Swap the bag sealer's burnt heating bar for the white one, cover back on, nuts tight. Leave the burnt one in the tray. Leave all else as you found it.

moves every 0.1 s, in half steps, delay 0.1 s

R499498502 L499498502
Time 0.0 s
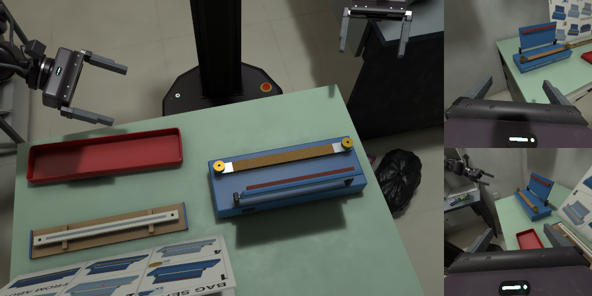C561 R445657369591542492489506401110e372564424 L576666400483544412404511524110e613572492

B500496506
B501485520
R499500502 B503472538
B505463551
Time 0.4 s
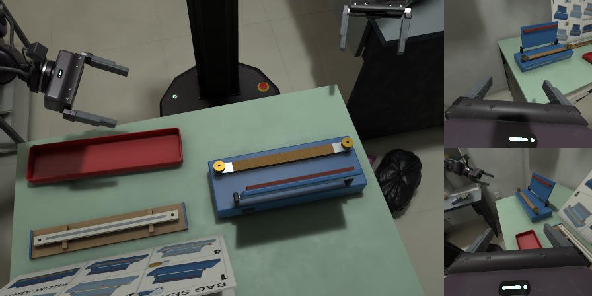C561 R447657366591542496493505400110e371563421 L576666403486544411403511520110e611572495

L489496499 B505459557
B505460555
B504466546
B502478531
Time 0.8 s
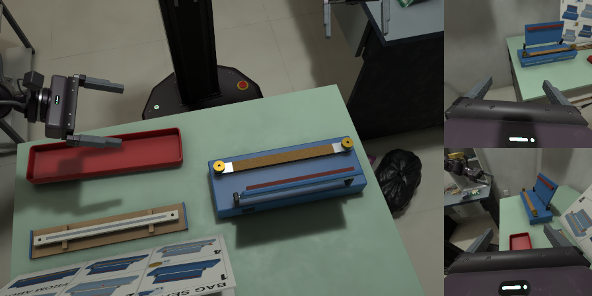C561 R448658356590541511510506401110e366564398 L569666414502544410401511504110e591572510

hold
hold
hold
hold
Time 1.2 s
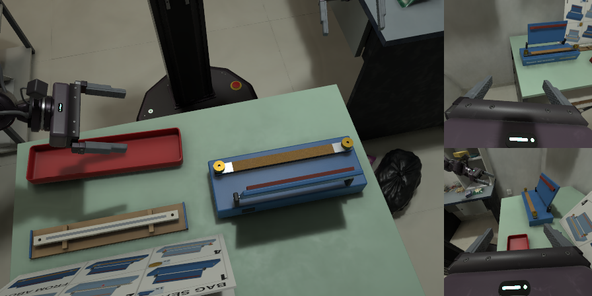C561 R451657355590542515513506401110e365563391 L570666416505544410401511500110e583572515

hold
hold
hold
hold
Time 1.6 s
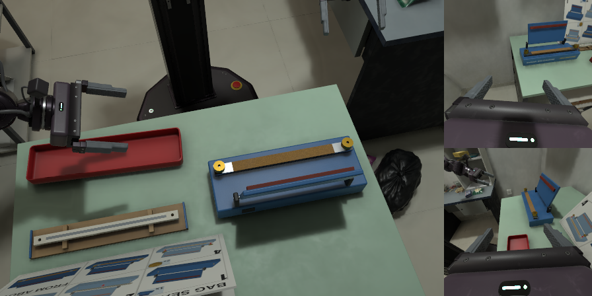C561 R450657354590542514513506401110e366564391 L569666416505544410401511500110e584572515

hold
R503498504500502500460 L502498501500502500460
R507496499500510504460 L495492487505506498460
R513492495502518510460 L491484469512514497460
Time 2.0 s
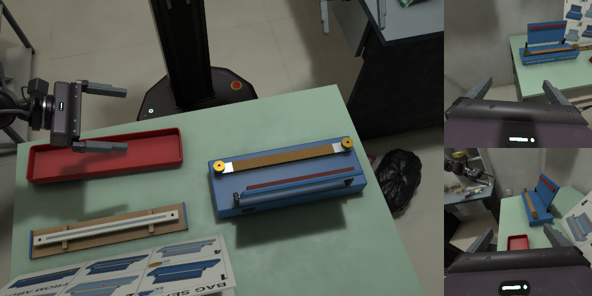C561 R451657354590542513512506401110e365564391 L569666416504545411401511502110e584571515

R520488494505526513460 L487476454519522493460
R523488493506532516460 L485472444522526491460
R528486493506536516469 L483468439525528490466
R528486493507538517500 L483466439525530490500
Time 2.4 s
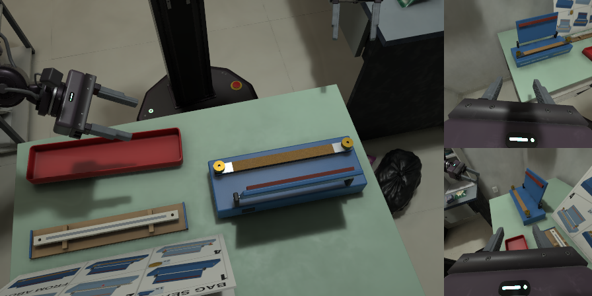C561 R455655353586552496490509401054e362561394 L566661404492557418403515520059e590565508

R528486493510538516500 L483464439525532485500
R528486493513540515500 L483462434524534483500
R528484493515542516500 L482460431523534480500
R529484496515542514500 L485460430524534478500
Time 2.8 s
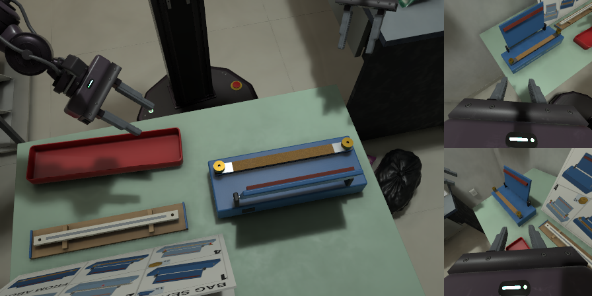C561 R462653351574563477459515410045e360559396 L563653389482572433413520546045e592565502

R529484494518542513500 L484460428523536475500
R530486497520544514500 L485458426519538474500
R533482496522548510500 L485456426517538473500
R535480497522550509500e548508456 L485456429516536472500
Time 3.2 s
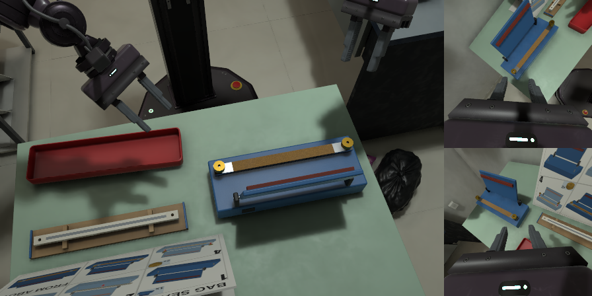C561 R469649350557574465431521431045e363560392 L560644373481585450434527570045e590579484

R537480498526554506500e560506449 L487462443509528476500
R540478499528556502500 L490472460507520481500
R543474503531560500500 L495486482e495490455
R547472503533564496500 L499494497
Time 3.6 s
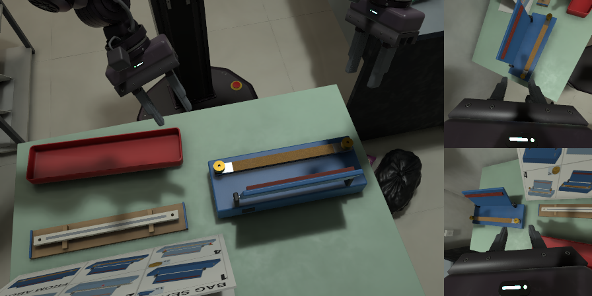C561 R477645349539583461409529470045e375562382 L557637360486591460454530583045e586582461

R553472501534570490500 L503498504500500500500
R556472503534572485500
R547476503529562485500e574508476
R535482501519546487500
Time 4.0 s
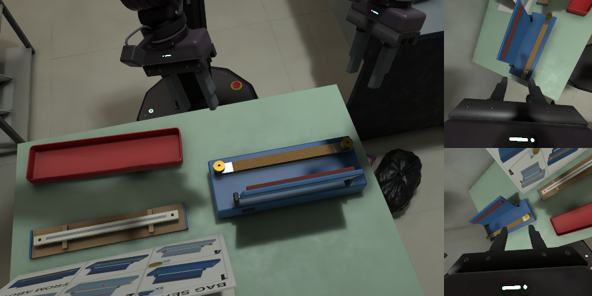C561 R489639349528590466411538526045e393566374 L558637361487591460454530583045e587581459

R517488502511526492500 L496498503
hold
hold
hold
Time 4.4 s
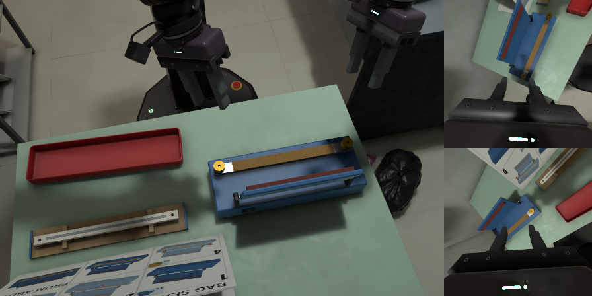C561 R493637349527591468418539543045e400566372 L558637361487591460454530583045e587581460

hold
hold
R497498501
L496498503
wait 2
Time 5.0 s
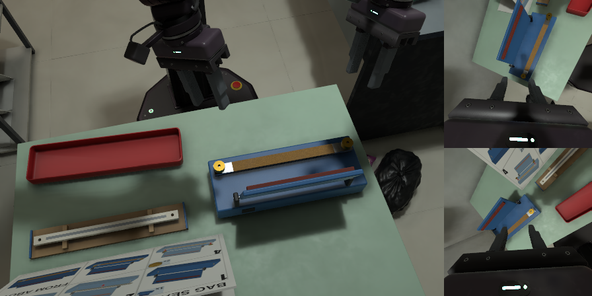C561 R493637349527591468418539542045e400566372 L558637361486591460454530583045e587581460

hold
R497502501 L499504502
R497514501e502516501 L499516502e498518495
R496532503e503534499 L496530503e498534495
R498544504e502544501 L496542503e497544496
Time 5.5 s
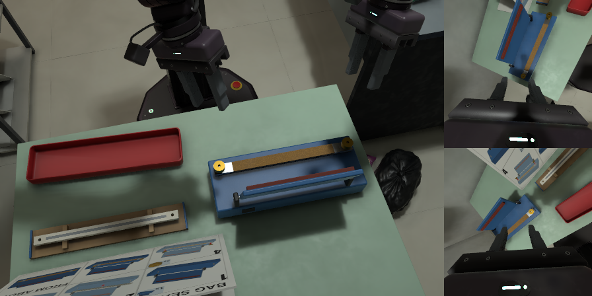C561 R493638348527591467418539542045e400568372 L558639361487591460454530583045e587582460

R499548502e502544501 L499546502e497544496
R499544502e502542501 L499544502e497544496
R499538502e503540499 L499538502e498540495
R499536502e503540499 L497538501e498540495
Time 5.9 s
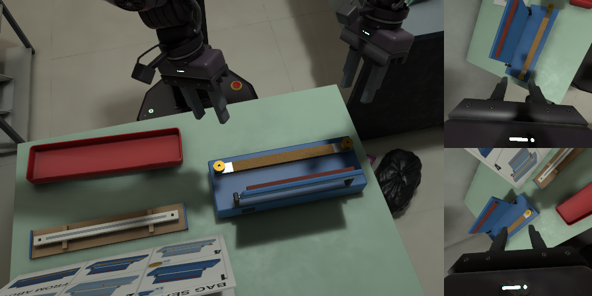C561 R493649349527591468418539542045e400577372 L558649361487591460454530583045e586591460

R496536503e503540499 L496536503e498540495
R497528501e501536498 L496526503e499538493
Re504520497 L499510502e499522493
hold
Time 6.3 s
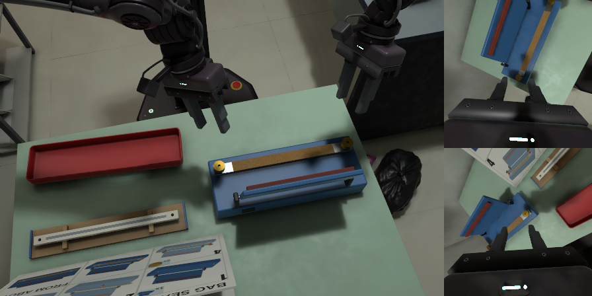C561 R493657349527591468418539542045e400586372 L557657361487591460454530583045e586600460

hold
hold
hold
R496504500502518501497 L496508498506510496497e497492474
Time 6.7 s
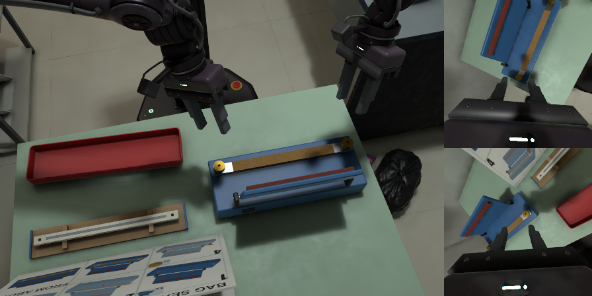C561 R493657348527591468418539542045e400586372 L558657361487591460454530583045e587601460

R495510497505538503500 L498520495514522494500e493480450
R495514493509552504500e559496488 L501530489520532490500e487470430
R495516493511562505500e572474484 L502536487524538487500e479464414
R495516493512568503500e578458482 L502538487526540484500e469460407
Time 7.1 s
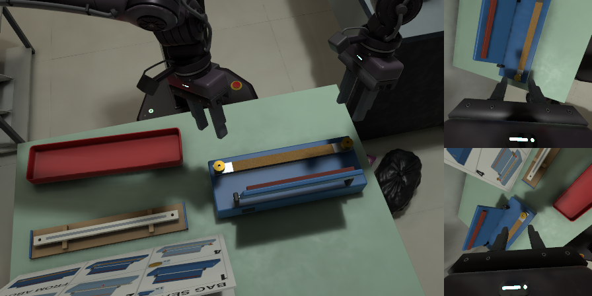C561 R492659348517593466431536563042e407586371 L558661359486595471468524592044e586597451

R492514494512570503500e575452487 L503536490524540483500e460458408
R490512497513564502500e563458493 L502528492519534483500e459460420
R494510499512556499500e550466497 L501520494515528483500e461448428
R496510500510554498500e547472500 L500518496511524486500e463434433
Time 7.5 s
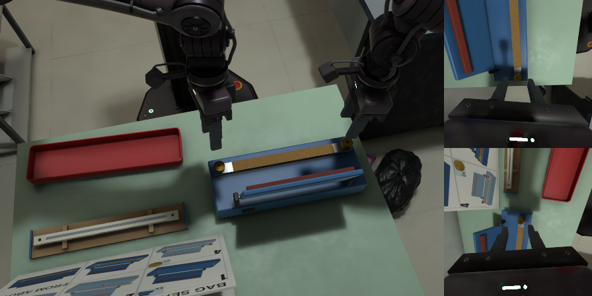C561 R491663346498596471470527592042e421577368 L559670356492599492498508600042e579588433

R496514498511564496500e547470503 L504518495508518488500e462448444
R496518498512574493500e547472505 L505522498506510492500e464476460
R500518496513580491500e538482505 L502528501e471494473
R500518496511584490500e526498506 L501528503e479500483
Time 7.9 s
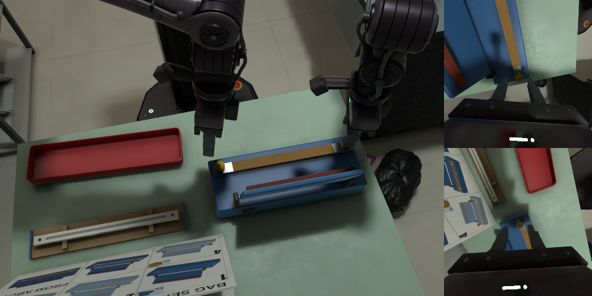C561 R491666345490598483518519597042e431570368 L560674355500600500513500599042e572577423

R500518496509586486500e514500502 L498516504
R500518496507588486500e502512501 L496504505500502500500
R500516496505586485500e489526499
R502516496503578484500e479530499
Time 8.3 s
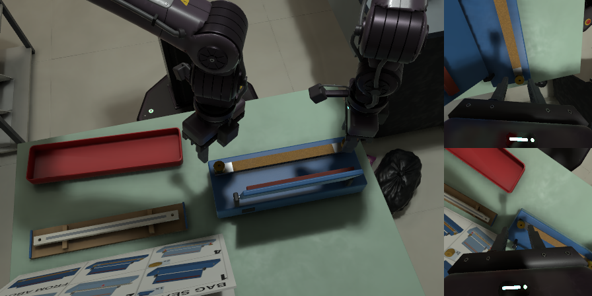C561 R491670343492600497575508566042e433570368 L560679355500600500513500599042e571577421

R500518496501556489500
R499522497501530494500
R501524498499512497500
R499526502
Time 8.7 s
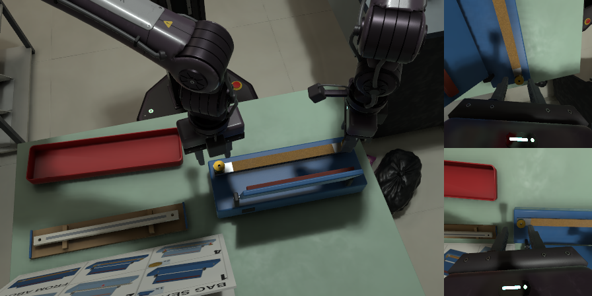C561 R492675342500600500596500529042e429575368 L560679355500600500514500599042e571577421

R498516504
R498506504
hold
hold
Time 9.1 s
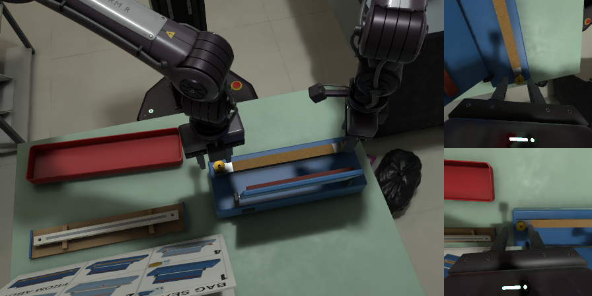C561 R492679342500600500596500527042e430578369 L560679355500600500514500599042e571577421

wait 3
R496496503 L498496504
hold
hold
L496498503
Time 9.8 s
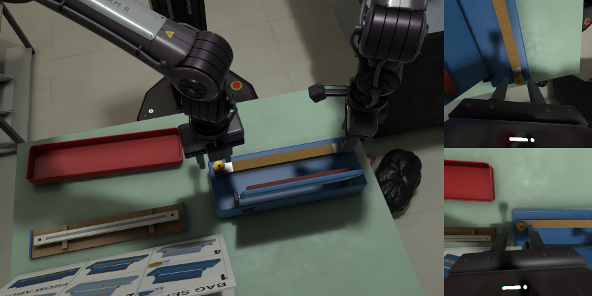C561 R492679342500600500596500527042e430578369 L560678355500600500514500599042e571577421

hold
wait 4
R507514503501500498492 L506514505498500499492e492502494
R513530504 L512530508e487504489
R507534503 L508534506500498500500e480508486
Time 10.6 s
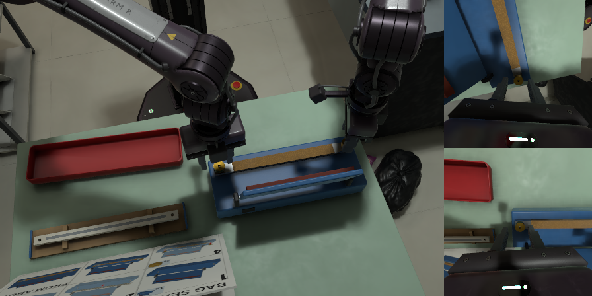C561 R493681342501600500596499527042e431579369 L561681355500600500514500599042e571577421

R502528501 L503530504e476508484
R497516501 L499516502
hold
hold
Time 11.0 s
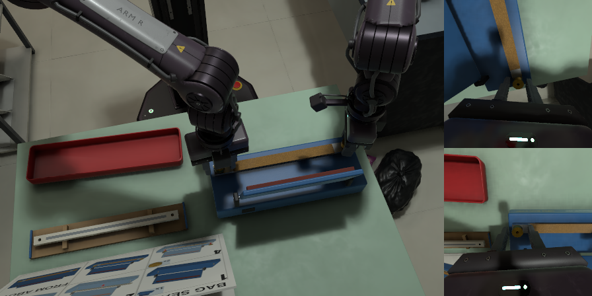C561 R494686342500600500596499527039e434582371 L562686355500600500513500599034e568578420

R498498504500500500479 L498498504500500500479
hold
hold
L498498504
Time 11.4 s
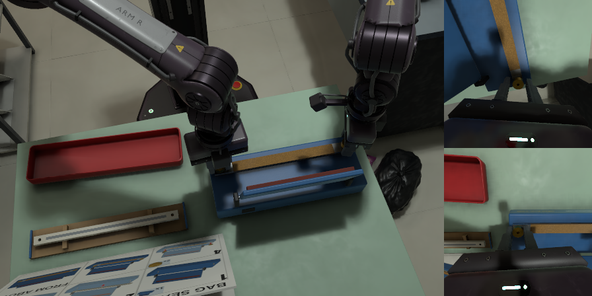C561 R494686342500600500596500527023e434582371 L562686355500600500513500599034e568578420

hold
hold
hold
hold
R498498504500450500500 L499498502500450500500
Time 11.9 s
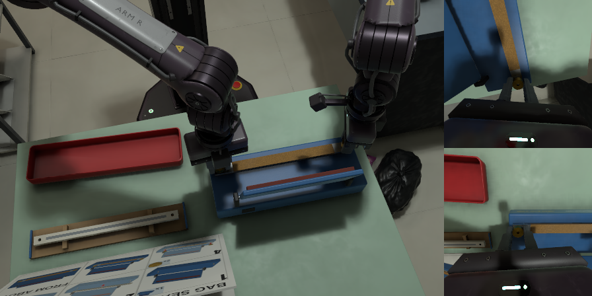C561 R494686342500600500596499527023e434582371 L561686355500600500513500599022e568578420

R498498504500400500500 L499498502500400500500
R498498504500384500500e522472500 L501498503500384500500
R500498504500382500500 L500498504498384499500
R500498504498382499500 L500498504498382499500
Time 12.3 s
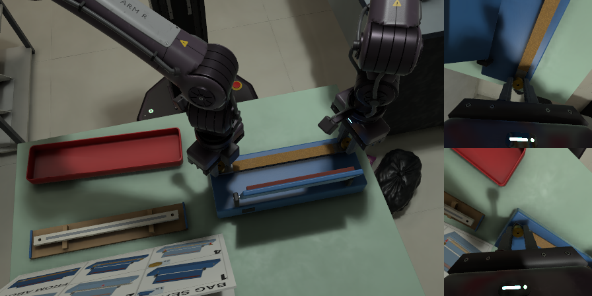C561 R494686342500600501555499583023e436578370 L562686355500600500445500584022e568582421

R500498504498382499500 L500498504499382502500
R500498504498382499500e519488502 L500498504499384502500
R500498504500382500500e513496506 L499498506500384500500
R500498504500384500500e511500505 L499498506500382500500
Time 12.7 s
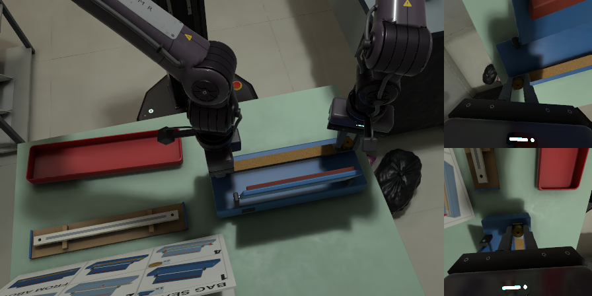C561 R494686342500600500469500595023e438572370 L562686355500600500401500510022e569587423

R500498504498384499500e508506502 L497498505500382500500
R500498504498382499500e505506503 L497498505500382500500
R499498506500382500500e507508503 L497498505499382502500
R499498506500382500500e507508503 L497498505499382502500
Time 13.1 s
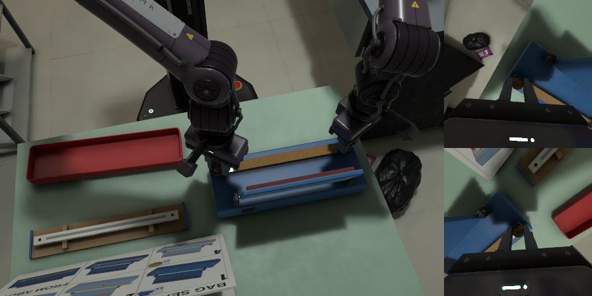C561 R494686342500600500406500535023e439572370 L562686355501600500431500428022e569591425

R499498506501382498500e505506503 L497498505499382502500
R499498506501382498500e505504503 L497498505499382502500
R499498506500382500500e507508503 L496498505499384502500
R497498505500382500500e505510503 L496498505499382502500
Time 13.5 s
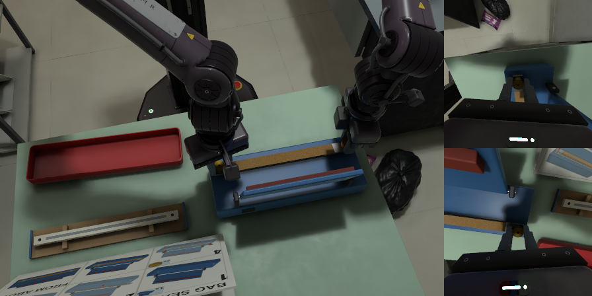C561 R494686342500600500414500449023e439572370 L562686355500600500513500401022e568595427

R497498505501384498500e504506502 L496498505499382502500
R497498505501384498500e505502503 L496498505499384502500
R497498505500382500500e507504503 L496498503500382500500
R497498505500382500500e505510503 L496498503500382500500
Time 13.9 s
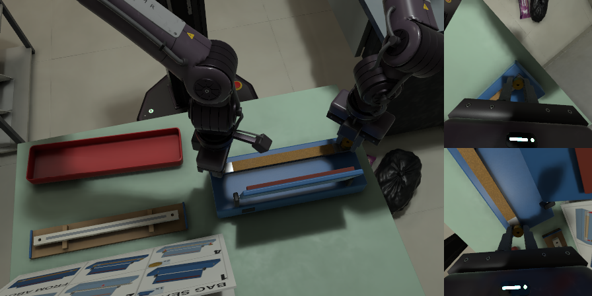C561 R494686342500600500487500401023e439572370 L562686355500600500586499448022e567599428

R497498505500382500500e505508503 L496498503499382502500
R497498505500382500500 L496498503499382502500
R497498505500392500510 L496498503499392502510
R498498504500434500500 L498498504500434500500
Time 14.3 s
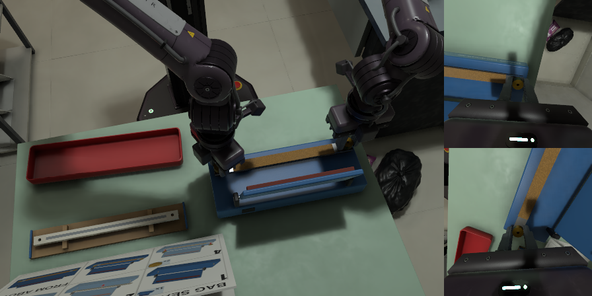C561 R494686342500600500569500427023e440571370 L562686355500600500594500534022e565603429

R498498504500480500500 L498498504500480500500
R498498504500502500500 L496498503499502502500
R496498500500514500500 L497496501499514502500
R497500501500554500500e487534500 L499496502500554500500
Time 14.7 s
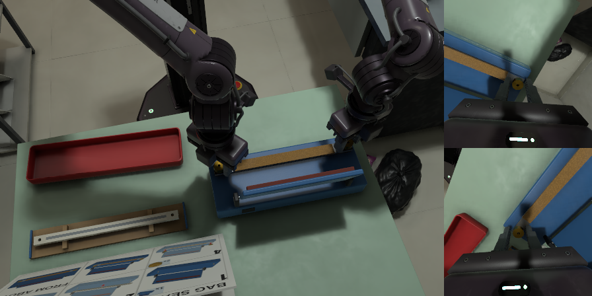C561 R494686343500600500580500440033e442568371 L562686356500600500587500549032e564604429

R497498501500596500500 L499498502499594497500
R495500502500612500500 L496498503498612499500
R497498501500616500500 L496496503500616500500
R496498503500616500500 L499496502500616500500
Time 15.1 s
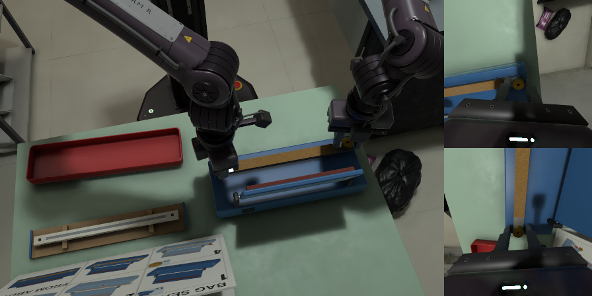C561 R494686342500600500522500402033e437575370 L561686355500600500598500481032e565602429

R496498503500616500500 L499496502500616500500
R496500503500614500500 L498498504500616500500
R499500502500616500500 L498498504498616499500
R499498502500616500500 L498498504498616499500
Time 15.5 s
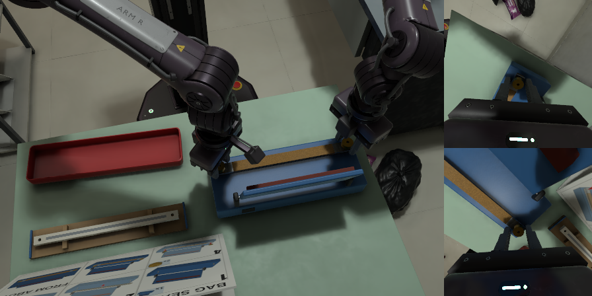C561 R494686342500600500438500421033e434582371 L562686355500600500547500412032e567598427

R496498503500616500500 L498496504499616497500
R496498503500614500500 L498496504501614498500
R496498503500616500500 L497496501500616500500
R499498502500616500500 L497498501500616500500
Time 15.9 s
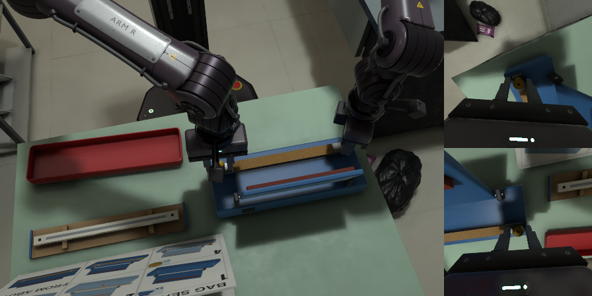C561 R494686342500600500401500487033e432588372 L562686356500600500472500404032e568594426

R499500502500616500500 L498498504500616500500
R498498504500616500500 L496498503500616500500
R498498504500614500500e507516508 L498496504498614499500
R496498503500614500500 L498496504498616499500
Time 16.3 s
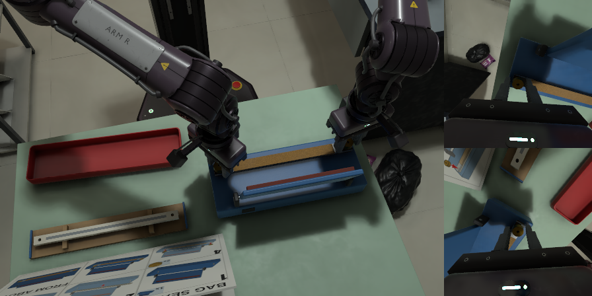C561 R494686342500600500436500576033e431594374 L562686355500600500404500471032e568590424

R496498503500616500500 L498498504500616500500
R496500503502616501500 L496498503500616500500
R499498502500616500500 L496498503500616500500
R499498502500616500500 L498498504500614500500e490472484
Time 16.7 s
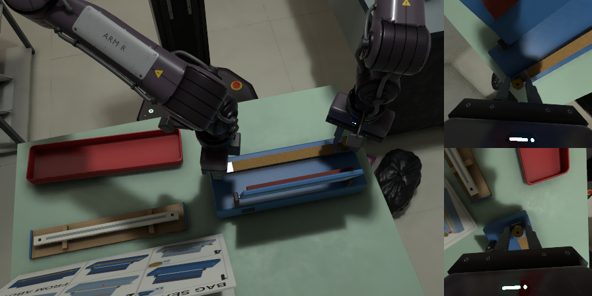C561 R494686342500600500518500598033e431598376 L562686355500600500417500556032e569586423

R498498504500616500500 L499496502498614499500
R496498503500614500500 L499496502499616497500
R496498503500608500483 L498498504501608498484
R496498503500570500500 L498498504500568500500
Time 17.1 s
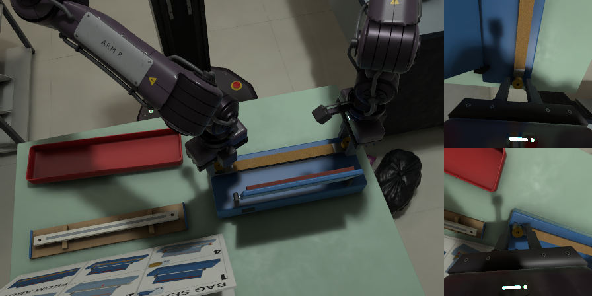C561 R494686342500600500587500549033e431602378 L562686355501600499490501599032e569580421

R498500504500526500500 L496498503500526500500
R499498502500508500500 L498498504500508500500e489494490
R499498502500496500500 L498498504500496500500e489494490
R499498502498452499500 L498498504500454500500
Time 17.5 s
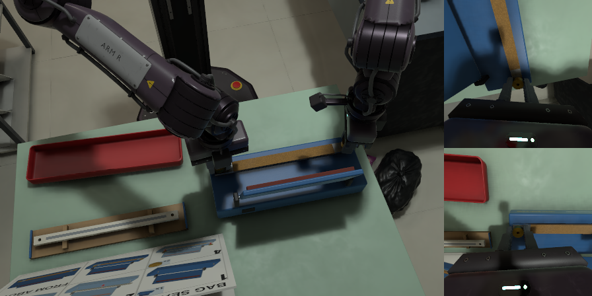C561 R494686342500600500596500529023e431604379 L562686355500600499512501599023e568577420

R499498502498406499500e503478488 L498498504500408500500
R499498502500386500500 L498498504500386500500
R499498502500384500504 L498498504499382502500
R499498502500382500500 L498498504499382502500
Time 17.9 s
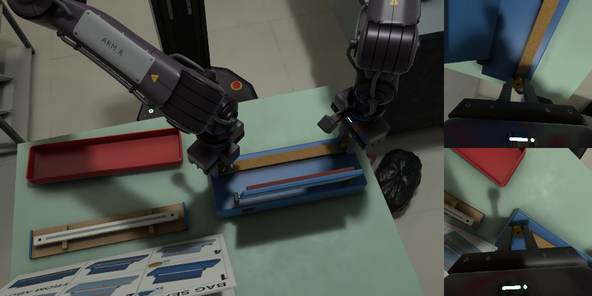C561 R494686342500600500555500583023e431600377 L562686355501600500446501584023e569580421

R499498502500382500500 L498498504499382502500
R500498504500382500500 L497498505499382502500
R500498504501382498500 L497498505500382500500
R500498504501382498500 L497498505502382501500
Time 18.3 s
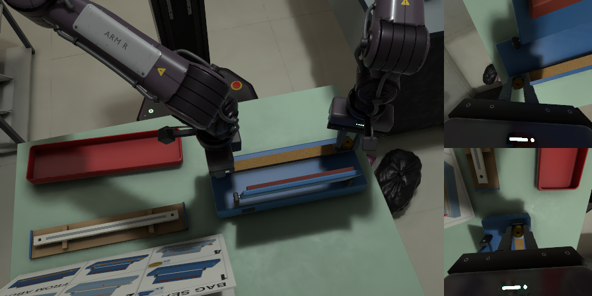C561 R494686342500600500469500595023e431596375 L562686355500600499400500510023e570585423

R500498504498382499500 L498498504501382503500
R500498504498382499500 L498498504499382502500
R500498504500382500500 L498498504500382500500
R499498506500382500500e515470492 L498498504500384500500
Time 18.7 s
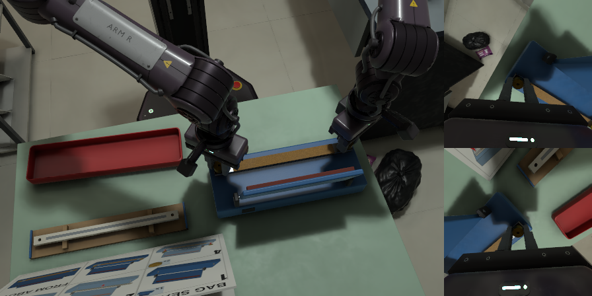C561 R494686342500600500406500535023e431592373 L562686355500600500431500428023e569590425

R499498506500382500500 L498498504500384500500
R499498506500382500500 L498498504500382500500
R499498506500382500500 L498498504499382502500
R497498505500382500500 L498498504499382502500
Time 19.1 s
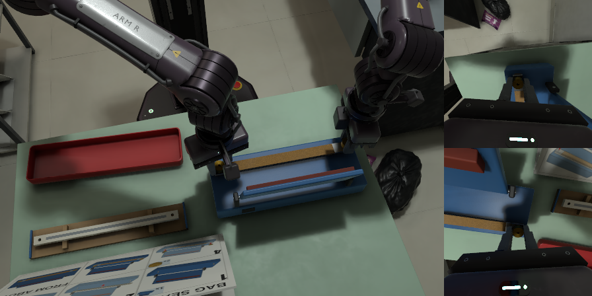C561 R494686342500600500414500449023e433585371 L562686355500600500513500401023e568594426

R497498505500384500500 L498498504500382500500
R497498505500382500500 L498498504500382500500
R497498505500382500500 L498498504500382500500
R497498505500382500500 L498498504500382500500
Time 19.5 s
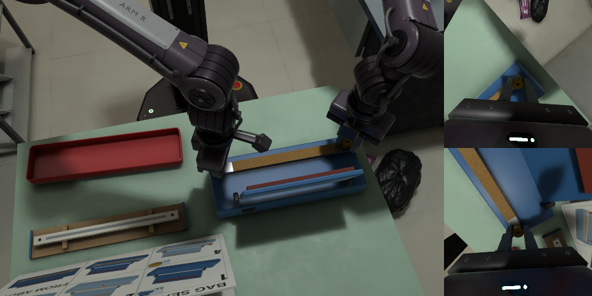C561 R494686342500600500487500401023e435579370 L562686355500600500586500449023e567599427

R497498505500382500500 L498498504500384500500
R497498505500382500500 L498498504500384500500
R498498504500392500500 L498498504499390502500
R498498504500432500500 L498498504500432500500
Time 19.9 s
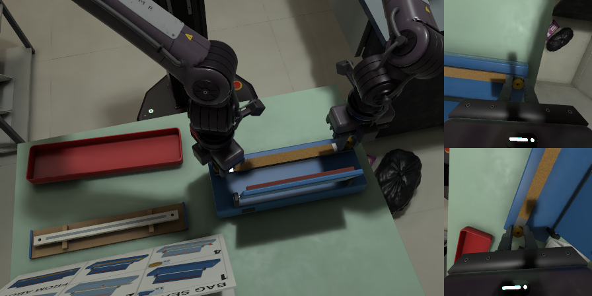C561 R494686342500600500569500427023e438573370 L562686355500600500594500534023e565602428

L498498504500476500500
hold
hold
R498498504500502500510 L498498504500504500510
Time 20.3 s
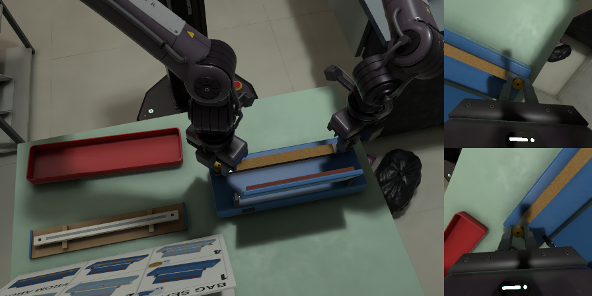C561 R494686342500600500582500442023e440570370 L562686355500600500585500552023e564603429

R498498504500504500509 L498498504500506500500
R498498504500506500500 L498498504498506499500
R498498504500514500500 L498498504498512499500
R498498504500552500500 L497498505500552500500
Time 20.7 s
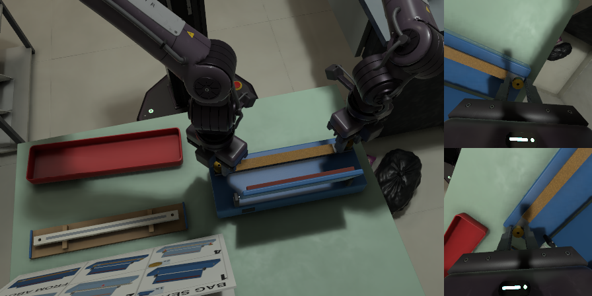C561 R494686342500600501579500439032e440571370 L562686355500600499587500549033e564603429

R496498500500594500500 L496496503500594500500
R496498500500612500500 L497496501500612500500
R496498500500616500500 L497496501500616500500
R497498501500616500500 L498498504501616498500e501474485
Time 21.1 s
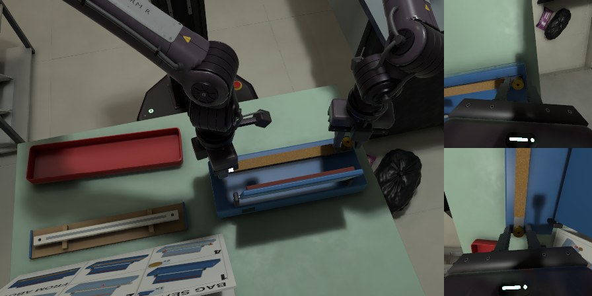C561 R494686342500600500522500402032e437575370 L562686356500600500598500481033e566601428

R496498503500616500500 L498496504498616499500
R498500504500616500500 L499496502500616500500
R498500504500616500500 L498498504500616500500
R497498501500616500500 L497498501498616499500
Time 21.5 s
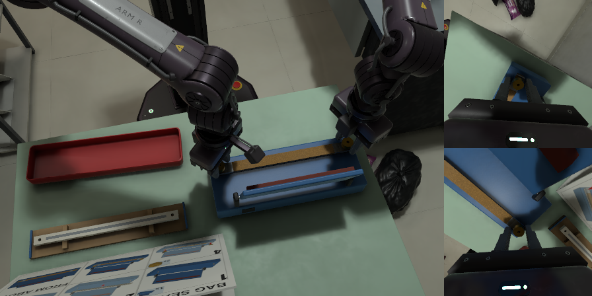C561 R494686343501600500438501422032e434582371 L562686355500600500547500412033e567597427

R497498501500616500500 L498498504499614497500
R498498504500614500500 L496496503501614498500
R496498503502614501500 L496496503500616500500
R497498501502616501500 L496498503500616500500
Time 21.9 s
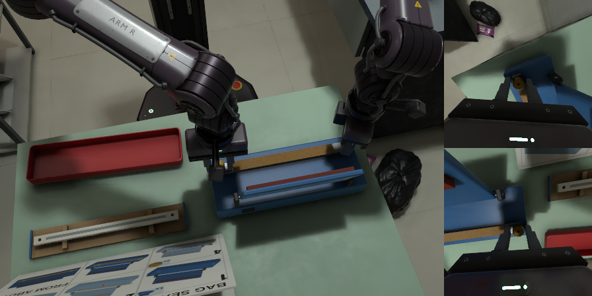C561 R494686342501600500400501498032e432588372 L562686355500600500462500407033e568593426

R499500502500616500500 L498498504500616500500
R498500504500614500500 L498498504500616500500
R496498503500616500500e507516508 L499496502498616499500
R496498503500616500500 L498496504498616499500
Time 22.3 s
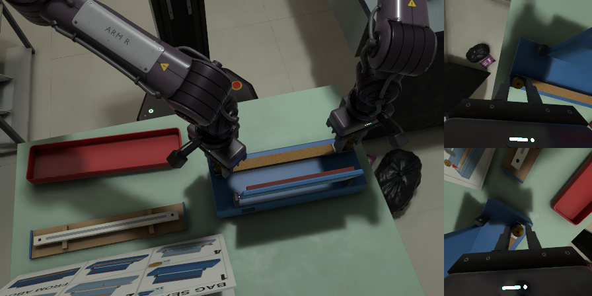C561 R494686342500600500435500576032e431594374 L562686355500600500404500471033e569589424

R499498502500616500500 L498498504500616500500
R498500504500616500500 L496498503500616500500
R498498504500616500500 L497498501500614500500
R498498504500616500500 L498498504501614498500
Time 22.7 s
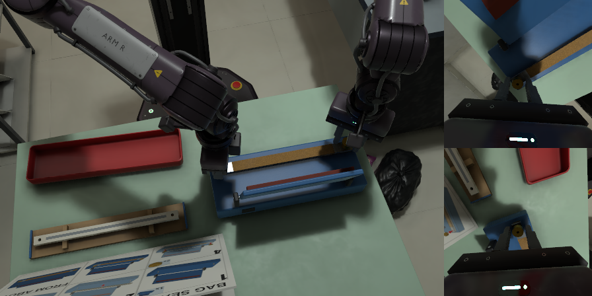C561 R494686342500600500518500598032e430598376 L562686355500600500417500556033e569584423

R498498504502616501500 L498496504498616499500
R496498503500616500500 L498496504500616500500
R496498503500608500484 L501498503501608498483
R496498503500568500500 L497498501500570500500
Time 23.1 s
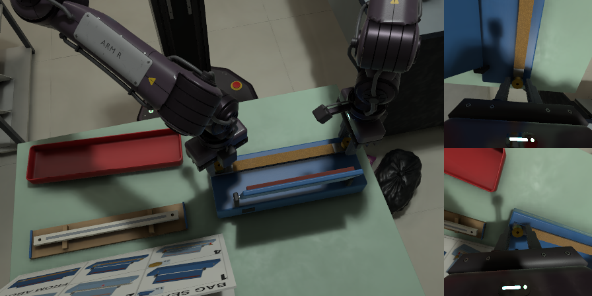C561 R494686342500600500587500549032e431602378 L562686355500600500490500599033e569579421

R499498502500526500500 L496498503500528500500
R499498502500508500500 L498498504500508500500
R499498502500496500500 L498498504500496500500
R499498502500452500500 L498498504500452500500
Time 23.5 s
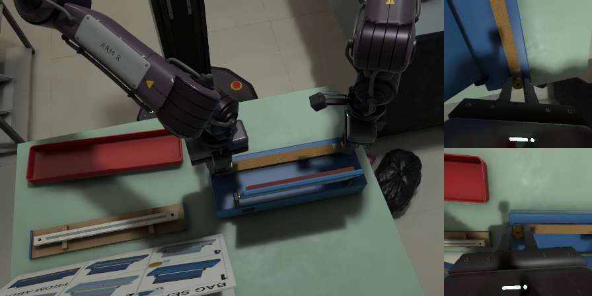C561 R494686342500600500596500529023e431604379 L562686355500600500512500599023e568577419

R499498502498406499500e504478487 L498498504500406500500
R499498502498386499500 L498498504500386500504
R499498502500384500500 L498498504500382500500
R499498502500384500500 L498498504499382502500
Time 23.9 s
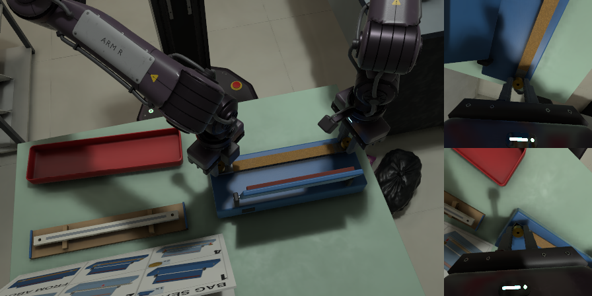C561 R494686342500600500555500583023e430601377 L562686355500600500446500584023e569581421

R499498502500382500500 L498498504499382502500
R500498504500382500500 L497498505500382500500
R500498504501382498500 L497498505500382500500
R500498504501382498500 L497498505500384500500
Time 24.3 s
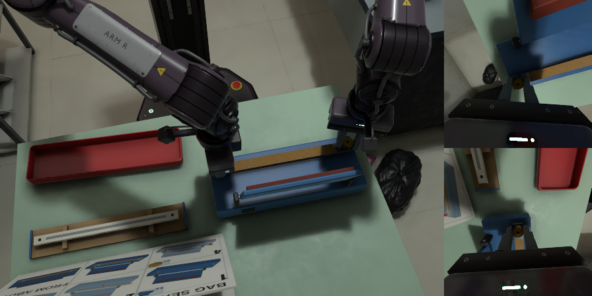C561 R494686342500600500470500595023e431596375 L562686355500600500400500510023e569586423

R500498504498382499500 L497498505500382500500
R500498504498382499500 L497498505499382502500
R500498504500382500500 L497498505499384502500
R499498506500382500500 L497498505500384500500
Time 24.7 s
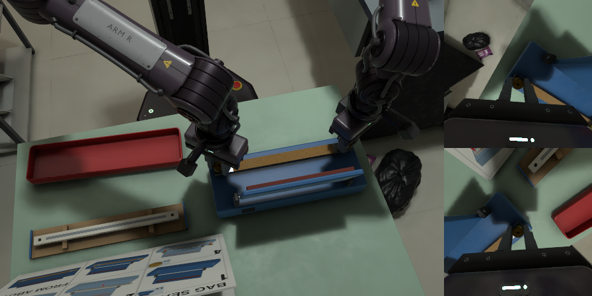C561 R494686342500600500406500535023e431592373 L562686355500600499431500428023e569591425

R499498506500382500500e514470494 L497498505500382500500
R499498506500382500500 L496498505499382502500
R499498506500382500500 L496498505499382502500
R497498505500382500500 L496498503499382502500
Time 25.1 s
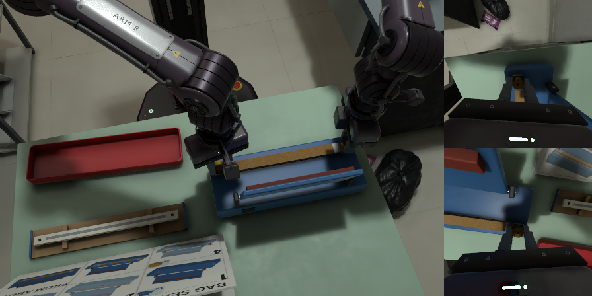C561 R494686342500600500414500449023e433586371 L562686355501600499513499401023e568595427

R497498505500382500500 L496498503499382502500
R497498505500382500500 L498498504499382502500e486508493
R497498505500382500500 L498498504499384502500
R497498505500382500500 L498498504500382500500
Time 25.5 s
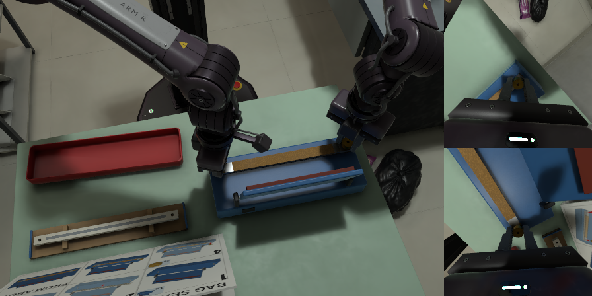C561 R494686342500600500487500401023e435579370 L562686355500600499586499448023e567598428

R497498505500382500500 L498498504502382501500
R497498505500382500500 L498498504499382502500
R498498504500392500500 L498498504499390502500
R498498504500432500500 L498498504500432500500
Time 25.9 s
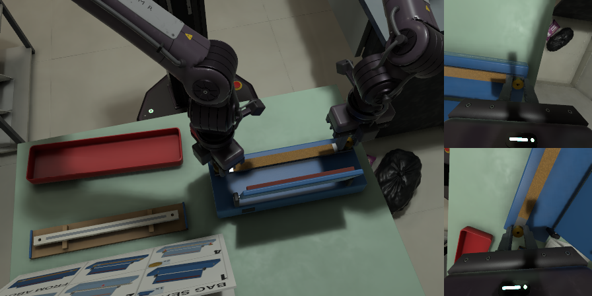C561 R494686342500600500569500427023e438573370 L562686355500600500594500534023e565602429

hold
hold
R498498504500500500500 L498498504500500500500
R498498504500500500510 L498498504500500500510
R498498504500502500509 L498498504500502500500
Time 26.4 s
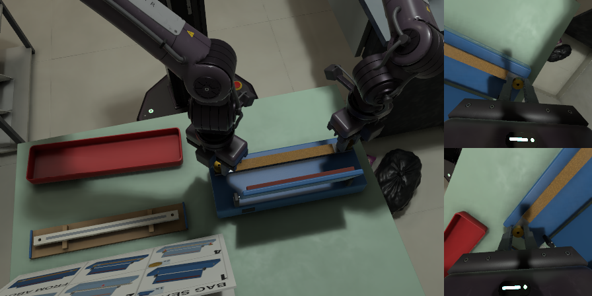C561 R494686342500600500582500442023e440570370 L562686355500600500585500552023e564603429

R498498504500504500500 L498498504500504500500
R498498504500506500500 L498498504500506500500
R498498504500514500500 L498498504500514500500
R497498501500554500500 L498498504500552500500
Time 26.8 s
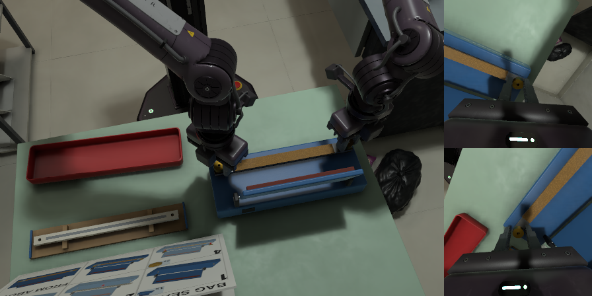C561 R494686343500600500580500439032e440571370 L562686355500600500587500548023e564603429

R497498501500594500500 L498498504498594499500
R496498500500612500500 L499496502498612499500
R496498500500616500500 L499496502500616500500
R496500503500616500500 L496496503500616500500
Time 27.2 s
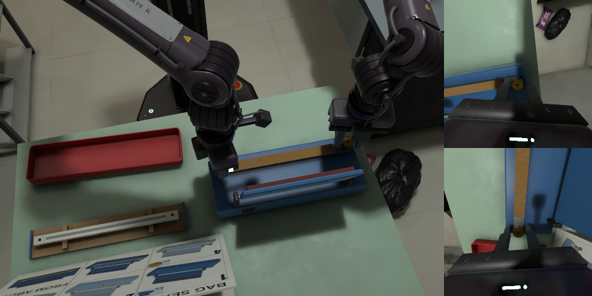C561 R494685342500600500522500402032e437575370 L562686356500600500598500481033e566601429

R496500503500616500500 L496496503500616500500
R496498503500616500500 L496498503499616497500
R499498502500616500500 L497498501498614499500
R499498502500616500500 L498498504500616500500
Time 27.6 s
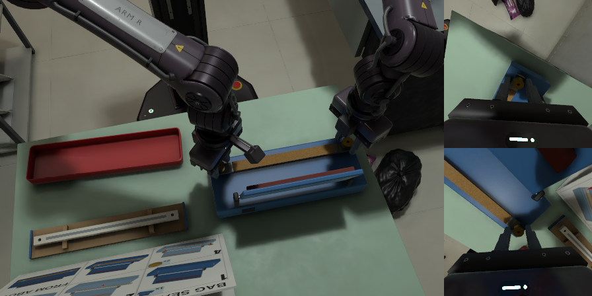C561 R494686342500600500438500422032e434582371 L561686356500600500547500412033e567597427

R496498503500614500500 L498496504501616498500
R496498503500616500500 L498496504501616498500
R496500503500616500500 L499498502500614500500
R498500504500616500500 L497498501498616499500e500476487
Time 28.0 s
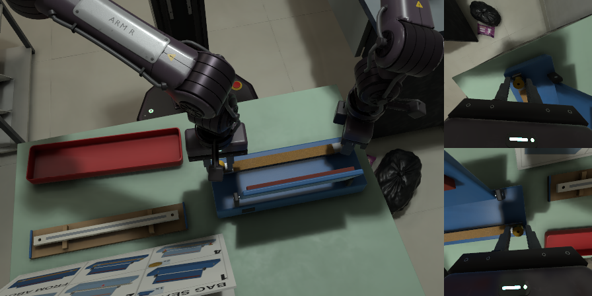C561 R494686342501600500400501499032e431588372 L562686355500600500462500408033e568593426

R499498502500614500500 L498498504498616499500
R497498501500616500500 L498496504500616500500
R498498504500616500500e510514507 L498496504500614500500
R498498504502616501500 L496496503500616500500
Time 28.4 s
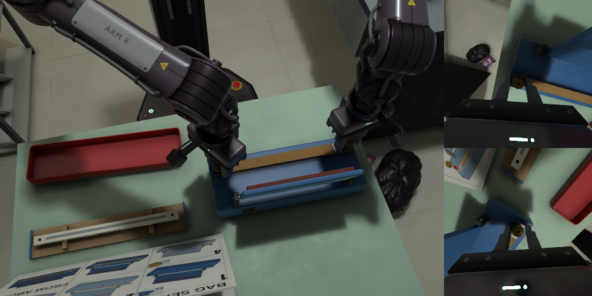C561 R494686342500600500436500576032e431594374 L562686355500600500404500471033e569589424

R499498502500616500500 L496498503500616500500
R496500503500616500500 L497498501500616500500
R496498503500614500500 L498498504500616500500
R498498504500614500500 L498498504500616500500
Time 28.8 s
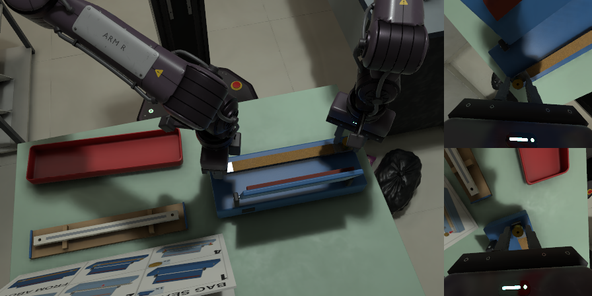C561 R494686342500600500519500598032e430598376 L562686355500600500417500556033e569584422

R498498504500616500500 L498498504498614499500
R499498502500616500500 L498496504498616499500
R496498503500608500484 L498498504501608498483
R496498503500568500500 L499498502500568500500
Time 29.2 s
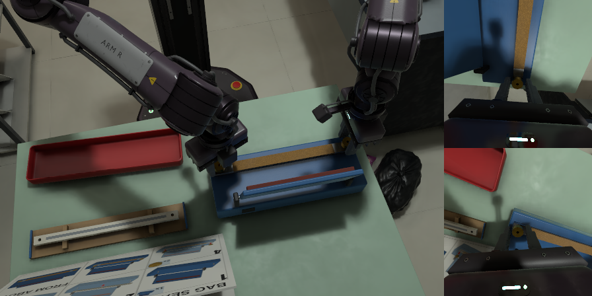C561 R494686342500600500587500549032e431602378 L562686356500600500490500600033e569578421

R498500504500526500500 L497498501500526500500
R499498502500508500500 L498498504500508500500
R499498502500496500500 L498498504500496500500
R499498502498454499500 L498498504500452500500
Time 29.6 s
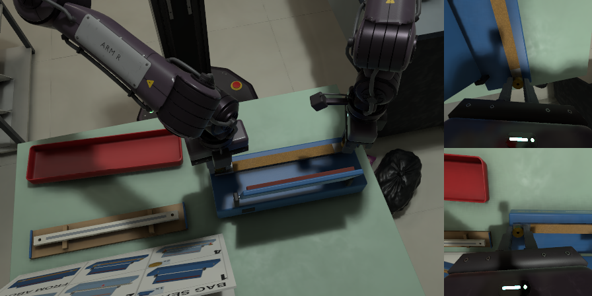C561 R494686342500600500596500529022e431604379 L562686355500600500512500599023e568576420

R499498502499408497500 L498498504500406500500
R499498502500386500500 L498498504500386500504
R499498502500382500500 L498498504500384500500
R499498502500382500500 L498498504499382502500
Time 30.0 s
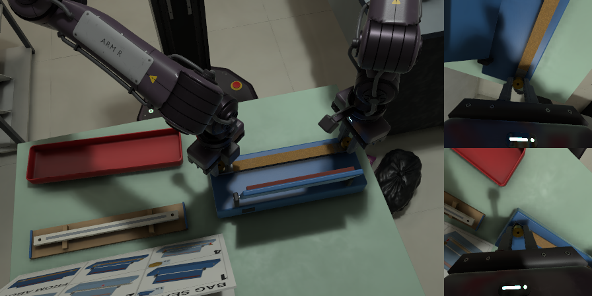C561 R494686342500600500555500583022e431601378 L562686355501600500445500584023e569580421

R498498504500382500500e508472488 L498498504499382502500
R498498504500382500500 L498498504500384500500
R500498504500382500500 L498498504500384500500
R500498504500382500500 L498498504499382502500
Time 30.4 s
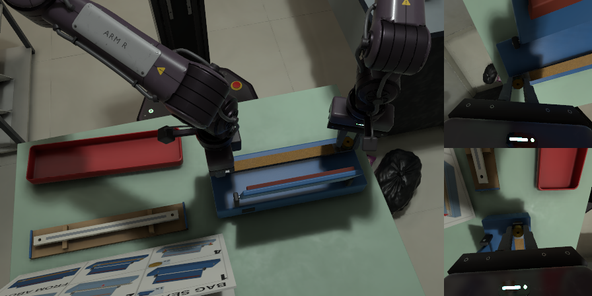C561 R494686342500600500469500595022e431596375 L562686355500600500401500510023e569585423

R500498504500382500500 L498498504499382502500
R500498504501382498500 L498498504500382500500
R500498504501382498500 L498498504500382500500
R499498506500382500500 L498498504500382500500
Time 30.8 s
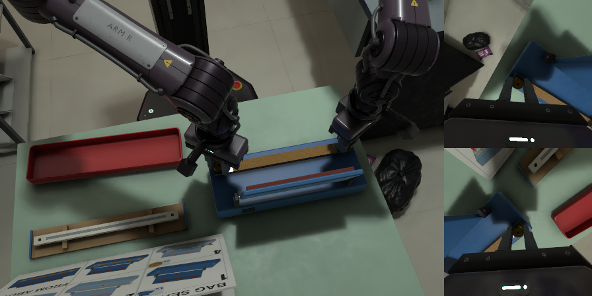C561 R494686342500600500406500535022e431591373 L562686355500600500431500428023e569590425

R499498506498382499500 L498498504500382500500
R499498506501384498500 L498498504499384502500
R497498505500382500500 L498498504499382502500
R497498505500382500500e518470495 L498498504500382500500
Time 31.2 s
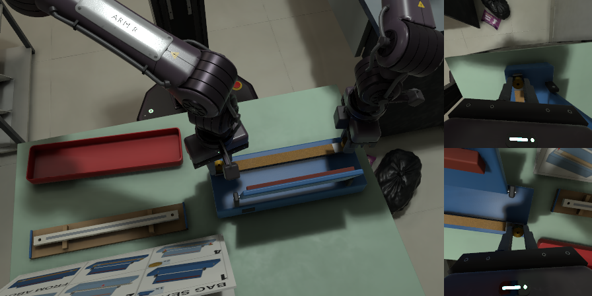C561 R494686342500600500414500449022e433586371 L562686355500600500513500401023e568595426

R497498505500382500500 L498498504500384500500
R497498505500382500500 L498498504500382500500
R497498505500384500500 L498498504500382500500
R497498505500384500500 L498498504499382502500
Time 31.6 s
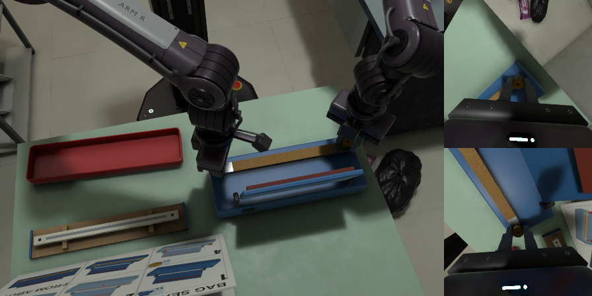C561 R494686342500600500487500401022e435580370 L562686355500600500586500448023e567599427

R497498505500382500500 L498498504499382502500
R498498504500382500500 L498498504500382500500
R498498504500390500500 L498498504500392500500
R498498504500432500500 L498498504500434500500
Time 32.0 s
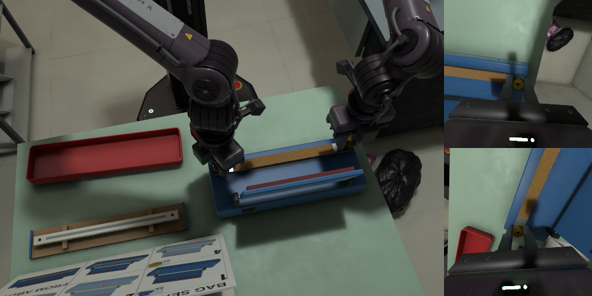C561 R494685342500600500569500427022e438573370 L562686355500600500594500534023e565602429

R498498504500476500500 L498498504500476500500
hold
hold
R498498504500504500510 L498498504500504500510
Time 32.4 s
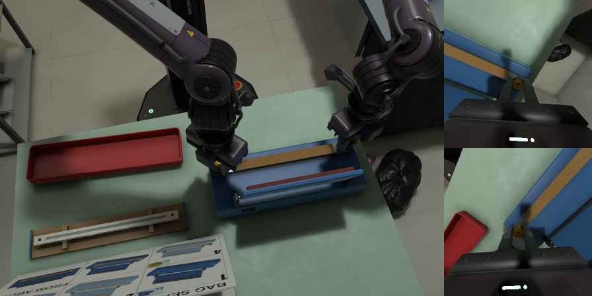C561 R494685342500600500582500443022e440570370 L562686355500600500585500552023e564604429

R498498504500506500500
R498498504500506500500 L498498504500506500500
R498498504500514500500 L498498504500514500500
R498498504500554500500 L498498504500552500500
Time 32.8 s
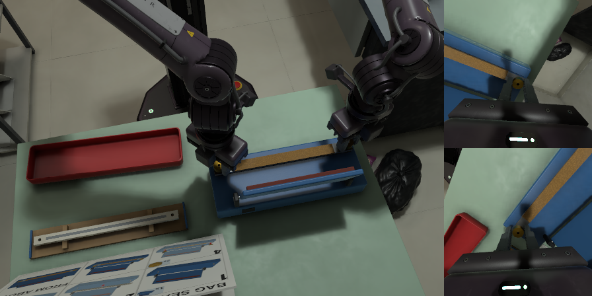C561 R494686342500600500580500439032e440571370 L562686355500600500587500548023e564603429

R497498501500594500500 L498498504500594500500
R496500500500612500500 L498498504500612500500e506476487
R496498498500616500500 L498498504500616500500
R497498501500616500500 L498498504500616500500
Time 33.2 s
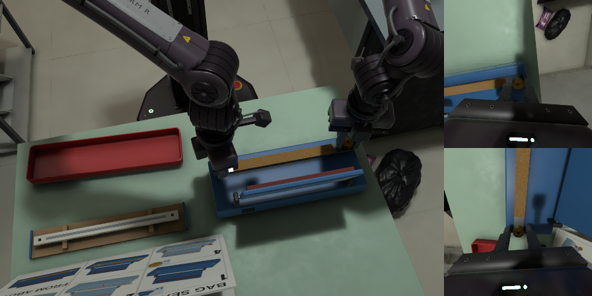C561 R494685342500600500522500402032e437576370 L562686355500600500598500481031e566601428

R496498503500616500500 L496496503500616500500
R496500503500616500500 L496496503498616499500
R498498504500616500500 L496496503498616499500
R496498503500616500500 L498496504500616500500
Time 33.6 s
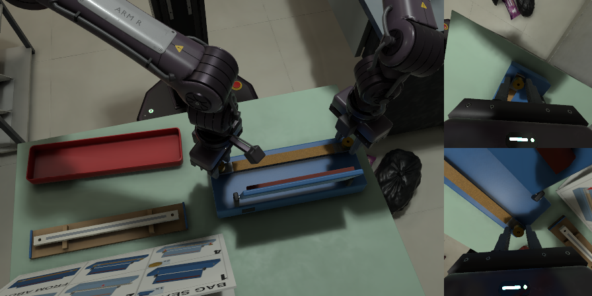C561 R494685342500600500438501422032e433582370 L562686355500600500547500412033e568597427

R497498501500616500500 L498498504501616498500
R499500502500614500500 L497498501498614499500
R498500504500614500500 L497496501500614500500
R498498504502616501500 L498496504500616500500
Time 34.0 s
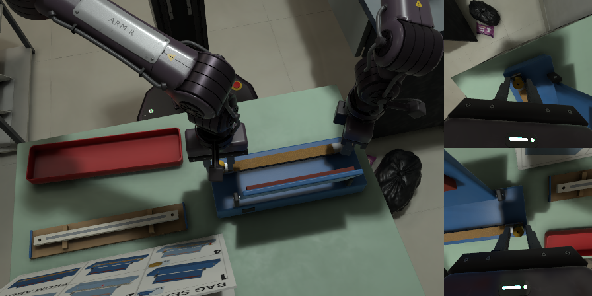C561 R494686342501600500400501498032e431588372 L562686355500600500462500407033e569593426

R497498501500616500500 L496498503500616500500
R496498503500616500500 L498498504498616499500
R498498504500616500500e509514509 L496496503498616499500
R498498504500616500500 L498498504501616498500
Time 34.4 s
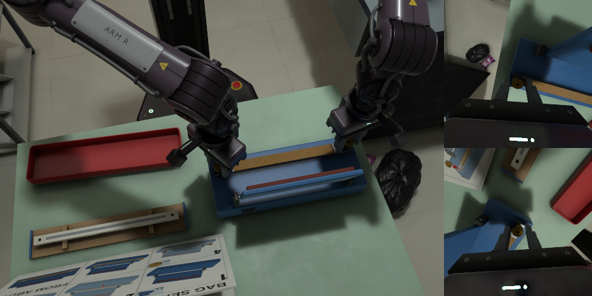C561 R494685342501600500435500576032e430594374 L562686355500600500404500471033e569589424

R499498502500616500500 L499498502500616500500
R496500503502616501500 L499498502500616500500
R498498504500614500500 L498496504500616500500
R498498504500614500500 L496496503500616500500
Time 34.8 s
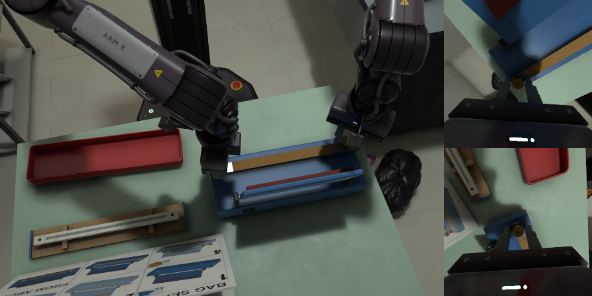C561 R494685342500600500518500598032e431598376 L562686355500600500417500556033e569584422

R496498503500616500500 L498498504498614499500
R497498501500616500500 L498498504500614500500
R496500503500608500483 L500498504500608500483
R498498504500568500500 L497496501500570500500
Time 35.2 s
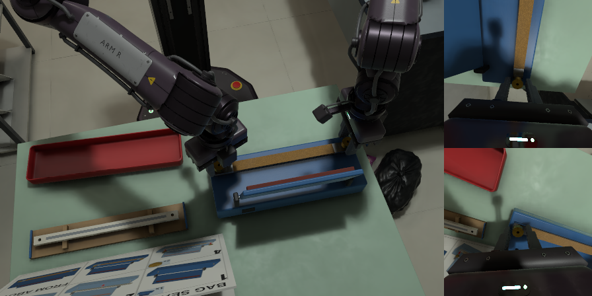C561 R494685342500600500587500549032e431602378 L562686355500600500489500599033e569579421

R498498504500528500500 L496498503500528500500
R499498502500508500500 L498498504500508500500
R499498502500496500500 L500500504500496500500
R499498502500454500500 L500498504500452500500
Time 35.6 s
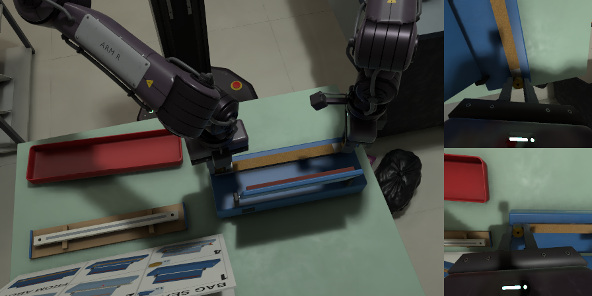C561 R494685342500600500596500529023e431604379 L562685355500600500512500599023e568577420

R499498502501406498500 L498498504500406500500
R499498502498386499504 L498498504500386500504
R498498504498384499500 L498498504500382500500
R498498504500382500500e506474487 L498498504500382500500
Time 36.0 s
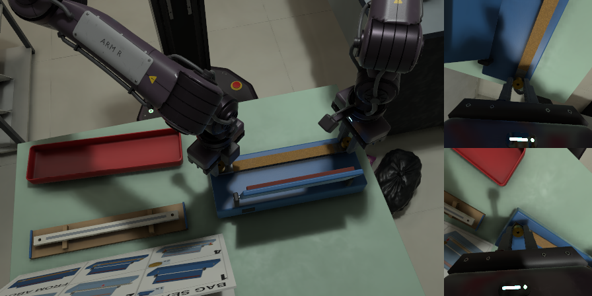C561 R494685342500600500556500583022e431601378 L562685355500600500446500584023e569581421

R498498504500382500500 L498498504500382500500
R498498504500382500500 L497498505500382500500
R498498504500382500500 L497498505499382502500
R498498504498382499500 L497498505499382502500
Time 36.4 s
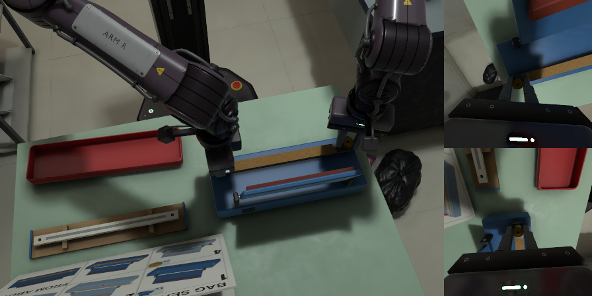C561 R494685342500600500469500595022e431596375 L562685355500600500400500509023e569586423

R498498504498382499500 L497498505500382500500
R498498504500382500500 L497498505500384500500
R498498504500382500500 L497498505499384502500
R498498504500384500500 L497498505501384503500
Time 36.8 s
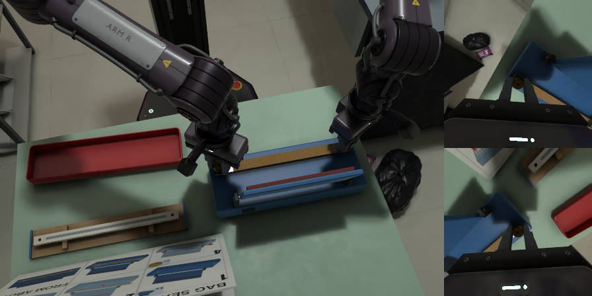C561 R494685342500600500406500535022e431592373 L562685355501600499430500428023e569591425

R498498504500384500500e516472494 L496498505501382503500
R498498504500382500500 L496498505500382500500
R498498504500382500500 L496498505500382500500
R498498504499382497500 L496498505499382502500
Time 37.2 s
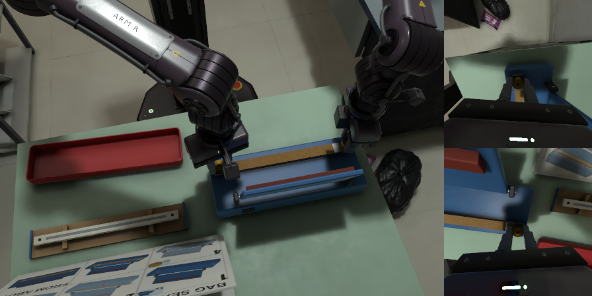C561 R494685342500600500414500449022e433586371 L562685355501600500513500401023e568595427

R497498505501382498500 L496498503499384502500
R497498505500382500500 L496498503500384500500
R498498504500382500500 L496498503500382500500
R498496504500384500500 L496498503499382502500
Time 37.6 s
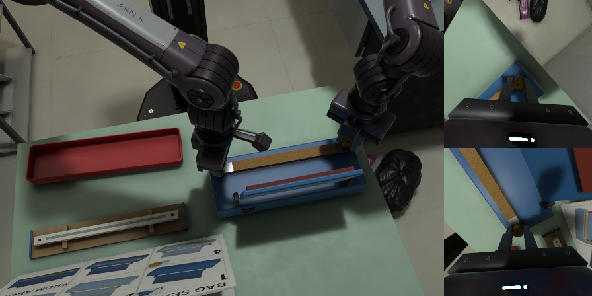C561 R494685342500600500487500401022e434580370 L562685355501600500585499448023e567599428

R498494504500384500500 L496494503499382502500e489506495
R498492504500382500500 L498492504499382502500
R498490504500390500500 L498492504500390500500
R496492503500432500500 L496494503500432500500
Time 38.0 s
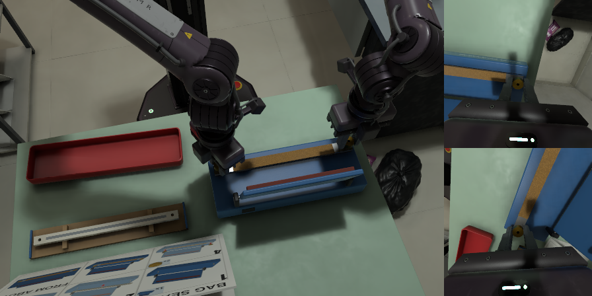C561 R494685342500600500569500427022e438573370 L562685355500600500594500534023e566602429

hold
hold
L498496504500500500500
hold
R498496504 L498494504
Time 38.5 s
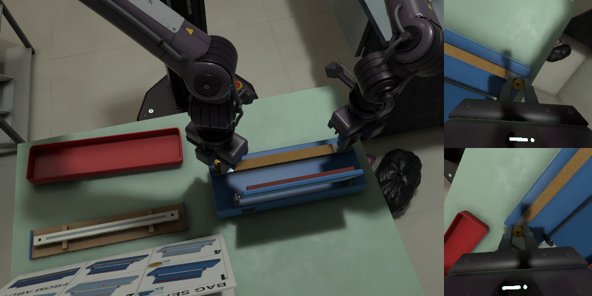C561 R494684342500600500582500442022e439570370 L562684356500600500585500552023e565603429

R497478505 L497474505498500499500
R495460515501504498500 L497458507498506499500e523464493
R487466545499522497500e473476491 L495466515500536500500e532444489
R481488575500540500500 L497482521501570498500e530444492
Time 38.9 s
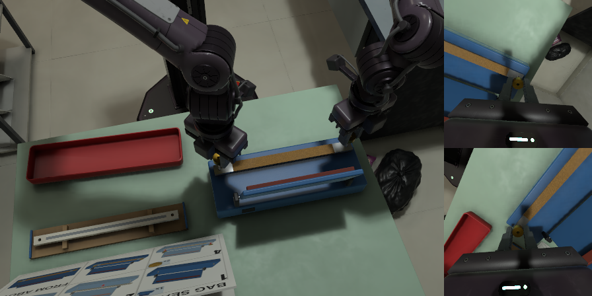C561 R494679345501600500579500439022e437567369 L562679356500600499588500547023e568600429

R477510589500548500500 L495494524500588500500e529446496
R480530584500546500500 L495498529502596501500e525448499
R488560552500528500500 L494500531500598500500e521466503
R495584520 L494500531500598500500e516480508
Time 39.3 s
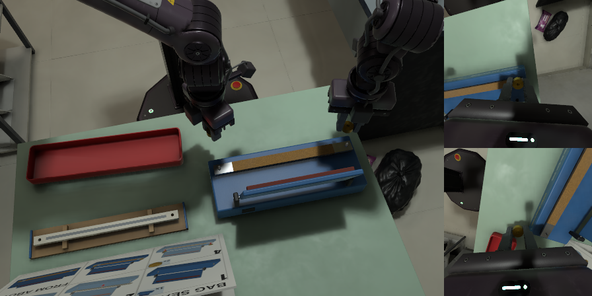C561 R490683362501600500555500417022e429569368 L561678361500600499598500481023e576588430

R498576504 L494498531501598498500
R499556502 L492498530501598498500
R497538501 L492498531500598500500
R496524503e505528507 L492498531500598500500
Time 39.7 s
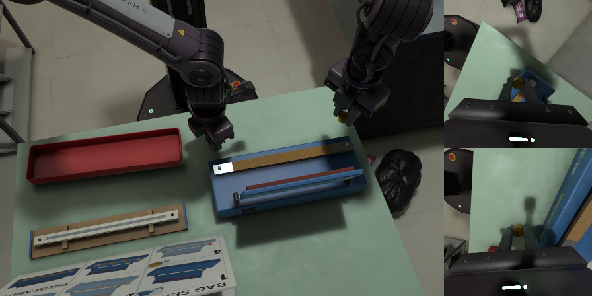C561 R490699363500600500554500416022e433579370 L560678368500600500559500419023e580584434

R497510501 L493498528500598500500
L494502526500596500500
L493512523500592500500
R497500501 L496524522500580500500
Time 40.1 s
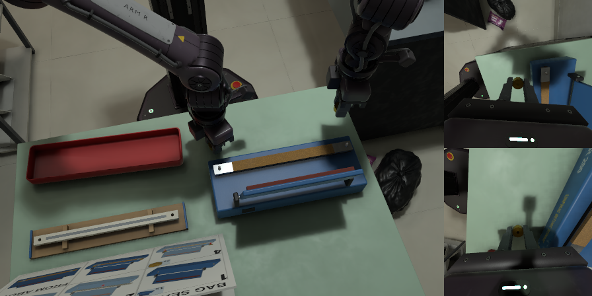C561 R490701363500600500554500416022e433582370 L559679374500600500489500401023e584581437

L497554516498548499500
L496582509
L496578503
L497558501
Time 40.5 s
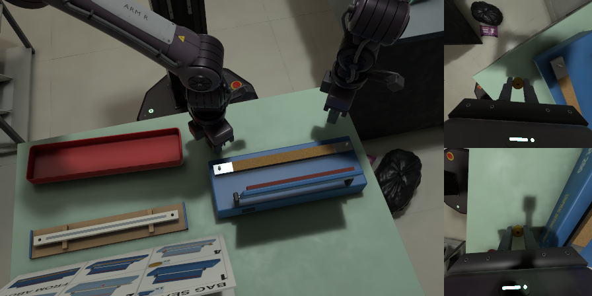C561 R490701363500600500554500416022e433582370 L558693376500600500460500408023e583584437

L498538504
L496524503
L497512501
hold
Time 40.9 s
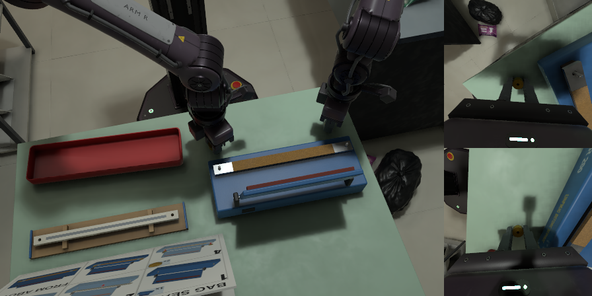C561 R490701363500600500554500416022e433582370 L558701376500600499460499408023e580590435

hold
R497500501500500500513 L499498502500502500513
R497498501
L497496501
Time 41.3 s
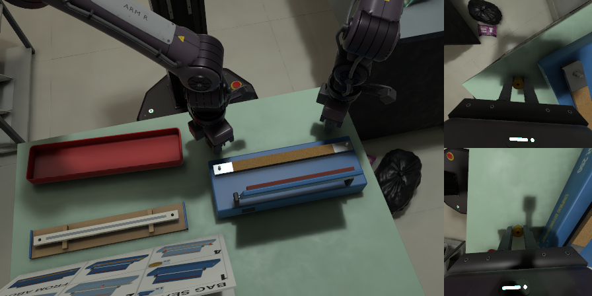C561 R490701363500600500554500416022e433582370 L558701376500600499459499409023e579590435

R497496501 L497494501
hold
R499490502 L499490502
R499466502 L499470502
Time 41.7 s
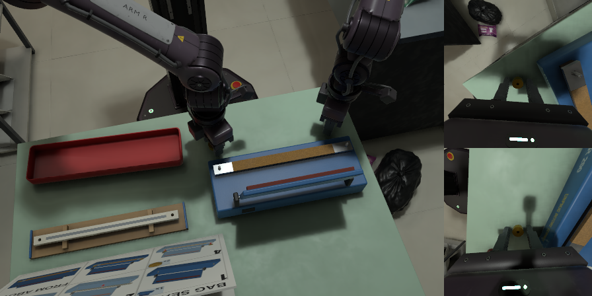C561 R489700363500600500554500416035e433582370 L558700376500600499459499409036e580590435

R497440501 L497444501
R494414499 L495418502
R492400494503502499500 L492406498501504498504
R485414481507510490500 L486420489498524495500
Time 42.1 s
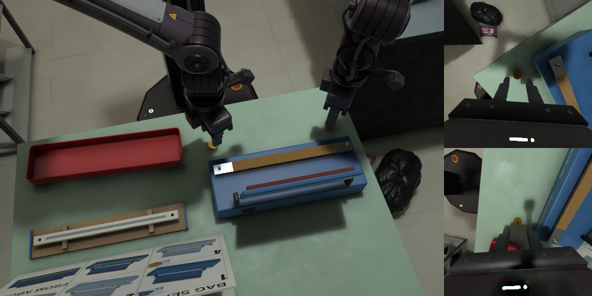C561 R489686363501600500554499416035e429574368 L558686376500600499459499409036e583584437

R476440466512520479500 L477446478497550492500e492466476
R467458453516526472500 L471468473494570490500e485474471
R464466445516530468500 L470480470490582489500e488480479
R465470443514530467500 L468486469489586490500e489482481
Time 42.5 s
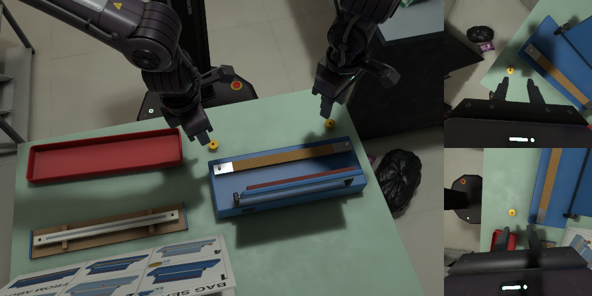C561 R484673354518598507540500408035e412567367 L553676371505600494425500433040e583577435

R468472447511528468500 L468488469487586494500e492482485
R474474457507524472500 L465490467487584496500
R480480468505518480500 L465488467486582498500
R488490483503508490500 L464488469486580502500
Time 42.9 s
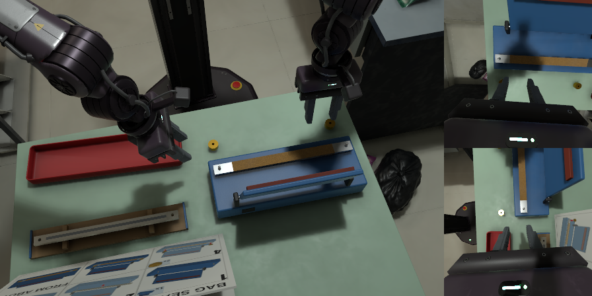C561 R477667343541591509521500402035e392569371 L545674363502598482400501493040e582573432

L466490470485580504500
L466490473487578505500
L467490475488574506500
L465488476489572508500e485488481
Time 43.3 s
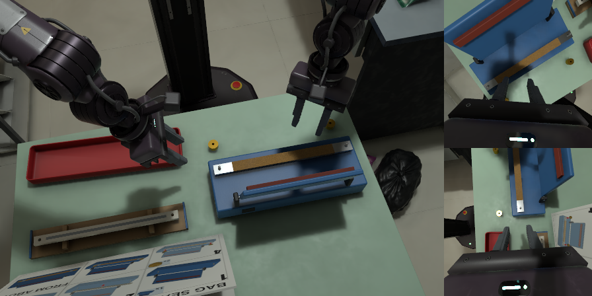C561 R477667341543590509519500402035e389569372 L538672356486596476414500550040e582570431

L464488478489572508500e479488474
L466488479491570509500e472492466
L468492483493568510500e465494463
L474492485496560509500
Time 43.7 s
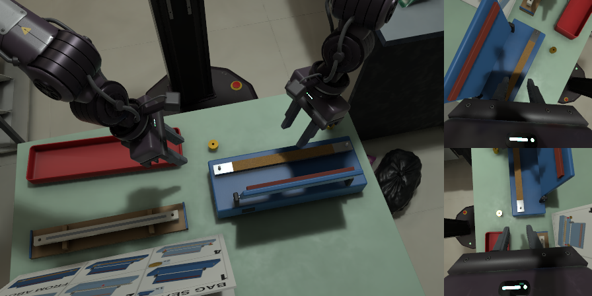C561 R477667342543590509519500402035e389569372 L530670351468593482452500588040e578568427

L482494491497548507500
L487506496497530505500
L492516498
L495512502500502500500
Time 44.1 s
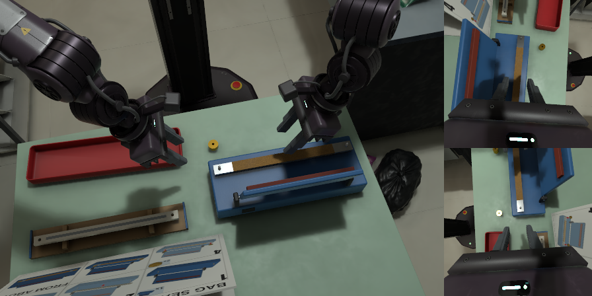C561 R477667341543590509519500402035e389569372 L526670349459591492481501598040e571567420

L501504503500500500500
hold
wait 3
R503498504 L501498503
L503498504
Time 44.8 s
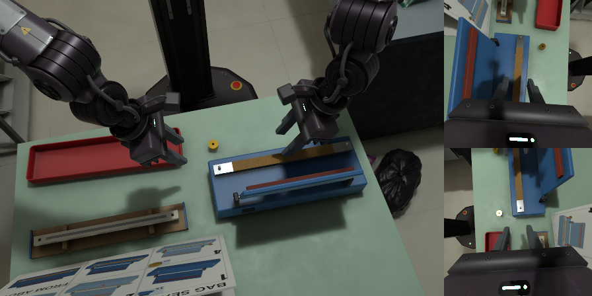C561 R477667341543590509519500402035e389569372 L526672348459591492481500598040e570568420

hold
R501500503
hold
hold
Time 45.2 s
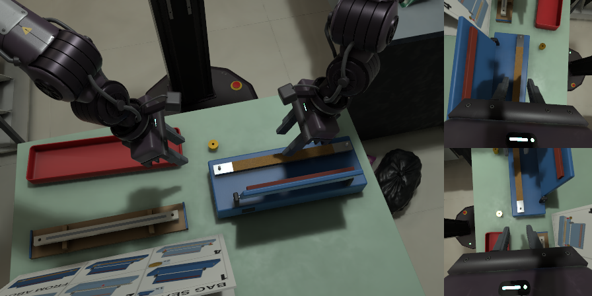C561 R477667342543590509519500402035e390569372 L527672349459591492481500598040e570568420

hold
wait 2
L501518503
L501540503500500500495
L501552503
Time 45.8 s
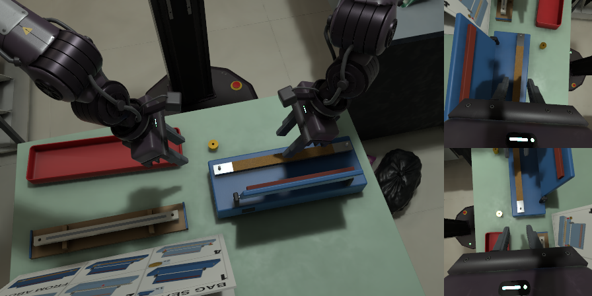C561 R477667342543590509519500402035e390569372 L527675349459591492481500598040e570569419

L502548501
L501540503
L498530504
L500526504
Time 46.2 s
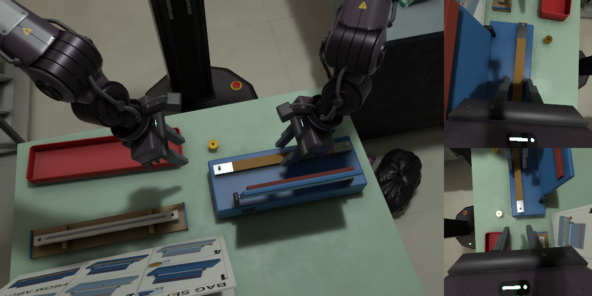C561 R477667341543590509519500402035e390569372 L527685348459591492481500598035e566576418

L501524503
L501514503
hold
L501498503
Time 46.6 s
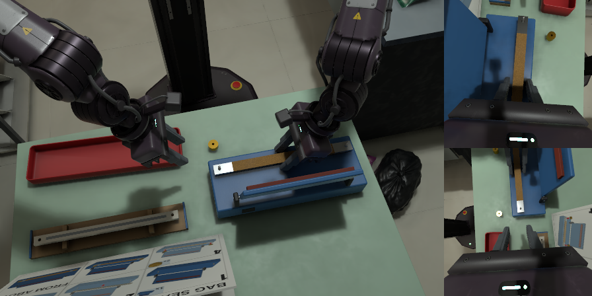C561 R477667342543590509519500402035e390569372 L527689348459591492481500598035e564579417

L500498504500500500478
hold
hold
hold
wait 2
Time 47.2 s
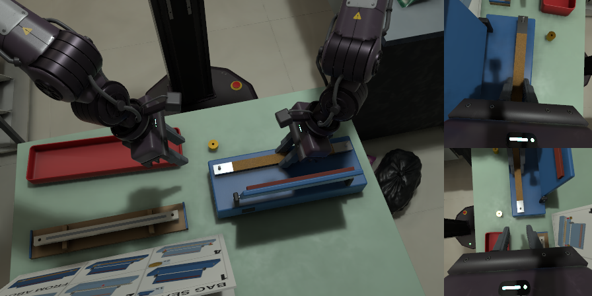C561 R477667342543590509519500402035e390569372 L527689349459591492481500598021e564579417

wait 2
L501480503
L501458503
L503438504
R505498504 L507430512
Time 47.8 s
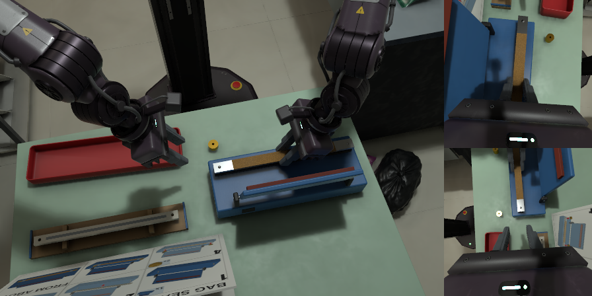C561 R477667341543590509519500402035e390569372 L527685348459591492481500598021e566576418

R527498509 L529444536
R555500511 L552466563
R584500514 L566482576
R602500518 L567490577
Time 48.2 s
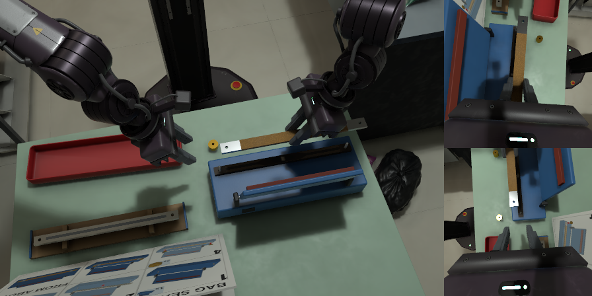C561 R483667342543590509519500402035e394570370 L533673356460591492481500598021e576567425

R607500518 L566492576
R605502517498502499500 L564492575
R603502516 L561492576
R600500517 L558490572
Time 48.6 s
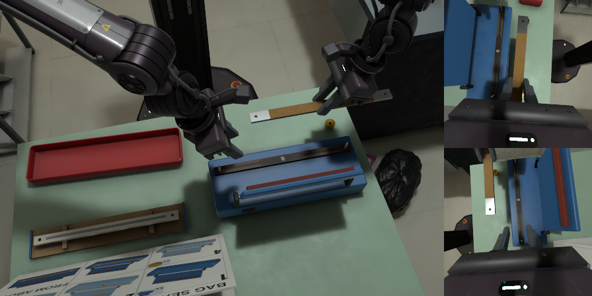C561 R506668346543590508519500402035e412573367 L548672372459591492481500598021e588563440

R590500516 L547492558e526504552
R574502513 L533494542e517512539
R546512506 L516498523e506506514
R519518502
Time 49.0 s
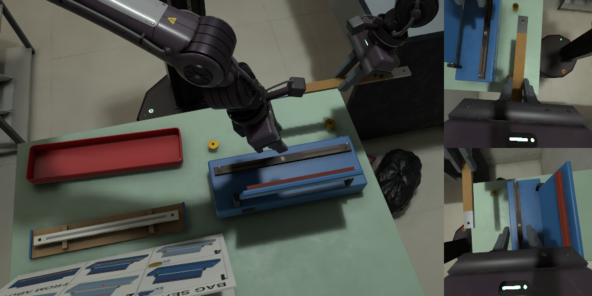C561 R526668349543590508519500402035e431576369 L559670385459591492481500598021e594563453

R500514500 L496496500
hold
hold
R498496504500500500500
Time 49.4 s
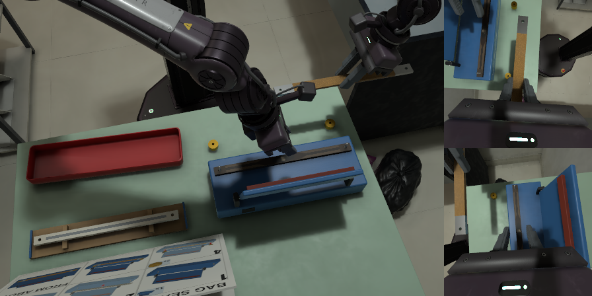C561 R529671349544590508519500402035e434578370 L559670385459591492481500598021e595563454

hold
hold
hold
L496498500
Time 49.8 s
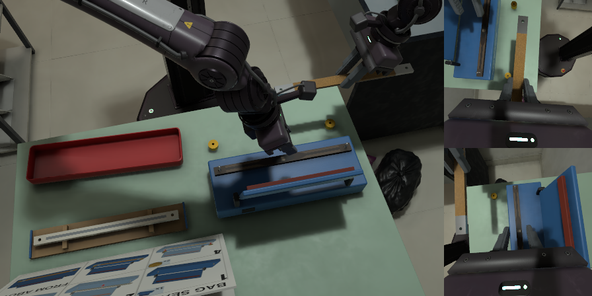C561 R529671349543590508519500402035e435578370 L560670386459591492481500598021e595563454

R493498501 L494498499
R493498501
hold
hold
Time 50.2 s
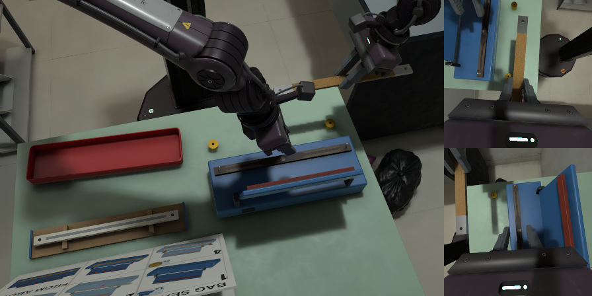C561 R529671349543590508519500402035e434578370 L559670385459591492481500598021e594563454

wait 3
R497520501
R499540502500500500495
R500550504
R499550502500498500500
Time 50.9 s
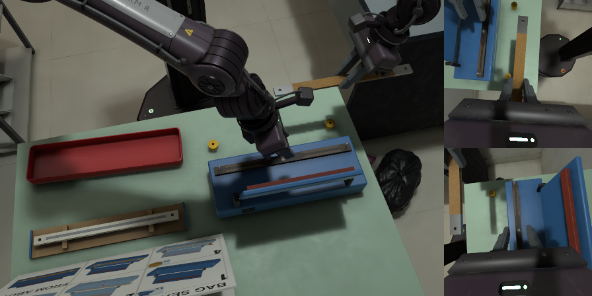C561 R529676349543590508519500402035e436580371 L559670385459591492481500598021e594563454

R496542503
R496532503
R496528503
R497522501
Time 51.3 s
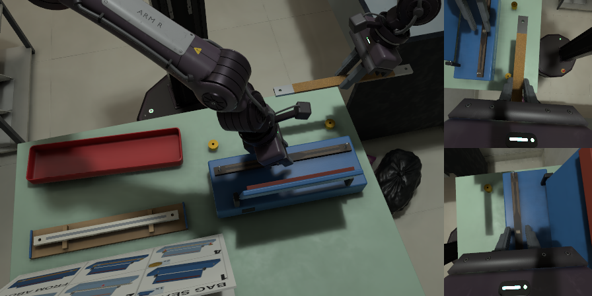C561 R529686349543590509520500402030e440586373 L559670385459591492481500598021e594563454

R496512503
hold
hold
R497498501500500500479
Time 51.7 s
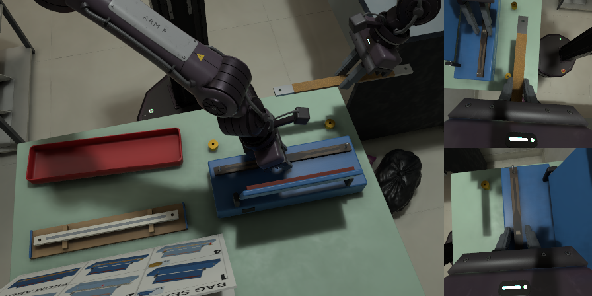C561 R529689349543590509520500402030e441588374 L559670385459591492481500598021e594563454

hold
hold
hold
hold
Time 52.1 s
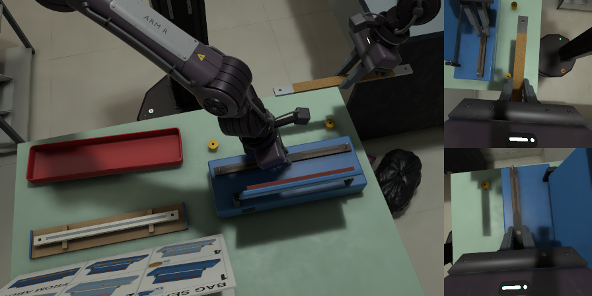C561 R529689349543590509520500402017e441588375 L559670385459591492481500598021e594563454

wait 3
R496478503
R495454502
R492440503
R480440504
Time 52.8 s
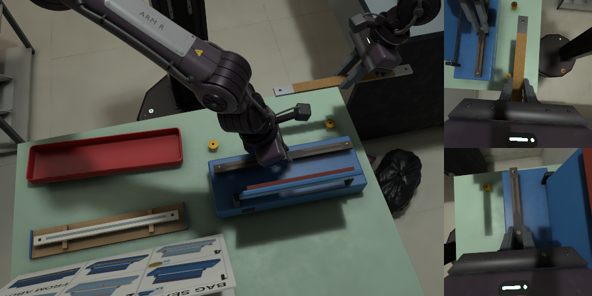C561 R529685349543590509519500402017e439585373 L559670385459591492481500598021e594563454

R444460506501502498500
R407486509
R388500511
R387502510
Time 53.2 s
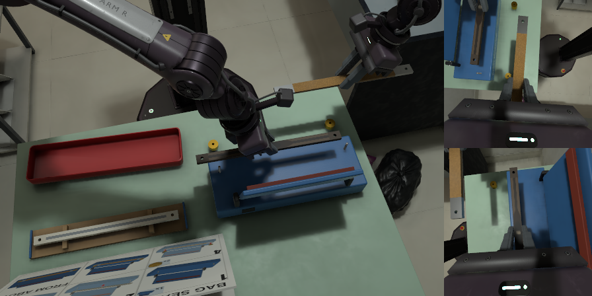C561 R518676350544590508518500402017e424579368 L559670385459591492481500598021e594563454

R388502511500502500500
R390502512
R393504511502502501500
R391504510
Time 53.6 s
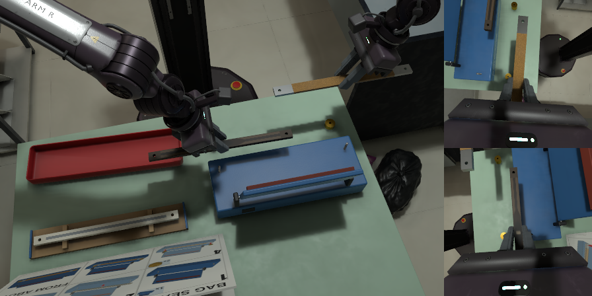C561 R493677351544590507517500401017e401577370 L559670385459591492481500598021e594563454

R388504511
R388502511500502500500
R391502510
R391502510500502500500
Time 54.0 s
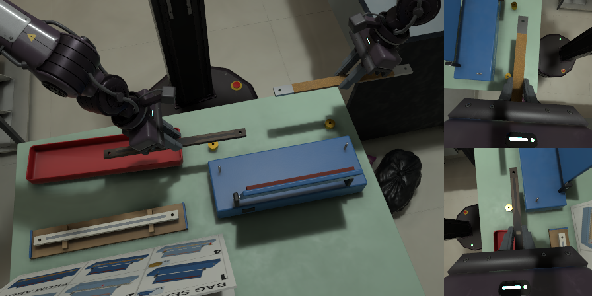C561 R469678353544590507516500401017e381574376 L559670385459591492481500598021e594563454

R391502510
R391504510
R393510511500502500500
R400520510
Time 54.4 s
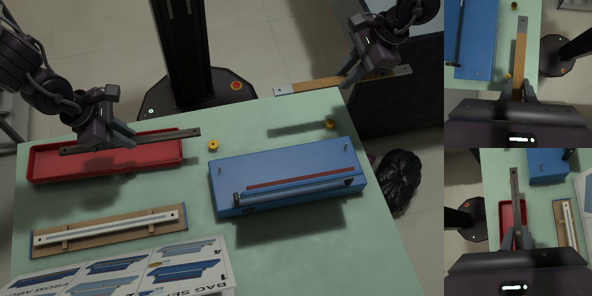C561 R445679355544590507515500401017e366572388 L559670385459591492481500598021e594563454

R429552508501502503500e495506506
R464578505
R488574501
R497554501
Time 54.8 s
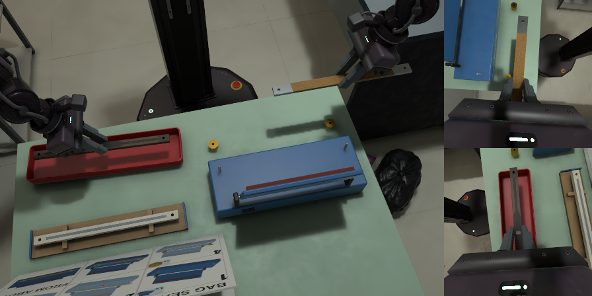C561 R430690357544590507514501401017e363573391 L558670385459591492481500598021e594563453

R499536502
R500524504
R500512504
hold
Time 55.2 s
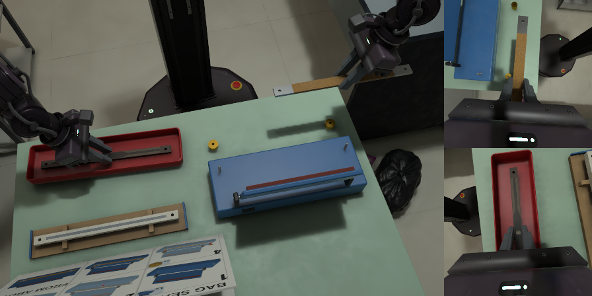C561 R429699356543590507514501401017e366578388 L559670385459591492481500598021e594563454

hold
R498502504500500500514
R498500504
hold
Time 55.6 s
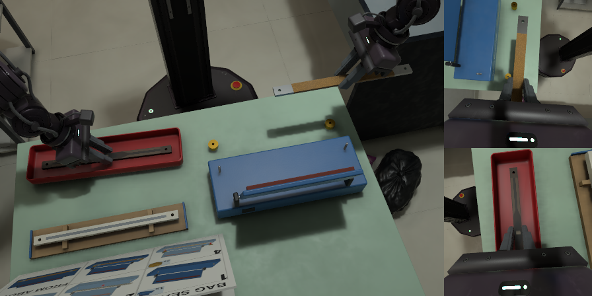C561 R429699356544590506514500401017e366578388 L559670385459591492481500598021e594563453

R498498504
hold
R499492502
R500472500
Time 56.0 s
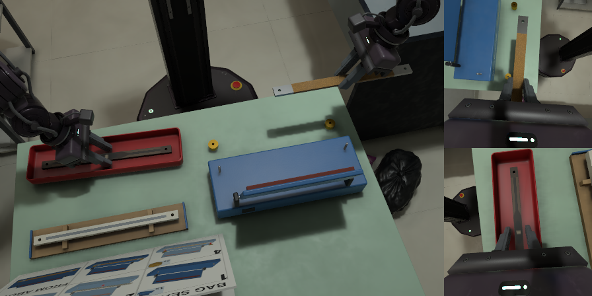C561 R429699357544590506514500401031e366578389 L559670385459591492481500598021e594563453

R500448500
R501424498
R501410494500500500509
R505416471500498500500
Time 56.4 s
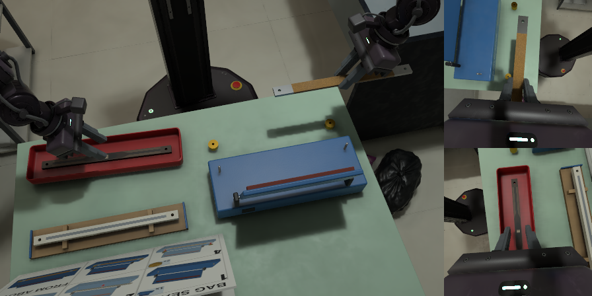C561 R429686356544590506513500401031e362573392 L559670385459591492481500598021e594563453

R509432444
R515458423502496501500e540486455
R517480408
R515490403499496502500
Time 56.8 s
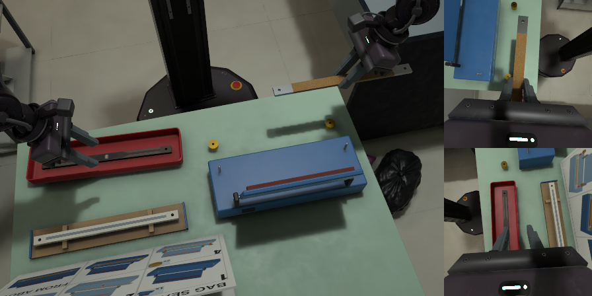C561 R431674342543590507516500401040e363568390 L559670385459591492481500598021e594563453

R516494408499496502500
R516492412499498502500
R515494418499498502500
R510500438
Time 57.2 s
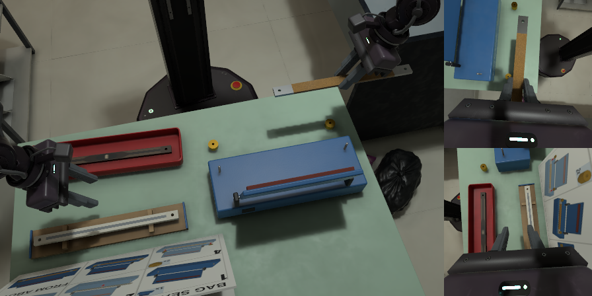C561 R435673321542590508518501402040e377569378 L559670385459591492481500598021e594563454

R507510463497498501500
R501520485
R499524497
R498514504
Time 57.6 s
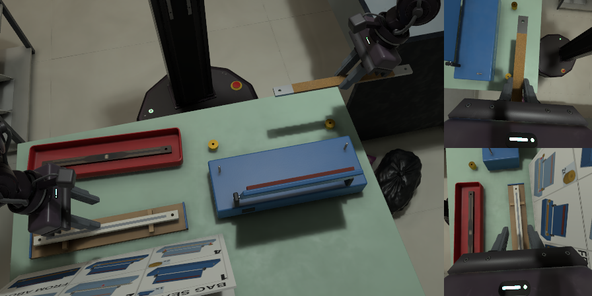C561 R436676313542591508519500402040e388572373 L559670385459591492481500598021e595563454

hold
R499498502
hold
hold
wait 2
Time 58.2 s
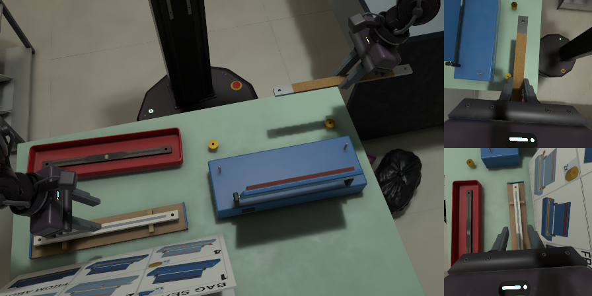C561 R436678314542591508519500402040e388573373 L559670385459591492481500598021e595563454

hold
hold
R501498503
R503498504
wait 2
R500498504
hold
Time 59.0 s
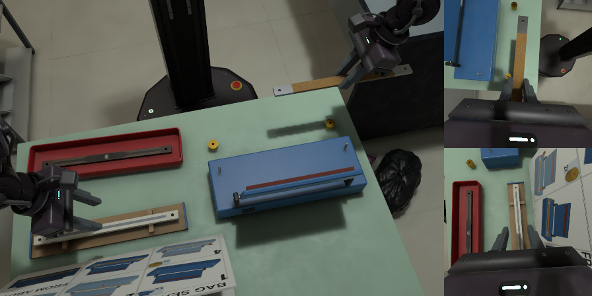C561 R437677314542591508519500402040e389573373 L559670385459591492481500598021e595563454

R499500502
R499518502
R501540503500500500491
R501552503
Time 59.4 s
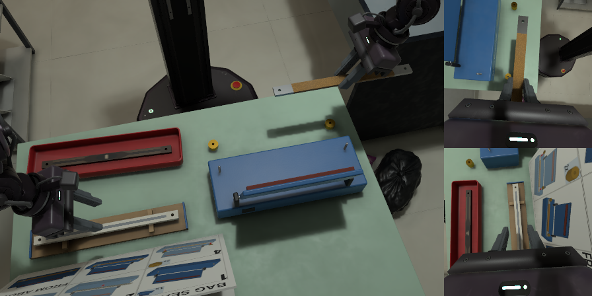C561 R437679314542591508519500402040e389574373 L559670385459591492481500598021e595563454

R501554503499500502500
R498544504
R498532504
R498526504500500500500
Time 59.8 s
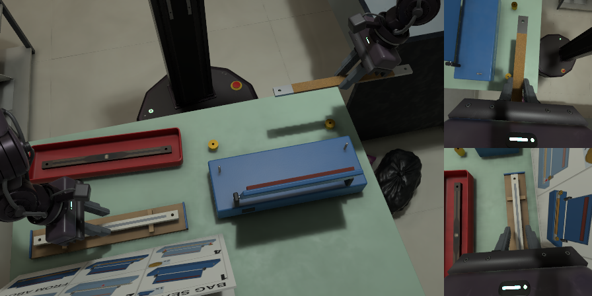C561 R437691314541591508519500402031e395582372 L559670385459591492481500598021e595563454

R498524504
R501514503
hold
hold
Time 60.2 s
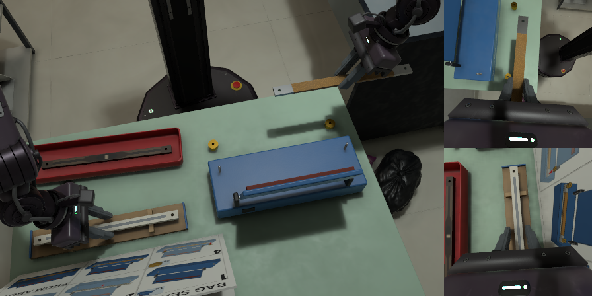C561 R437696314541591509519501402031e399586372 L559670385459591492481500598021e595563454

R498496504500500500479
hold
hold
hold
hold
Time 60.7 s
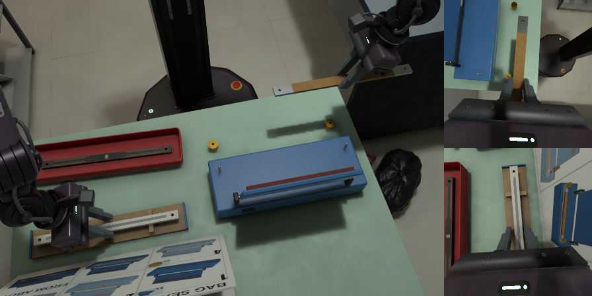C561 R437696314541591509519501402018e399586372 L559670385459591492481500598021e595563454

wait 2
R499498502498500499493
hold
R500498504500500500500
hold
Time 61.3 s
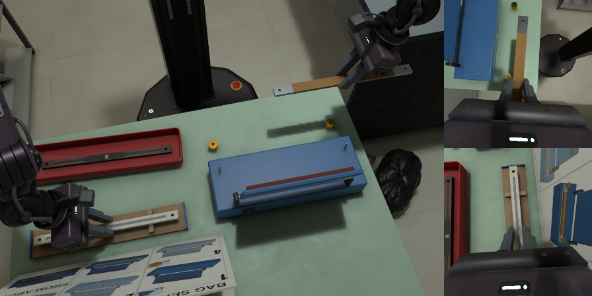C561 R437696314541591508519500402017e398586372 L559670385459591492481500598021e595563454

hold
hold
R498472504
R500442504
R508416511
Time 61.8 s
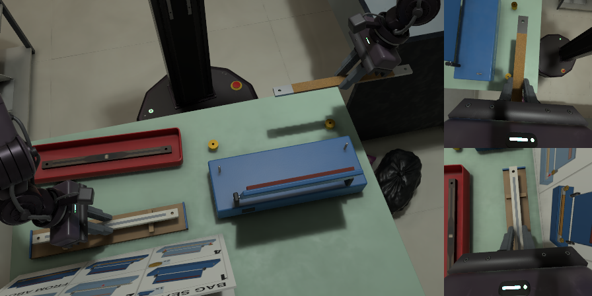C561 R437692313541591508519500402017e397584372 L559670385459591492481500598021e595563454

R523410522
R547434540
R570466558
R582484564
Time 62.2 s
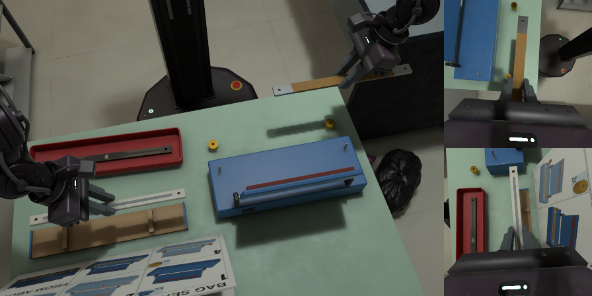C561 R445677320541591508519500402017e387572373 L559670385459591492481500598021e595563454

R586490561
R591496555
R596496549
R599496539
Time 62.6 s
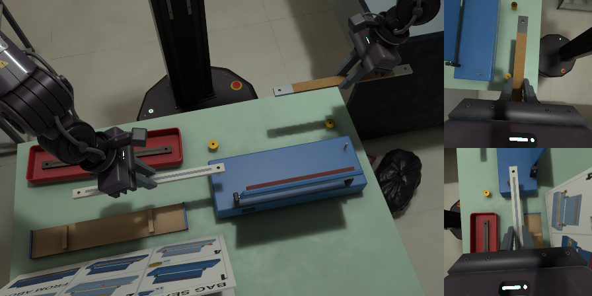C561 R464675332541591508519501402017e388572373 L559670385459591492481500598021e594563454

R601496531
R602498527
R602498529
R600498528
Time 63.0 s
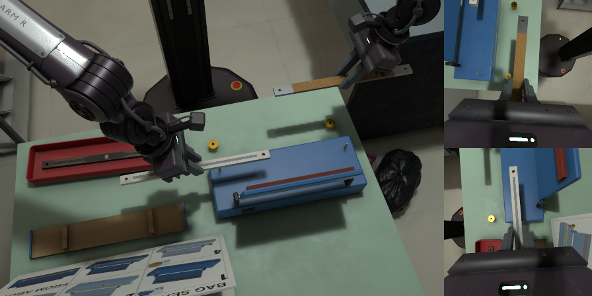C561 R487675339541591509519501402017e400575369 L559670385459591492481500598021e594563454

R601498526
R601498526
R600496528
R598496527
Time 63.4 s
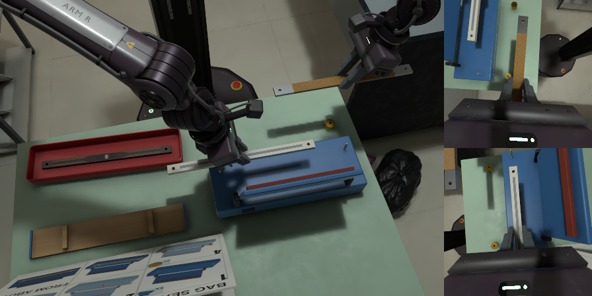C561 R510675344541591509519501402017e418578368 L559670385459591492481500598021e595563454

R590498525
R566502519
R542508514
R519518507
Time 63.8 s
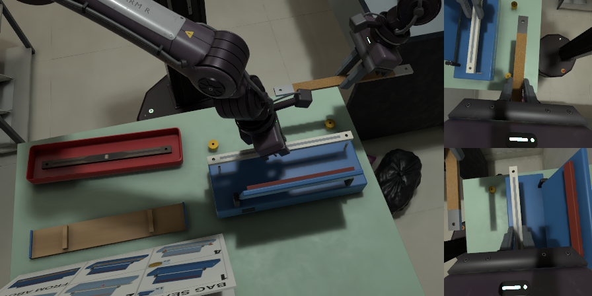C561 R528676349540591508519501402017e435581370 L559670385459591492481500598021e595563454

R503524504
R496516500
hold
hold
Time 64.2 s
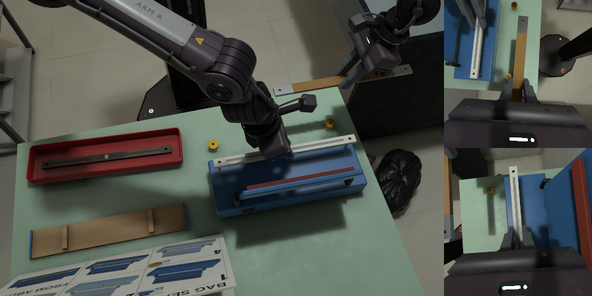C561 R530680349541591508519500402017e439583372 L559670385459591492481500598021e594563454

hold
hold
R496498503
R495498502
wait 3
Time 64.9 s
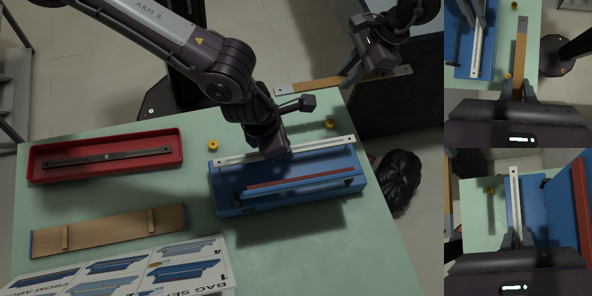C561 R529680349541591508519500402017e439583372 L559670385459591492481500598021e595563454

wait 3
R496500500
R496504500
R496508503
R496510503
R497510501
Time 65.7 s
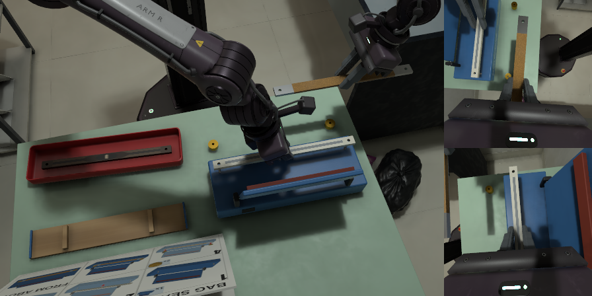C561 R529682349541591508519500402017e439584373 L559670385459591492481500598021e595563454

R497508501
R496508503
R496508503
R497508501
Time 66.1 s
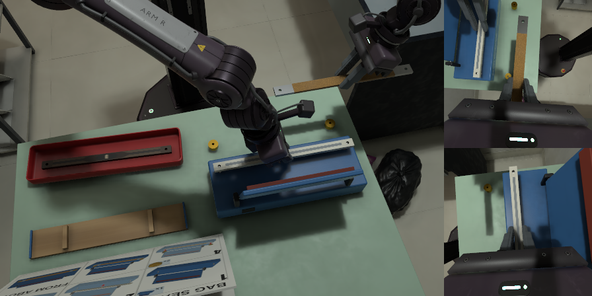C561 R529684349541591508519500402017e440585373 L559670385459591492481500598021e595563454

R497508501
R496510503
R496510503
R496508503
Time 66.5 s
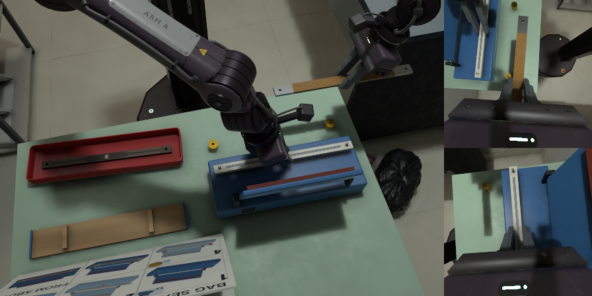C561 R529687349541591508519500402017e441587374 L559670385459591492481500598021e595563454

R496508503
R496508503
R496504503
hold
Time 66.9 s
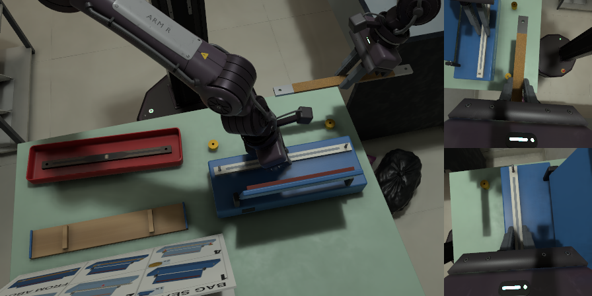C561 R529689349541591508519500402017e442588375 L559670385459591492481500598021e595563454

hold
R497498501501500498517
hold
R497496501
hold
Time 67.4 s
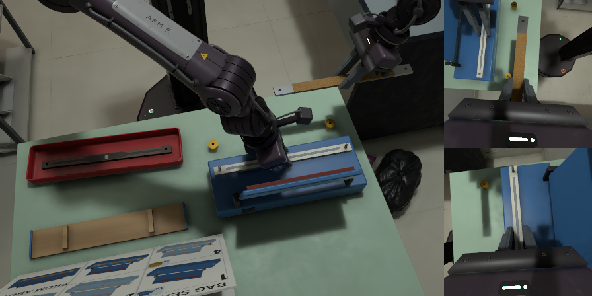C561 R529689349541591509519501402029e442588375 L559670385459591492481500598021e594563454

R496494503
R495490502
R495468502
R494444504500500500506
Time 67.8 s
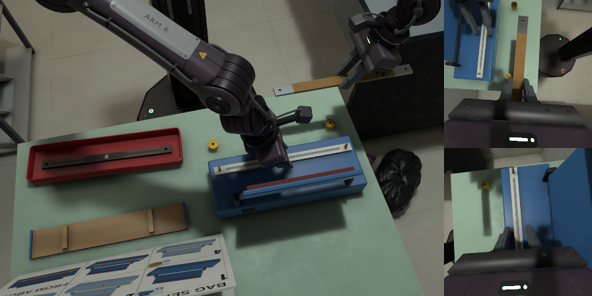C561 R529688349541591509519501402034e441588375 L559670385459591492481500598021e594563454

R477426507
R453424511 L495498497
R422452514 L481500484
R400486519500498500500 L465502467
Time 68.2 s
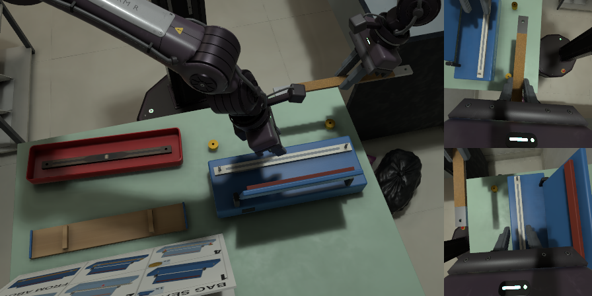C561 R523672350541591508519500402035e431580369 L559671384459591492481500598021e594563454

R390502520 L450506447
R392504521 L439508433
R394504522 L436510429
R394502522 L435510431
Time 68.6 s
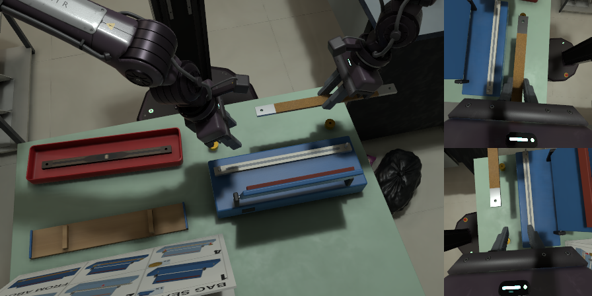C561 R499673354541591508520500402040e408577368 L547672372459591493481500598021e589566442

R394502522e414486523 L435510431
R397502521e421484526 L435508431
R416502517 L442508436498498499500
R440502513 L449508444
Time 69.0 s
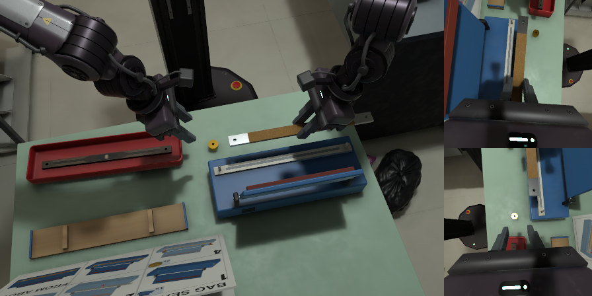C561 R477673358541591508520500402040e388574373 L533675356459591492481500598021e578570427

R470500508 L465512463
L483518481
L496524494
L502524501
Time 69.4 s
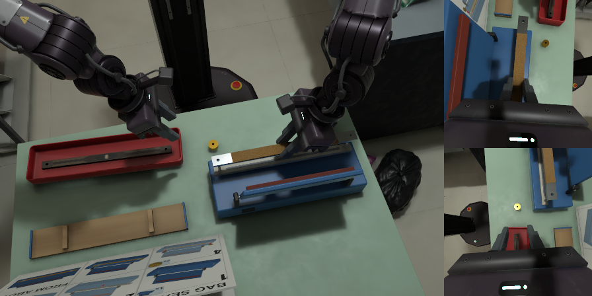C561 R471674359541591509520500402040e381573377 L526679348459591492481500598021e568574419

L500514504
L498502504
hold
L501498503
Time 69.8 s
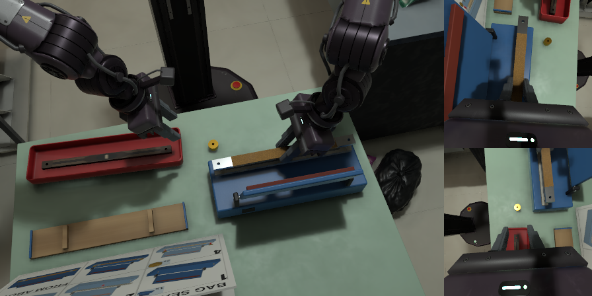C561 R471674359541591509520500402040e381573377 L526682348459591492481500598021e567576419

hold
hold
R501500503 L502498505
R503500504 L504498506
hold
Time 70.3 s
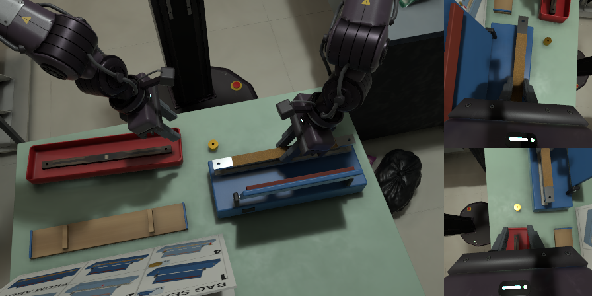C561 R471674359541591509520500402040e381573376 L527682348459591492481500598021e567577419

hold
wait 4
L499500502
L498504504
L498508504
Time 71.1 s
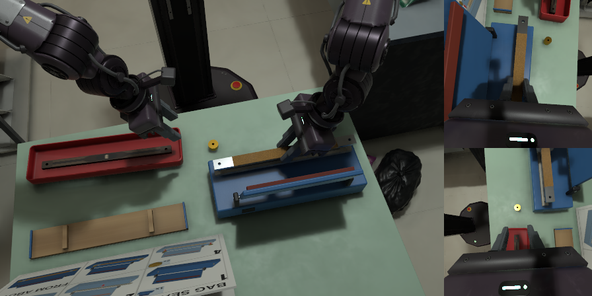C561 R471674360541591509520500402040e381573376 L527682348459591492481500598021e567577419

L498510504
L500510504
L501510503
L501508503
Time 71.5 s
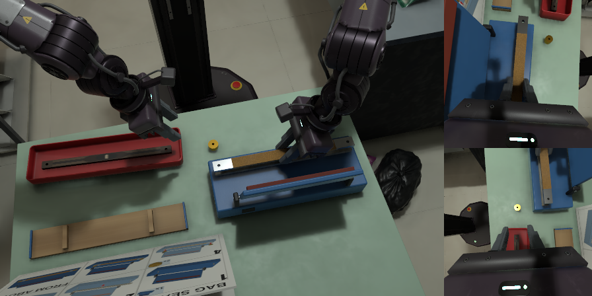C561 R471674360541591509520500402040e381573376 L527685348459591492481500598021e566578418

L501508503
L501508503
L500510504
L500510504
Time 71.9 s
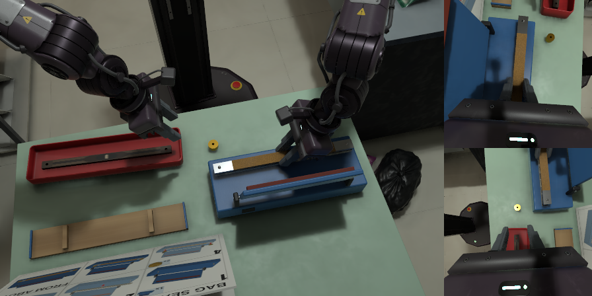C561 R471674360541591509520500402040e381573376 L527687348459591492481500598021e565580418

L501510503
L501506503
hold
hold
L501500503500500500515
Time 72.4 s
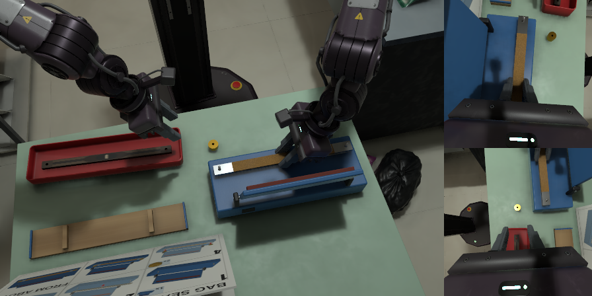C561 R471674360541591509520500402040e381573376 L527689348459591492481500598021e564581418

L501498503
hold
L501496503
hold
L500490504
L500468504
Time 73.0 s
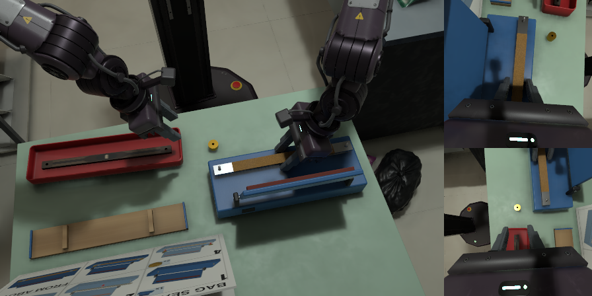C561 R471674360541591509520500402040e381573376 L527689348459591492481500598036e564581418

L503448504500498500504
L510448511501484498500
R504500502499500502500 L520460518503466495500
R513502504498494508500 L524478518503450493500
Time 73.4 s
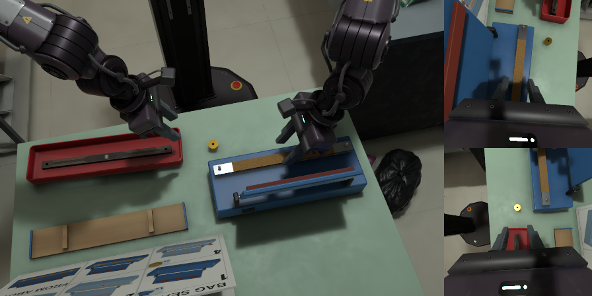C561 R471674359541591509520500402040e381573376 L528680349460591490475500597040e570575420

R525506508497486516500 L527492517504438491500
R537512511492478525500 L530500521506432492500
R545516513490474531500 L533504525508430493500
R549516513487472532500 L535504528511428492500
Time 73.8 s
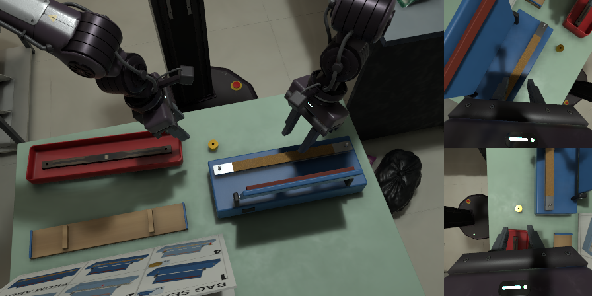C561 R476676361530595510529500404040e393573371 L533677353474594478436500577040e579575429

R548518512486472529500 L534502530511426492500e505504507
R541524511485474526500 L534502532512424494500
R533530509486476524500 L534502532512422497500
R519548507491486514500 L533504533514420498500
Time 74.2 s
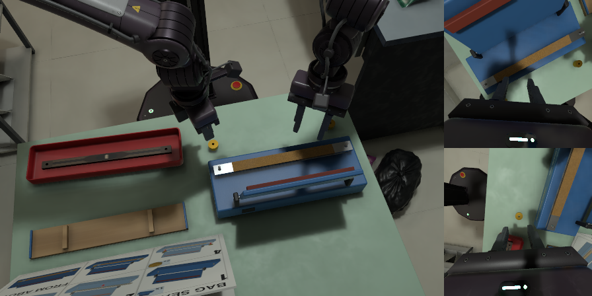C561 R487680363507600503549500413040e418573367 L541678359492597476405500530040e582576432

R507562503 L532504535515420501500
R498556499500500500500 L532502535514418502500
R497540501500500500500 L531502537516414503500
R496520503 L532502540514412507500
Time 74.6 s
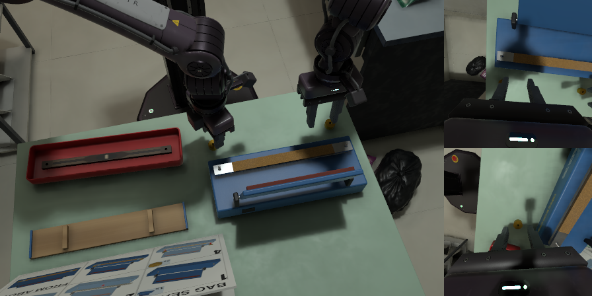C561 R490692363500600500554500416040e429579369 L549679366503599486405499470040e582580434

R498504504 L530504539512414508500
R499498502 L527510535511418510500
L520520527508428511500e502514510
L514542518504458506500
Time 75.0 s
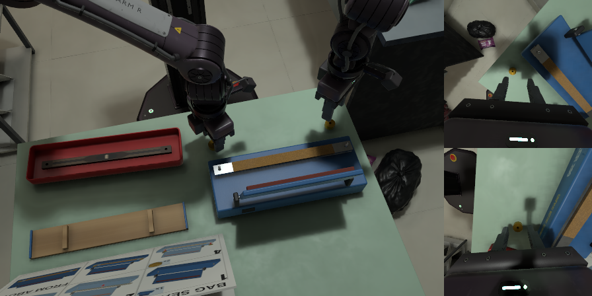C561 R490695363500600500554500416040e430581370 L556681374502600498443499418040e584584438

L505560509502486501500
L499558506
L497540501
L497518501
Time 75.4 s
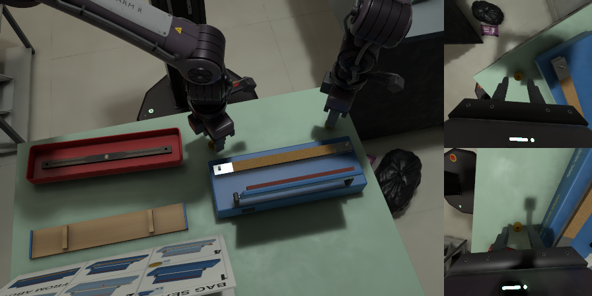C561 R490695363500600500554500416040e430581370 L558692377500600501460501408040e582589438

L499504502
hold
hold
hold
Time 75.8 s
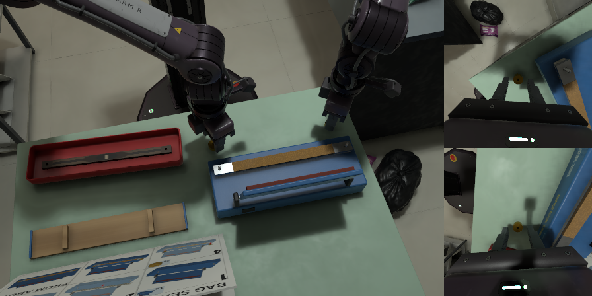C561 R490695363500600500554500416040e430581370 L558695376500600500460500408040e581590437

hold
L496496500
R495498502
L496496500
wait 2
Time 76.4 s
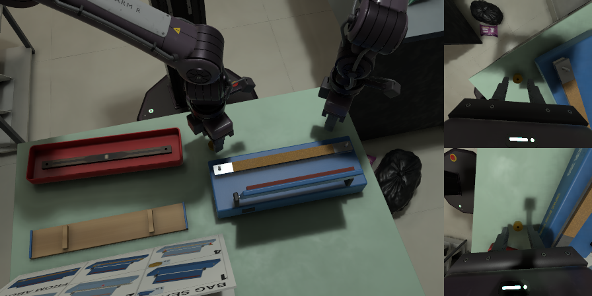C561 R489695363500600500554500416040e430581369 L558695376500600500460500408040e581590437

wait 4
R499512502500500500494 L498512504498500499494
R499524502 L498524504
R499528502 L500528504
R497524501 L499522502
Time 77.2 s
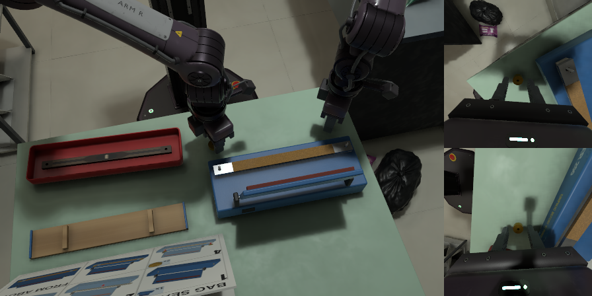C561 R490698363500600500554500416040e431582370 L558698376500600500460500408040e580591437

L498512504
R497502501 L496502503
hold
R497498501498500499482 L497498501500500500482
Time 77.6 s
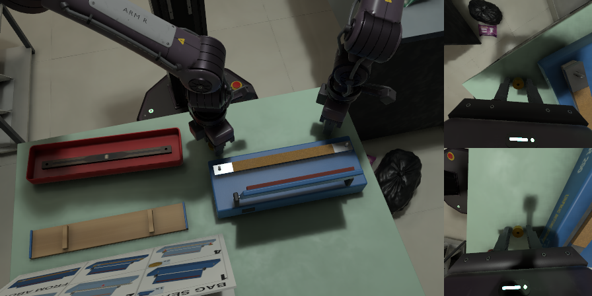C561 R490701363500600500554500416034e432584371 L558701377500600500460500408034e579593437

hold
R497498501500500500500
hold
hold
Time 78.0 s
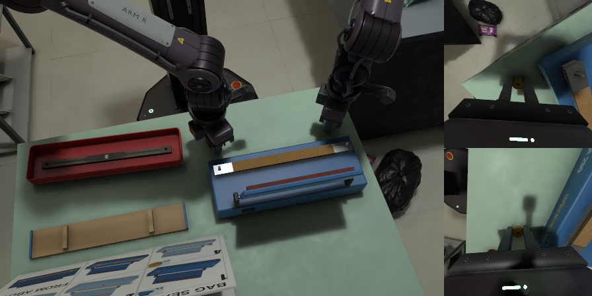C561 R490701363500600500554500416022e432584371 L558701377500600500460500408023e579593437

hold
R499470502500496500500 L499472502500484500500
R499440502500494500500 L499442502500464500500
R499414497500492500500 L499418502500448500500
R498406490500488500500 L498410499500434500500
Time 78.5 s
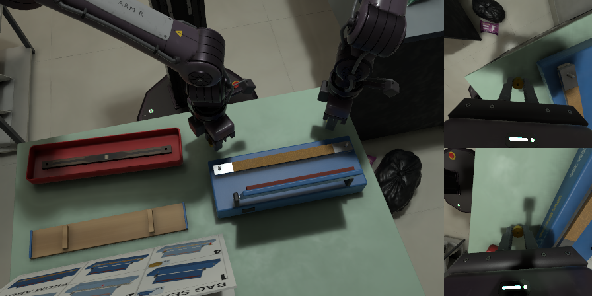C561 R490695363500600500556500417022e430580369 L558695376500600499472499404023e581591438

R506424456500474500500 L499426488502420501500
R512456424502462501500 L501456479502410501500e491494482
R517480415502460501500 L502480472502404501500e485488471
R515494423500466500500 L504488469500402500500e483494472
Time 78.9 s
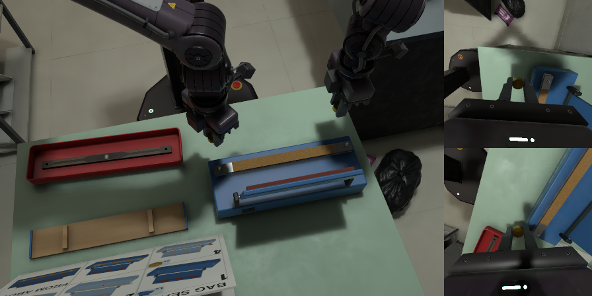C561 R491679354500600500571500429022e430570368 L558680374500600499530499405023e583588439

R509508453498480499500 L504492469500404500500e480498473
R502518483498492499500 L502496472500404500500e477498469
R496514498 L501494470500404500500e473504469
L502494468500404500500e470510470
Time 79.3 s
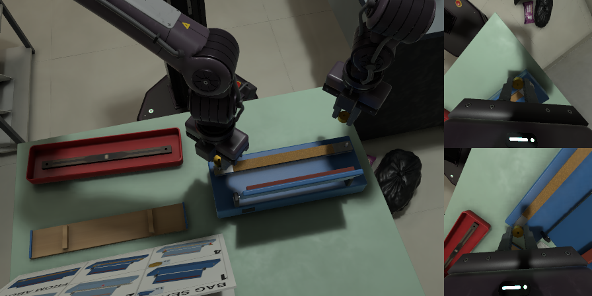C561 R494681342500600500582500442022e436570369 L560679366500600500587500450023e580586434

L502496468500404500500
L504498469500406500500
L503498475500414500500
L500500482500430500500
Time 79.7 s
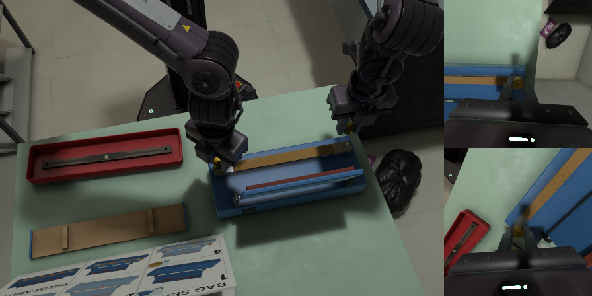C561 R494681342500600500582500442022e437571369 L561678359500600500598500521023e574589429

L500510491498460499500
L500518496
L498512499
hold
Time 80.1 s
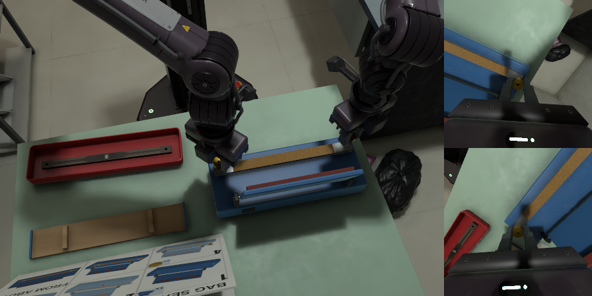C561 R494681342500600500582500442022e437571369 L562681356500600499585500552023e571591427

hold
hold
L498498504
hold
L498498504
L498498504
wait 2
R496500503 L498500504
R496506503 L498504504
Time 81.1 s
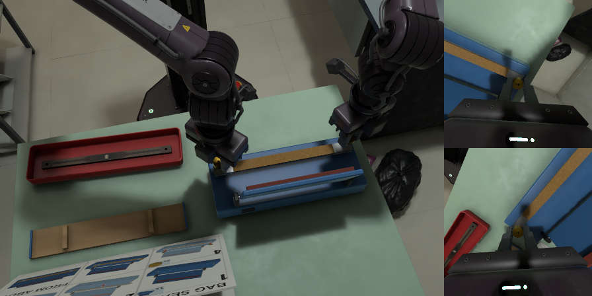C561 R494681342500600500582500442022e437571369 L562682355500600499586501552023e571591426

R496510503 L497508501503498499500
R496510503 L497510501
R496508503 L496508503500500500500
R496508503 L498508504
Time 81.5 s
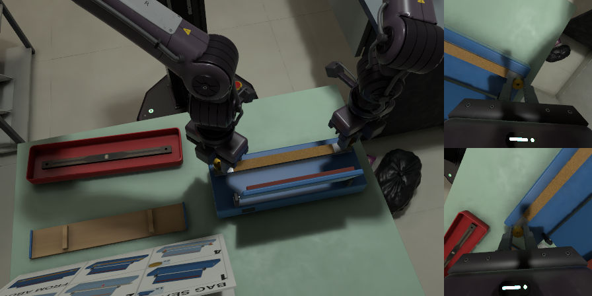C561 R494683342500600500582500442022e437572370 L562684355500600501585500552023e569592425

R498508504 L498508504
R496510503 L496508503
R496508503 L496506503
R496504503
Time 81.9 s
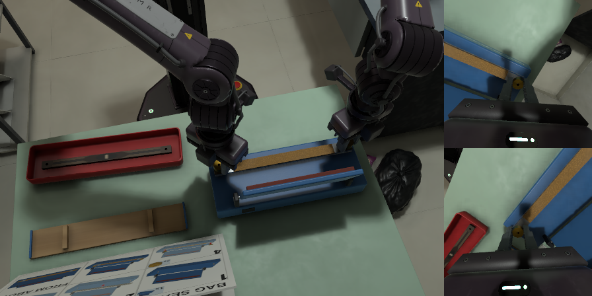C561 R494685342500600500582500442022e438574370 L562686355500600500585500552023e568593425

hold
hold
R496504503500550500500 L496504503500550500500
R496504503500600500500 L496506503500600500500
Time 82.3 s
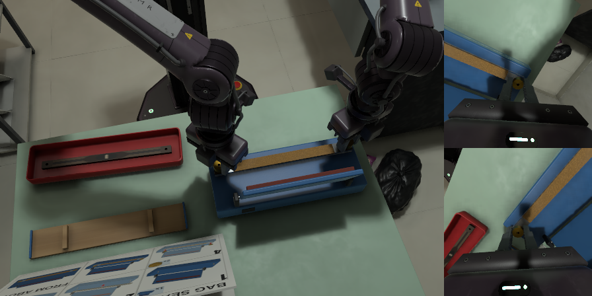C561 R494685342500600500582500442022e438574370 L562686355500600500585500552023e568593425

R496504503501618498500 L496506503500618500500
R496504503501618498500 L496504503500618500500e494478486
R496504503500618500500 L496504503500618500500
R496504503500620500500 L496504503500620500500
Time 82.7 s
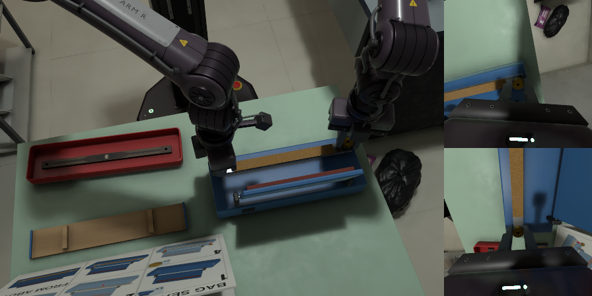C561 R494685342500600500514500401022e435580370 L562686355500600500597500474023e568589423

R496504503501620498500 L494504504498620499500
R496504503501618498500 L494504504498620499500
R496504505500620500500 L494504504500620500500
R496504505500620500500 L494504504500618500500e487476481
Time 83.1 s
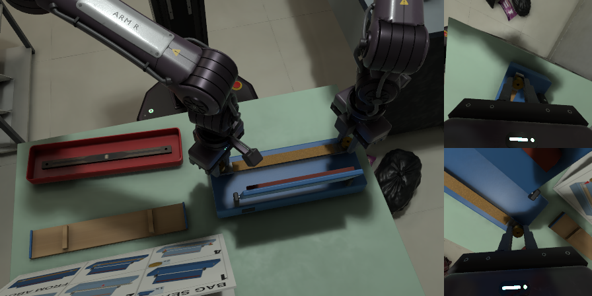C561 R494685342500600499432500427022e433586371 L562686355500600500540500408023e569584422

R496504505501618498500 L494504504500618500500
R496504505501618498500 L493504505500620500500
R496504505501620498500 L495504506500620500500
R496504505501620498500 L495504506500620500500
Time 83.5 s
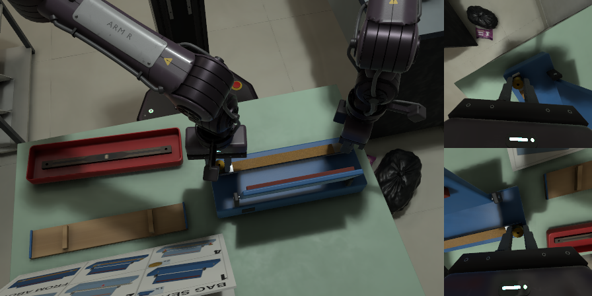C561 R494686342500600499400500508022e431592373 L562686355500600500453500412023e568578420

R496504505501620498500 L495504506500620500500
R497504505501620498500 L495504506500620500500
R498504504501618498500 L495504506500620500500e489500490
R498504504501618498500 L497504507500620500500e492512494
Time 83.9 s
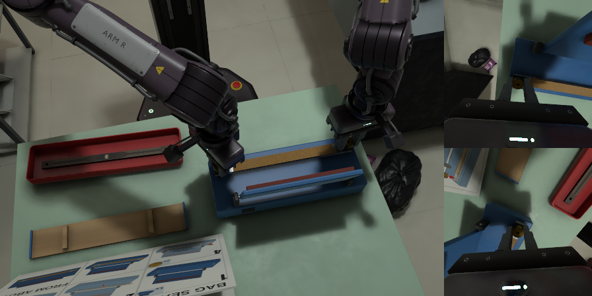C561 R494686342500600499445501583022e430597375 L562686355500600499402500482023e567573418

R498504504501620498500 L497504505502620501500e489512495
R498504504501620498500 L497504505501620498500e491512491
R496504503501620498500 L497504505500618500500e494510495
R496504503501620498500 L497504505502618501500e489508495
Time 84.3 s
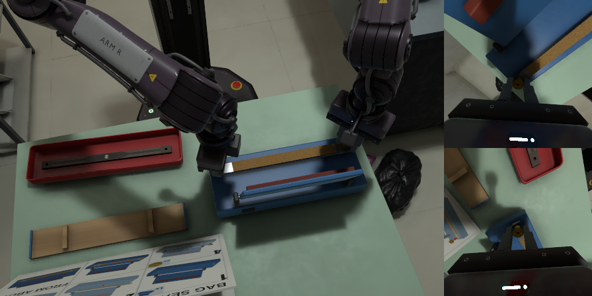C561 R494686342500600499530501595022e430602378 L562686355500600500425501566023e567573418

R497504501501620498500 L497504505500620500500
R497504501501610498510 L497504505500610500510
R497504501500566500500 L497504505501566498500
hold
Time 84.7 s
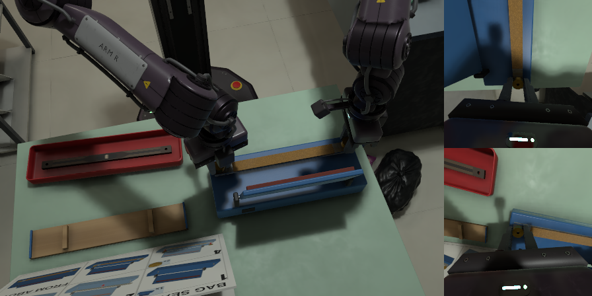C561 R494686342500600499592500538022e431606381 L562686355500600499502501600023e566571417

R497504501500502500500 L497504505502500501500
R497502501500488500500 L497504505502488501500
R498496504500448500500 L499500502500448500500
R498494504500406500500e502476486 L498496504500406500500
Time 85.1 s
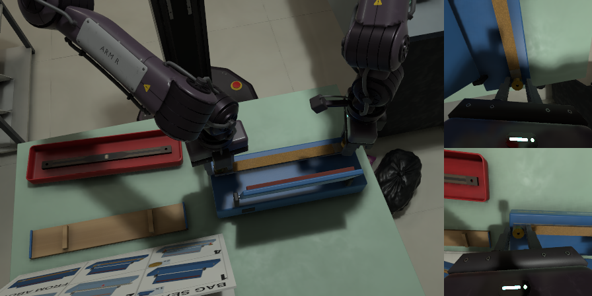C561 R494687342500600500594500533032e431606381 L562687355500600500507500600033e565571416

R498496504500388500500 L497496505500388500500
R497494501500384500500 L498496504501384498500
R497496501500384500500 L498496504501384498500
R497498501500384500500 L496496503500384500500
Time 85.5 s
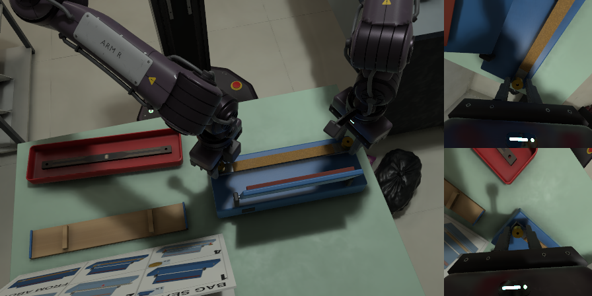C561 R494686342500600500543500590032e430602378 L562686356500600500434500575033e568576419

R499496502500384500500 L498496504500384500500
R498496504500384500500 L498496504500384500500
R498496504500384500500 L498498504500386500500
R498498504500384500500 L498498504500386500500
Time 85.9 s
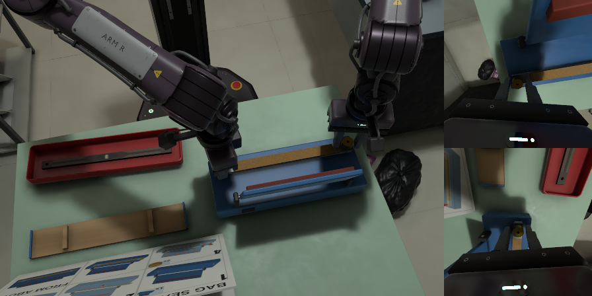C561 R494686342500600500457500590032e430598376 L561686355500600500400500496033e569582421

R498498504500384500500 L498498504501384498500
R497498501498386499500 L499498502501384498500
R497498501498386499500 L496500503500384500500
R496498503500384500500 L496498503500384500500
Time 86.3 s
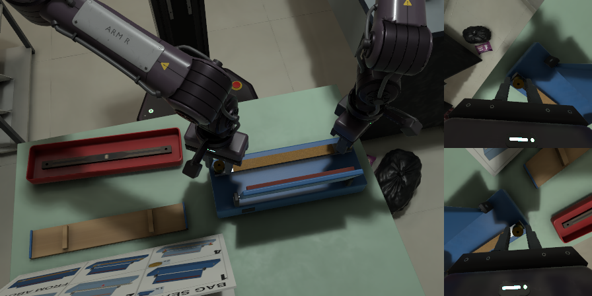C561 R494686342500600500403500524032e431593374 L562686355500600500439500420033e569587423

R498498504500384500500 L498498504500384500500
R498498504500384500500e517470493 L496498503500386500500
R499498502500384500500 L498498504501386498500
R499498502500384500500 L496498503501384498500
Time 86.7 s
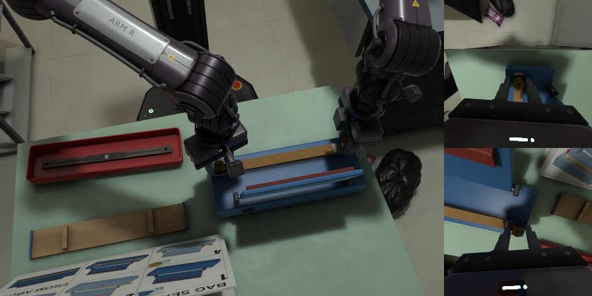C561 R494686342500600500420500440032e432587372 L562686356500600500523500403033e569592425

R496498503500384500500 L498498504500384500500
R497496501498386499500 L498498504500384500500
R496498503498384499500 L498498504500384500500
R496500503500384500500 L496498503500384500500
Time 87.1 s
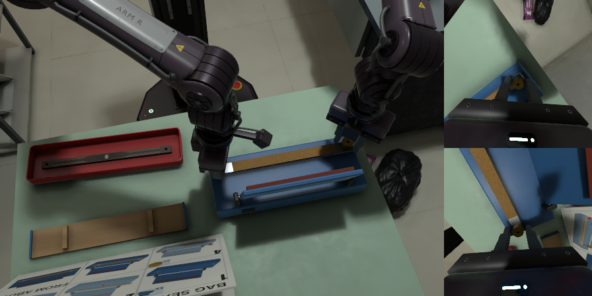C561 R494685342500600500495500400032e434581370 L562686355500600500590500456033e567596426

R498498504500384500500 L496498503500384500500
R499498502500392500483 L496498503500392500483e489506495
R497498501500432500500 L498498504500432500500
R496498503500474500500 L499496502500474500500
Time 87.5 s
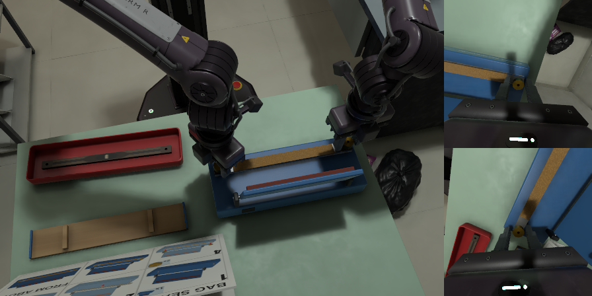C561 R494686342500600500573500432032e437575370 L561686356500600500592500540033e566599427

R496498503500492500500 L498498504500492500500
R498498504500504500500 L496498503500504500500
R496498503500548500500 L496498503498546499500
R496498503500594500500 L496498503498594499500
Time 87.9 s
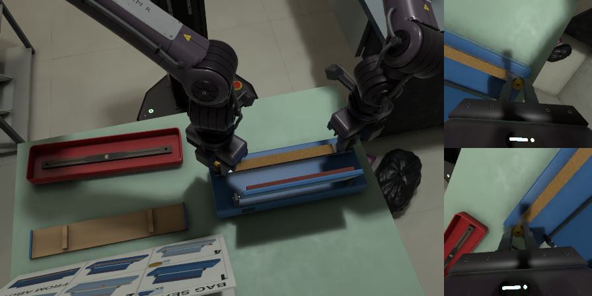C561 R494686342500600500580500440022e437574370 L562686355500600500587500550023e566599427

R496498503500614500500 L496498503500614500504
R496498503501618498504 L496498503500618500500
R496498503501618498500 L496498503500618500500
R496498503500618500500 L496498503500618500500
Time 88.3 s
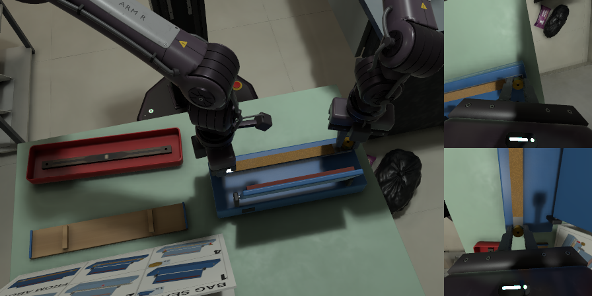C561 R494686342500600500513500401022e434580370 L562686355500600500596500473023e567596426

R496498503500616500500 L496498503500616500500
R496498503501616498500 L496498505500616500500
R496498503501618498500 L496498505498618499500
R496498503500618500500 L496498505500618500500
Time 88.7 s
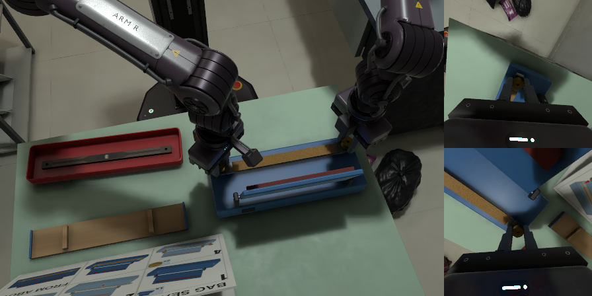C561 R494686342500600500431500427022e432586371 L562686355500600500540500408023e568592425

R496498503500618500500 L496498505500618500500
R496498503501618498500 L496498505500618500500e493476483
R496498503501618498500 L496498505500618500500
R496498503500618500500 L496498505500618500500
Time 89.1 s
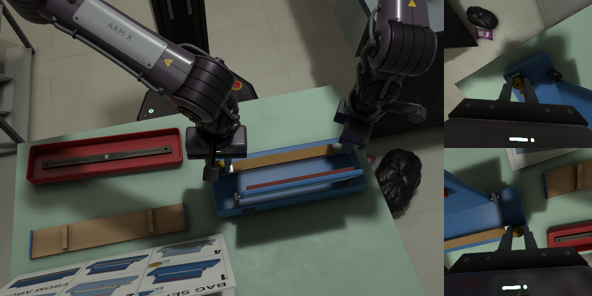C561 R494686342500600500400500509022e431592373 L562686355500600500453500412023e569588424

R496498503500616500500 L496498505500618500500
R496498503500618500500 L496498505500618500500
R496498503500618500500 L496498505500618500500
R496498503500618500500 L496498505500618500500
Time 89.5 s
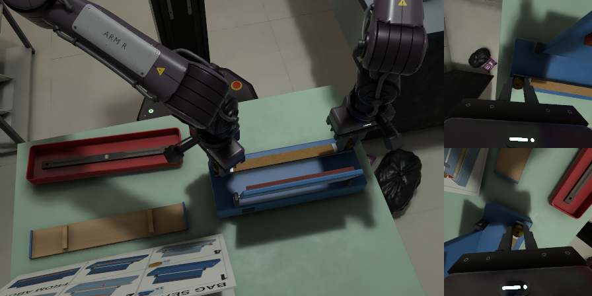C561 R494686342500600500445500584022e430597375 L562686355500600500402500482023e569583422

R496498503501618498500 L496498505500618500500
R496498503499618497500 L496498505500618500500
R496498503500616500500 L496498505500618500500
R496498503500616500500 L496498505500618500500
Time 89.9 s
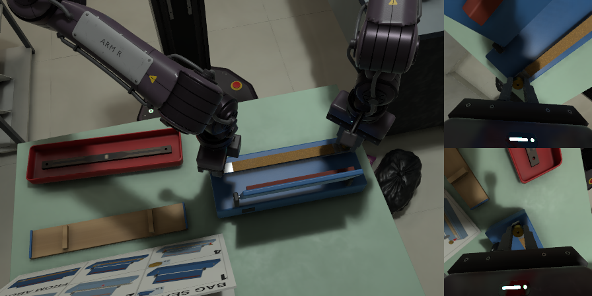C561 R494686342500600500531500595022e430602378 L562686355500600500425500566023e568578420

R496498503500618500500 L497498505500618500500
R496498503500610500500 L497498505500608500500
R496498503500568500500 L497498505501566498500
L497498505501524498500
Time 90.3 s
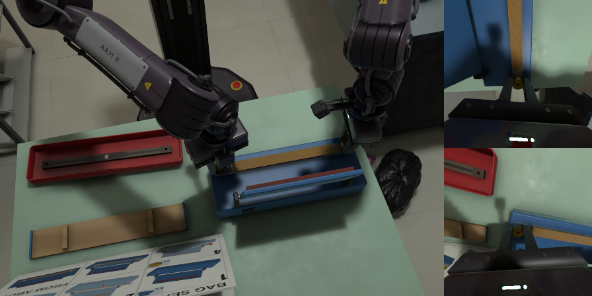C561 R494686342500600500593500537022e431606381 L562686355499600500503500600023e566572417

R496498503500504500500 L497498505500504500500
hold
hold
L496496503500500500500
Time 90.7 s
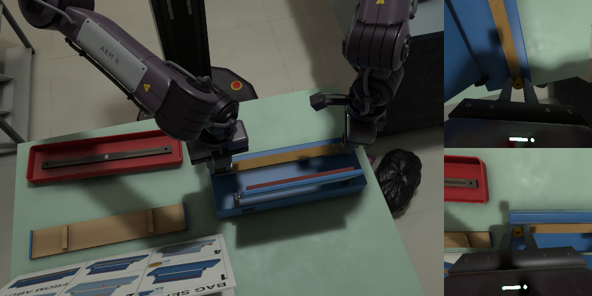C561 R494686342500600500596500527022e431606381 L562686355500600500514500599023e566571417

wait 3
R496498503500498500510 L498498504500496500510
R496498503500496500500 L496498505500492500500
R496498503500494500500 L497498505500492500500
R496498503500486500500 L497498505500486500500
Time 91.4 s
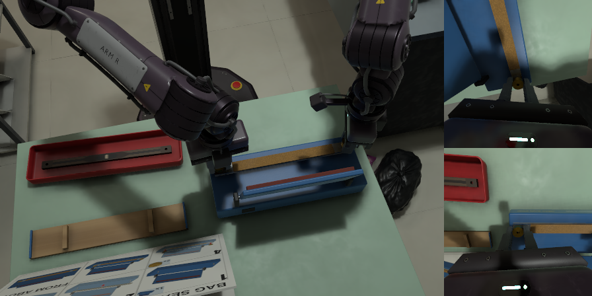C561 R494686342500600500596500529022e431606381 L562686355500600500512500599023e566571417

R497498501500448500500 L499496502500448500500
R499498502500406500500 L497498501500406500500
R499498502500388500500 L499500502500386500500
R499498502500384500500 L501498503500384500500
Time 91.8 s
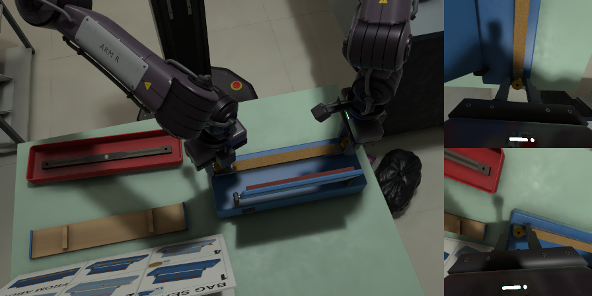C561 R494686342500600500578500563032e431605380 L561686355500600500473500596033e567574418

R498498504500384500500 L500498504501384498500
R498496504500384500500 L498498504501384498500
R496498503500384500500 L496498503500386500500
R497498501500384500500 L499498502500386500500
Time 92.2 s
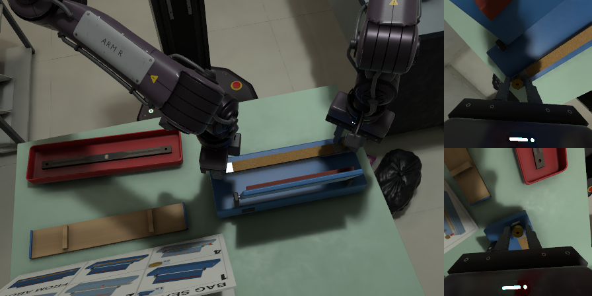C561 R494686342500600500500500600032e430601377 L561686356500600500408500539033e569580421

R499498502500384500500 L499498502500384500500
R498498504500384500500 L498498504500384500500
R498498504500384500500 L498498504500384500500
R498496504500386500500 L498498504501384498500
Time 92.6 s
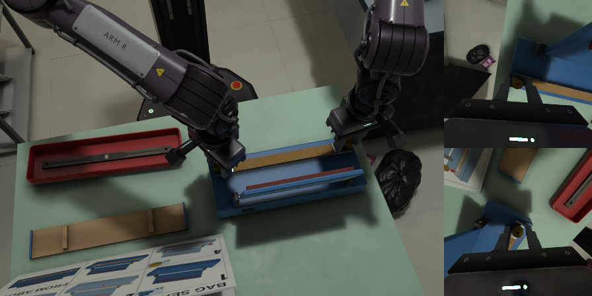C561 R494686342500600500423500563032e431597375 L562686355500600500411500454033e569585423

R498496504500384500500 L498498504501384498500
R497498501500384500500 L496498503500384500500
R497498501500384500500 L496498503500386500500
R499498502500384500500 L498498504500386500500
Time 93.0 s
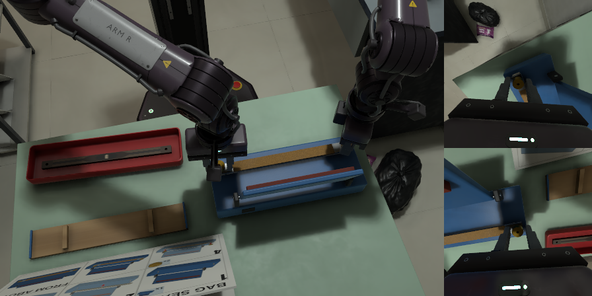C561 R494686342500600500402500480032e431592373 L562686355500600500480500402033e569590424

R498498504500384500500 L498498504500384500500
R498498504500384500500e512468494 L497498505500384500500
R498498504500386500500 L496498503500384500500
R497498501500386500500 L497498501500384500500
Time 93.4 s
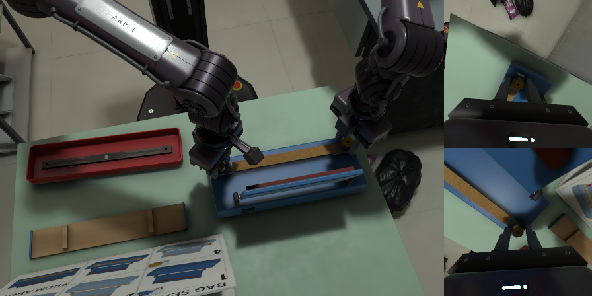C561 R494686342500600500454500411032e433586371 L561686356500600500563500422033e568595426

R497498501500384500500 L496498503500384500500
R496498503500384500500 L498498504500384500500e487508494
R498498504500384500500 L498498504500386500500
R498498504500392500483 L498496504500394500483
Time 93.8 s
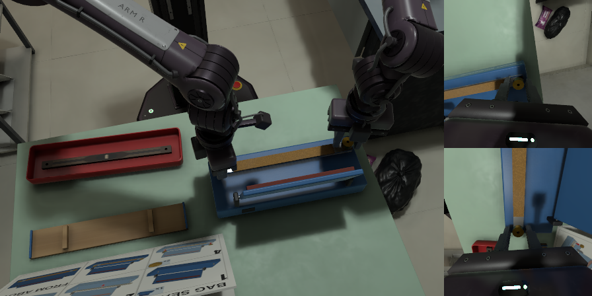C561 R494686342500600499539500408032e435580370 L562686355500600500600500499033e567598427

R497498501500432500500 L496498505502432501500
R497498501500474500500 L496498503500472500500
R496498503500492500500 L497498501500490500500
R498498504500504500500 L498498504500504500500
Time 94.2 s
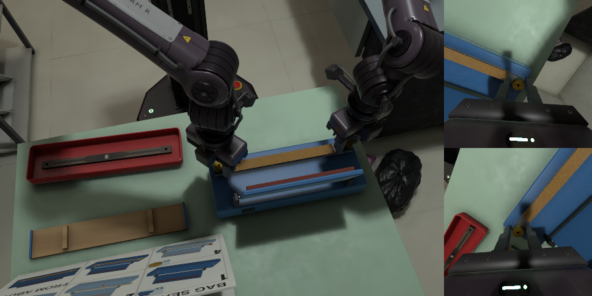C561 R494686342500600499580500441032e437575370 L561686355500600500587500550033e566600428

R498498504500548500500 L496496503500548500500
R496498503501594498500 L496496503498594499500
R496498503501614498500 L496496503498614499500
R496498503500618500500 L496496503500616500500
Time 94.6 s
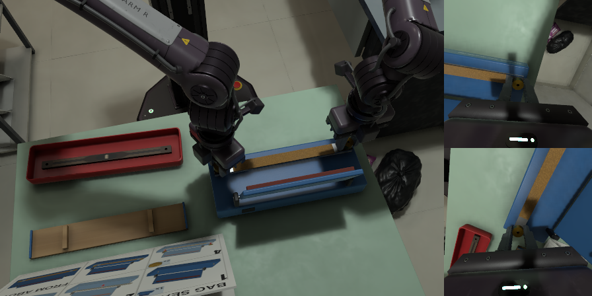C561 R494686342500600500555500417023e435578370 L562686355500600500598500517023e566599427

R496498503500618500504 L496496503500618500504
R496498503501618498500 L496496503500618500500
R496498503501618498500 L496496503500618500500
R496498503500618500500 L496496505500618500500
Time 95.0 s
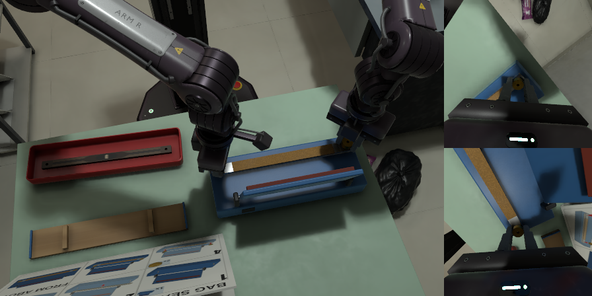C561 R494686342500600500469500405023e433585371 L562686355500600500575500434023e568595426

R496498503500616500500 L496496505500618500500
R496498503500616500500 L494496504500618500500
R496498503500618500500 L494496504500618500500e495476487
R496498503498618499500 L494496504500618500500
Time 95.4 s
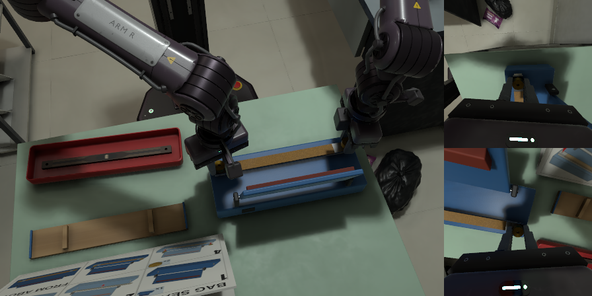C561 R494686342500600500407500464023e431590373 L562686355500600500495500400023e568591425

R496498503499618497500 L496496505500618500500
R496498503501618498500 L496496505500616500500
R496498503501618498500 L496496505500616500500
R496498503500618500500 L496496505500618500500
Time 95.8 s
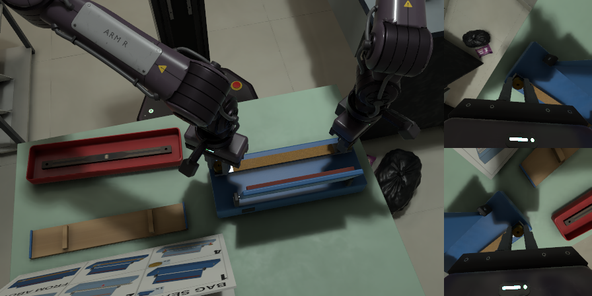C561 R494686342500600500414500552023e430596375 L562686355500600500419500441023e569586423

R496498503500618500500 L496496505500618500500
R496498503500616500500 L496496505500618500500
R496498503500616500500 L496496503500618500500
R496498503501618498500 L496496503500618500500e485472481
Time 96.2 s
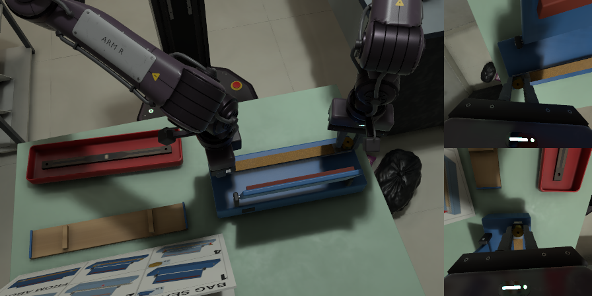C561 R494686342500600500487500599023e430601377 L562686355500600500404500527023e569582421

R498498504501618498500 L494496504500618500500
R497498501500618500500 L494496504500618500500
R497498501500618500500 L494496504500618500500
R497498501498610499500 L494496504500610500500
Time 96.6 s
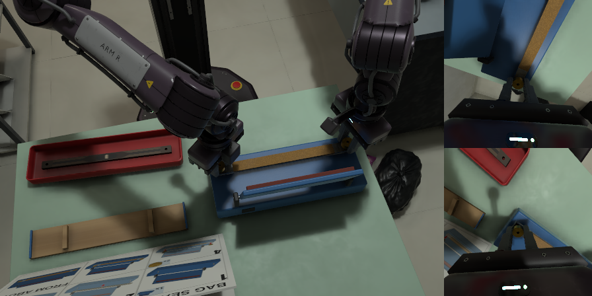C561 R494686342500600500569500572022e431605380 L562686355500600500461500592023e568575419

R497498501498568499500 L494496504500568500500
L496496505500524500500
hold
hold
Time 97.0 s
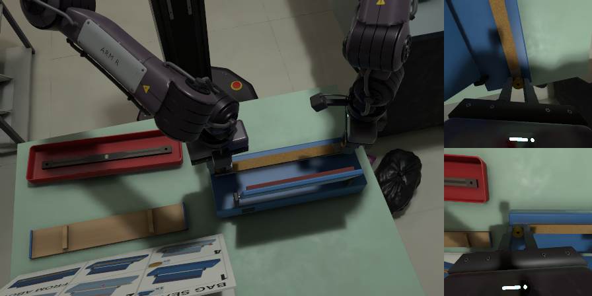C561 R494686342500600500596500528022e431607381 L562686355500600500513500599023e566571417

L496496503500500500500
hold
hold
hold
L496498503500500500500
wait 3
R497498501501500498510 L496498503500500500510
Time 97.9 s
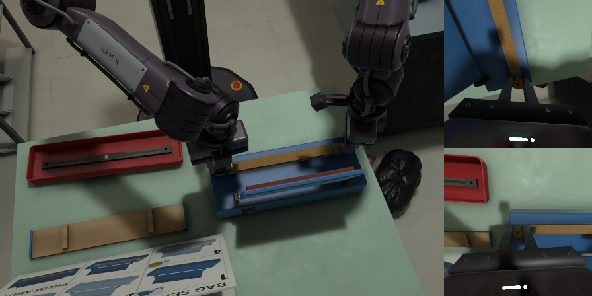C561 R494686342500600500596500528022e431607381 L562686355500600500514500599023e566572417

L496496503500496500500
R497498501498496499500 L496496505500492500500
R497498501498494499500 L496496505500492500500
R496500503500486500500 L498498504500486500500
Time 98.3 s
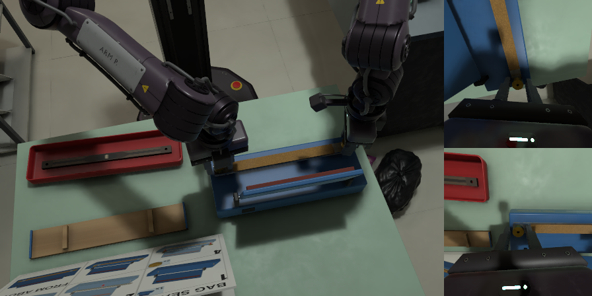C561 R494686342500600500596500530032e431607381 L561686356500600500511500599033e566572417

R498498504500448500500 L499498502500448500500
R498498504500406500500 L499498502500406500500
R498498504500388500500 L500498504500388500500
R498498504500384500500 L500498504501386498500
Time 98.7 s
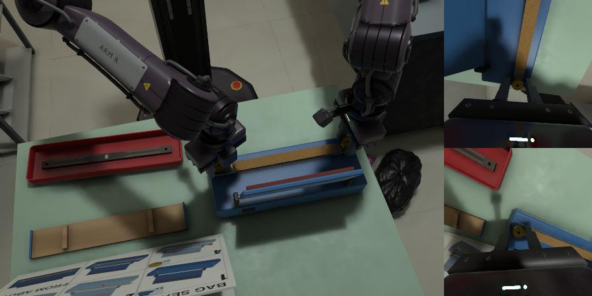C561 R494686342500600500570500571032e431605380 L561686355500600500462500592033e567574418

R498496504500384500500 L498498504501384498500
R498498504500384500500 L499498502500384500500
R497498501500384500500 L499498502500384500500
R497498501498386499500 L498498504500384500500
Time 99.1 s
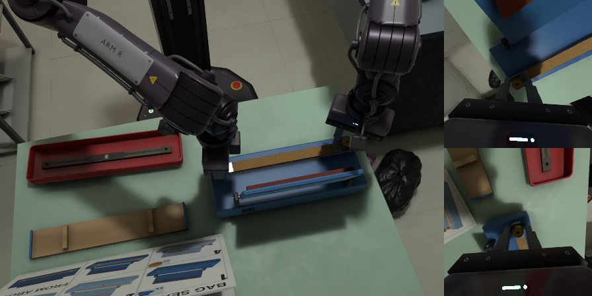C561 R494686342500600500489500599032e430602378 L561686355500600500404500529033e569580421

R498498504498386499500 L498498504500384500500
R498496504500384500500 L498498504501384498500
R498496504500384500500 L498498504501386498500
R499498502500384500500 L496498503500386500500
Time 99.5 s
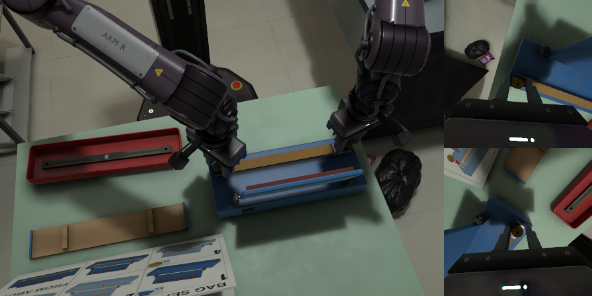C561 R494686342500600500416500555032e430597375 L561686355500600501417500444033e569586423

R497500501499384502500 L498498504498384499500
R499498502500384500500 L498498504500384500500
R498496504500384500500 L498498504500384500500
R496498503500384500500 L496498503500386500500
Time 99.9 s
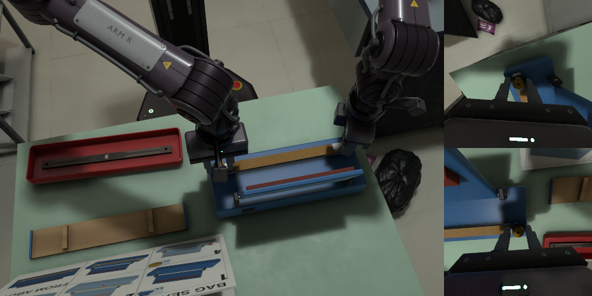C561 R494686342500600500405500470032e431593373 L562686355500600500490500400033e569590425

R496498503500384500500 L496498503500384500500
R498498504500384500500 L498498504500384500500
R499498502500384500500 L498498504500384500500
R498498504500386500500 L496498503500384500500
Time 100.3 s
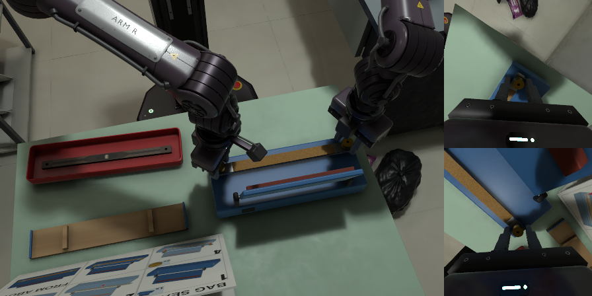C561 R494686342499600500463500407032e432588372 L562686355500600500571500429033e568595426

R498496504501386498500 L496498503502386501500
R497498501501384498500 L498498504502384501500e486506493
R497498501500384500500e521468499 L498498504500384500500
R496498503500392500483 L496498503500392500483
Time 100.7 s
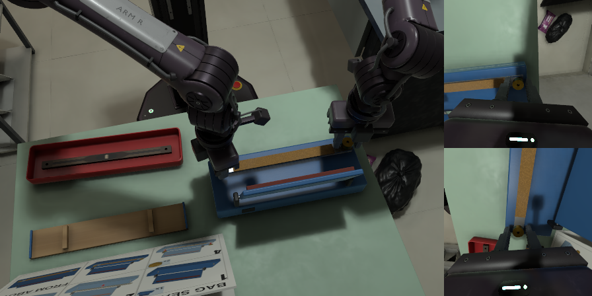C561 R494686342500600500549500413032e434582370 L562686355500600500599500510033e567598427

R498498504500432500500 L498498504500432500500
R498498504500474500500 L496496503500474500500
R497498501500492500500 L496496503500492500500
R495498502500504500500 L496498503500504500500
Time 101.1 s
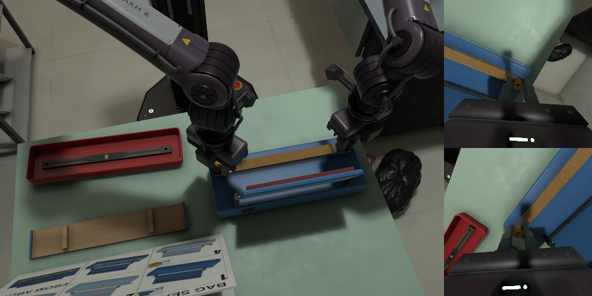C561 R494686342500600500581500441023e436577370 L562686356500600500586500551023e566600428

R496498503500548500500 L496498503500548500500
R496498503500594500500 L496498503498592499500
R496498503500614500504 L496498503498612499504
R496498503500618500500 L496498503500618500500
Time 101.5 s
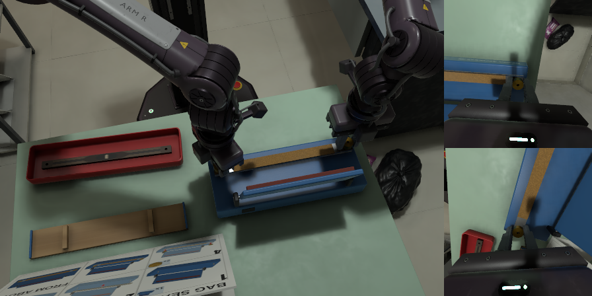C561 R494686342500600500546500411023e435580370 L562686356500600500600500507023e567599427

R496498503500618500500 L496498503500618500500
R496498503501616498500 L496498503500618500500
R496498503499618497500 L496498503500618500500
R496498505500618500500 L495498502498618499500
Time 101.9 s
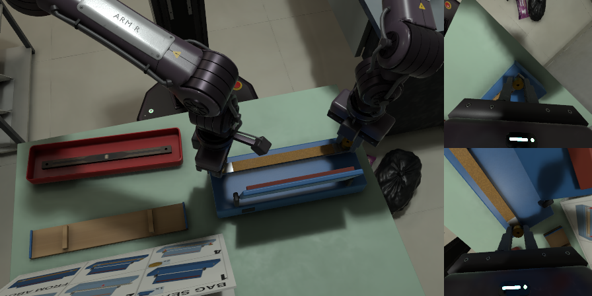C561 R494686342500600500459500409023e433586371 L562686355500600500567501426023e568595426

R496498505500618500500 L494498504498618499500
R496498505500616500500 L494498504500618500500
R496498505501616498500 L494498504500618500500e493476483
R496498505501618498500 L494498504500618500500
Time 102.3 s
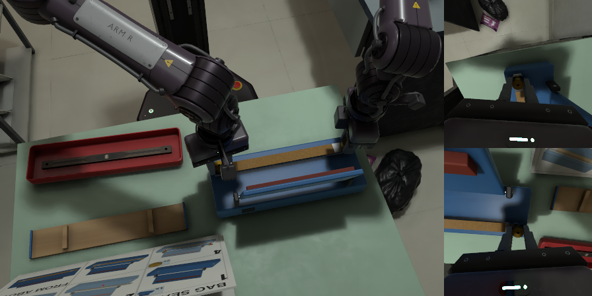C561 R494686342500600499403500475023e431592373 L562686355500600500484500401023e569592425

R496498505501618498500 L494498504500618500500
R496498505500618500500 L494498504500618500500
R498498504500618500500 L495498506500618500500
R498498504501616498500 L495498506500618500500
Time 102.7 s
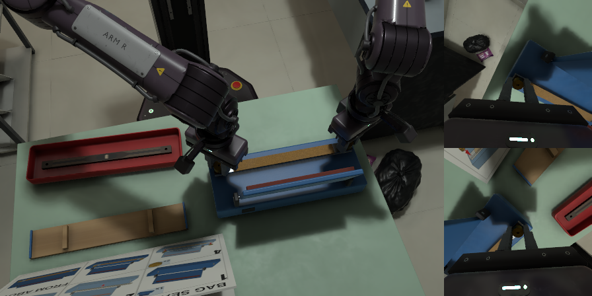C561 R494686342500600499421500561023e430597375 L562686355500600500413500451023e569586423

R498498504501618498500 L496498505500618500500
R496498503501618498500 L496498503500618500500
R496498503501616498500 L496498503500618500500
R498498504500618500500 L496498503500618500500
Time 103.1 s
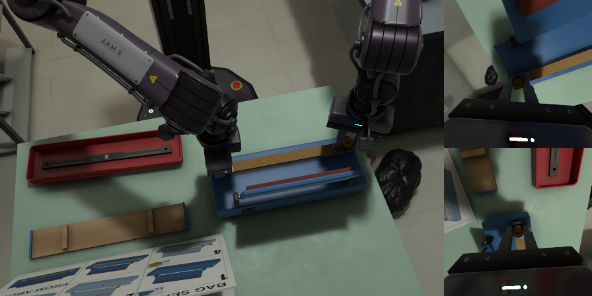C561 R494686342500600500498500600023e430601378 L562686355500600500407500538023e569582421

R498498504500618500500 L494498504500616500500
R499498502501618498500 L494498504500618500500
R497498501501618498500 L494498504500618500500
R497498501499608497500 L494498504500610500500
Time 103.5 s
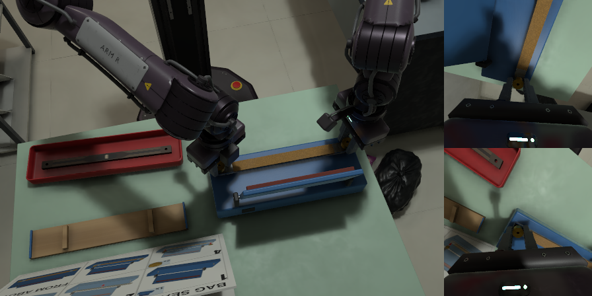C561 R494686342500600500577500564022e431606380 L562686355500600500472500596023e568576419

R497498501498568499500 L496498505500568500500
R497498501500524500500
hold
L496498505500500500500
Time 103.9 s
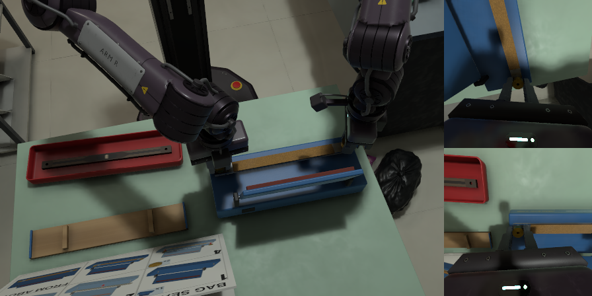C561 R494686342500600500596500527022e431608382 L562686355500600500513500599023e567573418

hold
L496498503
hold
hold
hold
L496498503500500500500
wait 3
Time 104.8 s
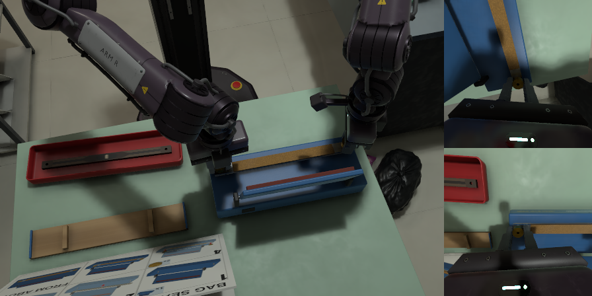C561 R494686342500600500596500527022e431608382 L562686355500600500514500599023e566573417

R497498501500500500510 L496498503500498500510
R497498501500498500500 L496498503500496500500
R497498501498494499500 L496498505500494500500
R497498501498494499500 L496498505500492500500
R496498503500486500500 L496498505500484500500
R496498503500448500500 L498496504500446500500
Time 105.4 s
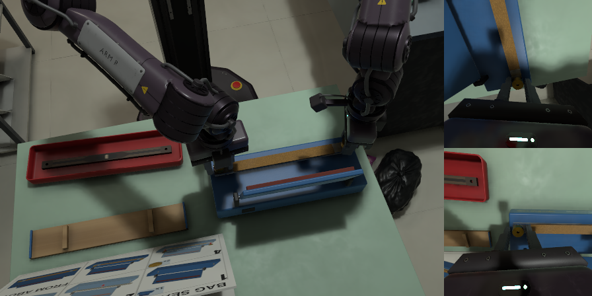C561 R494686342500600500595500530032e431608382 L561687356500600500511500599033e567573418

R496498503500406500500 L499496502500406500500
R498498504500388500500 L499498502500388500500
R499498502500384500500 L499498502500384500500
R499498502500384500500 L500498504500384500500
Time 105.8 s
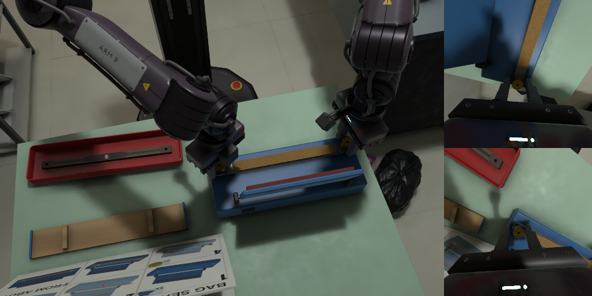C561 R494686342500600500562500578032e431605380 L561686355500600500453500588033e568577419

R499496502500384500500 L500498504500384500500
R498496504500384500500 L498498504500384500500
R496498503500384500500 L498498504501384498500
R496498503500384500500 L498498504501384498500
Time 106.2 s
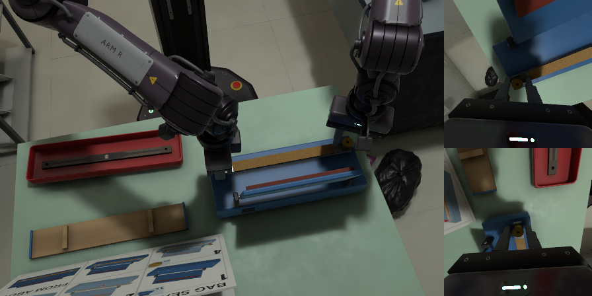C561 R494686342500600500478500598032e430601378 L561686355500600500402500518033e569582422

R498498504498384499500 L496500503500384500500
R499498502498384499500 L498498504500386500500
R499498502500384500500 L498498504500386500500
R499498502500384500500 L499498502500384500500
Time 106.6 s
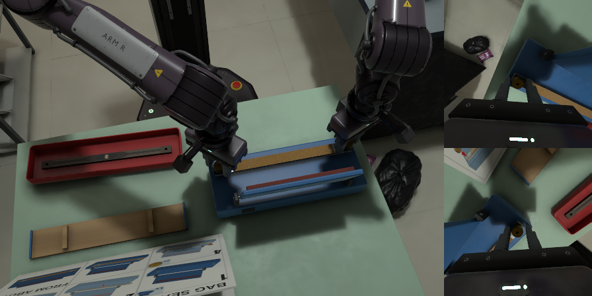C561 R494686342500600500411500545032e430597375 L561686356500600500423500436033e569588423

R496498503500384500500 L498498504500384500500
R496498503500386500500 L496498503500384500500
R496496503500386500500 L498498504500384500500
R498498504498384499500 L496498503500384500500
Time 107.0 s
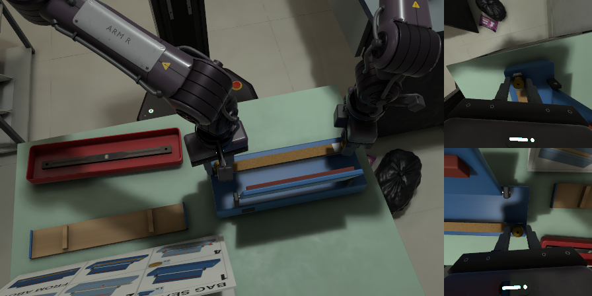C561 R494686342500600500409500460032e431592373 L562686355500600500501500400033e568592425

R498498504498384499500 L496498503500386500500
R497498501500384500500 L496498503500386500500
R499498502500384500500 L498498504500384500500
R499498502500384500500 L498498504500384500500
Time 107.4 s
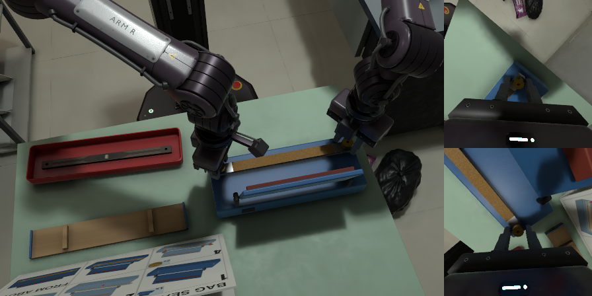C561 R494686342500600500474500404032e432587372 L561686355500600500578500437033e567597427

R498498504500384500500 L498498504502384501500
R496498503500386500500 L498498504502384501500e486506493
R496498503500392500480 L496498503500392500480
R497498501500432500500 L496496503500432500500
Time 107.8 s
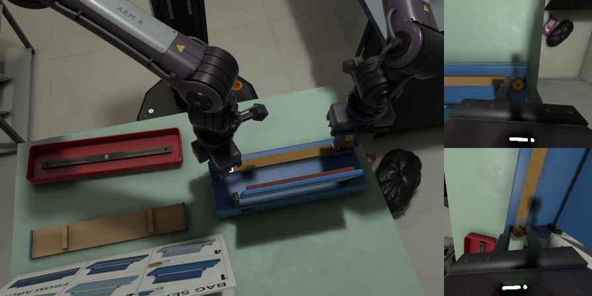C561 R494686342500600500558500418032e434581370 L562686355500600500598500521033e566600427

R499498502500474500500 L496498503500474500500
R496498503500492500500 L498498504501492498500
R496498503500504500500 L498498504500504500500
R496498503500548500500 L496496503498546499500
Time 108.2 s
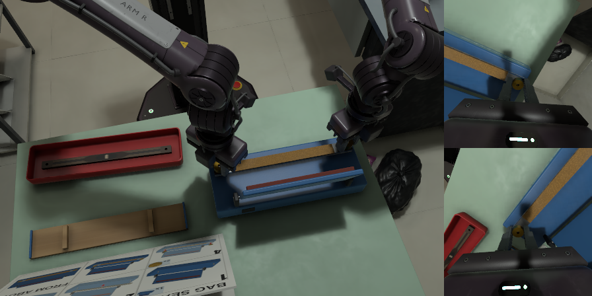C561 R494686342500600500581500441023e435579370 L562686355500600501586500551023e565601428

R496498503500594500500 L496496503498592499500
R496498503500614500500 L496496503500614500500
R496498503500616500500 L496496503500618500500
R496498503500618500500 L496496503500618500500
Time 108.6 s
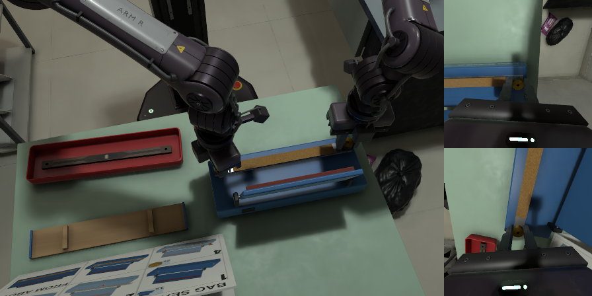C561 R494686342500600500535500406023e434583371 L562686355500600500600500496023e567599427

R496498503500618500500 L496496503500618500500
R496498503499618497500 L496496503500618500500
R496498503499616497500 L495496502500618500500
R496498503500618500500 L494496504500618500500
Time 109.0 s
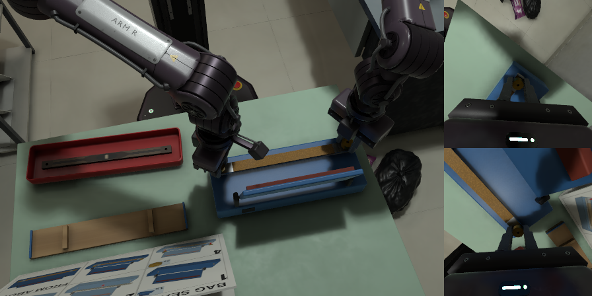C561 R494686342500600500449500414023e431589372 L562687355500600500559500419023e568595426

R496498503500618500500 L494496504500618500500e496476485
R496498503501618498500 L494496504500618500500
R496498503501618498500 L494496504500618500500
R496498503501618498500 L494496504500618500500
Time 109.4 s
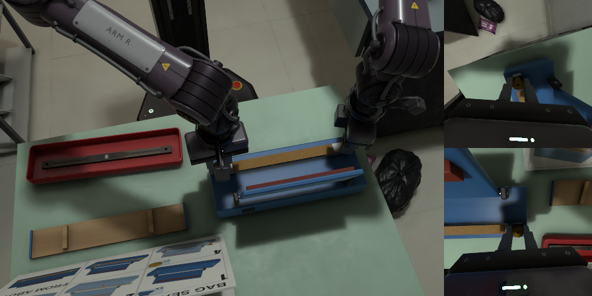C561 R494686342500600500401500487022e430594374 L562687355500600500473500404023e569591424

R496498503500616500500 L496496505500618500500
R496498503500616500500 L496496505500618500500
R496498503500618500500 L495496506500618500500
R496498503500618500500 L495496506500618500500
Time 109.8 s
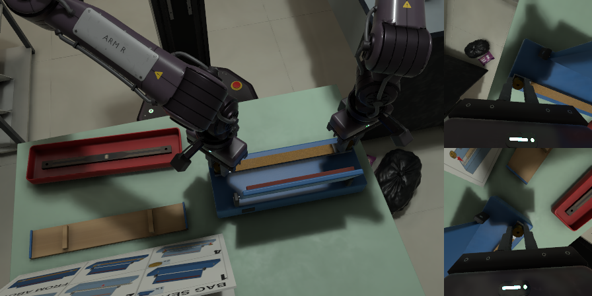C561 R494686342500600500428500569022e430599376 L562687355500600500408500461023e569586423

R496498503501618498500 L495496506500618500500
R496498503499618497500 L496496505500618500500
R496498503500618500500 L496496505500618500500
R496498503500618500500 L496496505500618500500
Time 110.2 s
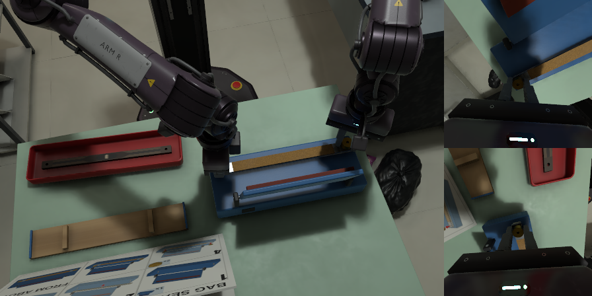C561 R494686342500600500509500600022e430604379 L562687355500600500412500548023e569581421

R497498501500618500500 L496496505500618500500
R497498501500618500500 L494496504500620500500e479470479
R497498501500612500500 L494496504501612498500
R496498503499572497500 L496498505501570498500
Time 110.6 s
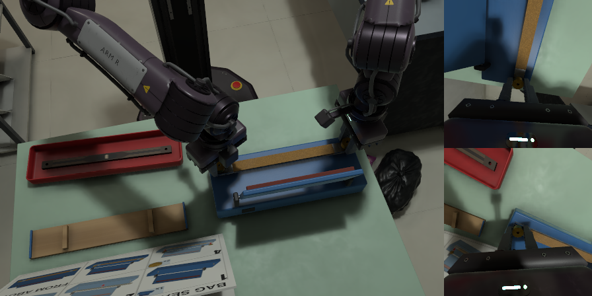C561 R494686342500600500583500556023e431607382 L562687355500600500482500598023e568575419

L496498505500524500500
R496498503500504500500
hold
hold
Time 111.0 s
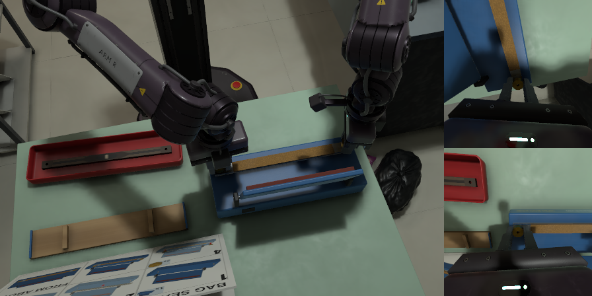C561 R494686342501600500596500528022e431609383 L561687355500600500513500599022e566573418

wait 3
R496498505
hold
hold
R496498505500514500500 L498498504500514500500
R496498505500526500500 L498498504500526500500
R496498503500532500500 L498498504500532500500
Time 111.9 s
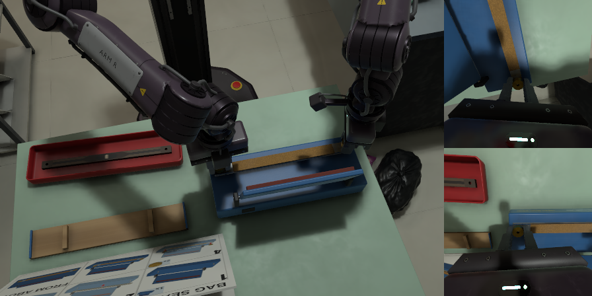C561 R494686342500600500597500524022e431609383 L562687355500600500516500599022e566572417

R496498503500532500500 L498498504500532500500
R495498502500522500500 L498498504501520498500
L498498504501508498500
hold
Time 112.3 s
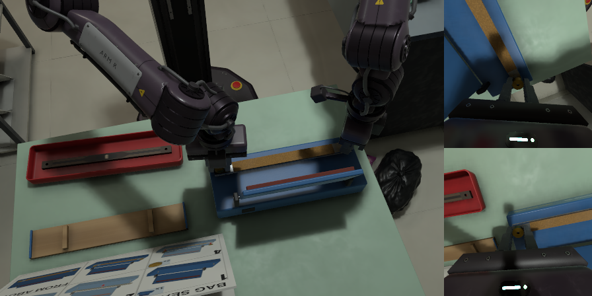C561 R494686343500600500600500505023e431610384 L562687355500600500535500594023e566571417

hold
R495496502500502500517 L498496504500500500517
hold
R496494500 L496494503
R496492500 L496492503
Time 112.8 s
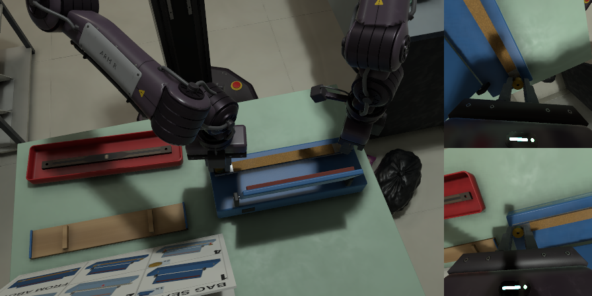C561 R494686343500600500600500504023e431610384 L562687355500600500536500593023e566571417

hold
R499488502e503484488 L498490504
R501478503e498456468 L498480504
R499466502e494438457 L499466502
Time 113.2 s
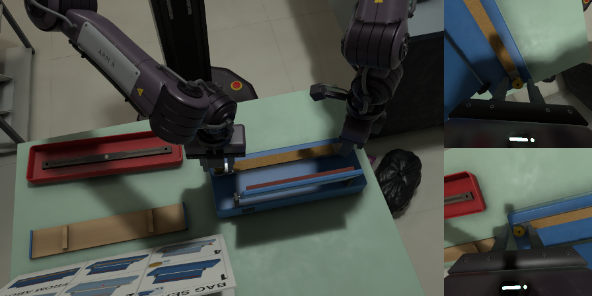C561 R494685342500600500600500503040e431609383 L561685356500600500536500593040e566570417

R496458503500498500530e491438463 L499460502500500500530
R489450514495494497500e469446467 L503450517494494499500
R477440529487486496500e441454471 L508440535487488498500
R465442545481478493500e422472482 L514440553479480497500
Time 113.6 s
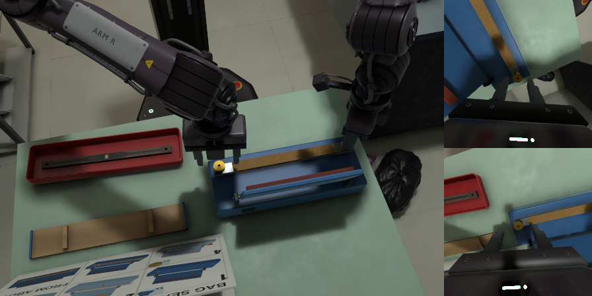C561 R494678342501600499600499505061e426597374 L562679356500600499535500594040e571564420

R460450556478474491500e410488497 L518448564473474496500
R456456559474472490500e406480501 L522454570471470495500
R457456561471468486500e402458502 L523456573470468492500
R458458560475468483500e402460510 L520458569473470491500e553506603
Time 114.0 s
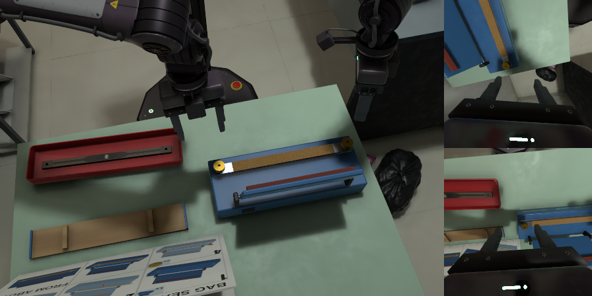C561 R485665354509598481597496524070e405591373 L566665369506598480517519597070e588555440

R466466552482476487500e422478518 L516464559478478491500e534518587
R476476535489484490500 L511476541486484493500e519512553
R490488517495492496500 L507490519
L501498503
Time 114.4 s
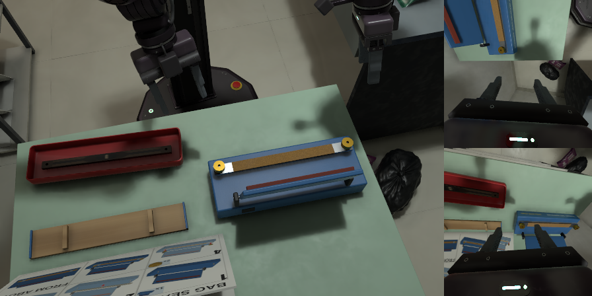C561 R477658365524592469590491543070e388585376 L570658382516592465501535594070e596557460

L499500497500500500500
hold
hold
hold
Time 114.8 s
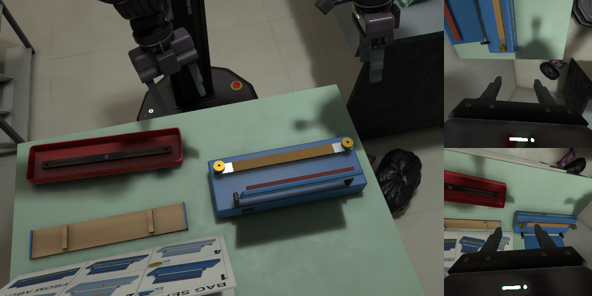C561 R477658365524592469590491544070e387585376 L570658382517592465500535594070e596557461

hold
hold
hold
hold
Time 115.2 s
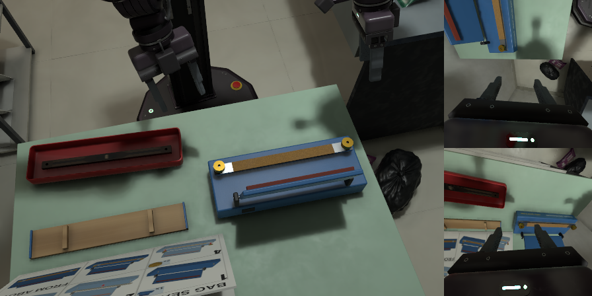C561 R477657365524592469590491544070e387585376 L570657382517592465500536593070e596557461

hold
hold
hold
hold
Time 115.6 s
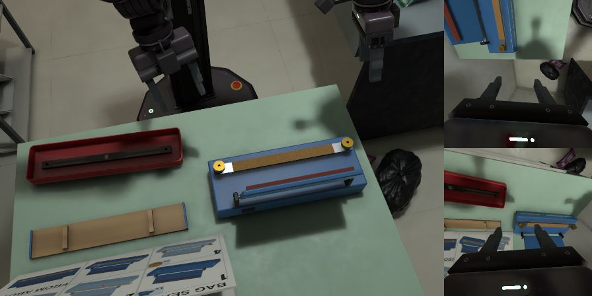C561 R477658365524592469590491544070e387585376 L570657382517592465500535593070e596557461

hold
hold
hold
hold
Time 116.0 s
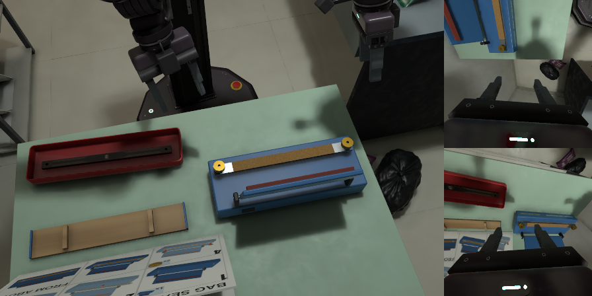C561 R477658365524592469590491544070e387585376 L570657382517592465500535593070e596557461

done
